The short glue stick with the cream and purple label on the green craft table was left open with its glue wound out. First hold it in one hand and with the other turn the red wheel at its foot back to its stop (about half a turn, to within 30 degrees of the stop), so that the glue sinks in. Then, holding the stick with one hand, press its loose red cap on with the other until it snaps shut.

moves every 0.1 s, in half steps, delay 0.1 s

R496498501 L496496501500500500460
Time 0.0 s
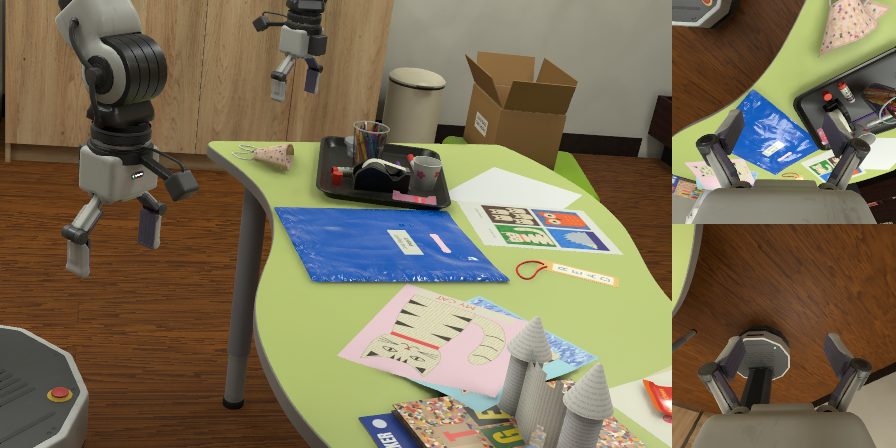C523 R454621495500600500445500416096e403515528 L498623694500600500555500583096e465516742

L506498511500494500460
R498498500 L522502526500484500460
L540506544500472500460
L553510558500464500476
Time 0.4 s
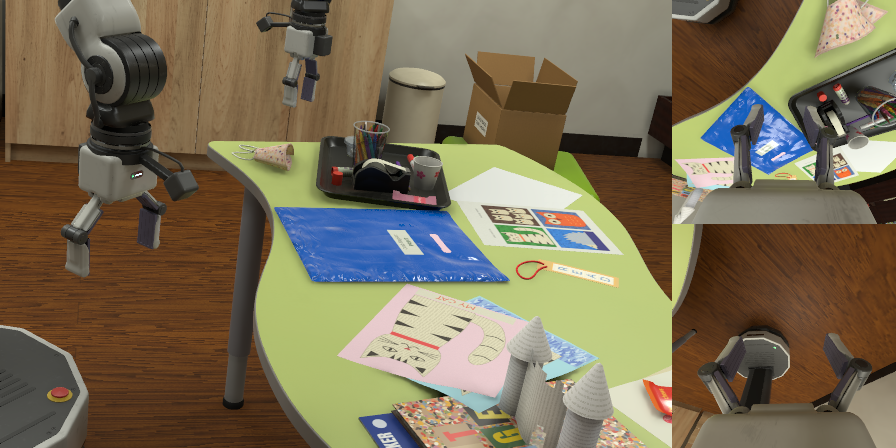C523 R454621495500600500445500417096e403515528 L501624697500600500549501587049e464517743

L563514566500458498500
L568516569502454498500
L568520569502454500500
L568526569502454500500
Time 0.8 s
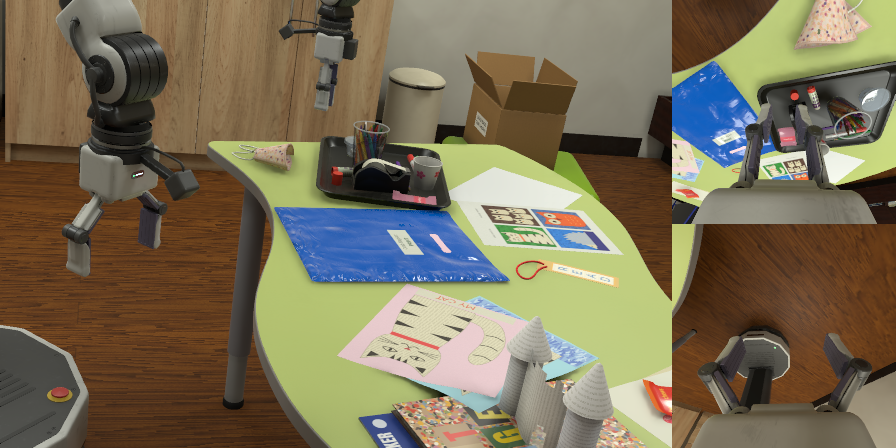C523 R454621495500600500445500416096e403515528 L515628710499600499521501598030e465519742

L563534564502456498500
L555544558502458498500
L542550544502462498500
L526548525502470498500
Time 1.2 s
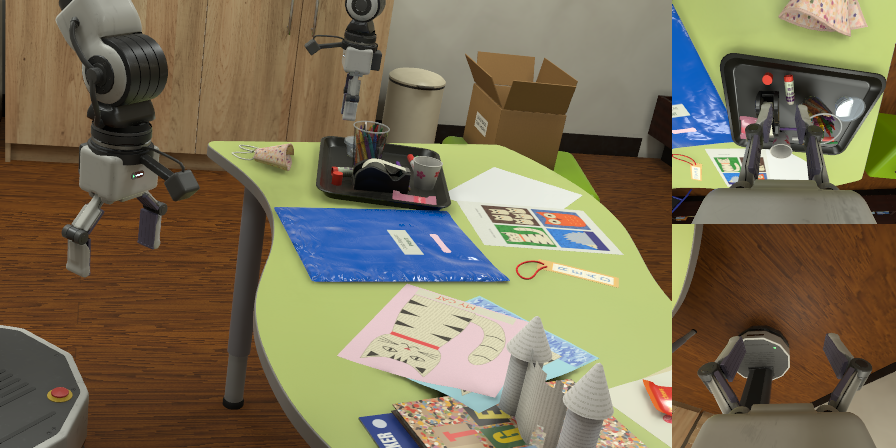C523 R454621495500600500445500417096e403515528 L528636723499600499490501600030e474521731

L510534510502480498500
hold
R496498499 L496500501
hold
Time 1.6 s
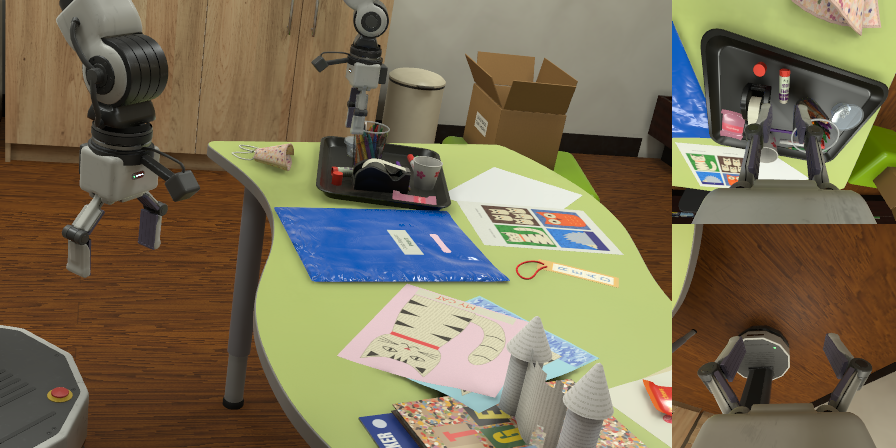C523 R454621495500600500445500416096e403515528 L531642725500600500478500598030e479527723

hold
hold
hold
L494494499
L492492500
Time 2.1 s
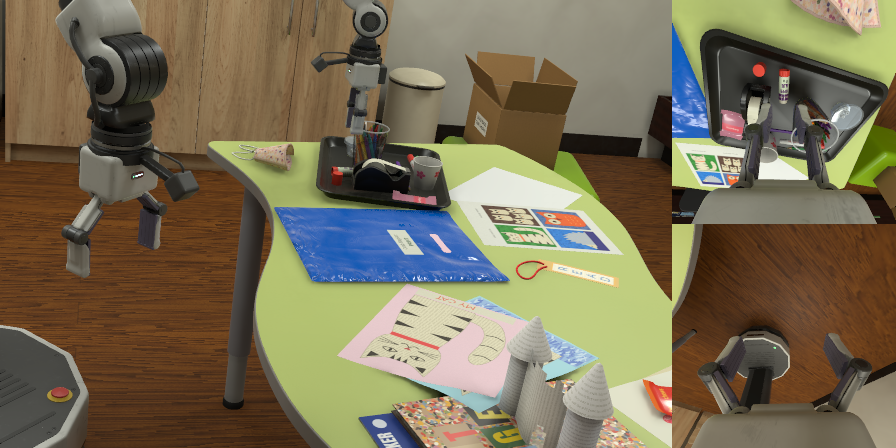C523 R454621495500600500445500417096e403515528 L530642726500600500479500598030e479527723

L492492500
hold
hold
L498514498
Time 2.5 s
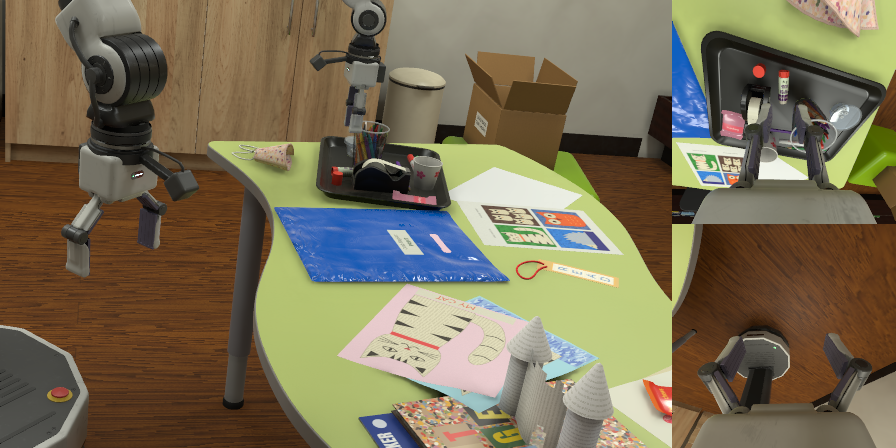C523 R454621495500600500445500416096e403515528 L530642726500600500479500598030e479526724

L500532498
L500554500
L500564500
L498568500500500500500
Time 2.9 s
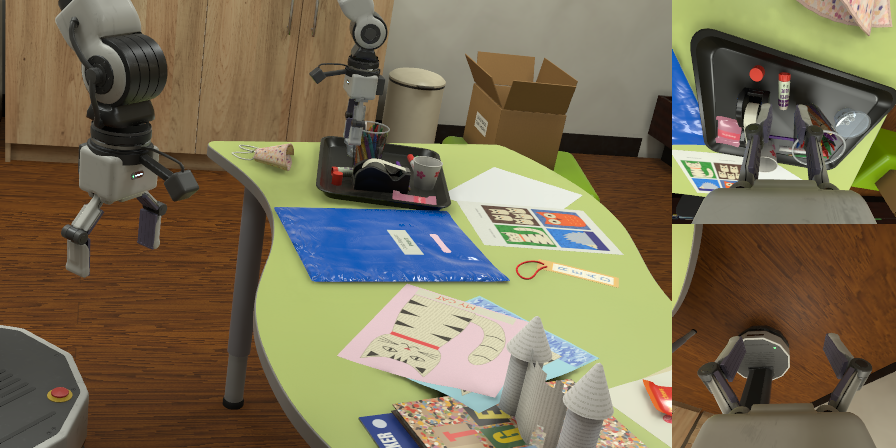C523 R454621495500600500445500417096e403515528 L530650726500600500479500598030e481531719

L498564498
L498550498
L498538498
L496530501
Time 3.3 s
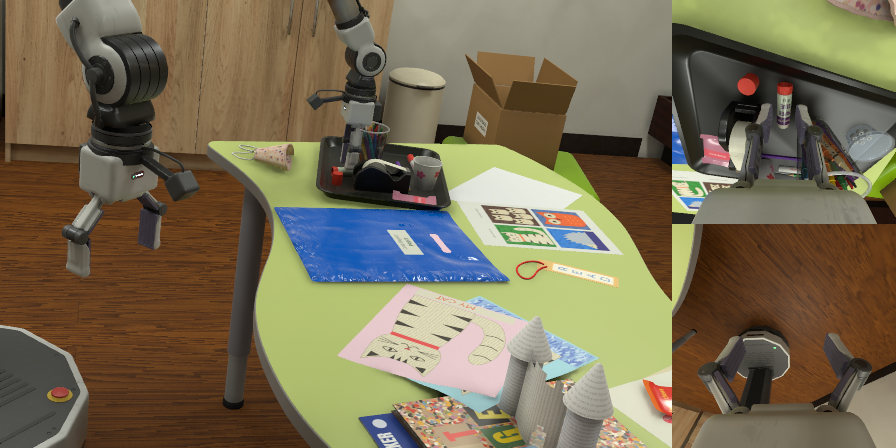C523 R454621495500600500445500416096e403515528 L531663726499600500479500598030e484545710

L496528499
L498516500
hold
hold
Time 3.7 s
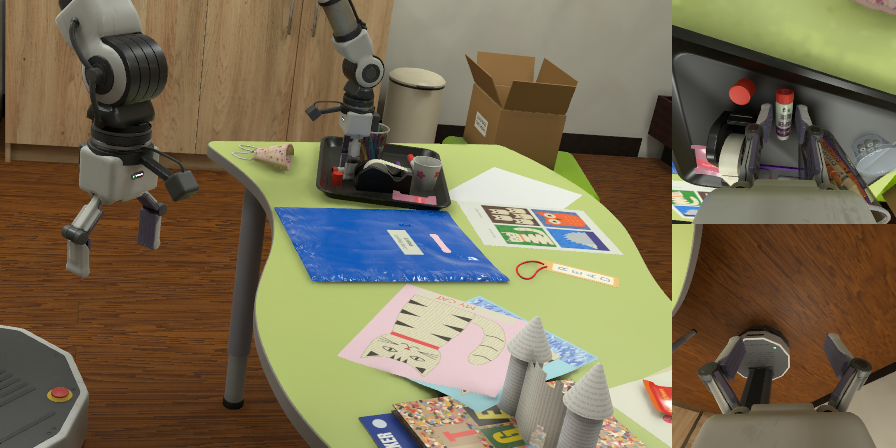C523 R454621495500600500445500417096e403515528 L531668726500600500479500598030e484551708

hold
L496496499500500500470
hold
hold
hold
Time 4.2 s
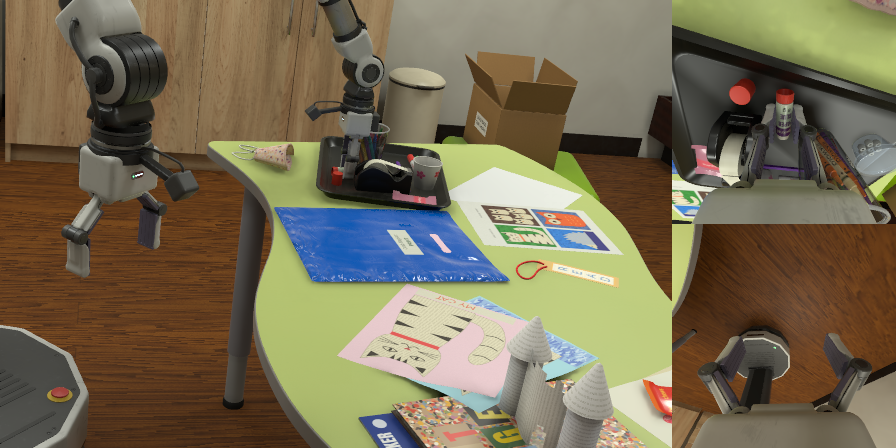C523 R454621495500600500445500417096e403515528 L530667726500600500479500598018e484551708

hold
hold
R499496506504510499460 L498478500
R501496512506522499460 L498458500
R502492520510534498460 L498432500
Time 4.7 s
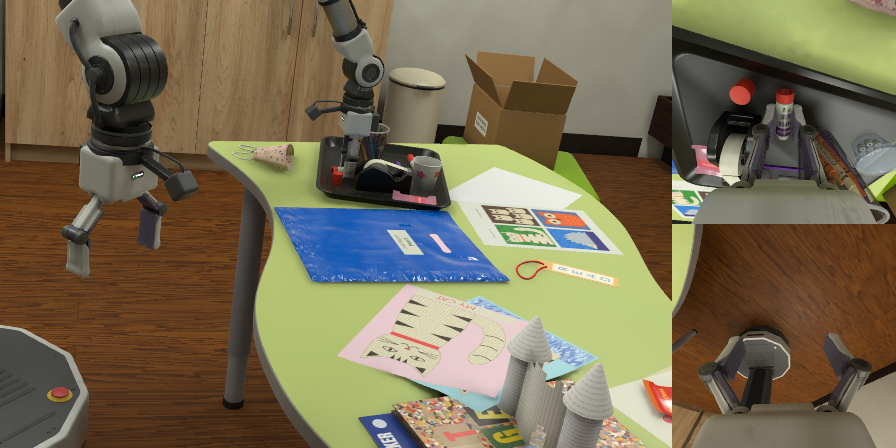C523 R454621495500600501443501418092e403515528 L530667726500600500479500598017e484550708

R502492526514542497461 L496414501
R505490532516550499500 L496394499500498502500
R505490532518554498500 L495386497498496502500
R505490534518556500500 L491384486497492505500
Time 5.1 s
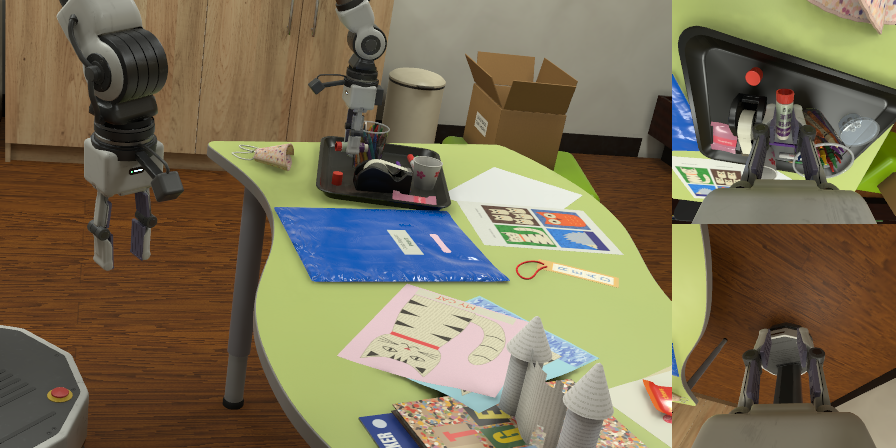C523 R455620500502600509422507437034e403514528 L530651726500600500478500598017e482534717

R505490534521554502500 L485390470496488509500
R505490534521554504500 L478406445496488511500
R507490531521554504500 L471428422496488511500
R507490531524554505500 L465454403496486509500
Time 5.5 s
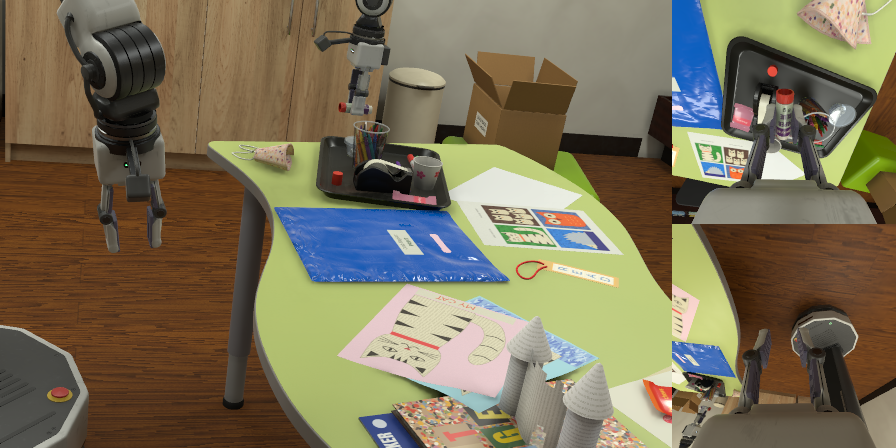C523 R457618507507598520404512473034e403513529 L529630720496600497472502596017e475519729

R507490531524552505500 L463474393494486510500
R507490531524552507500 L460488390494486511500
R505490534524552509500 L460492390494486511500
R505490534525550511500 L460494390494486510500
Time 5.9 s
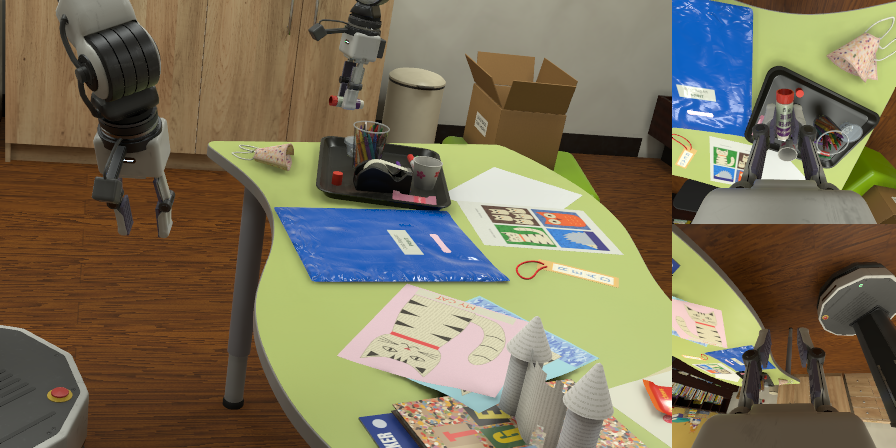C523 R459616514512594532401509513034e402512529 L522624699490599494463502593017e477511721

R505488534527550513500 L461494388492486510500
R505488532527550513500 L461494388492486510500
R505490532528548514500 L462494390494486510500
R507490533528548516500 L461494388494486510500
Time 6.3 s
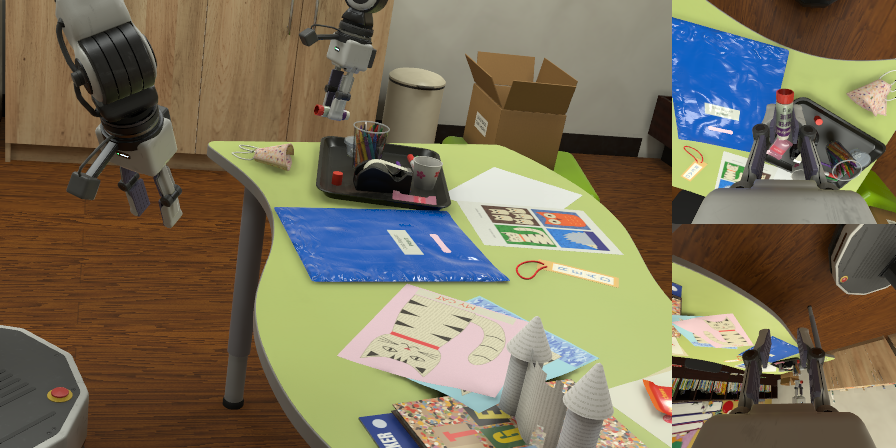C523 R461614521518588543412495547034e402511529 L516623677485598489454503589017e481506704

R507490531528548516500 L462494390494486511500
R505488534530548516500 L461494388494488511500
R505488532530546518500 L461494388494488511500
R507488531531544520500 L461494388494486510500
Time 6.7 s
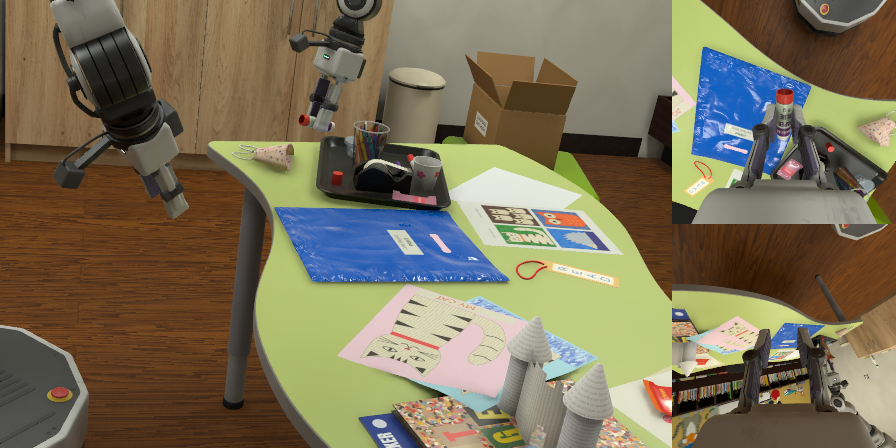C523 R462612527524581553435473571034e402511529 L509622654479597485446501584017e483503684

R507490533531544520500 L462496390494486510500
R505490534531542522500 L462496390494486511500
R507490531531542522500 L463494387494486511500
R507492531534542523500 L463494387494486511500
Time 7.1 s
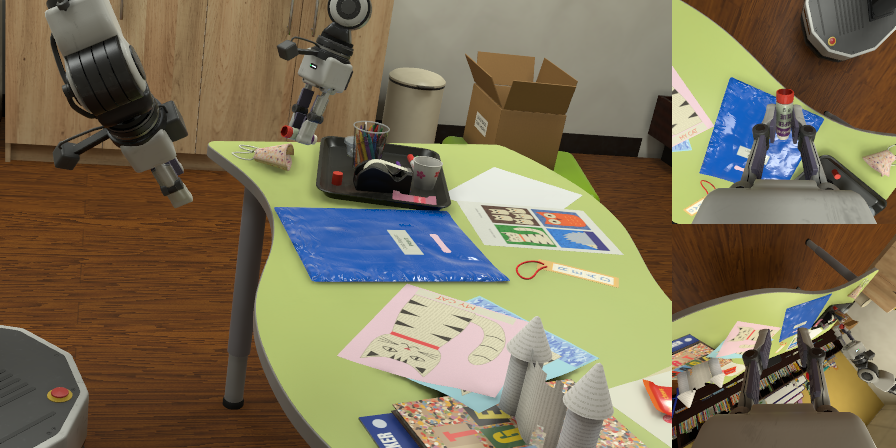C523 R464610534531573561465449579034e403511530 L502621632474595481439499579017e480502663

R509496533534540523500 L463496387494488511500
R509498533534540525500 L463496387494488511500
R511500532534538525500 L463496387496486511500
R511502532537538527500 L463496387497486513500
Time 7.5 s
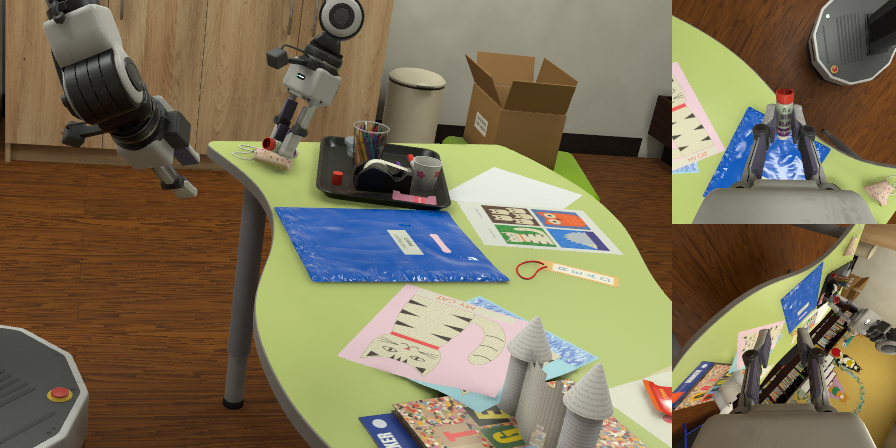C523 R467610541537564567498428570034e404513531 L495620609469592477432495574017e475504644

R513506530536536525500 L461496388495488513500
R512508528534534525500 L461496388495488513500
R513508524529530522500 L463494387496488511500
R510508518522522518500 L464496389496488511500
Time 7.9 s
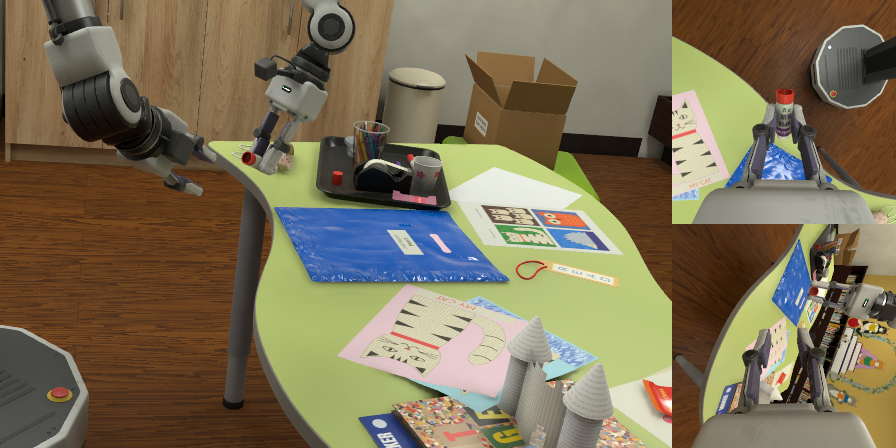C523 R470611547544555571528416547034e406517532 L488620587463589473427490567017e468509629

R505506513517516513500 L463496395496488511500
R502502508510508506500 L469496415496490509500
L479496441
L487498468497498503500
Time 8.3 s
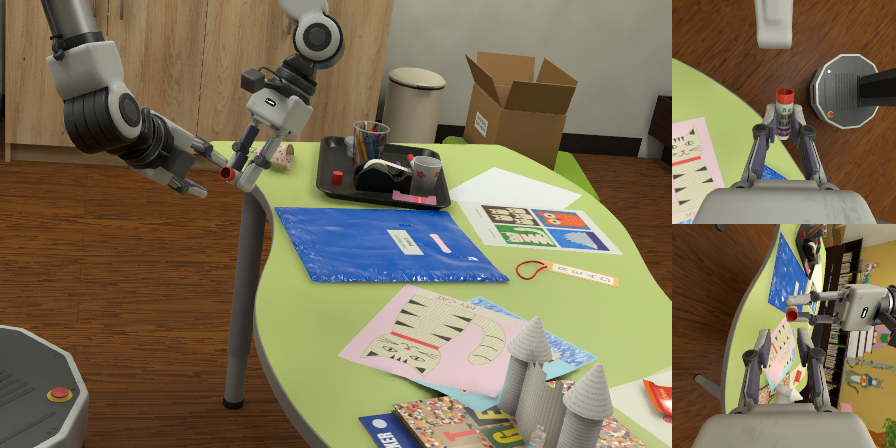C523 R471612549547550572542415532034e407520533 L482619567459586470423485562017e461515619

hold
hold
hold
hold
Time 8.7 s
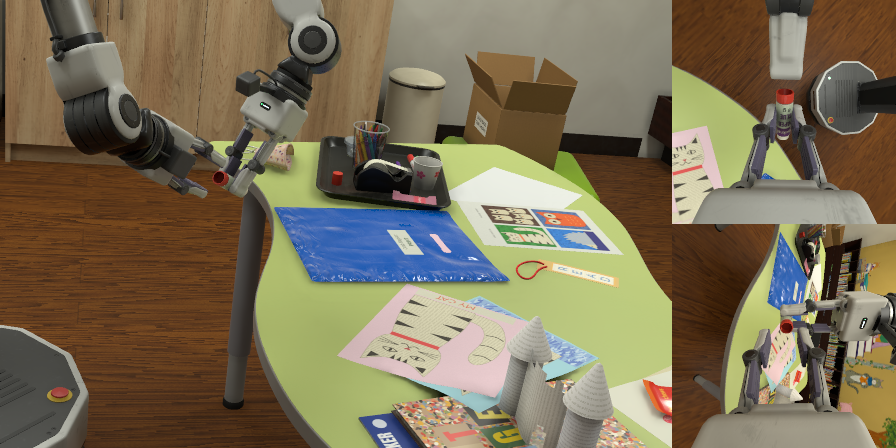C523 R472612549547550573541415532034e407520533 L481619562459585468422485561017e460517617

hold
R496496501 L498500502
R497496503
R497496503 L501500504
hold
L498498502
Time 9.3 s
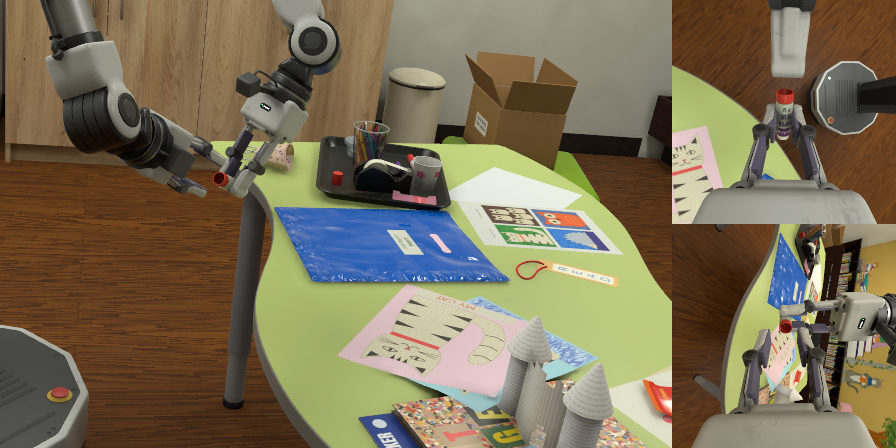C523 R471612549547550573541415532034e407519533 L481619563459585468423485562017e460517617

hold
R498498502
R504502507500502500500
R509504514
R515508521
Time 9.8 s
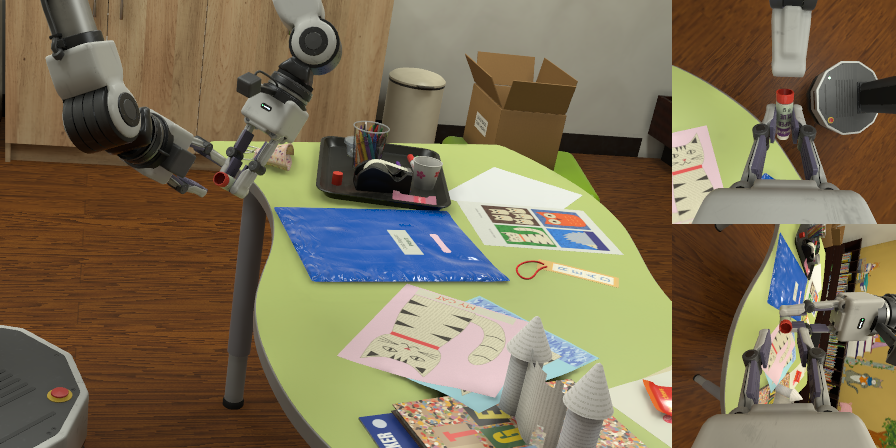C523 R472612550548550572541415532034e407519533 L481619563459585468423485561017e460517617

R517510523
R513512522
R510508516
R504504509
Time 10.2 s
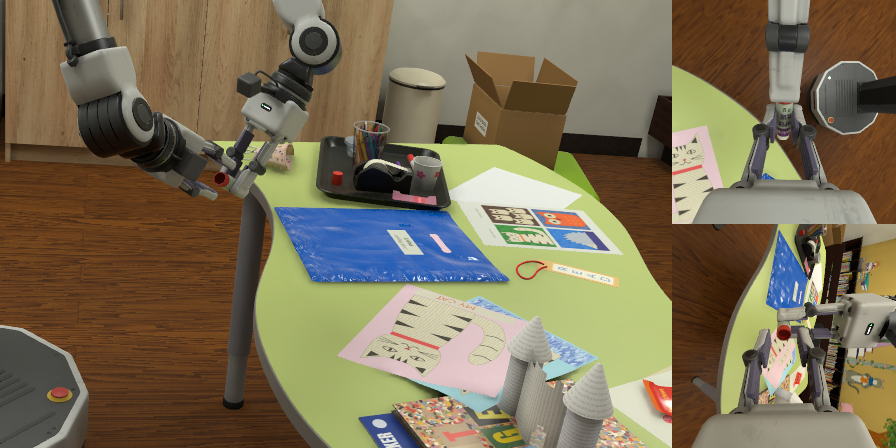C523 R475615554548550572542415532034e410522537 L481619563459585468423485561017e460517617

hold
hold
R497498503
hold
R498498502498500500480
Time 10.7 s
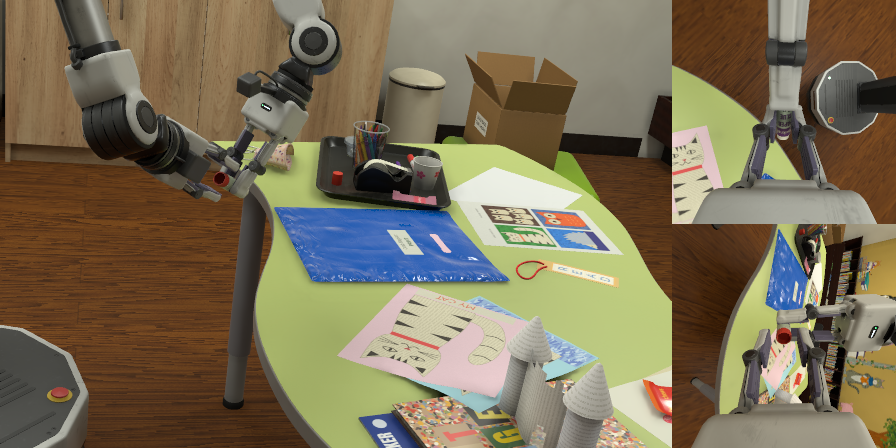C523 R476615555548550572542415531034e410523537 L481619563459585468423485562017e460517617

hold
hold
hold
hold
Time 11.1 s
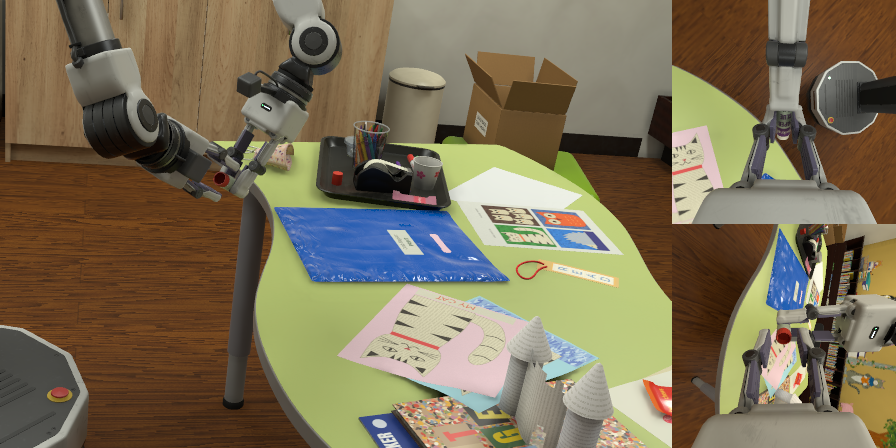C523 R476615555548551572542415532034e410523538 L481619563459585468423485561017e460517617

hold
hold
hold
R498498502500500500495
hold
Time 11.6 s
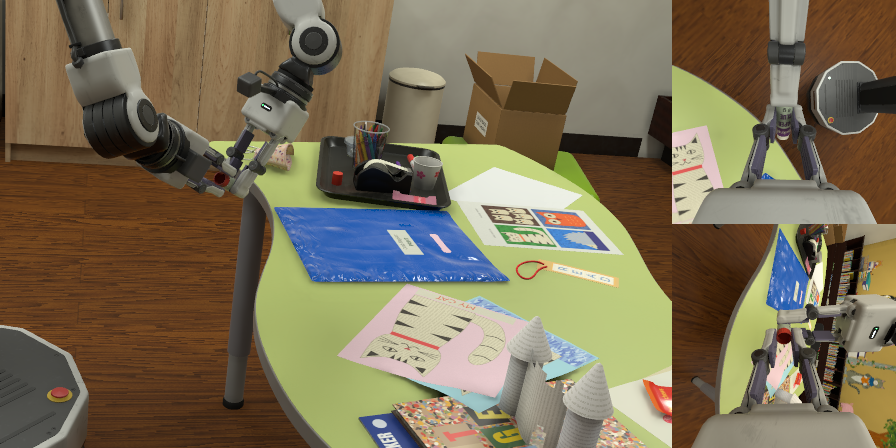C523 R476616555548551572542415532018e410522538 L481619563459585468423485561017e460517617

hold
R498498500488486480500
R496498501473472459500
R496498501460458437500
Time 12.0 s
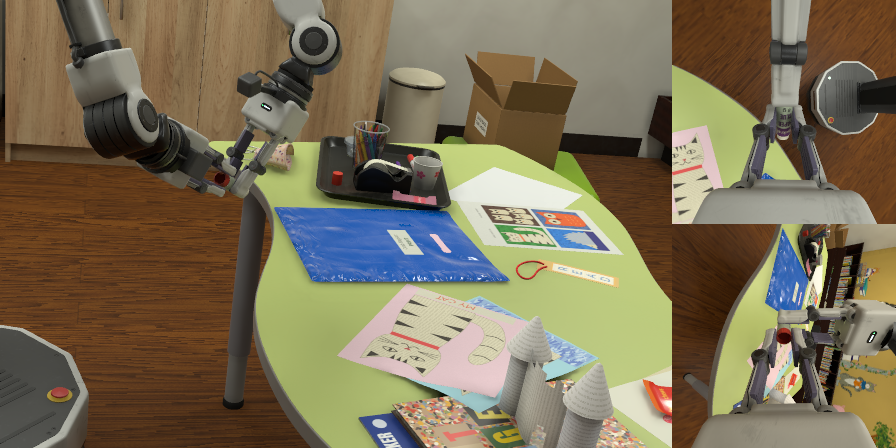C523 R476615555548551572532414539018e410523538 L481619563459585468422485561017e460517617

R498498502451448425500
R498498502446444420500
R498498502445442418500
R498498500445442418500
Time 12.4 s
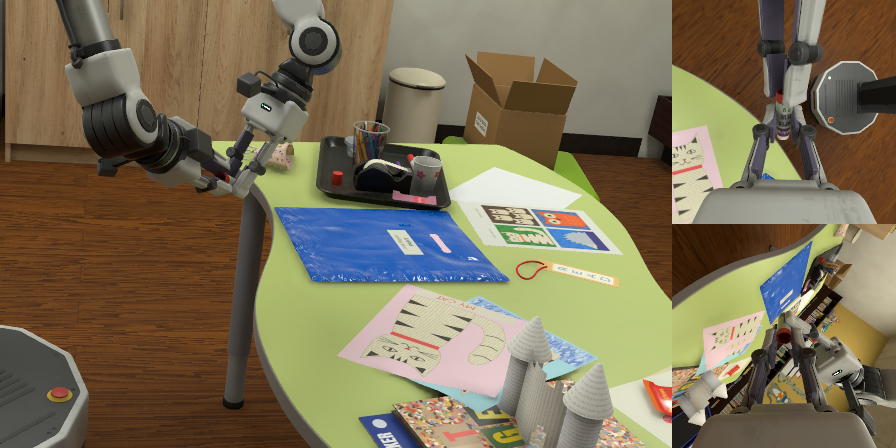C523 R476615555548550572463438569018e410523538 L481619563459585468422485561017e460517617

R498498500446444422500
R498500500458458439500
R498500500473472459500
R498500500479480470500
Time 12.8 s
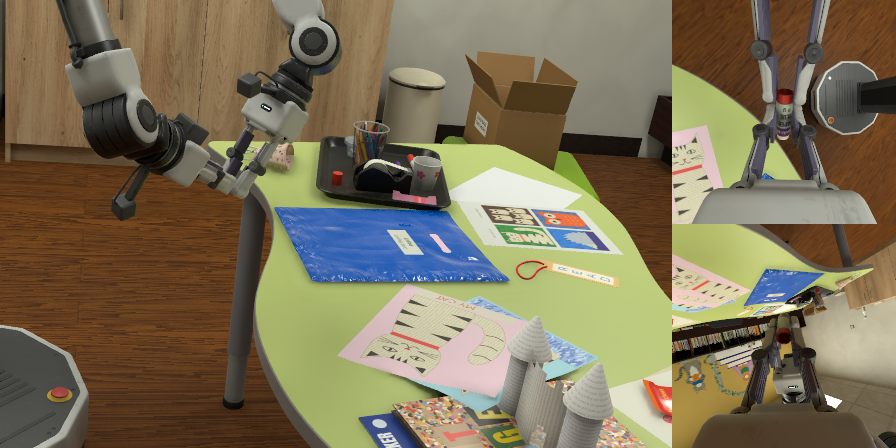C523 R476615555548550572425480563018e410523538 L481619563459585468422485561017e460517617

R498498500482482473500
R498498500482482473500
R498498500479480470500
R498500500467466452500
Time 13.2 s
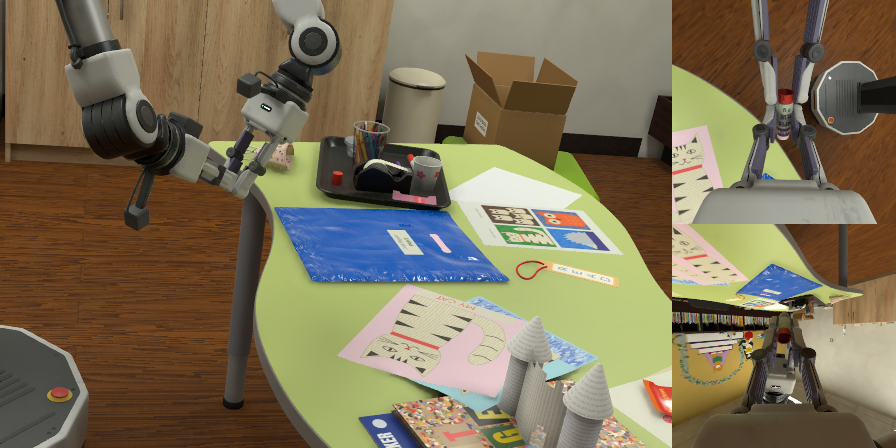C523 R476615555548550572416504554018e410523538 L481619563459585468422485561017e460517617

R498500500455454434500
R498500500449450427500
R500498500452452431500
R500498500458458439500
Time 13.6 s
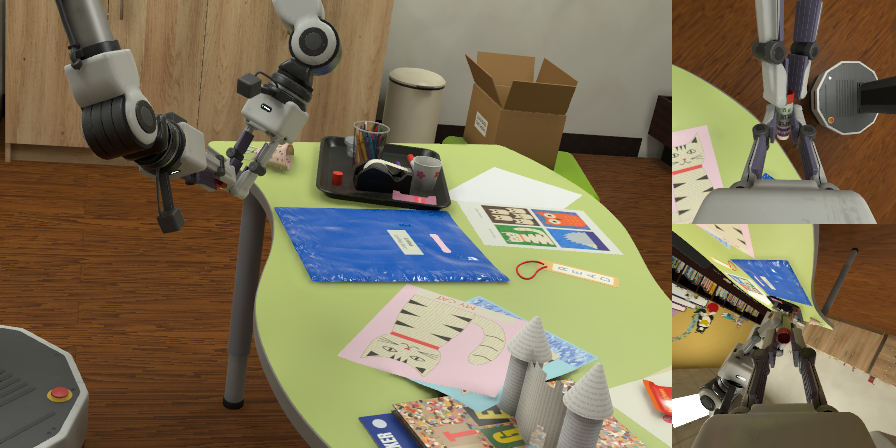C523 R475616555548550572417554518018e410523538 L481619562459585468422485561017e460517617

R500498500464464446500
R498498500468468454500
R500498500473472461500
R500498500476476464500
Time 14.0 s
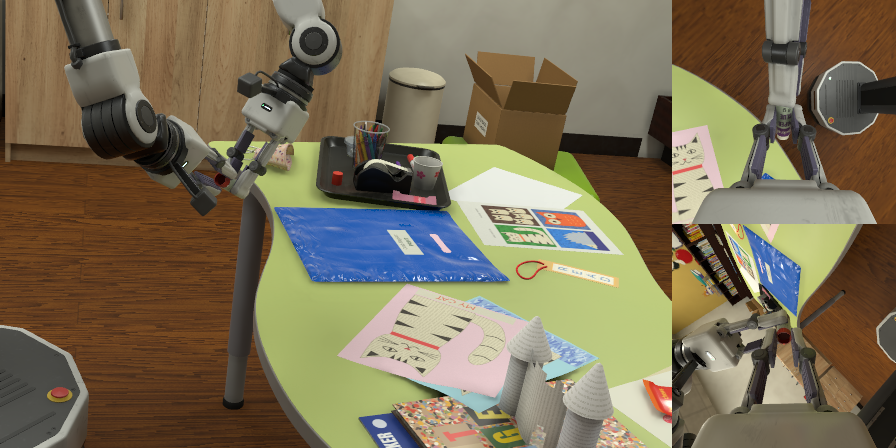C523 R475615555548550572442580483018e410523538 L481619562459585468422485561017e460517617

R500500500476476464500
R500498500476476464500
R500498500474476465500
R498498502500500502500 L498498502500500500500
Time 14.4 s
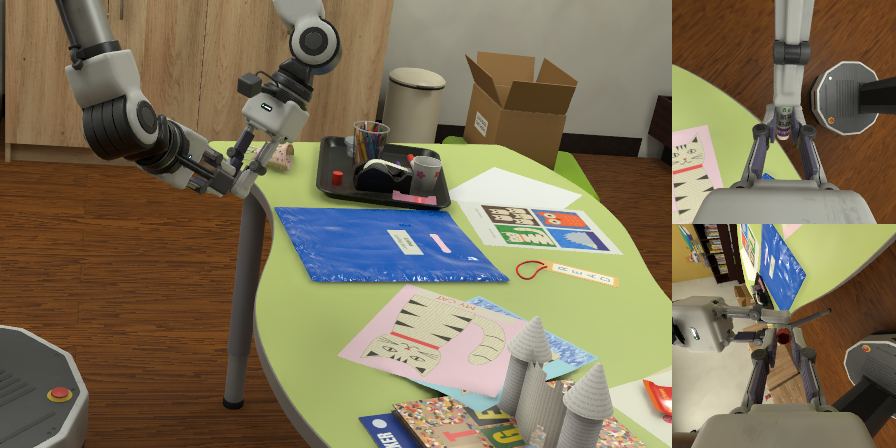C523 R476616555548550572468586461019e410523537 L481619563459585468422486561017e460517617

R497498503511510514500
hold
L498498500
hold
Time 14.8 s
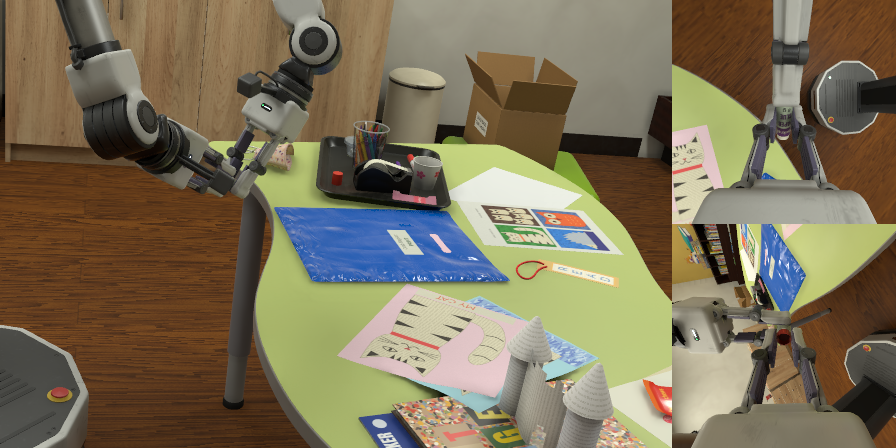C523 R476616555548550572464586464018e410523538 L481619563459585468422485561017e460517617

R497498503500500500510
R497498503500500500508
hold
hold
hold
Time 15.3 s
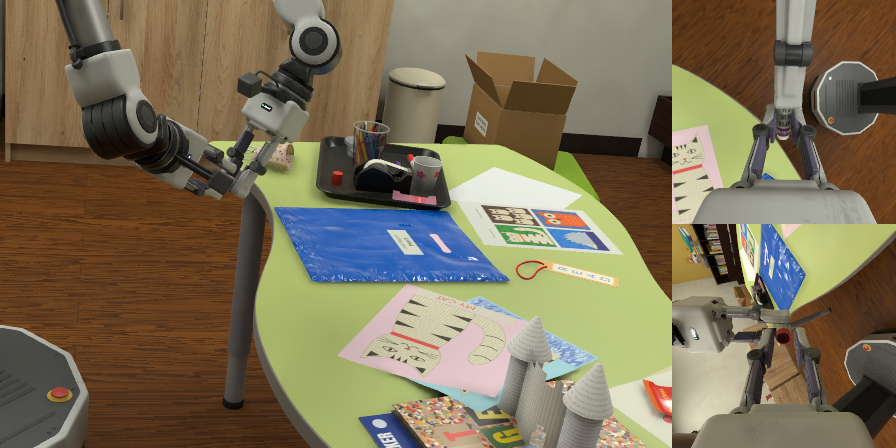C523 R475616555548550572464586464026e410523538 L481619563459585468422486561017e460517617

R501500504
R504502507
R504506511
R504506511
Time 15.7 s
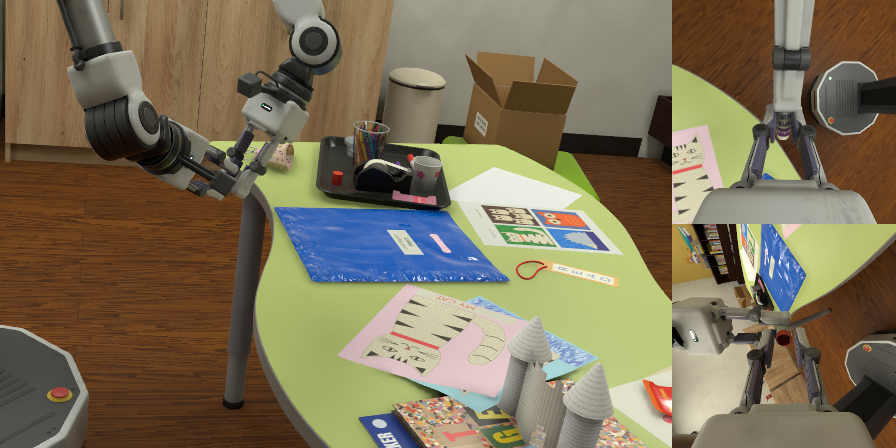C523 R476616556548550572464586464026e410523538 L481619563459585468422486561017e460517617

R504504509
hold
hold
R498498500500500500473
hold
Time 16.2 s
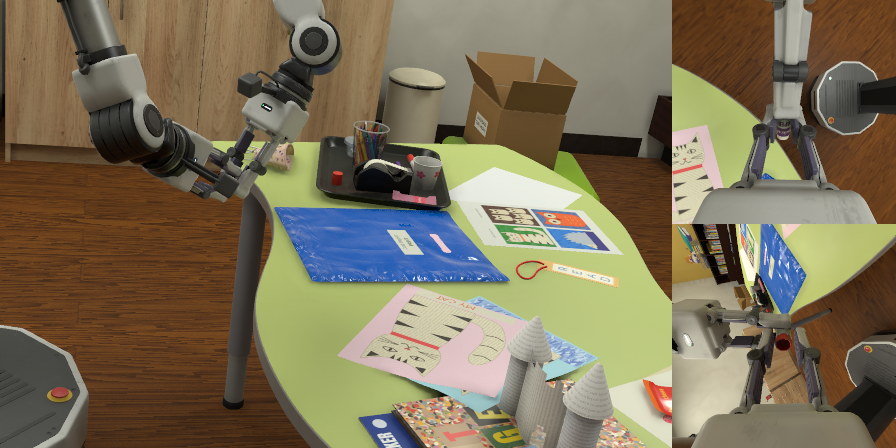C523 R477617557548550572464586464026e411525539 L481619563459585468422486561017e460517617

hold
hold
hold
hold
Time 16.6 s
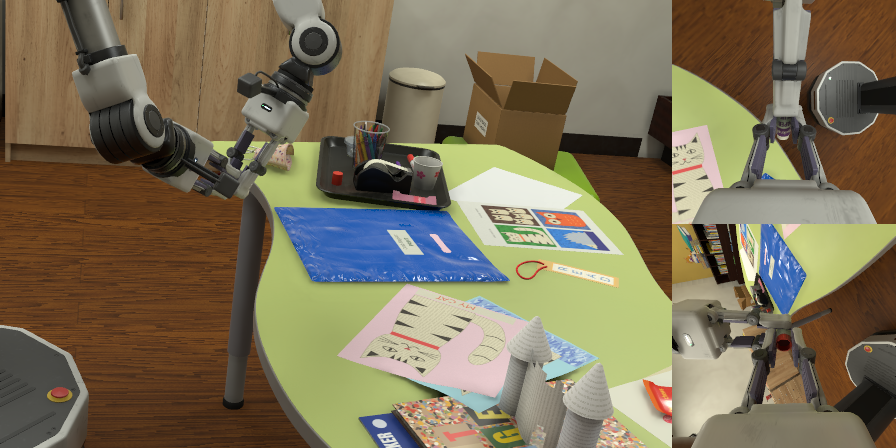C523 R477617557548550572464586464018e411525539 L481619563459585468422485561017e460517617

L498498502500500500521
hold
hold
hold
L500492502
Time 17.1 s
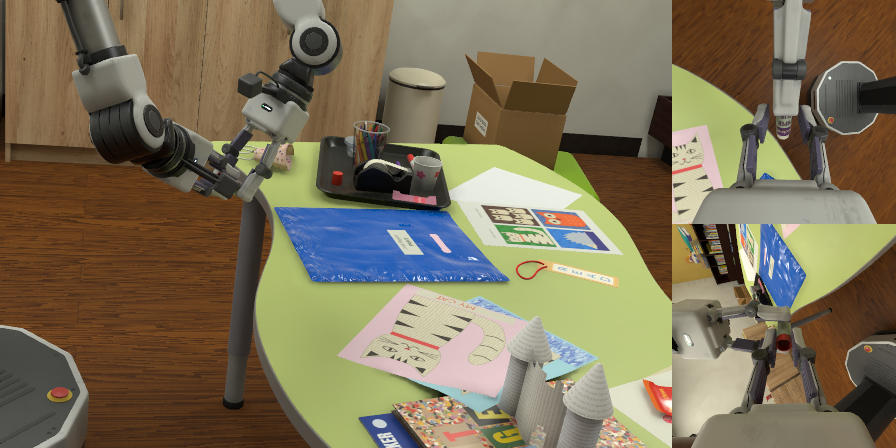C523 R477617557548550572464586464018e411525539 L481619563459585468422485561038e460517617

L508476509
L517460521500502498500
L528446543499504496500
L534448564498510492500
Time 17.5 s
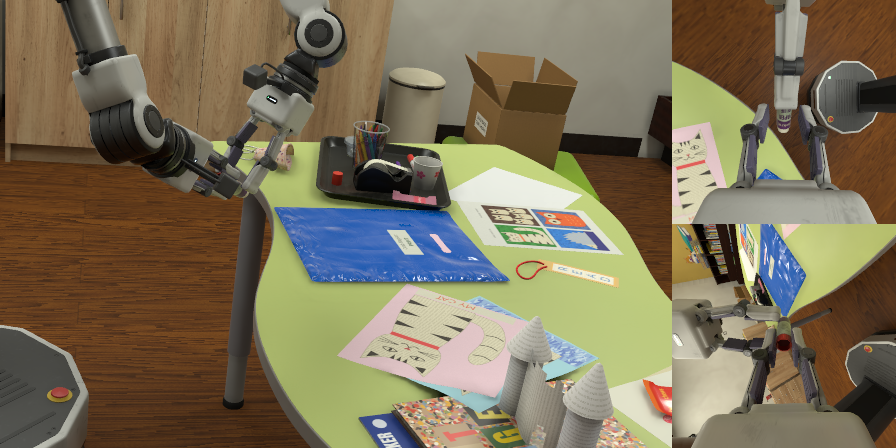C523 R477617557547550572464586464018e411525539 L483615564459586468422486561038e461514619

L536470588497514488500
L531496604499518486500
R498498502502500498500 L526510611501522484500
R497498505505500497500 L526514613501522484500
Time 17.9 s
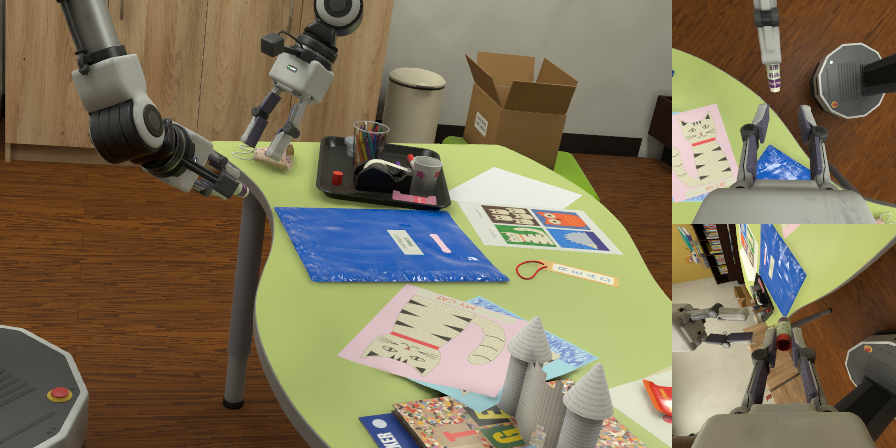C523 R477617557548550572464586464018e411525539 L490609580463588470427493568038e465504628

R497498505507500494500 L526514613501522484500
R497500507509500494500 L526514613501522484500
R498500509509500494500 L524514611503522485500
R496500509510500492500 L524516611503522485500
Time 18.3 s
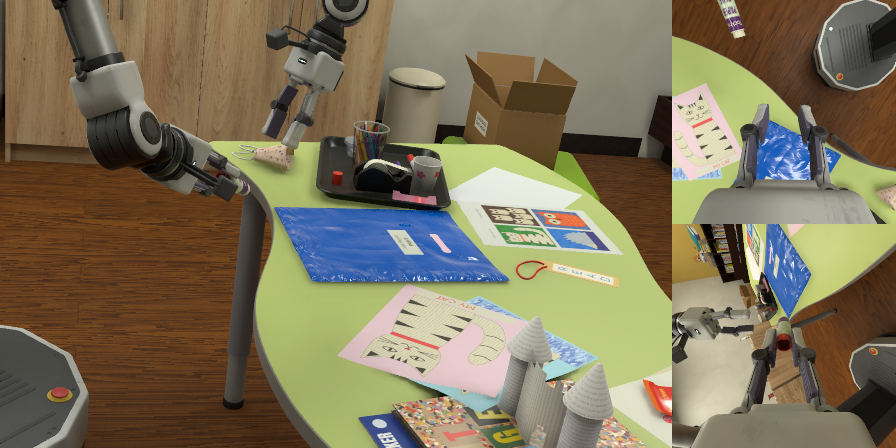C523 R477617558549545574467589468018e411527538 L496612603469591474438501578038e472499643

R495500507512500491500 L526514613503524485500
R496500509512500491500 L526514613503524485500
R498500509512500491500 L526514613503524485500
R498500509512500491500 L526514611505524485500
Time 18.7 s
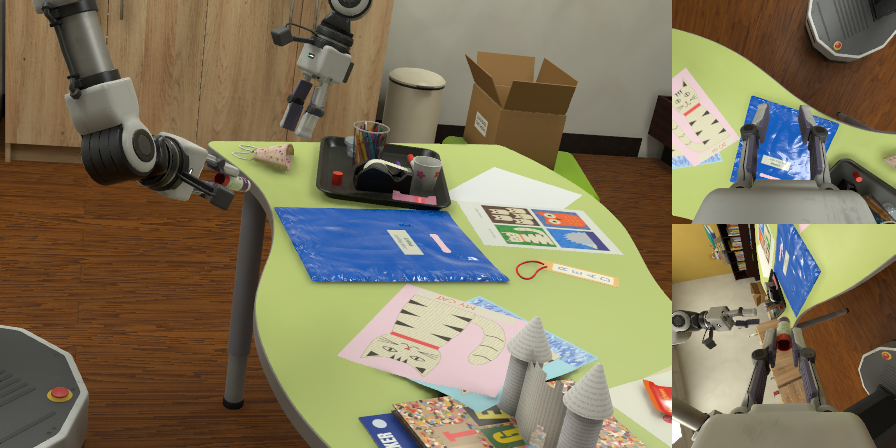C523 R477618560551537578471593475018e411531537 L502615625474594479451506587038e478498660

R496502509514500491500 L526514613505522485500
R496500509512500489500 L526514611505522487500
R494500510512500489500 L526514613505524487500
R496498509512500491500 L526512611507524486500
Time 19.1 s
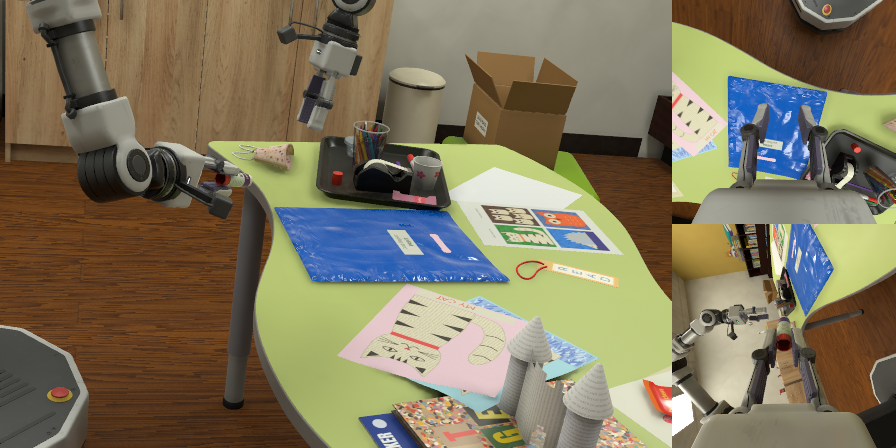C523 R477618561553526581477596483018e411537537 L507618648480597483466510593038e481499681

R496500509514500491500 L526514613507524486500
R495500507514500491500 L526516611507524486500
R495502507512500491500 L526518611507524486500
R497500507512500491500 L526524609508522488500
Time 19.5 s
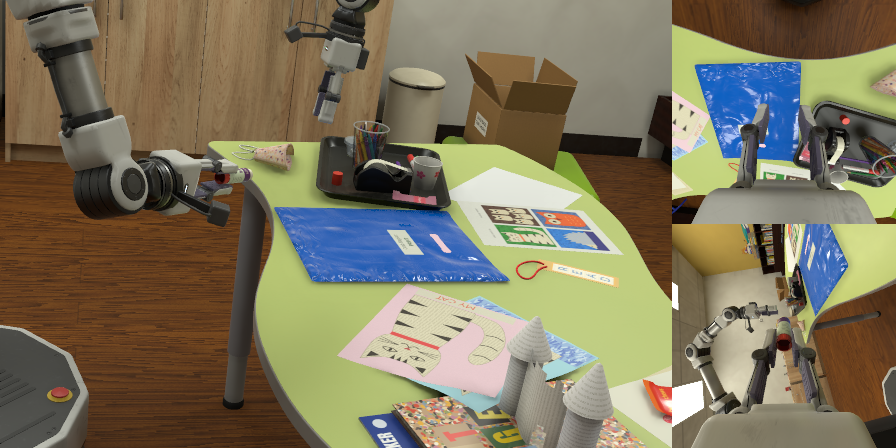C523 R477619563554515583484598492018e410542537 L513622670487598488483510598038e481503701

R496500509512500491500 L526534609508522488500
R497500507510500492500 L526542603508524488500
R497500507509500494500 L524552599510524488500
R497500505507500494500 L522562591510524488500
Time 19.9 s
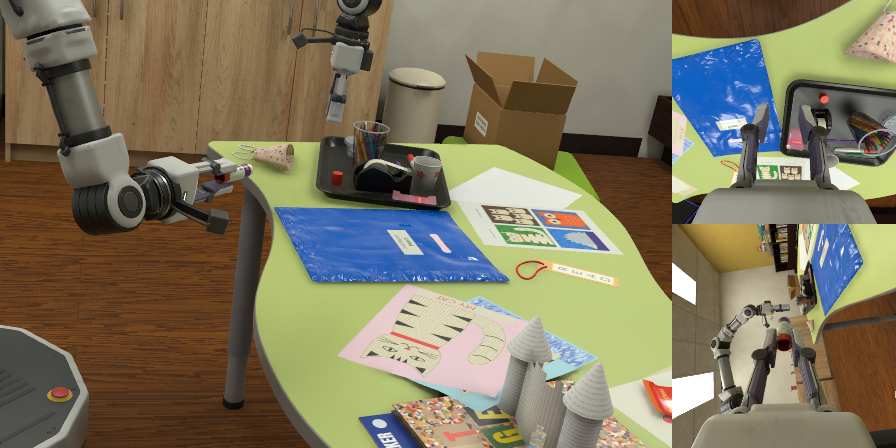C523 R476619565555506584489599500018e410548537 L519628692493599493499507600038e479511717

R497500503505500497500 L520572582510522490500
R497500503505500497500 L517572568508520490500
L513562550
L507544533503506495500
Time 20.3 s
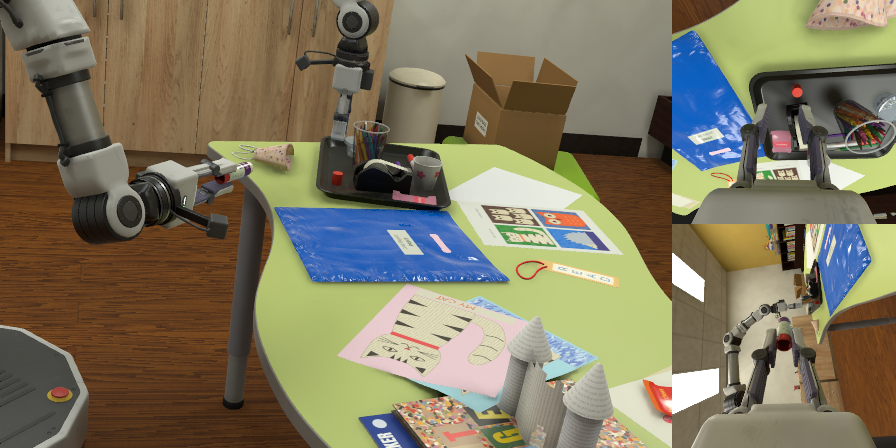C523 R476619566555501584492600504018e410551537 L523642708499600498515502599038e481522718

L503520516
hold
L496496501
hold
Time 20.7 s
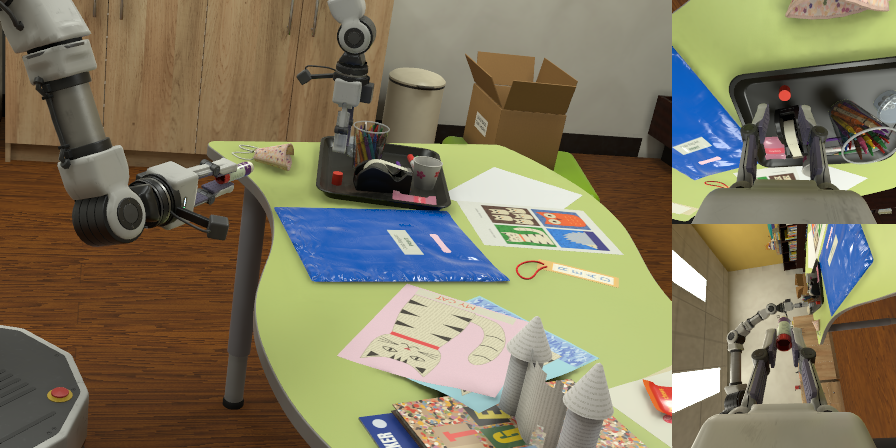C523 R477619566555500584492600505018e410552538 L525649713500600499518501598038e482527716

hold
hold
L496496499
R496498499 L495494497
hold
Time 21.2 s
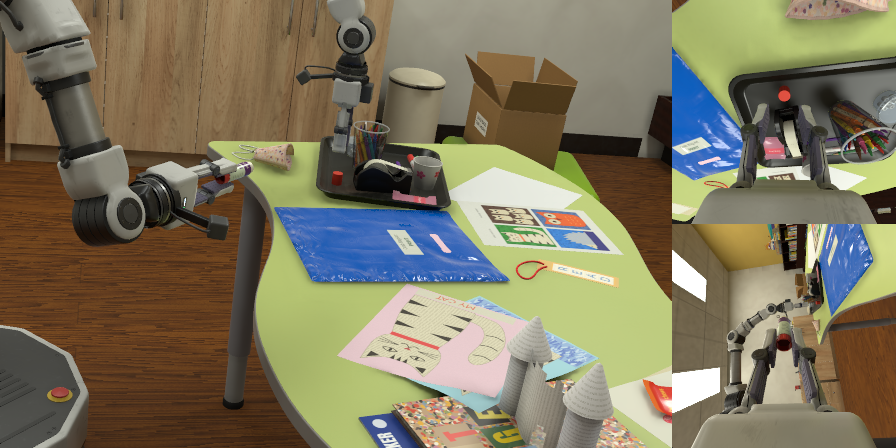C523 R477619566555500584492600505018e410552538 L524649713501600500518500598038e482527716

hold
hold
L496512499
L498530498
R498498498 L498550498
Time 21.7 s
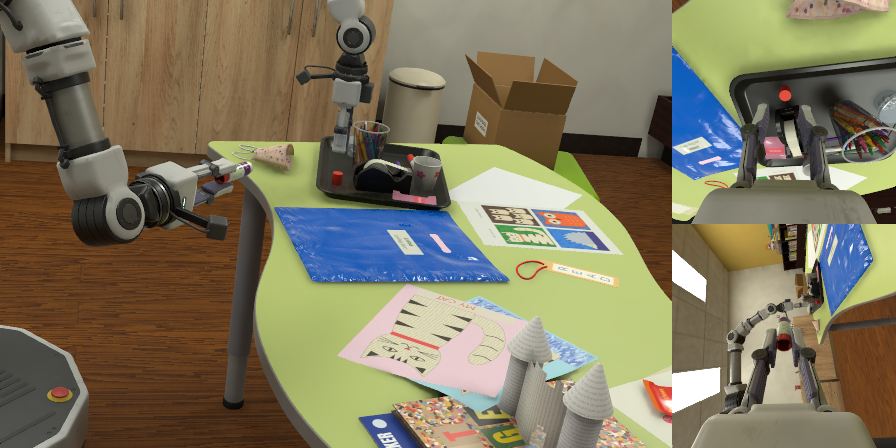C523 R476619566555500584492600505018e410552537 L524649712501600499518500598038e482527716

L500558498
L498554498
L498542500
L496532501
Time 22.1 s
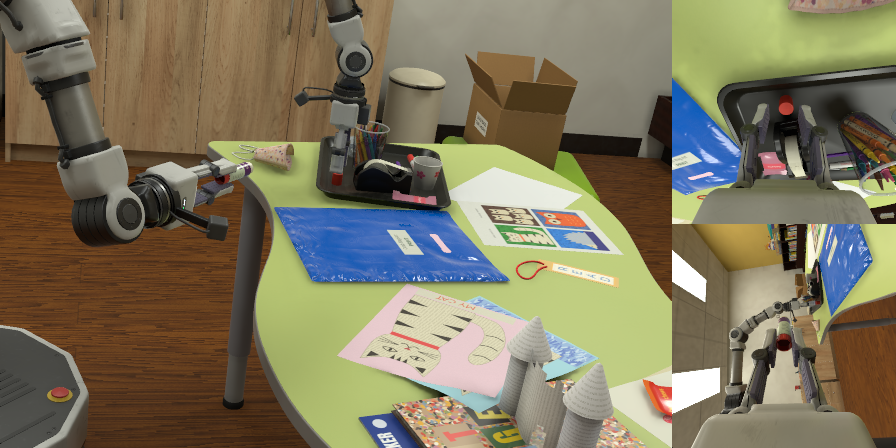C523 R477619566555500584492600505018e410551537 L525661712500600500518500598038e486537707

L498526498
L498514498
hold
hold
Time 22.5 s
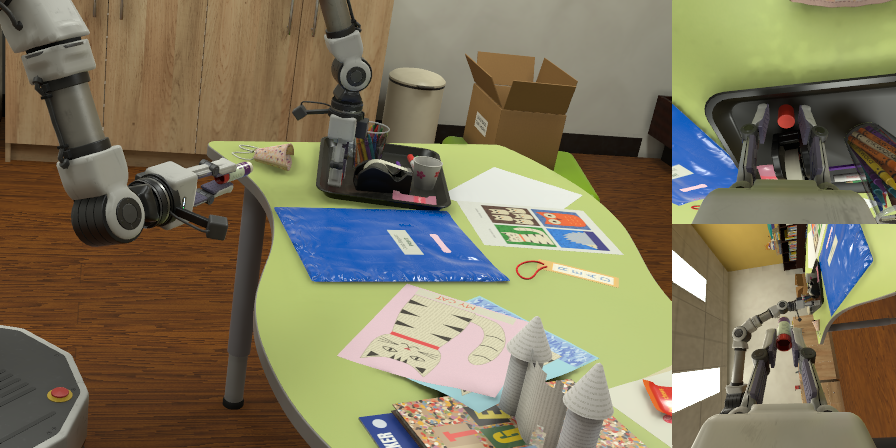C523 R476619566555500584492600505018e410551537 L525667712500600500518500598039e486543704

hold
hold
L496496501500500500462
hold
hold
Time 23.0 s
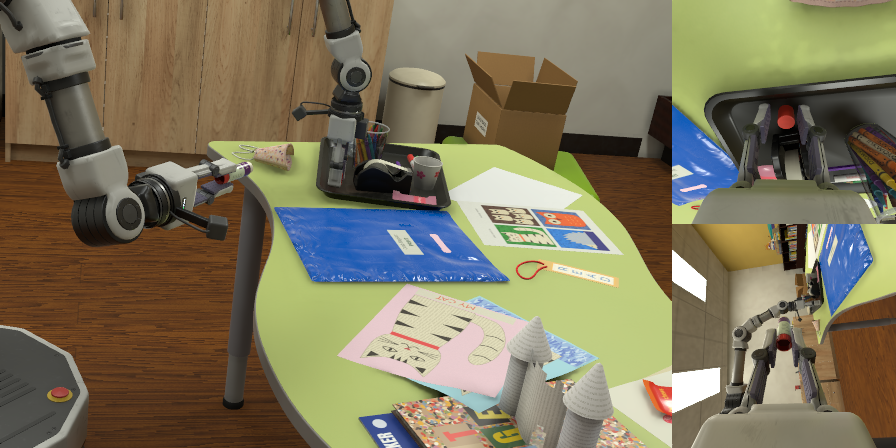C523 R476619566555500584492600505018e410552537 L524667712501600500518500598027e486543704

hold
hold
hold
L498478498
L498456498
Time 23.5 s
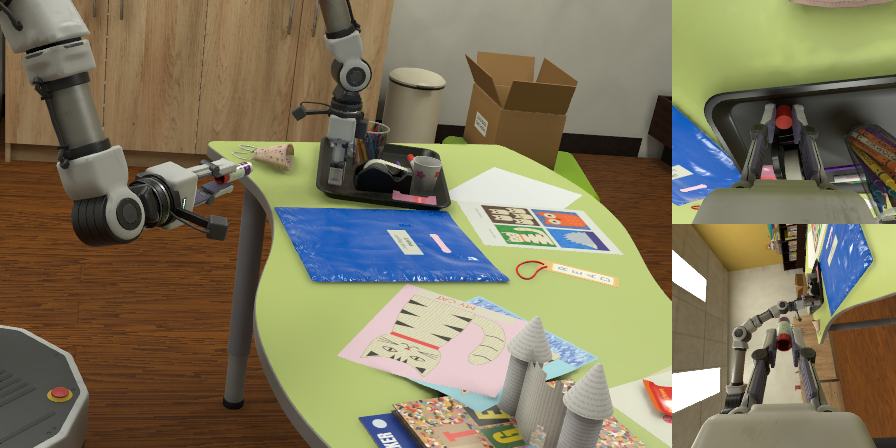C523 R476619566555500584492600505018e410552537 L524667712501600500518500598021e486543704

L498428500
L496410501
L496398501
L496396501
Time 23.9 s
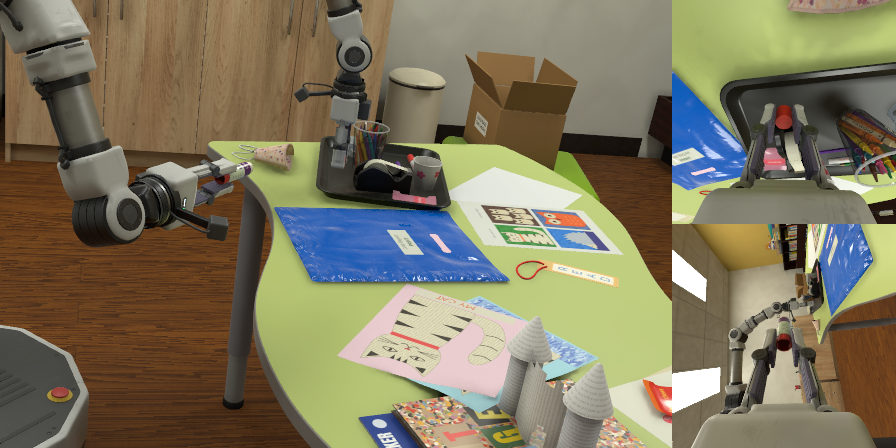C523 R476619566555500584492600505018e410552537 L525655712501600499518501598022e484532712

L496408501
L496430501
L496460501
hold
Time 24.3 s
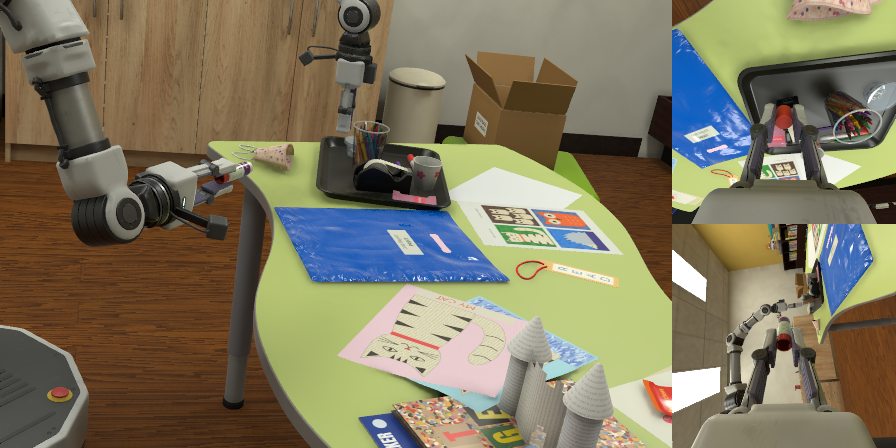C523 R476619566555500584492600505018e410552537 L525637712501600499518501598022e478520724

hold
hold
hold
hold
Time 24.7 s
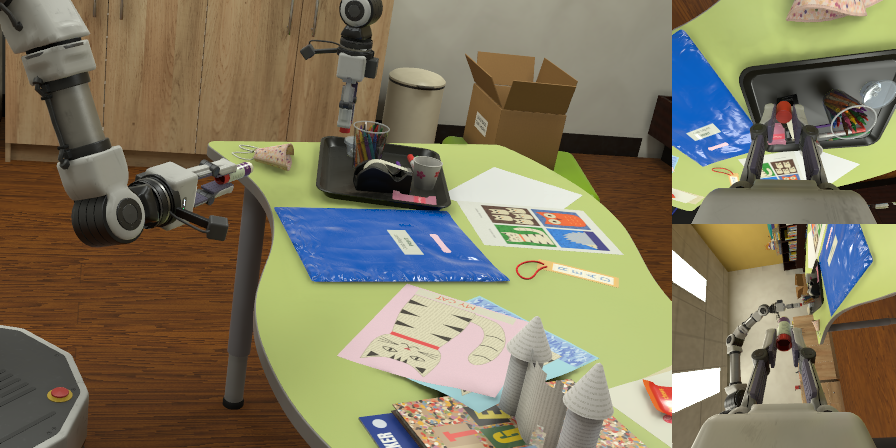C523 R476619566555500584492600505018e410552537 L525636712500600499518500598021e477519725

hold
hold
L496520499
L496548499
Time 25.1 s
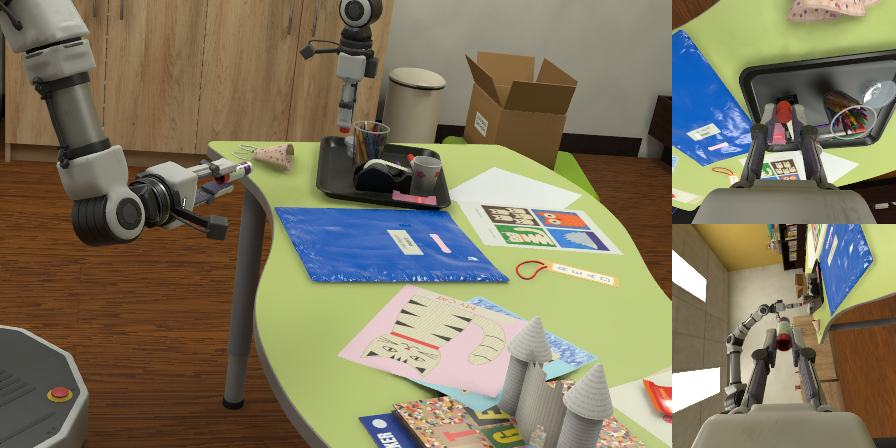C523 R476619566555500584492600505018e410552537 L525637712500600499518501598021e478520724

L496576501
L496590501
L494586501
L496570501
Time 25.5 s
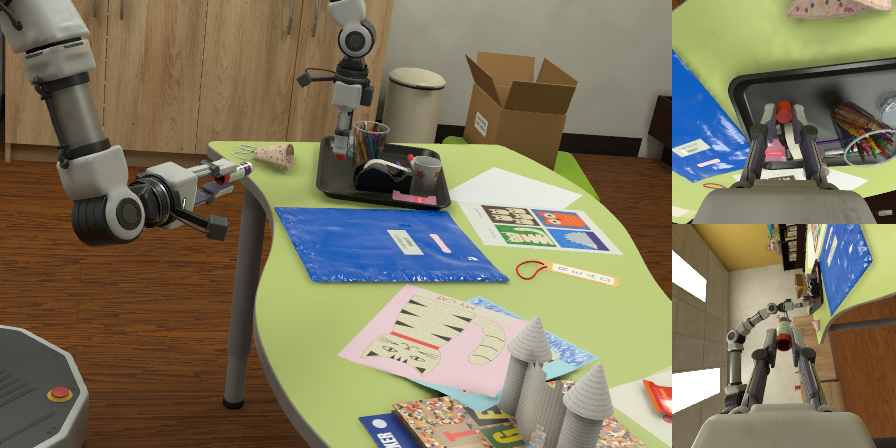C523 R476619566555500584492600505018e410552537 L525652712500600500518500598021e483528715

L496548499
L496532499
L496516499
hold
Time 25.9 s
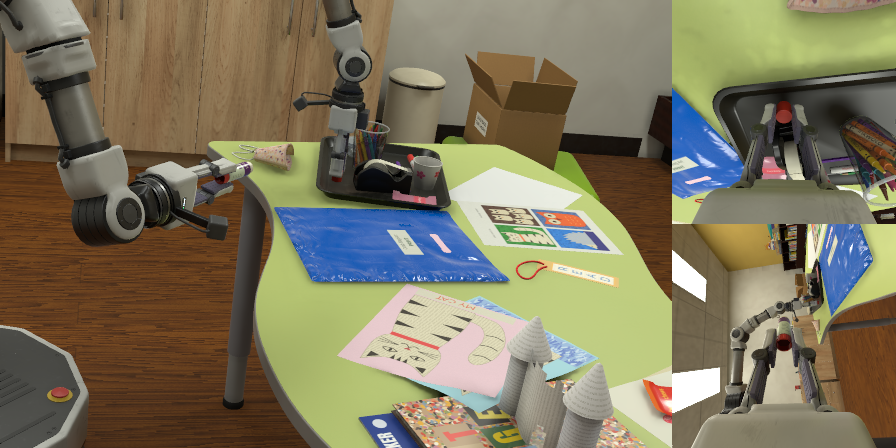C523 R476619566555500584492600505018e410551537 L524663712500600500518500598021e486538707

hold
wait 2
L498498500
L498500500
hold
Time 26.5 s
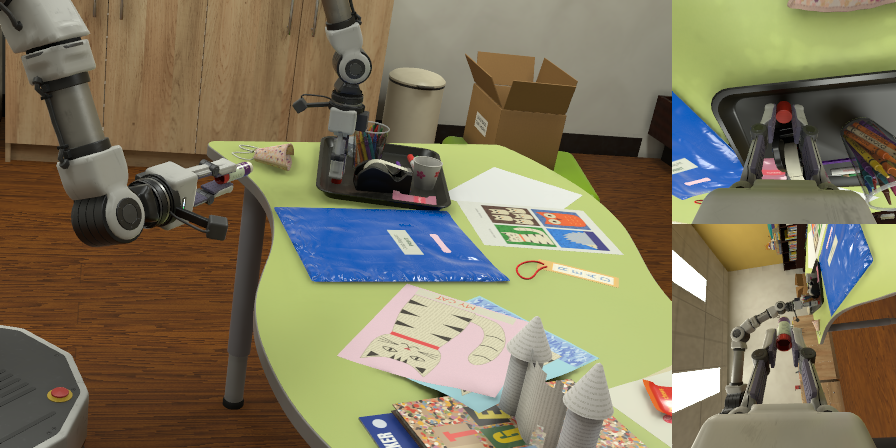C523 R476619566555500584492600505018e410552537 L524663712501600499518500598021e486539706

L496500499
L496500499
L498500500
L498500500
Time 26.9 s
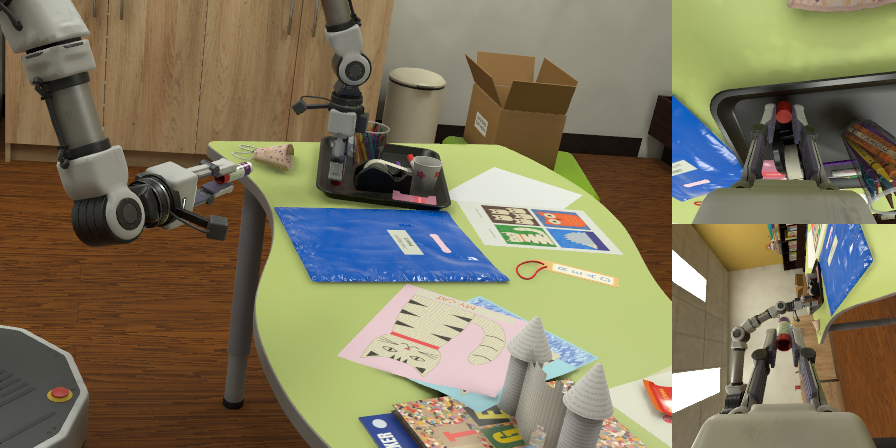C523 R476619566555500584492600505018e410552537 L524664712501600500518500598021e486540706

hold
L498496498
hold
hold
L496496501
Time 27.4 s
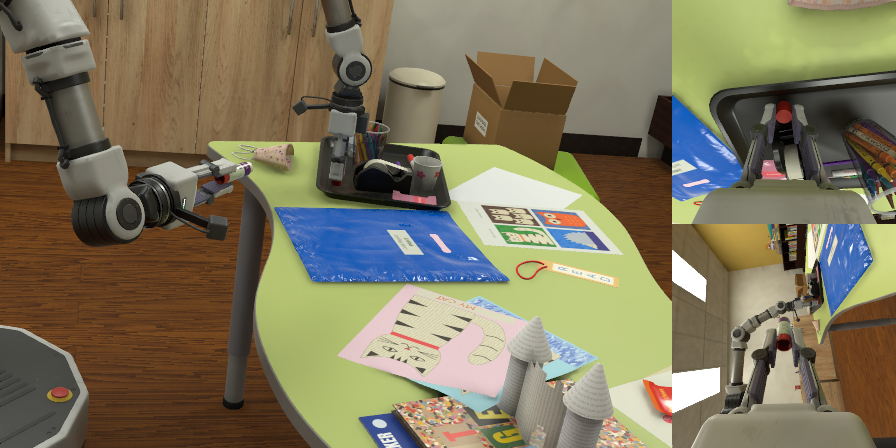C523 R476619566555500584492600505018e410552537 L525664712501600500518500598021e486540706

hold
hold
L496496499500500500517
hold
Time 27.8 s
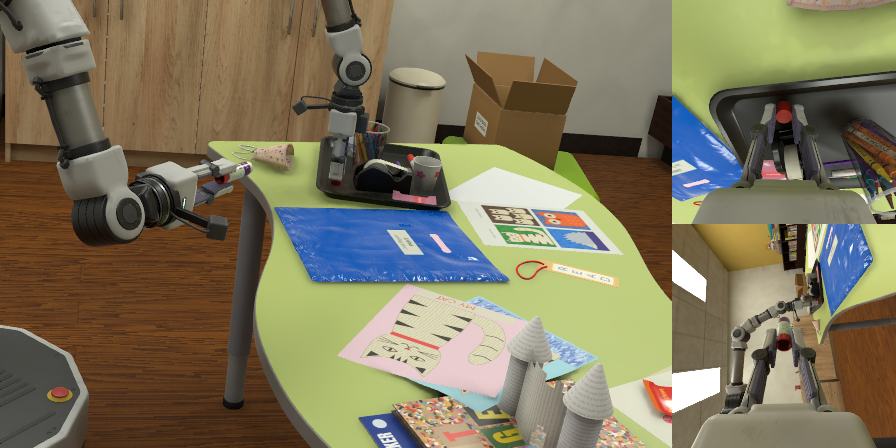C523 R476619566555500584492600505018e410552537 L524664712501600500518500598021e486540706

hold
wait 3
L498498500
L498504500
L500508498502500500500
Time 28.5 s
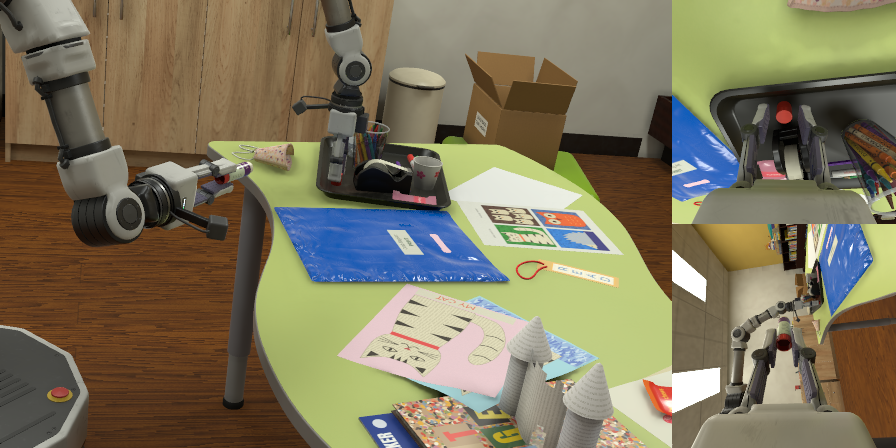C523 R476619566555500584492600505018e410552537 L524664712500600499518500598038e486540706

L500510498
L500508498
L498504498500500502500
hold
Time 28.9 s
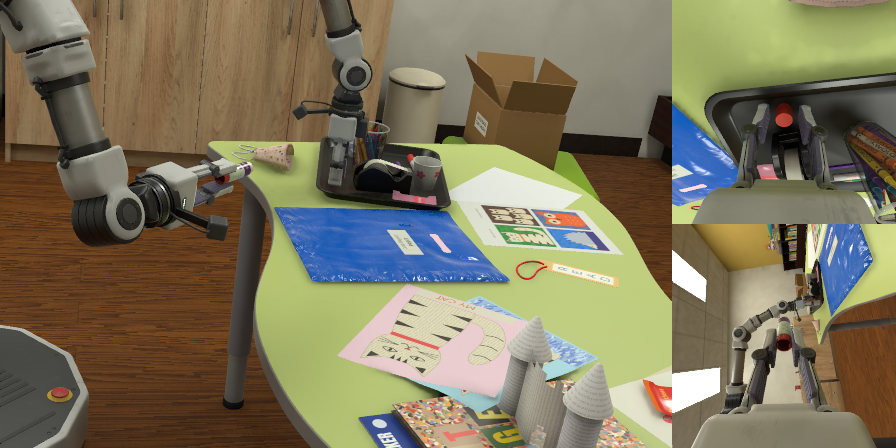C523 R476619566555500584492600505018e410552537 L525667712500600500518500598038e486543704

hold
L498496500500500498462
hold
hold
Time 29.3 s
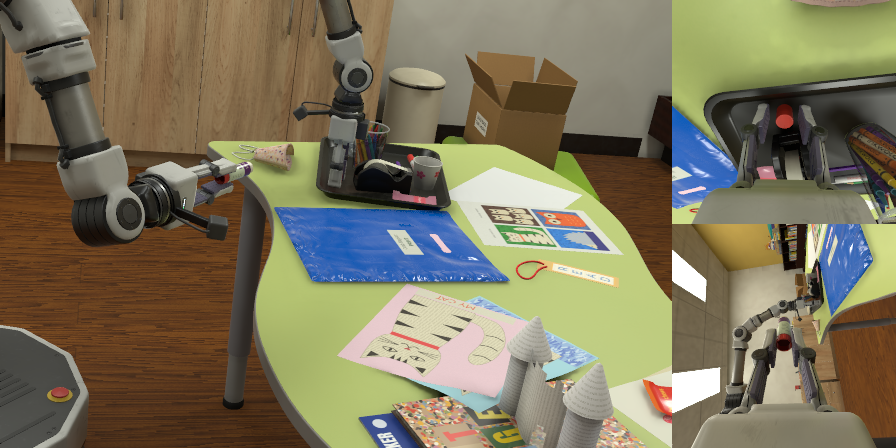C523 R476619566555500584492600505018e410552537 L525667712500600500518500598038e486544703

hold
hold
hold
L496478501
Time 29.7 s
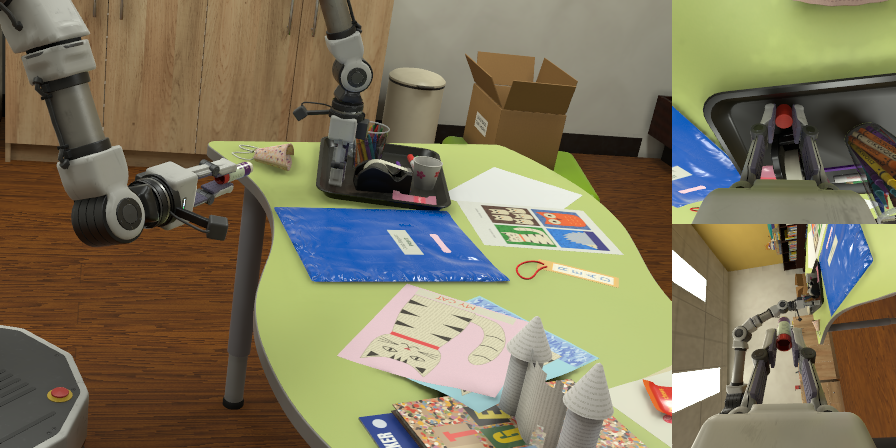C523 R476619566555500584492600505018e410552537 L525667712500600500518500598021e486544703

L496456501
L496428501
L496410501
L498396498
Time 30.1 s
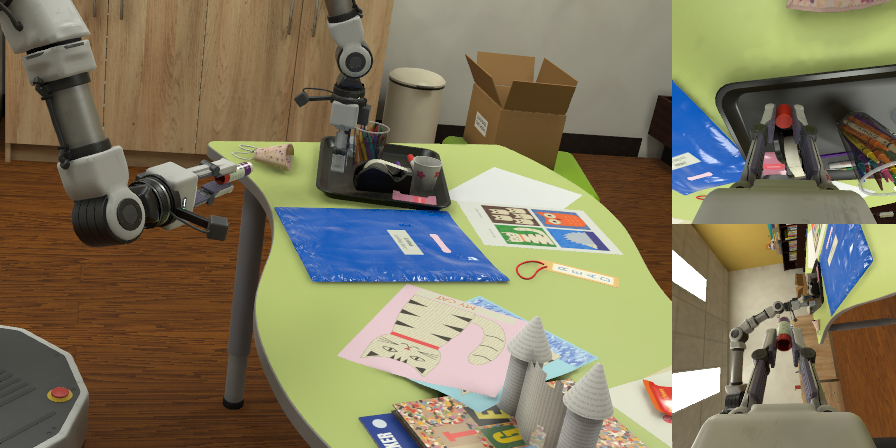C523 R476619566555500584492600505018e410552537 L525657712501600500518500598021e485536708

L498394498
L496410501
L494432501
L496460501
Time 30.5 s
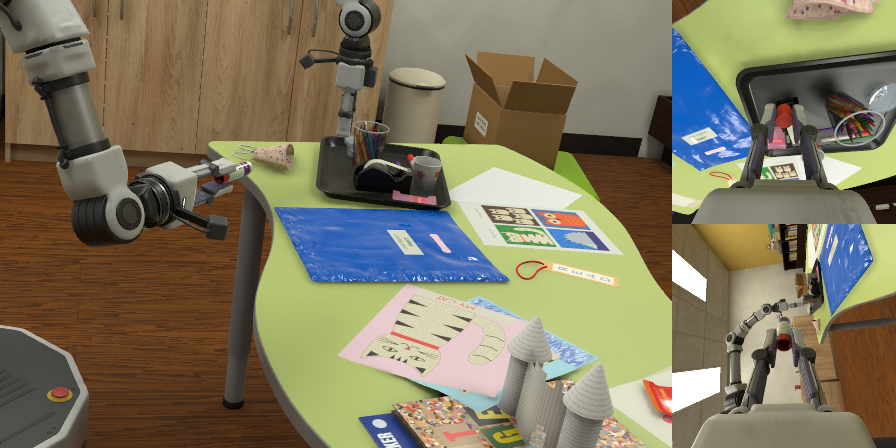C523 R476619566555500584492600505018e410552537 L525639712501600500518500598021e479521721

hold
L496496501
hold
hold
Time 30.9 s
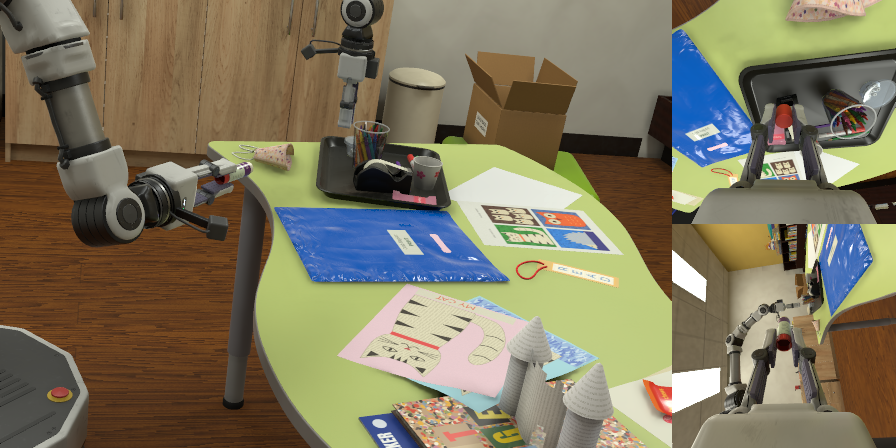C523 R476619566555500584492600505018e410552537 L525636712500600500518500598021e477519724

L491492479495496505500
L486490454488490509500
L480488427481484514500
L477486411473482518500
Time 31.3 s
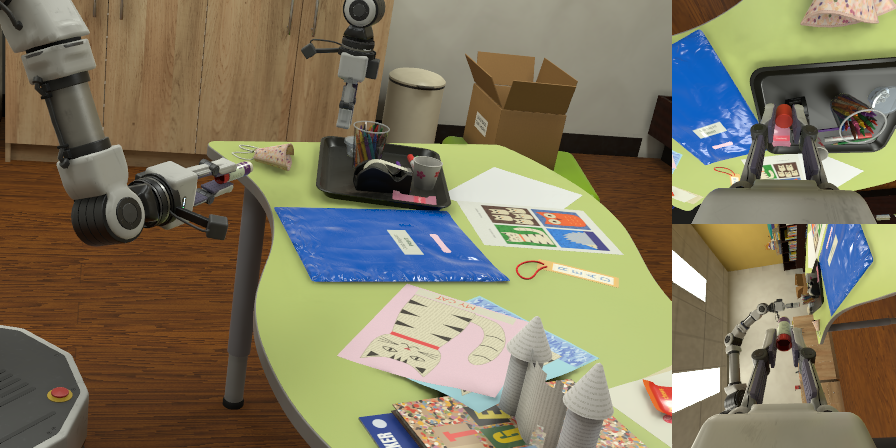C523 R476619566555500584492600505018e410552537 L524635706496600495513506599021e478518722

L475482401470480523500
L474482399471480525500
L474482399471482525500
L476482399471482525500
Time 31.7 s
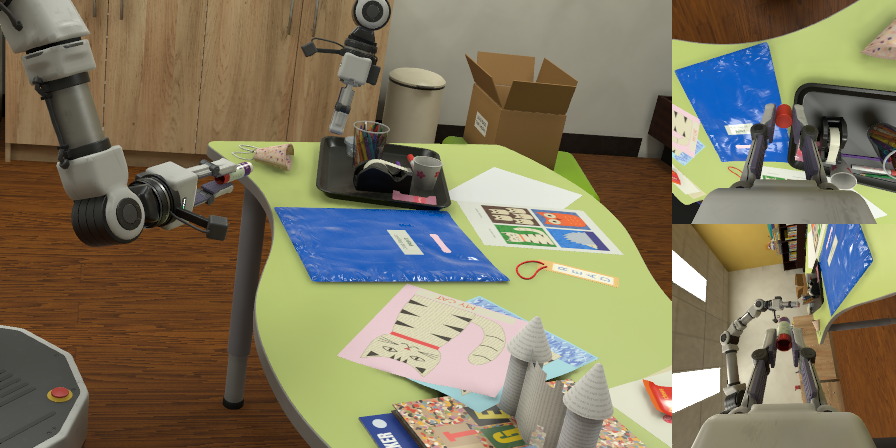C523 R476619566555500584492600505018e410552537 L520633687483595476497524597021e482517713

L476482397471480527500
L476482399471480529500
L476482397471482529500
L476482399474482530500
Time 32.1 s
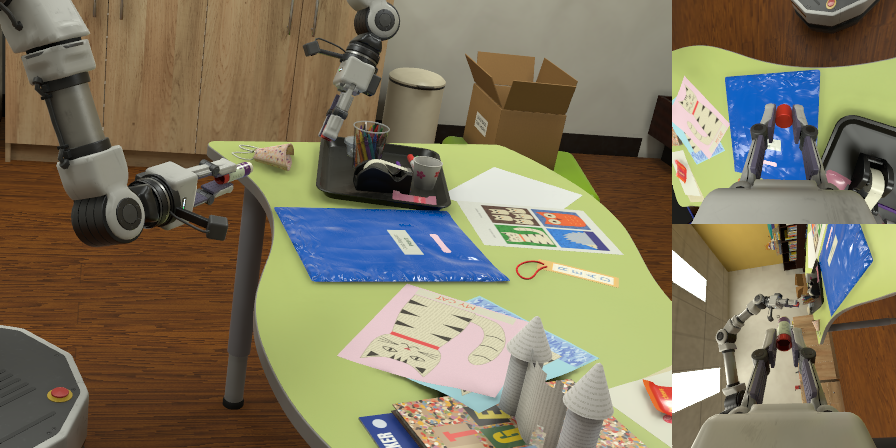C523 R476619566555500584492600505018e410551537 L515630666470585456479539589021e485519701

L476482397474484530500
L476482399474484532500
L476480397474484532500
L476480399477486534500
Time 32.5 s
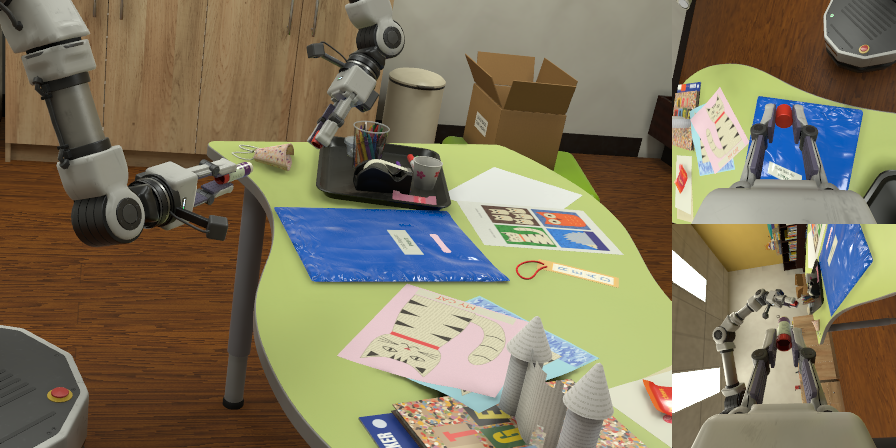C523 R476619566555500584492600505018e410551537 L511627646459568439460547579021e488524689

L476482401477488534500
L476482399477488534500
L475482401477488534500
L470482400477488536500
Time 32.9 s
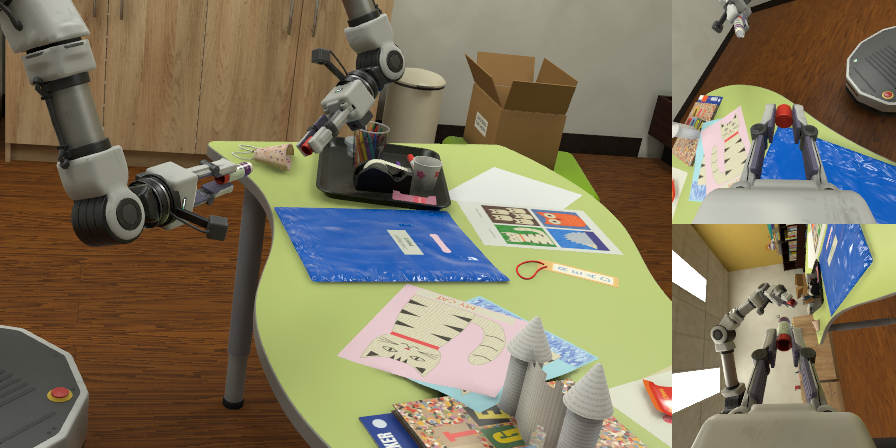C523 R476619566555500584492600505018e410551537 L507623626451548427443546568021e489531675

L467486403477490538500
L463486404479492537500
L457488405479494537500
L454490410479494535500
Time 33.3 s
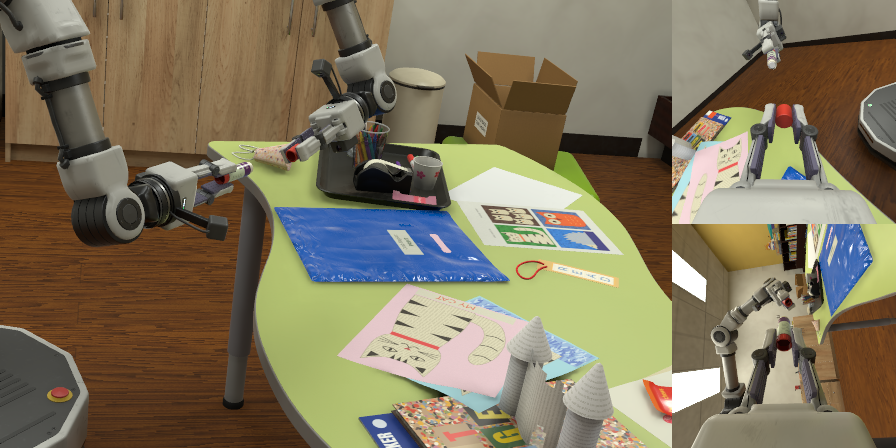C523 R476619566555500584492600505018e410551537 L501621606446524419429539558021e487541662

L454492418481496533500
L453494426484498530500
L461494443490498519500
L468496458
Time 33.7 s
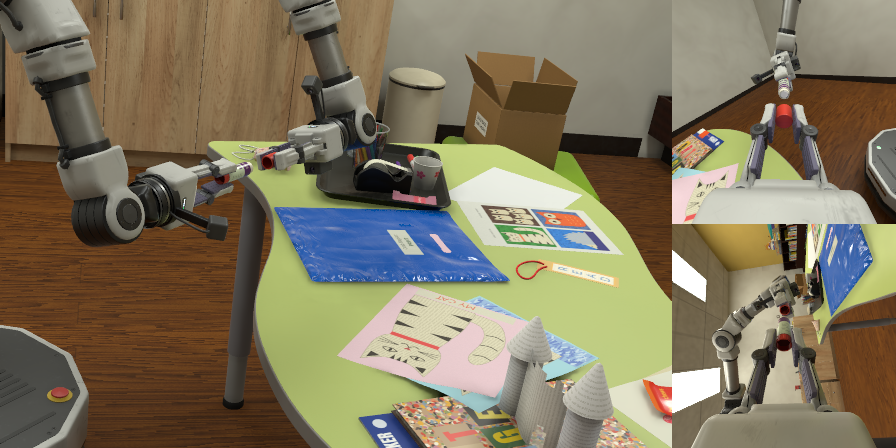C523 R476619566555500584492600505018e410551538 L493620590445502416420529553021e482551650

L481498478
hold
L498498500
hold
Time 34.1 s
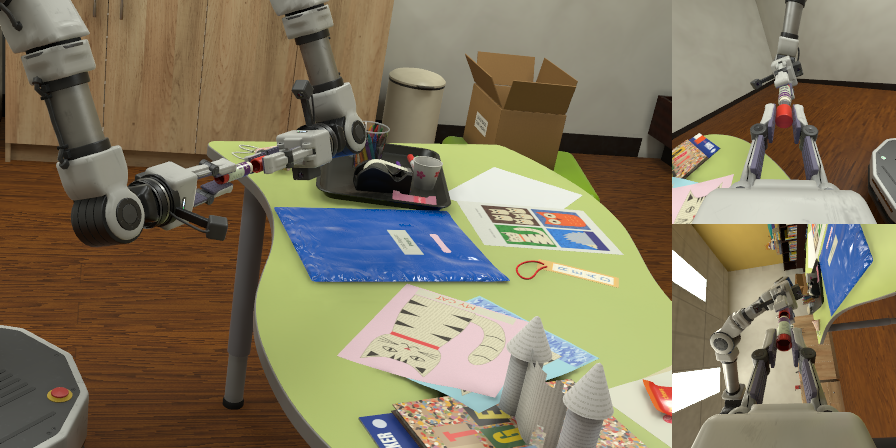C523 R476619566555500584492600505018e410551538 L490620585446500416419529552021e480552646

hold
hold
hold
L498498500
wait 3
L491492496509496494500
L486488491518492488500
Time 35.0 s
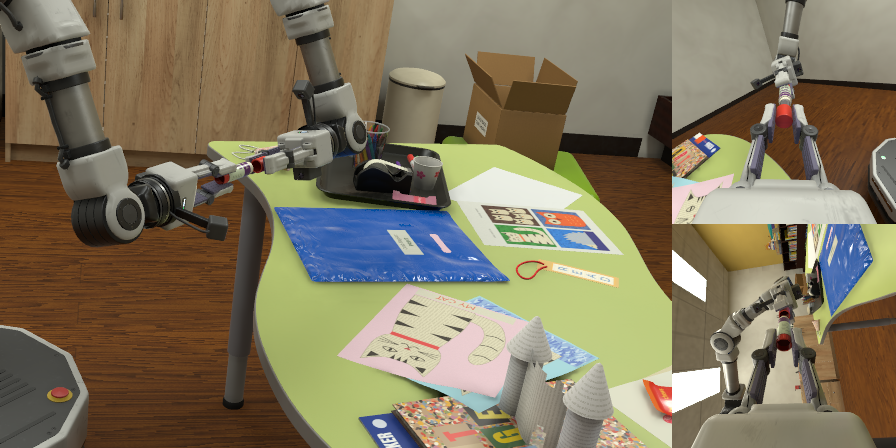C523 R476619566555500584492600505018e410551537 L490620585446501416419529552021e480552646

L483486489520492488500
L486490491516496490500
L490496490511498494500
L492502491
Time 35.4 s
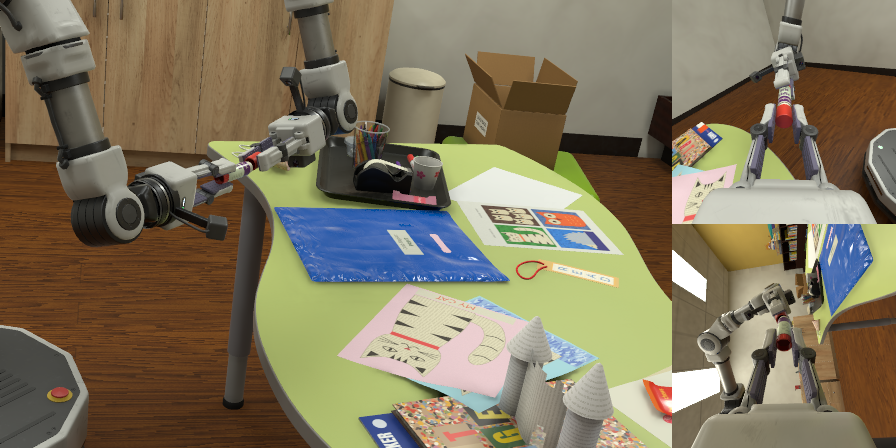C523 R476619566555500584492600505018e410551538 L487618583451515414419528551021e481540645

L494506493502500498500
L497506495
L496506493500500500500
L494506489498500502500
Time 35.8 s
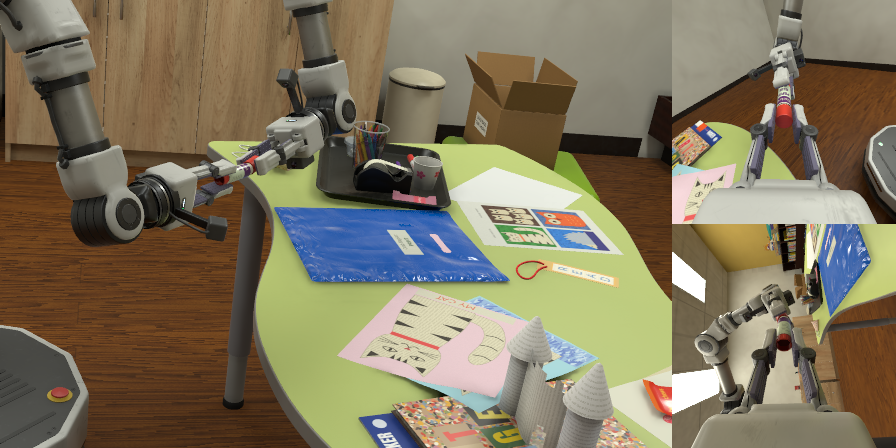C523 R476620565555501583492600504018e410551537 L487619582451516414419529552021e481539644

L488506484493502504500
L485504479491504506500
L483504477496502511500
L483502479503500516500
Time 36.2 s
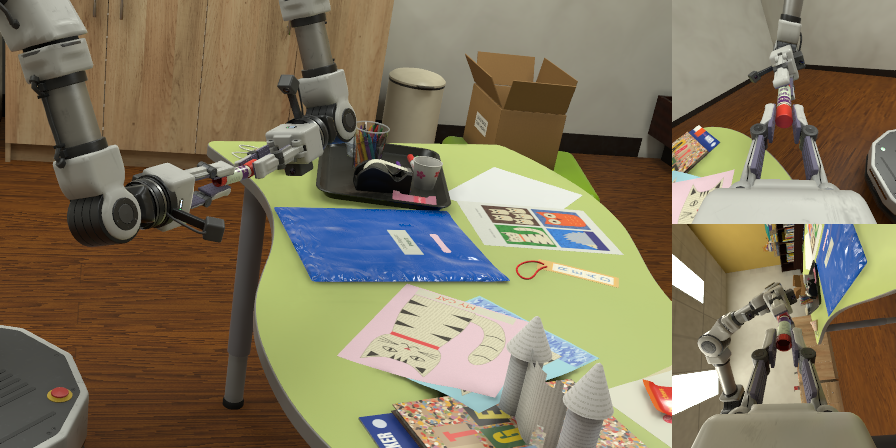C523 R476620564555502583491600504018e409551537 L487620580449511415419528552021e480543643

L484500483508500517500
L484500485508502517500
L484500485508502517500
L484502485508500517500
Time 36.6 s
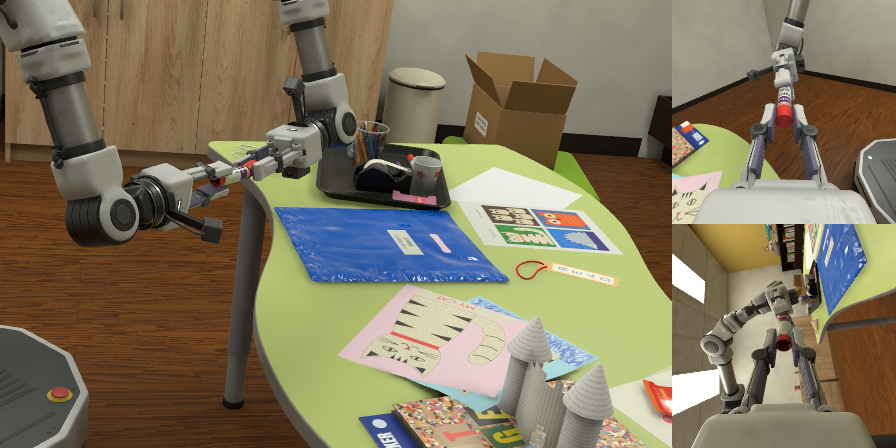C523 R475620563555502583491600504018e409551536 L486620580448509415417517553021e479545642

L484502485508500517500
L483502485508502519500
L483502485508502519500
L483500485508502517500
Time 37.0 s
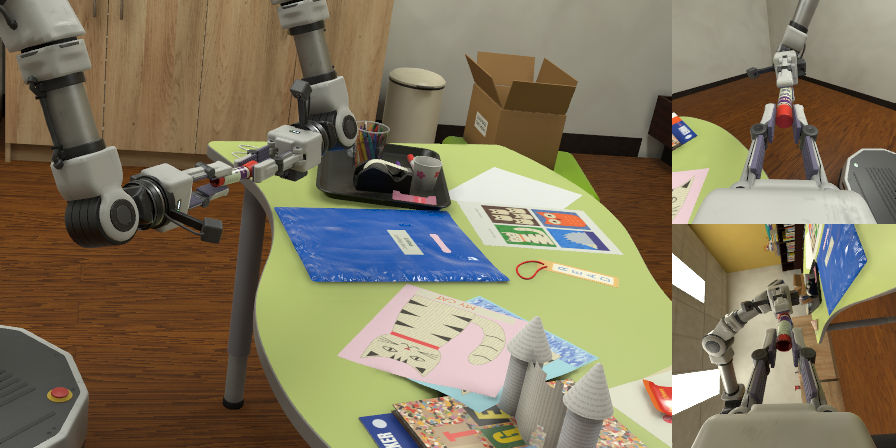C523 R475620563555501584491600504018e409551536 L486620579447508415415505553021e479547642

L483500485508502517500
L483500485510502518500
L483500485510502518500
L483500485508502517500
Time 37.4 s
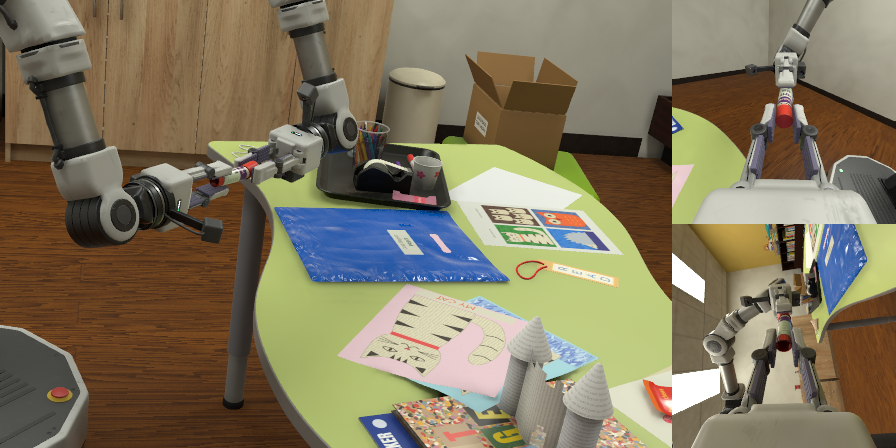C523 R475620563555501584491599504018e409551536 L486620579446507416416492553021e479548642

L483500485508502517500
L481500486508500519500
L481500486508500519500
L481500486508502519500
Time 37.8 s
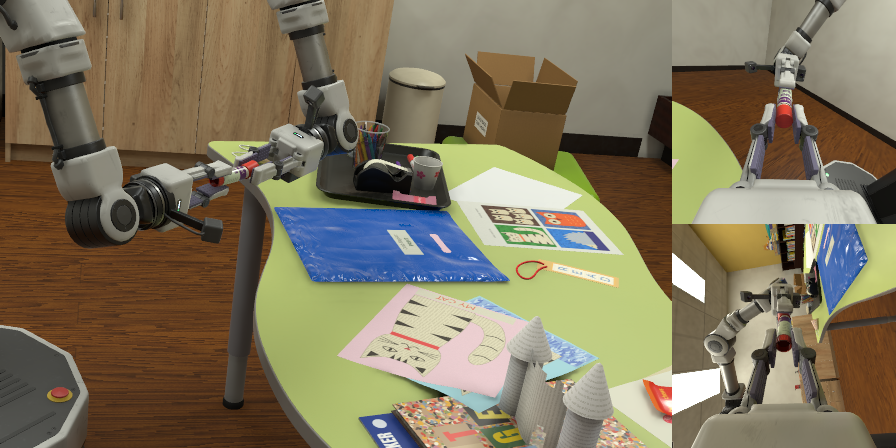C523 R475620563555501584491599504018e409551536 L486620579446505416417480552021e479549642

L483500485508502519500
L483498485508502517500
L483498485508502517500
L482498483508502519500
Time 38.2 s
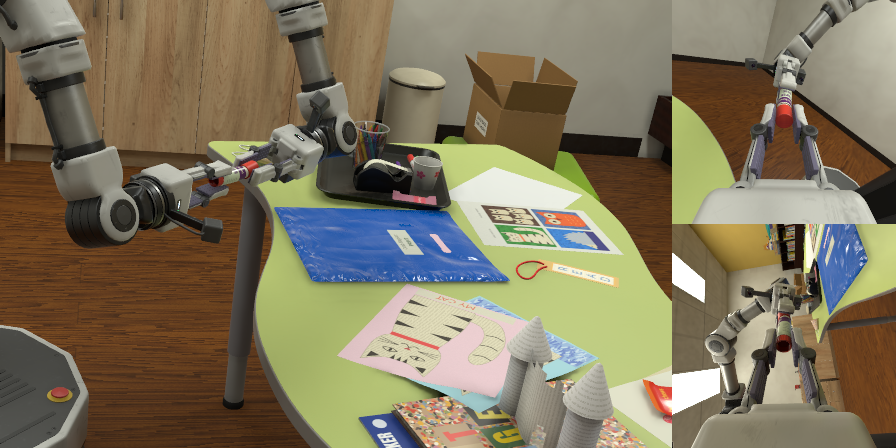C523 R475620563555501584491600505018e409551536 L486620579446503416419469550021e479550642

L482498483508502519500
L482498483508502519500
L481498486508504517500
L481498486508504517500
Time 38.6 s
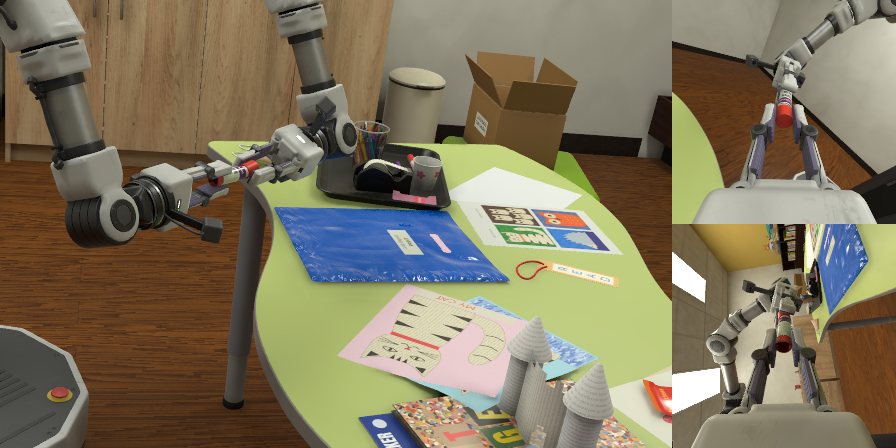C523 R475620563555501584491600505018e409551536 L486620579446502416424457548021e478551642

L481498486508502519500
L482498483508502519500
L482498483508502519500
L483496485508504517500
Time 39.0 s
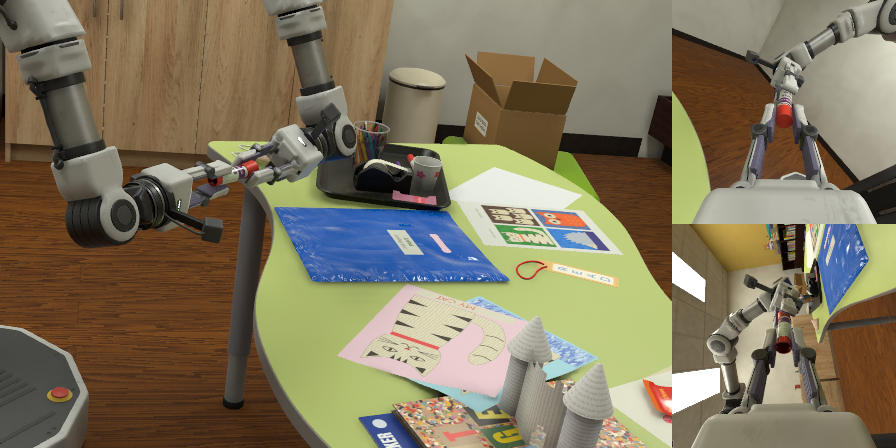C523 R475620563555501584491600505018e409551536 L486620579446501416429446545021e478551642

L481498486508504517500
L481498486508502517500
L481498486506502519500
L483498485506502519500
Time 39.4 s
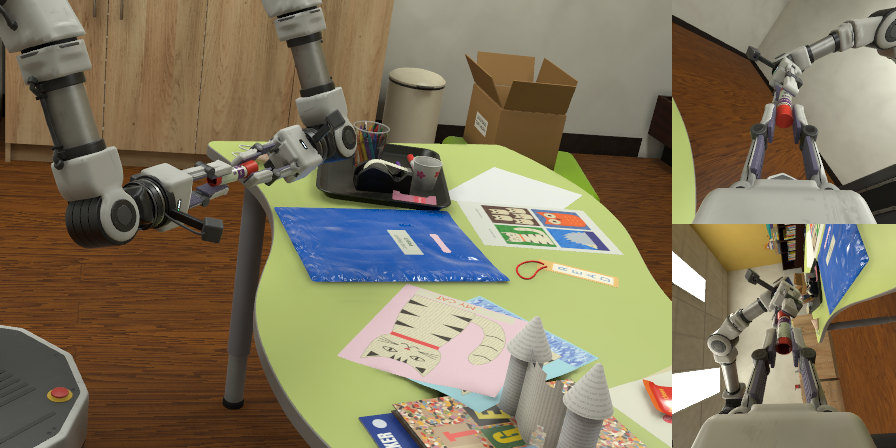C523 R475619564554501584491600505018e409551536 L485620579446500416436436542021e478552641

L483498485508502519500
L483498485508502517500
L483496485
hold
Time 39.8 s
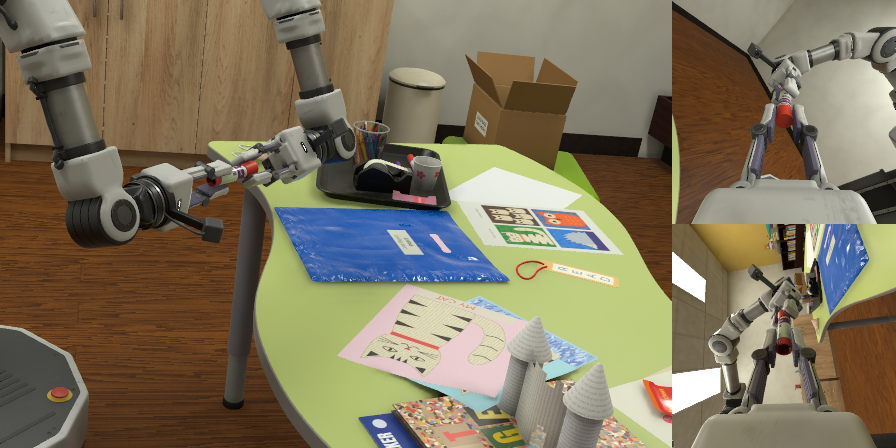C523 R475620564554501584491599505018e409551536 L485620578446498416443428538021e478553641

hold
hold
L483498485502504508500
L481498486505504513500
L481498486508502517500
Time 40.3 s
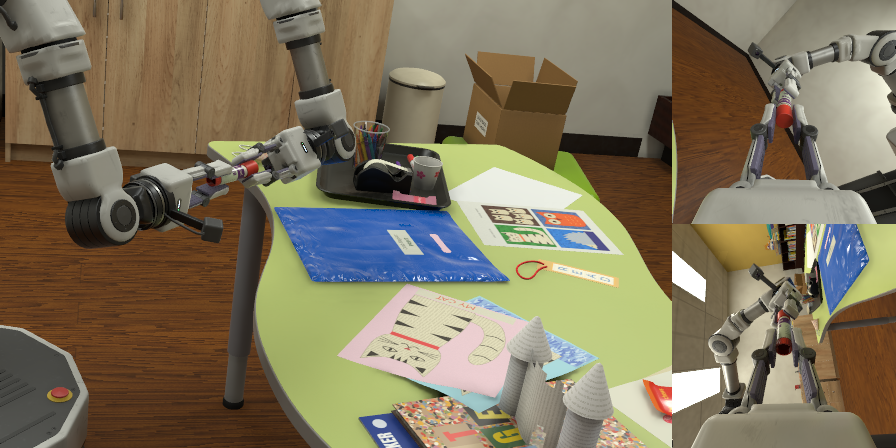C523 R475619564555501584492600505018e409551536 L485620578446498416444426538021e478553641

L480496484510502516500
L480496484510504516500
L480498484507504515500
L480498484507504515500
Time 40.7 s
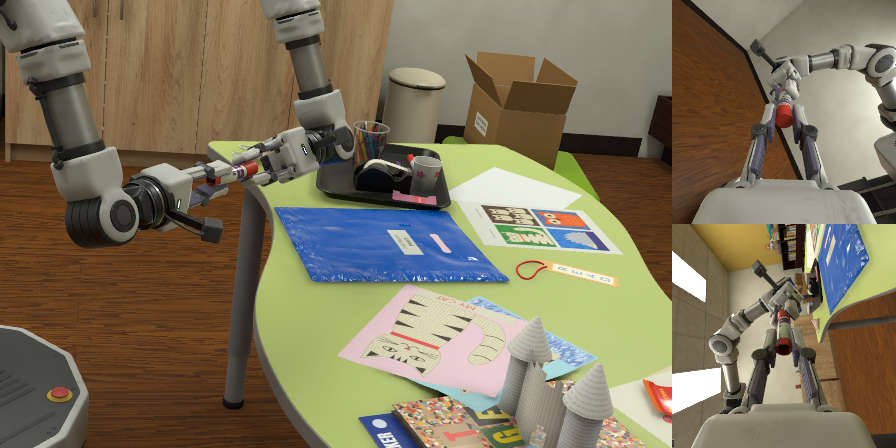C523 R475619563555500584491600505018e409551536 L485620578446498416452419533021e478553641

L480498484508504517500
L480496484510504516500
L478496484507502515500
L478496484506502511500
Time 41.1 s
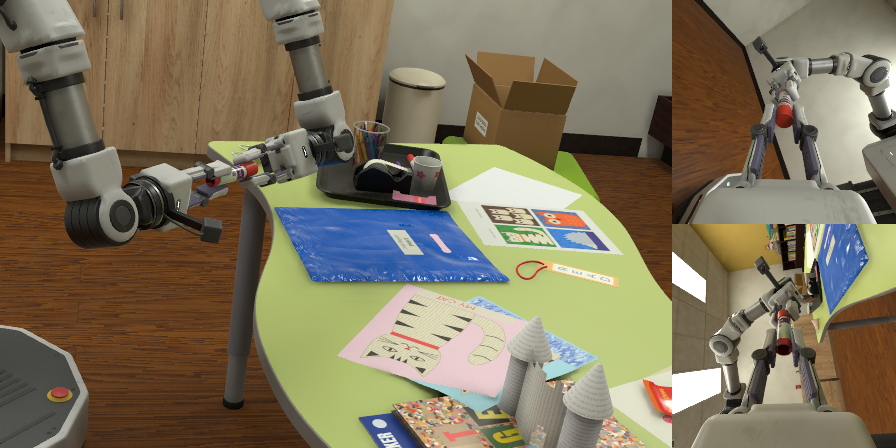C523 R475620563555501584491599505018e409551536 L485620578447497416460413529021e478553641

hold
hold
hold
L480498484502506508500
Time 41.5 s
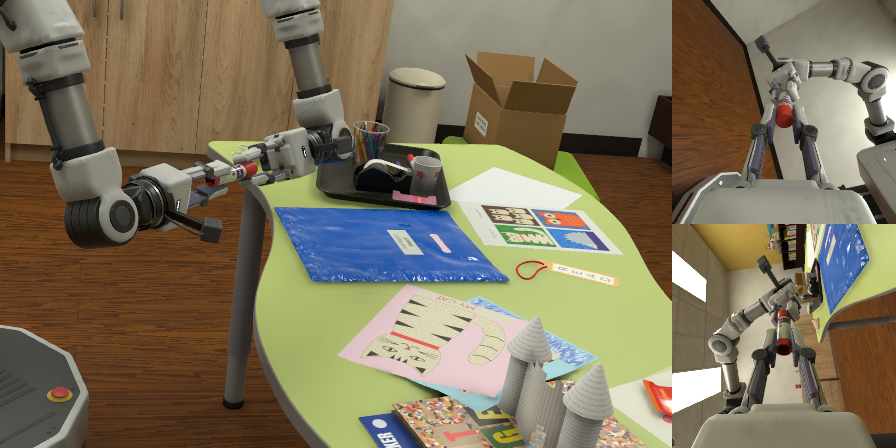C523 R475619563554500584492600505018e409551536 L485620578447498415463411525021e478552641

L480498484504506511500
L480498484507504515500
L479498486510502516500
L479498486510502516500
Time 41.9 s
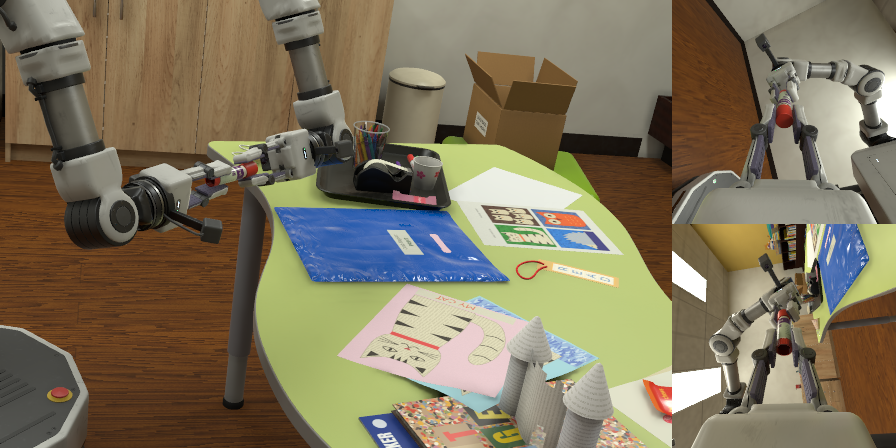C523 R475619563554500584491599505018e409551536 L485620578447497415468408524021e478553641

L481498486509504514500
L480498484509504514500
L481498486509504514500
L481498486509502514500
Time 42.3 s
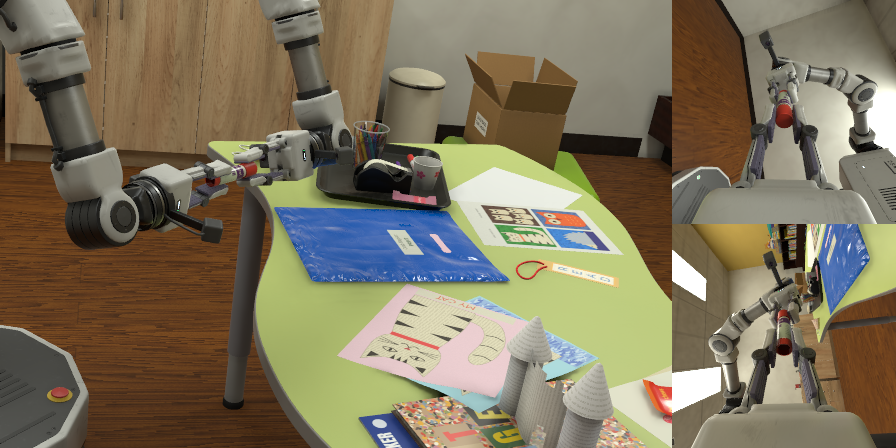C523 R475620563554500584492600505018e409551536 L485620578447497415477404518021e478553641

L481498486509502514500
hold
L483498485503504505500
hold
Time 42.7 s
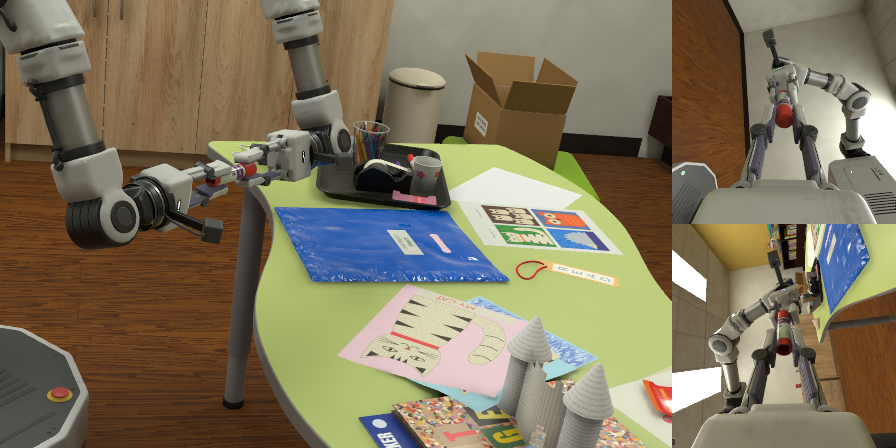C523 R475620564554500584492600505018e409551536 L485620578448497415485402513021e478552641

hold
L480498484
L480498482
L479496480
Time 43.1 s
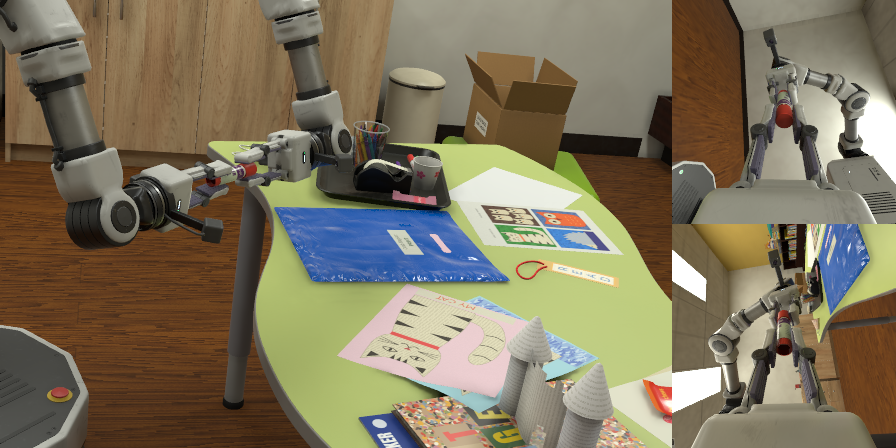C523 R475620564554500584492600505018e409551536 L485620578447497415486402513021e478553641

L479496480
hold
L480498482
hold
hold
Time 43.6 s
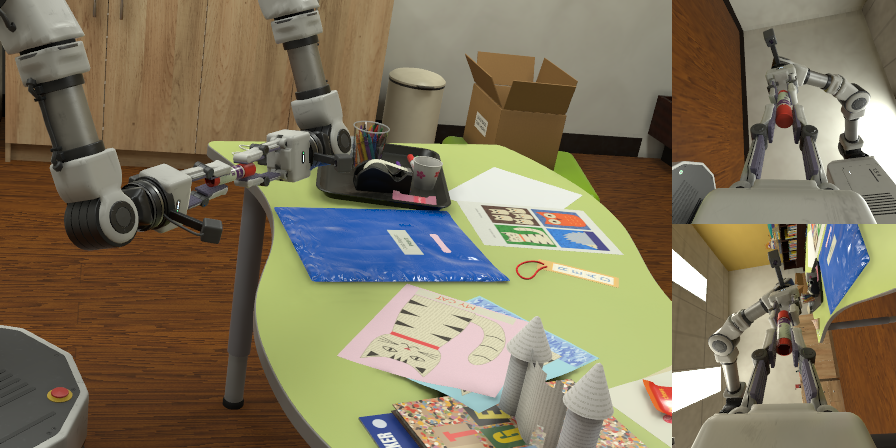C523 R475619563554500584492600505018e409551536 L484620577447497415486402513021e477553640

hold
L482498481
hold
L480498482
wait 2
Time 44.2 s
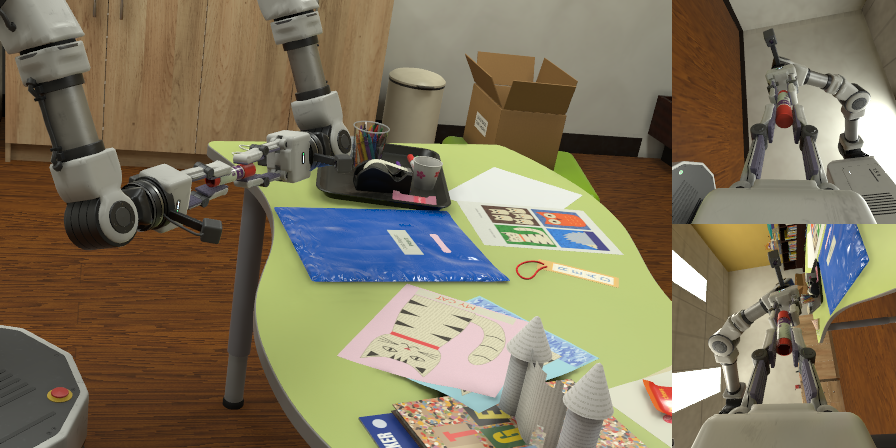C523 R475619563554500584492600505018e409551536 L484620577447497415486402513021e477553640

hold
hold
hold
hold
L480498482
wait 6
L480496482
hold
hold
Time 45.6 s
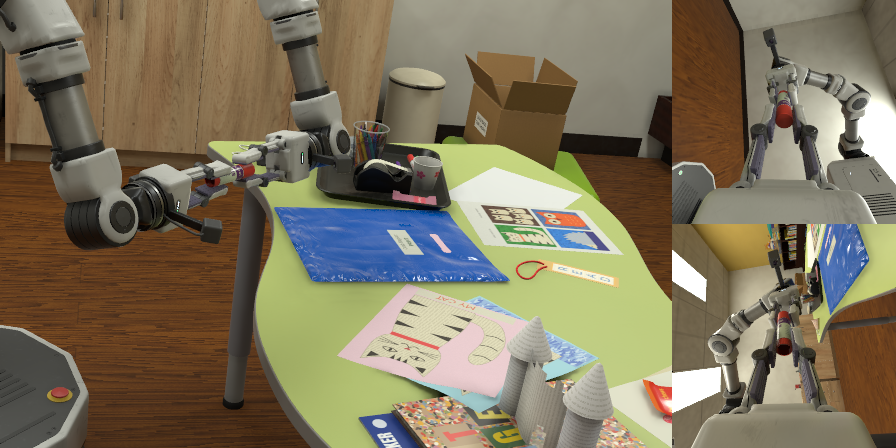C523 R475619563554500584492600505018e409551536 L484620577447497415486402513021e477553640

L482498481
hold
hold
hold
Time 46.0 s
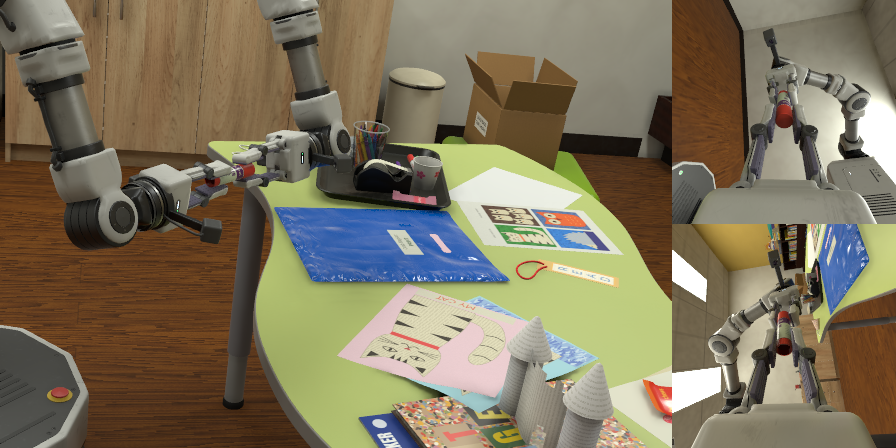C523 R475619563555500584492600505018e409551536 L484620576447497415486402513021e477553640

L483498489
L489498496
L494498501
L497498505
L497498505
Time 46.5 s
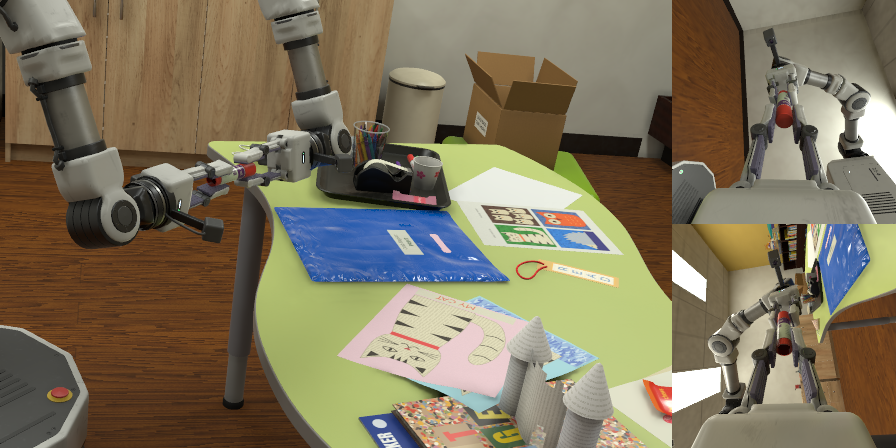C523 R475619564555500584492600505018e409551536 L485620578447497415486402513021e478553641

L495498505
L495498503
hold
hold
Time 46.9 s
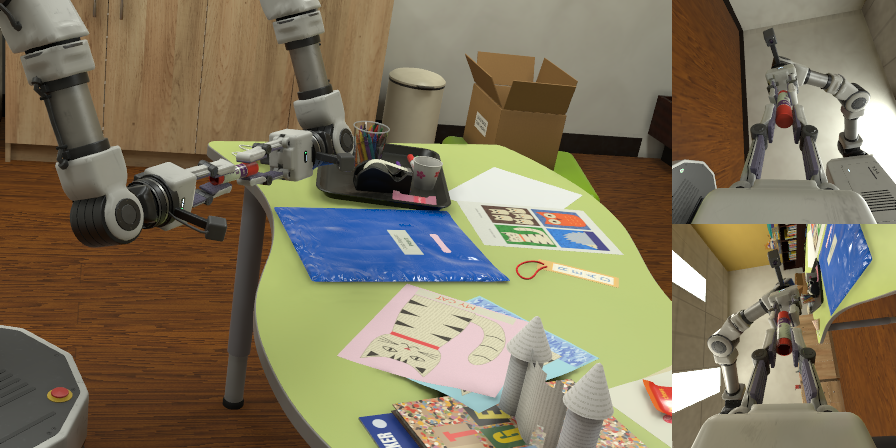C523 R476619565554500584492600505018e410551537 L485620579447497415486402513021e478553642

L494498499500502500518
hold
hold
hold
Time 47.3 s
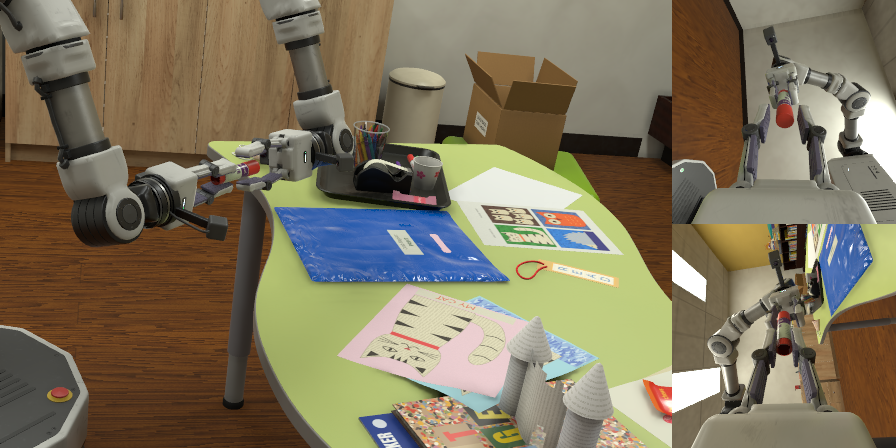C523 R476619565555500584492600505018e410551537 L485620579446497416486402513039e478553641

L498498500497502497500
R496498501498500500500 L498498498492506490500
R496498499496500499500 L500498498486512481500
R498496498493500497500 L500498498482516471500
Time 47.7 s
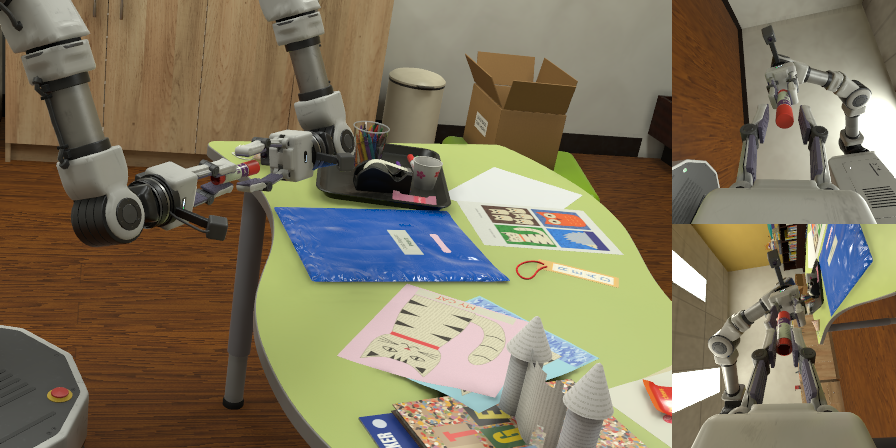C523 R476619566555500584492600505018e410551537 L485620579445496417484403515039e478554641

R498496498493500497500 L500498498478520464500
R496496499491498498500 L499496496477522458500
R494498499491498498500 L499496496478524456500
R495498497489498498500 L499494494482524455500
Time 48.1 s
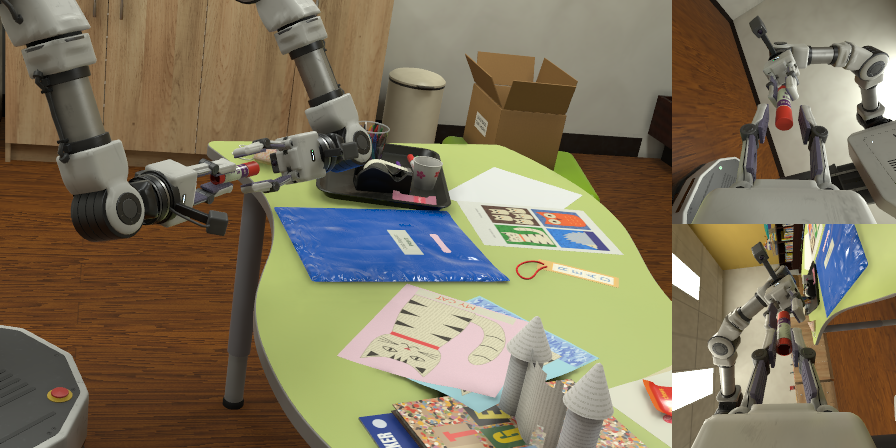C523 R476619565554504584494600500018e410549537 L485620578433499426465412533039e476559641

R496498499489498498500 L497494495486524454500
R496496499489498498500 L497492495489524451500
R496496499487500499500 L497492495494524452500
R495496497485498497500 L494490493500524453500
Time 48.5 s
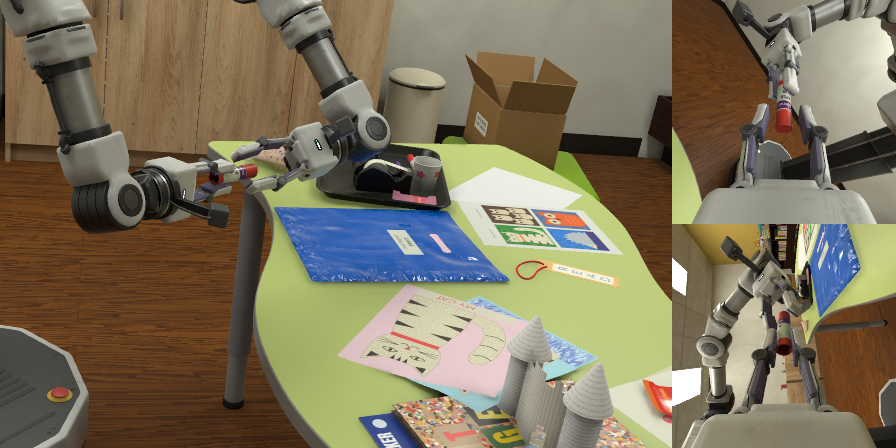C523 R476619565554509584495600492018e410546537 L486619577424516438446432549039e475557638

R495496497483496496500 L490492492508526453500
R495496495483496496500 L489492488517528455500
R495496495481498496500 L487494488521528457500
R493496497481496496500 L487494486524526458500
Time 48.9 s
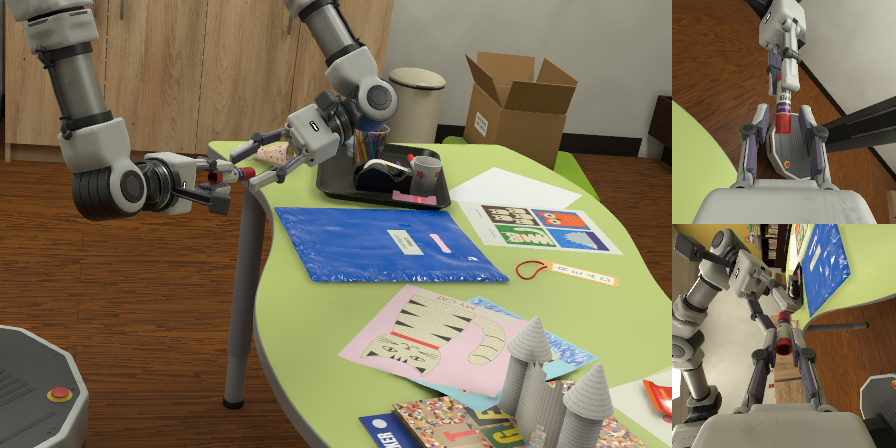C523 R475619564552517583498598481018e411541537 L485618575423543453436449558039e474544633

R494496499481496498500 L485494489526524458500
R495496497481496498500 L485496489525524456500
R495496497481494496500 L485496489525522456500
R495496497481494496500 L485496487527518453500
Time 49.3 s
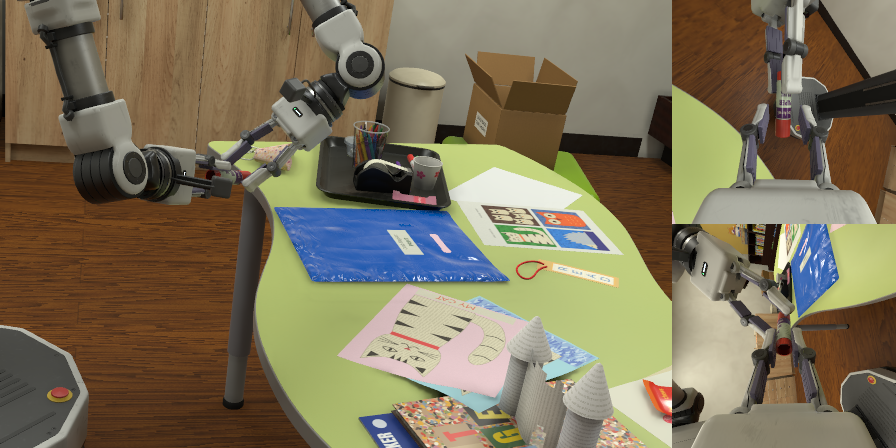C523 R475619563551527582500595468018e411535537 L483618572434571476433458561039e468531624

R495496497476492495500 L483498485512510461500
R495496495466488495500 L475504481488498474500
R495496495462486494500 L474508485472490486500
R495496497466488495500 L479510490470486492500
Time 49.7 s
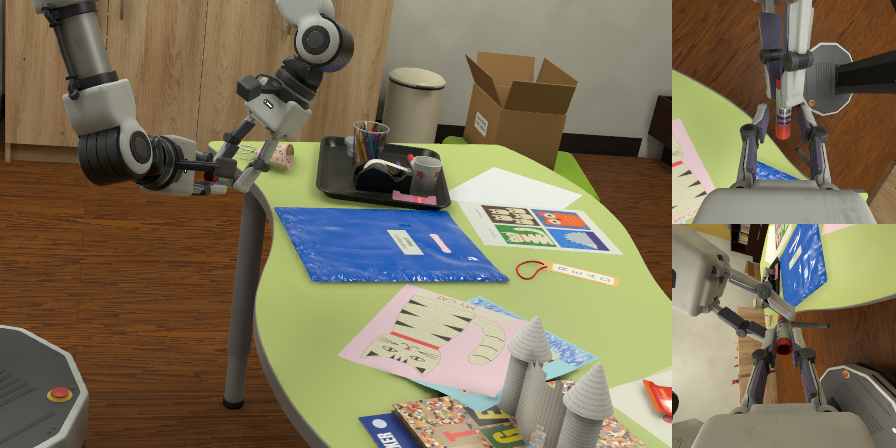C523 R474618562547540579506588452018e411529539 L479618568453587485428472564039e460518616

R496496499477490497500 L487508495476490495500
L493506497
R500496500498500498500
L496502501500500502500
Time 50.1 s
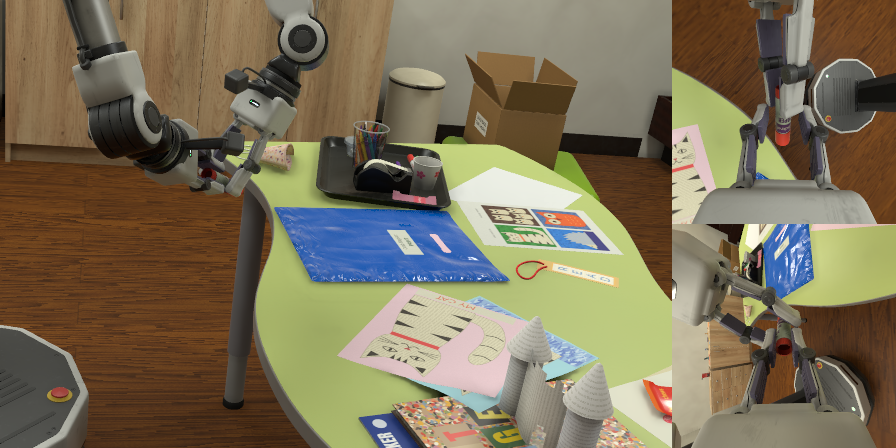C523 R473618561543552574512578438018e412523541 L477620567459586469423486562040e459513617

hold
hold
L497502505500500502500
L499506506499498504500
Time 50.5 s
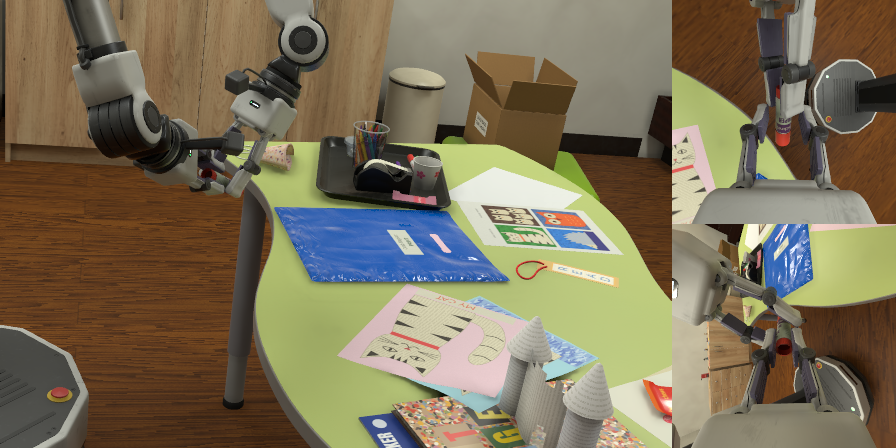C523 R473618561543552574512578438018e412523541 L477620567459586468423486562039e459513617

hold
hold
R498498500500500500500
hold
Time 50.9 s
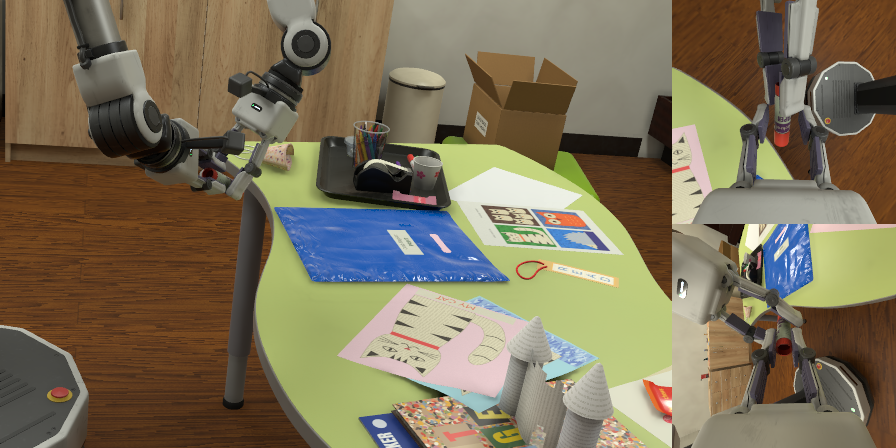C523 R474618561543552574512578438018e412523541 L477621567458585468422484561039e460515618

hold
L498498502500500500461
hold
hold
hold
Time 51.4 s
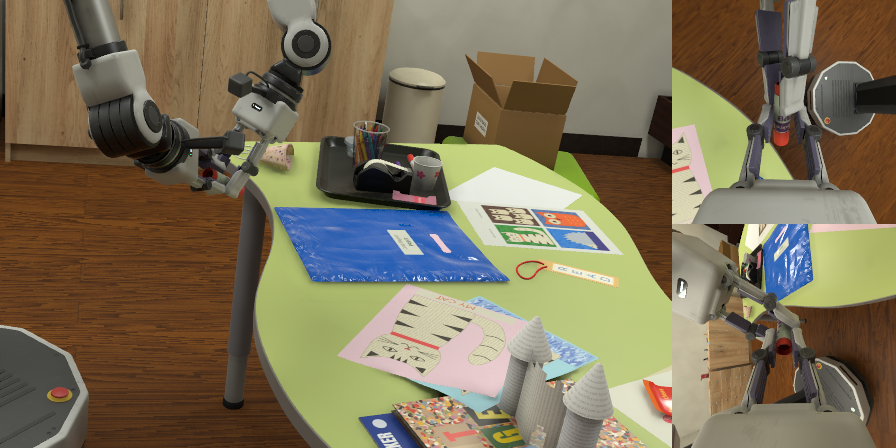C523 R473618561543552574512578438018e412523541 L477621567458585468422485561019e460515618

hold
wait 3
R498498500500500498518
hold
hold
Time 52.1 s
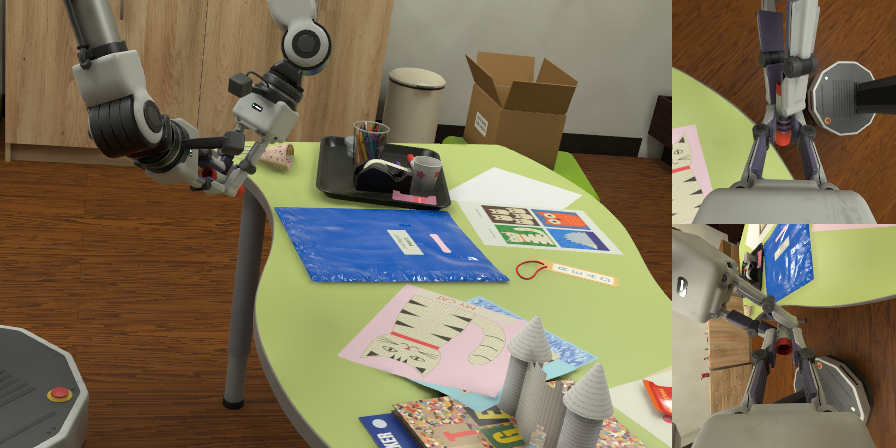C523 R473618561543552574512578439020e412523541 L477621567458585468422485561017e460515618

hold
R496496499 L502502510
R492492491 L514508526
R488484482 L527514551500502498500
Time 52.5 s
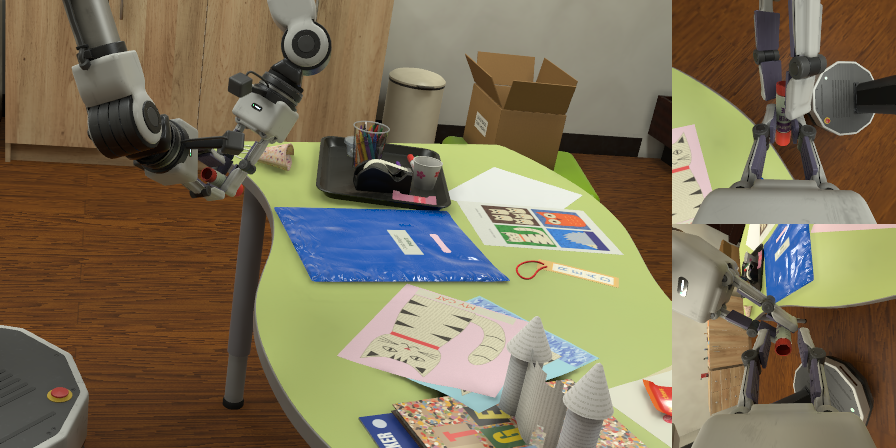C523 R473618561543552574512578438036e412523541 L478621568458585468422484561017e460515618

R482478473 L539518577501506494500
R479474468 L542514597501510487500
R476472466 L537506607501512485500
R477476470 L534498611503514485500
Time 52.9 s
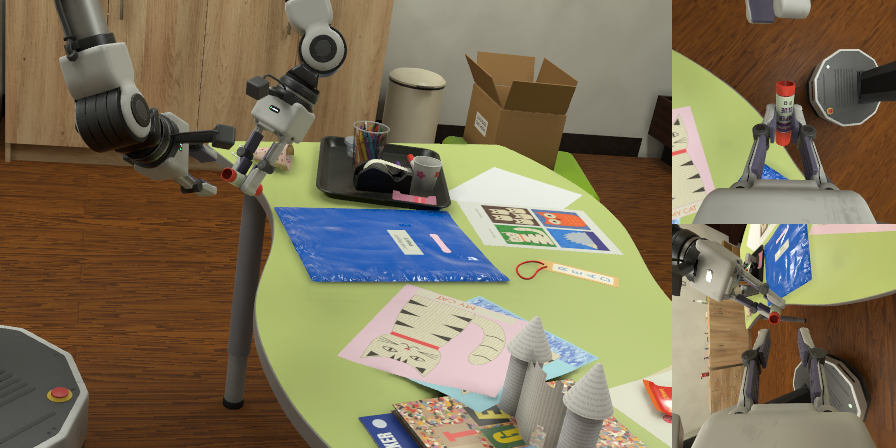C523 R470614555543552574512578438036e409519537 L485625582460586469424487564017e467514626

R482478475 L533496614503514487500
R489488486500500502500 L535496613503514487500
R495494495 L535496613503514487500
L535496613505514487500
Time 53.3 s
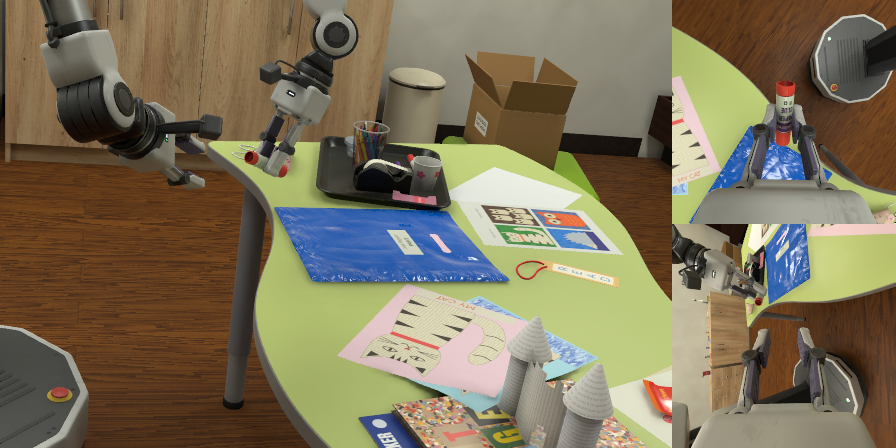C523 R467610550543552574512578439036e406516533 L492625604465590472429494570017e475509641

L533496614505514487500
L532496612505514487500
L532496612505514487500
L534496611505514487500
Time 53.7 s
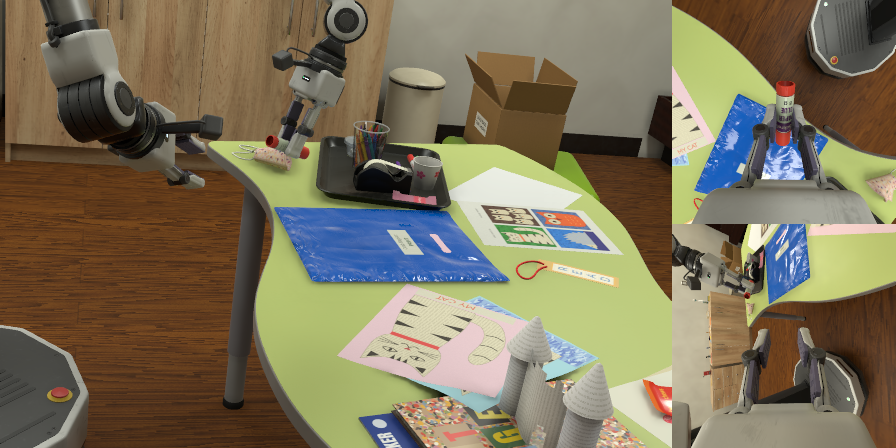C523 R467610550543552574512578439036e406516533 L499624627471593477436499577017e481505660

L535496613506514489500
L535494613506514489500
L535494613507514486500
L534494611507516486500
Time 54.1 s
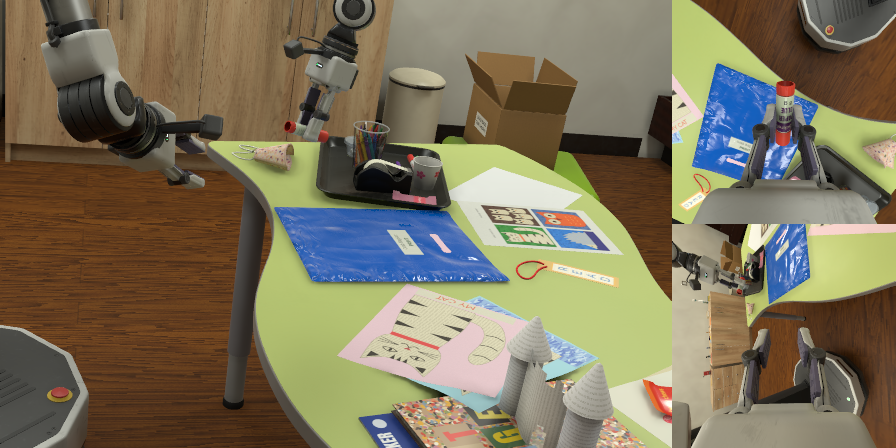C523 R467610550543552574512578439036e406516533 L506624650476595481443502582017e483504681

R496498499 L532496612508514488500
L534496611508514488500
L532496612508514488500
L534494611508516488500
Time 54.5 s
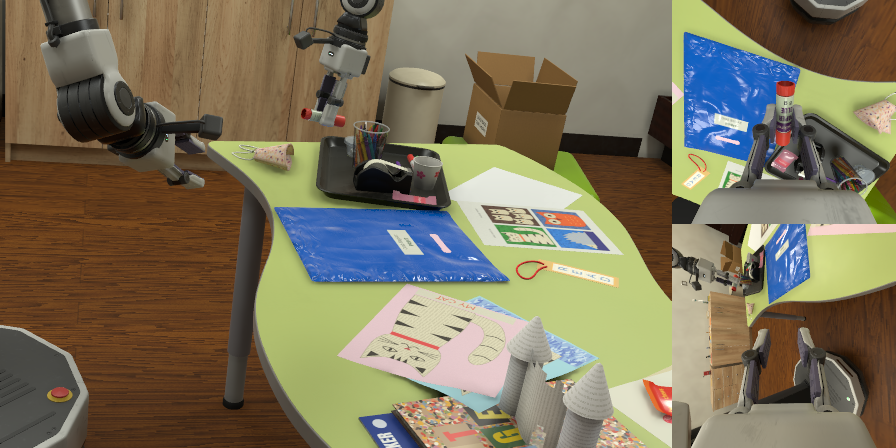C523 R467610550543552574512578439036e406516533 L513624673483597486452504588017e482506702

L535494615508516488500
L535494613508514488500
L533494614508514490500
L532500610508514490500
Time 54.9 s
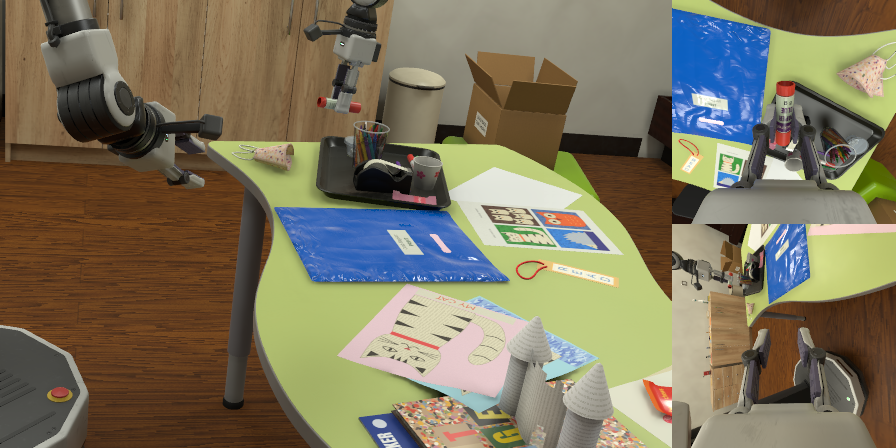C523 R467610550543552574512578439036e406516533 L521623696489599491462505592017e477510720

L534512609508514490500
L529538596508514488500
L525566578510514488500
L516590556508514490500
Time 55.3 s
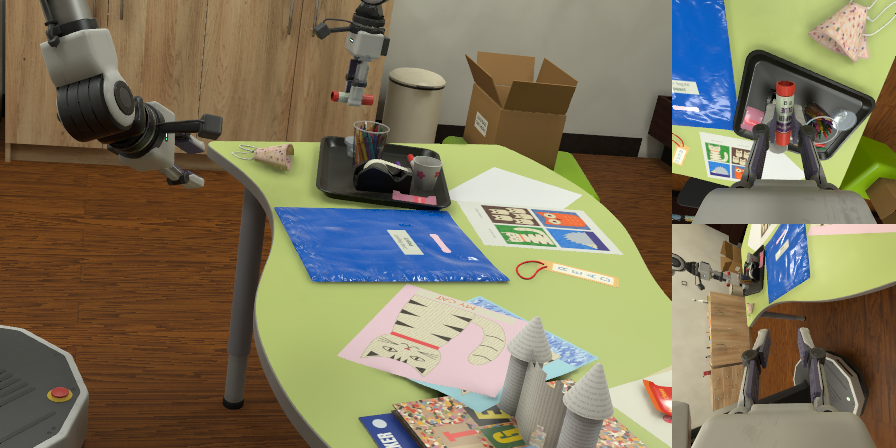C523 R467610550543552574512578439036e406516533 L527627717495600495471503596017e474517730

L512604534507510492500
L506608519505506495500
L502610510
L501598504
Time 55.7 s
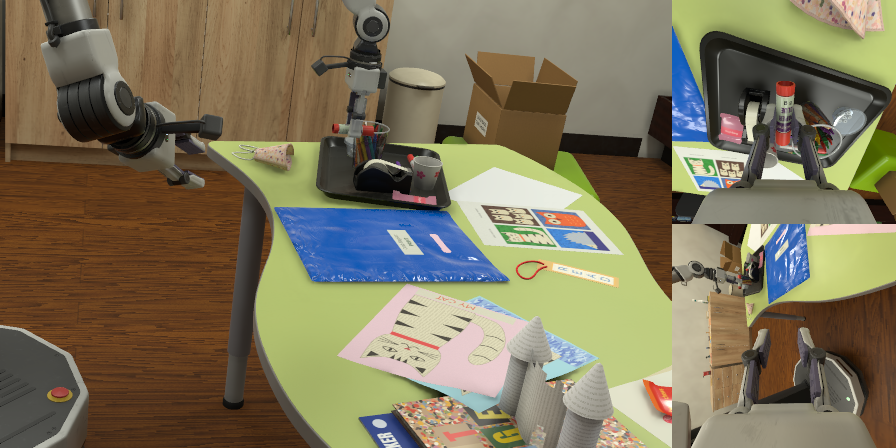C523 R467610550543552574512578438036e406516533 L530647726498600499478500598017e481531719

L498576500
L498552498
L498536498
L498522498500500498500
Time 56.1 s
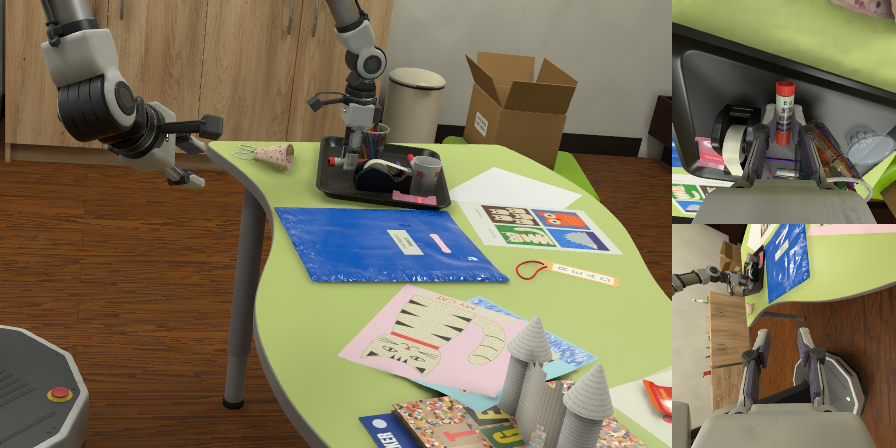C523 R467610550543552574512578438036e406516533 L531664727499600500479500598017e484548709

L498510498
hold
hold
L498498498500500500511
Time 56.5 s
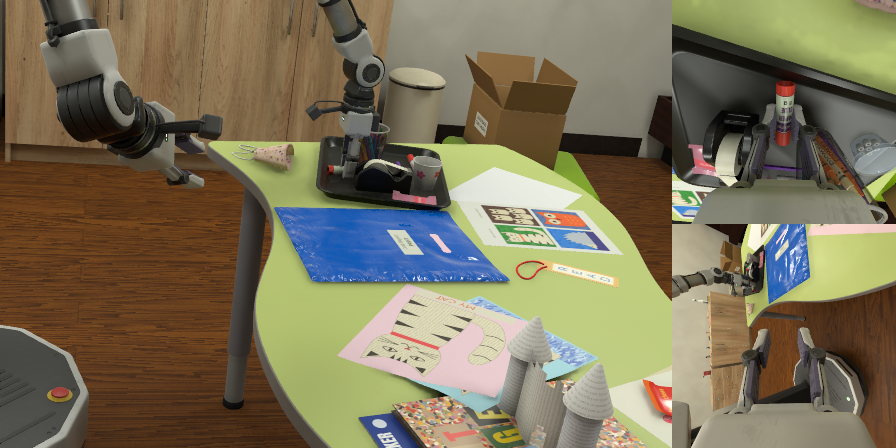C523 R467610550543552574512578439036e406516533 L531668726500600500479500598017e484552708

hold
hold
hold
hold
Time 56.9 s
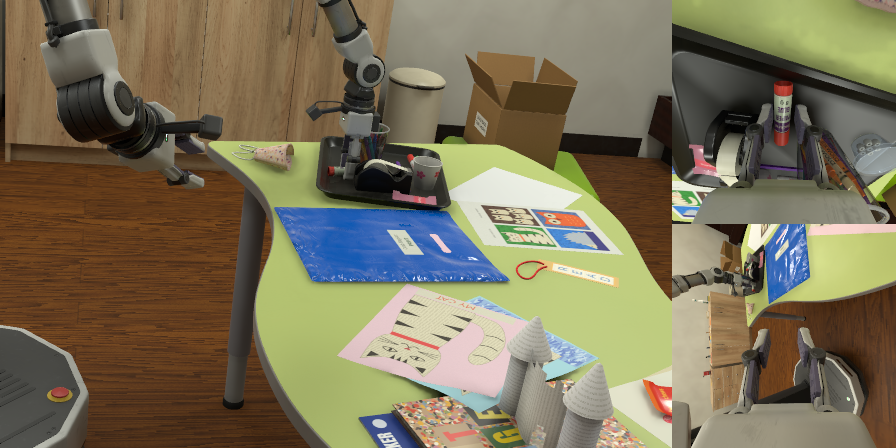C523 R467610550543552574512578439036e406516533 L531668726499600500479500598028e484552708

hold
L498496500
L498486500
L496474501
L496456499
L496444499
L498426498
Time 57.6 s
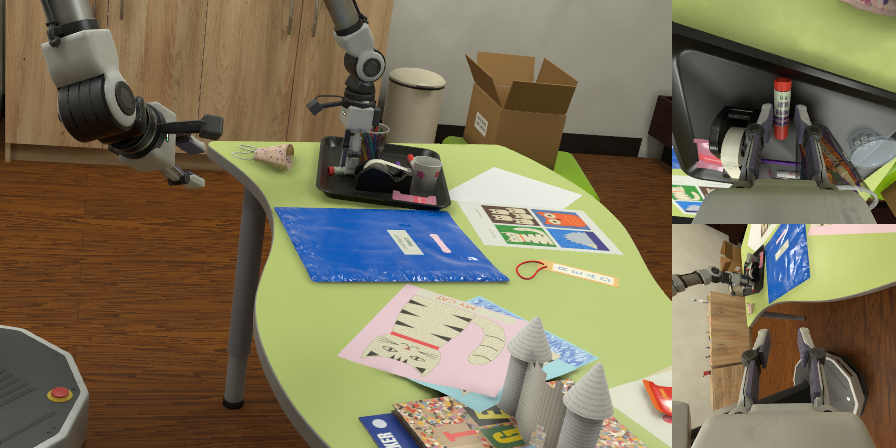C523 R467610550543552574512578439036e406516533 L531663726500600500479500598028e484547710

L496410501
L496404501
L496406501
L496422501
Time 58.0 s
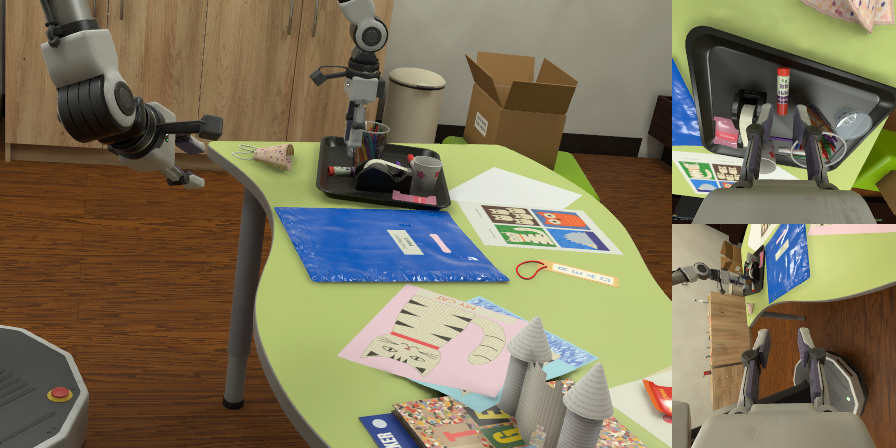C523 R467610550543552574512578439036e406516533 L531647726500600500479500598028e481531720

L496440501
L496468501
L496486499
hold
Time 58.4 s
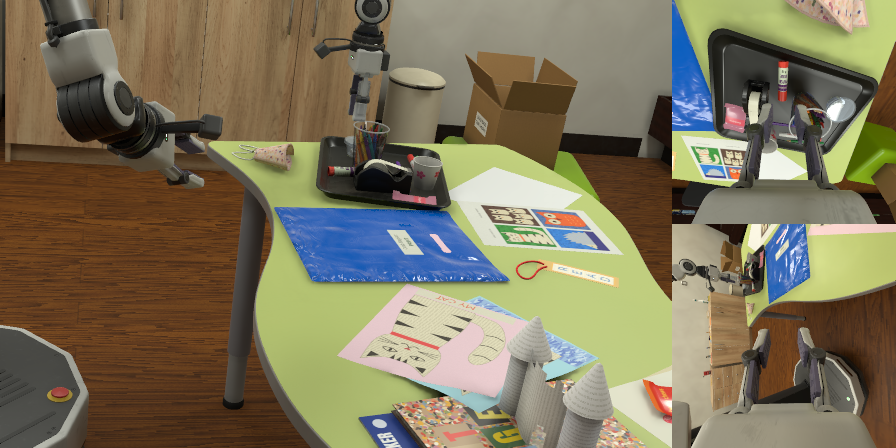C523 R467610550543552574512578439036e406516533 L531635726500600500479500598028e476523728

hold
hold
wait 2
L494494499
hold
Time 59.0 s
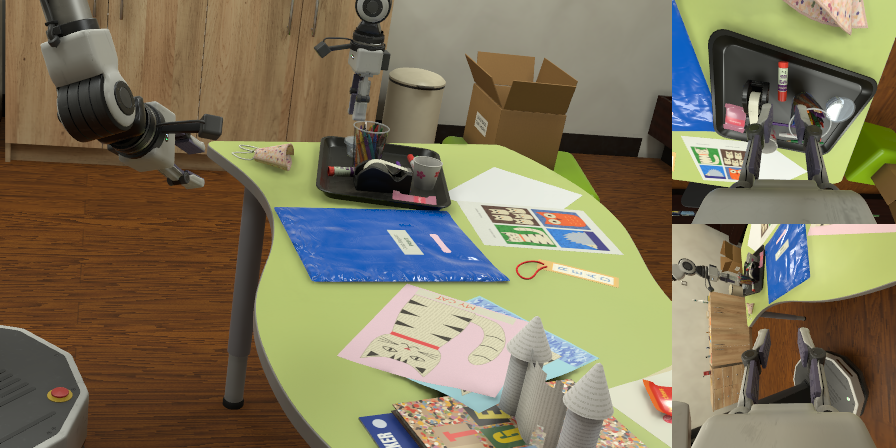C523 R467610550543552574512578439036e406516533 L531635726499600500479500598028e476523727

hold
hold
hold
hold
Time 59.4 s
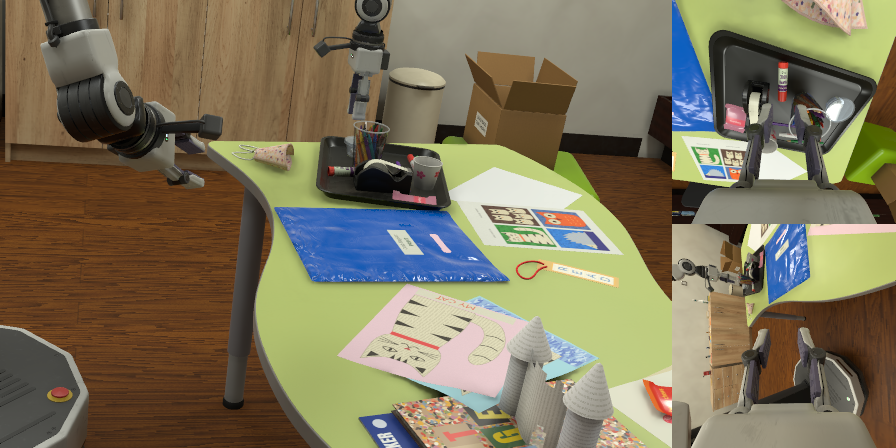C523 R467610550543552574512578439036e406516533 L531635726499600500479500598028e476523728

hold
hold
hold
hold
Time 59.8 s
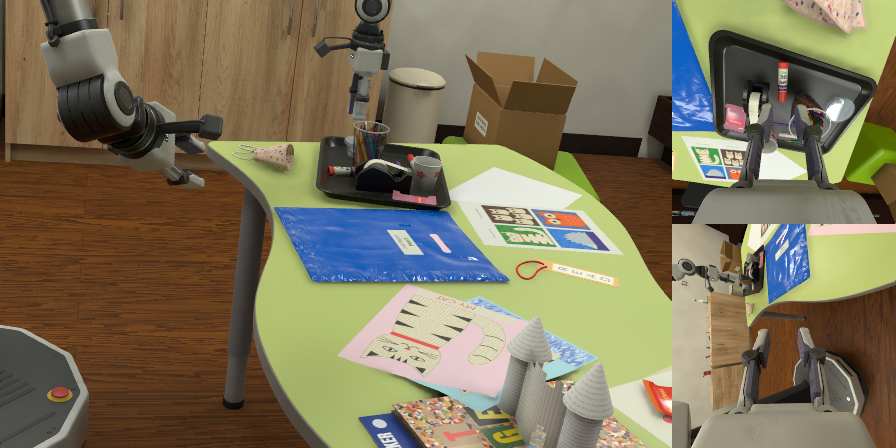C523 R467610550543552574512578439036e406516533 L531635726499600500479500598028e476523728

done
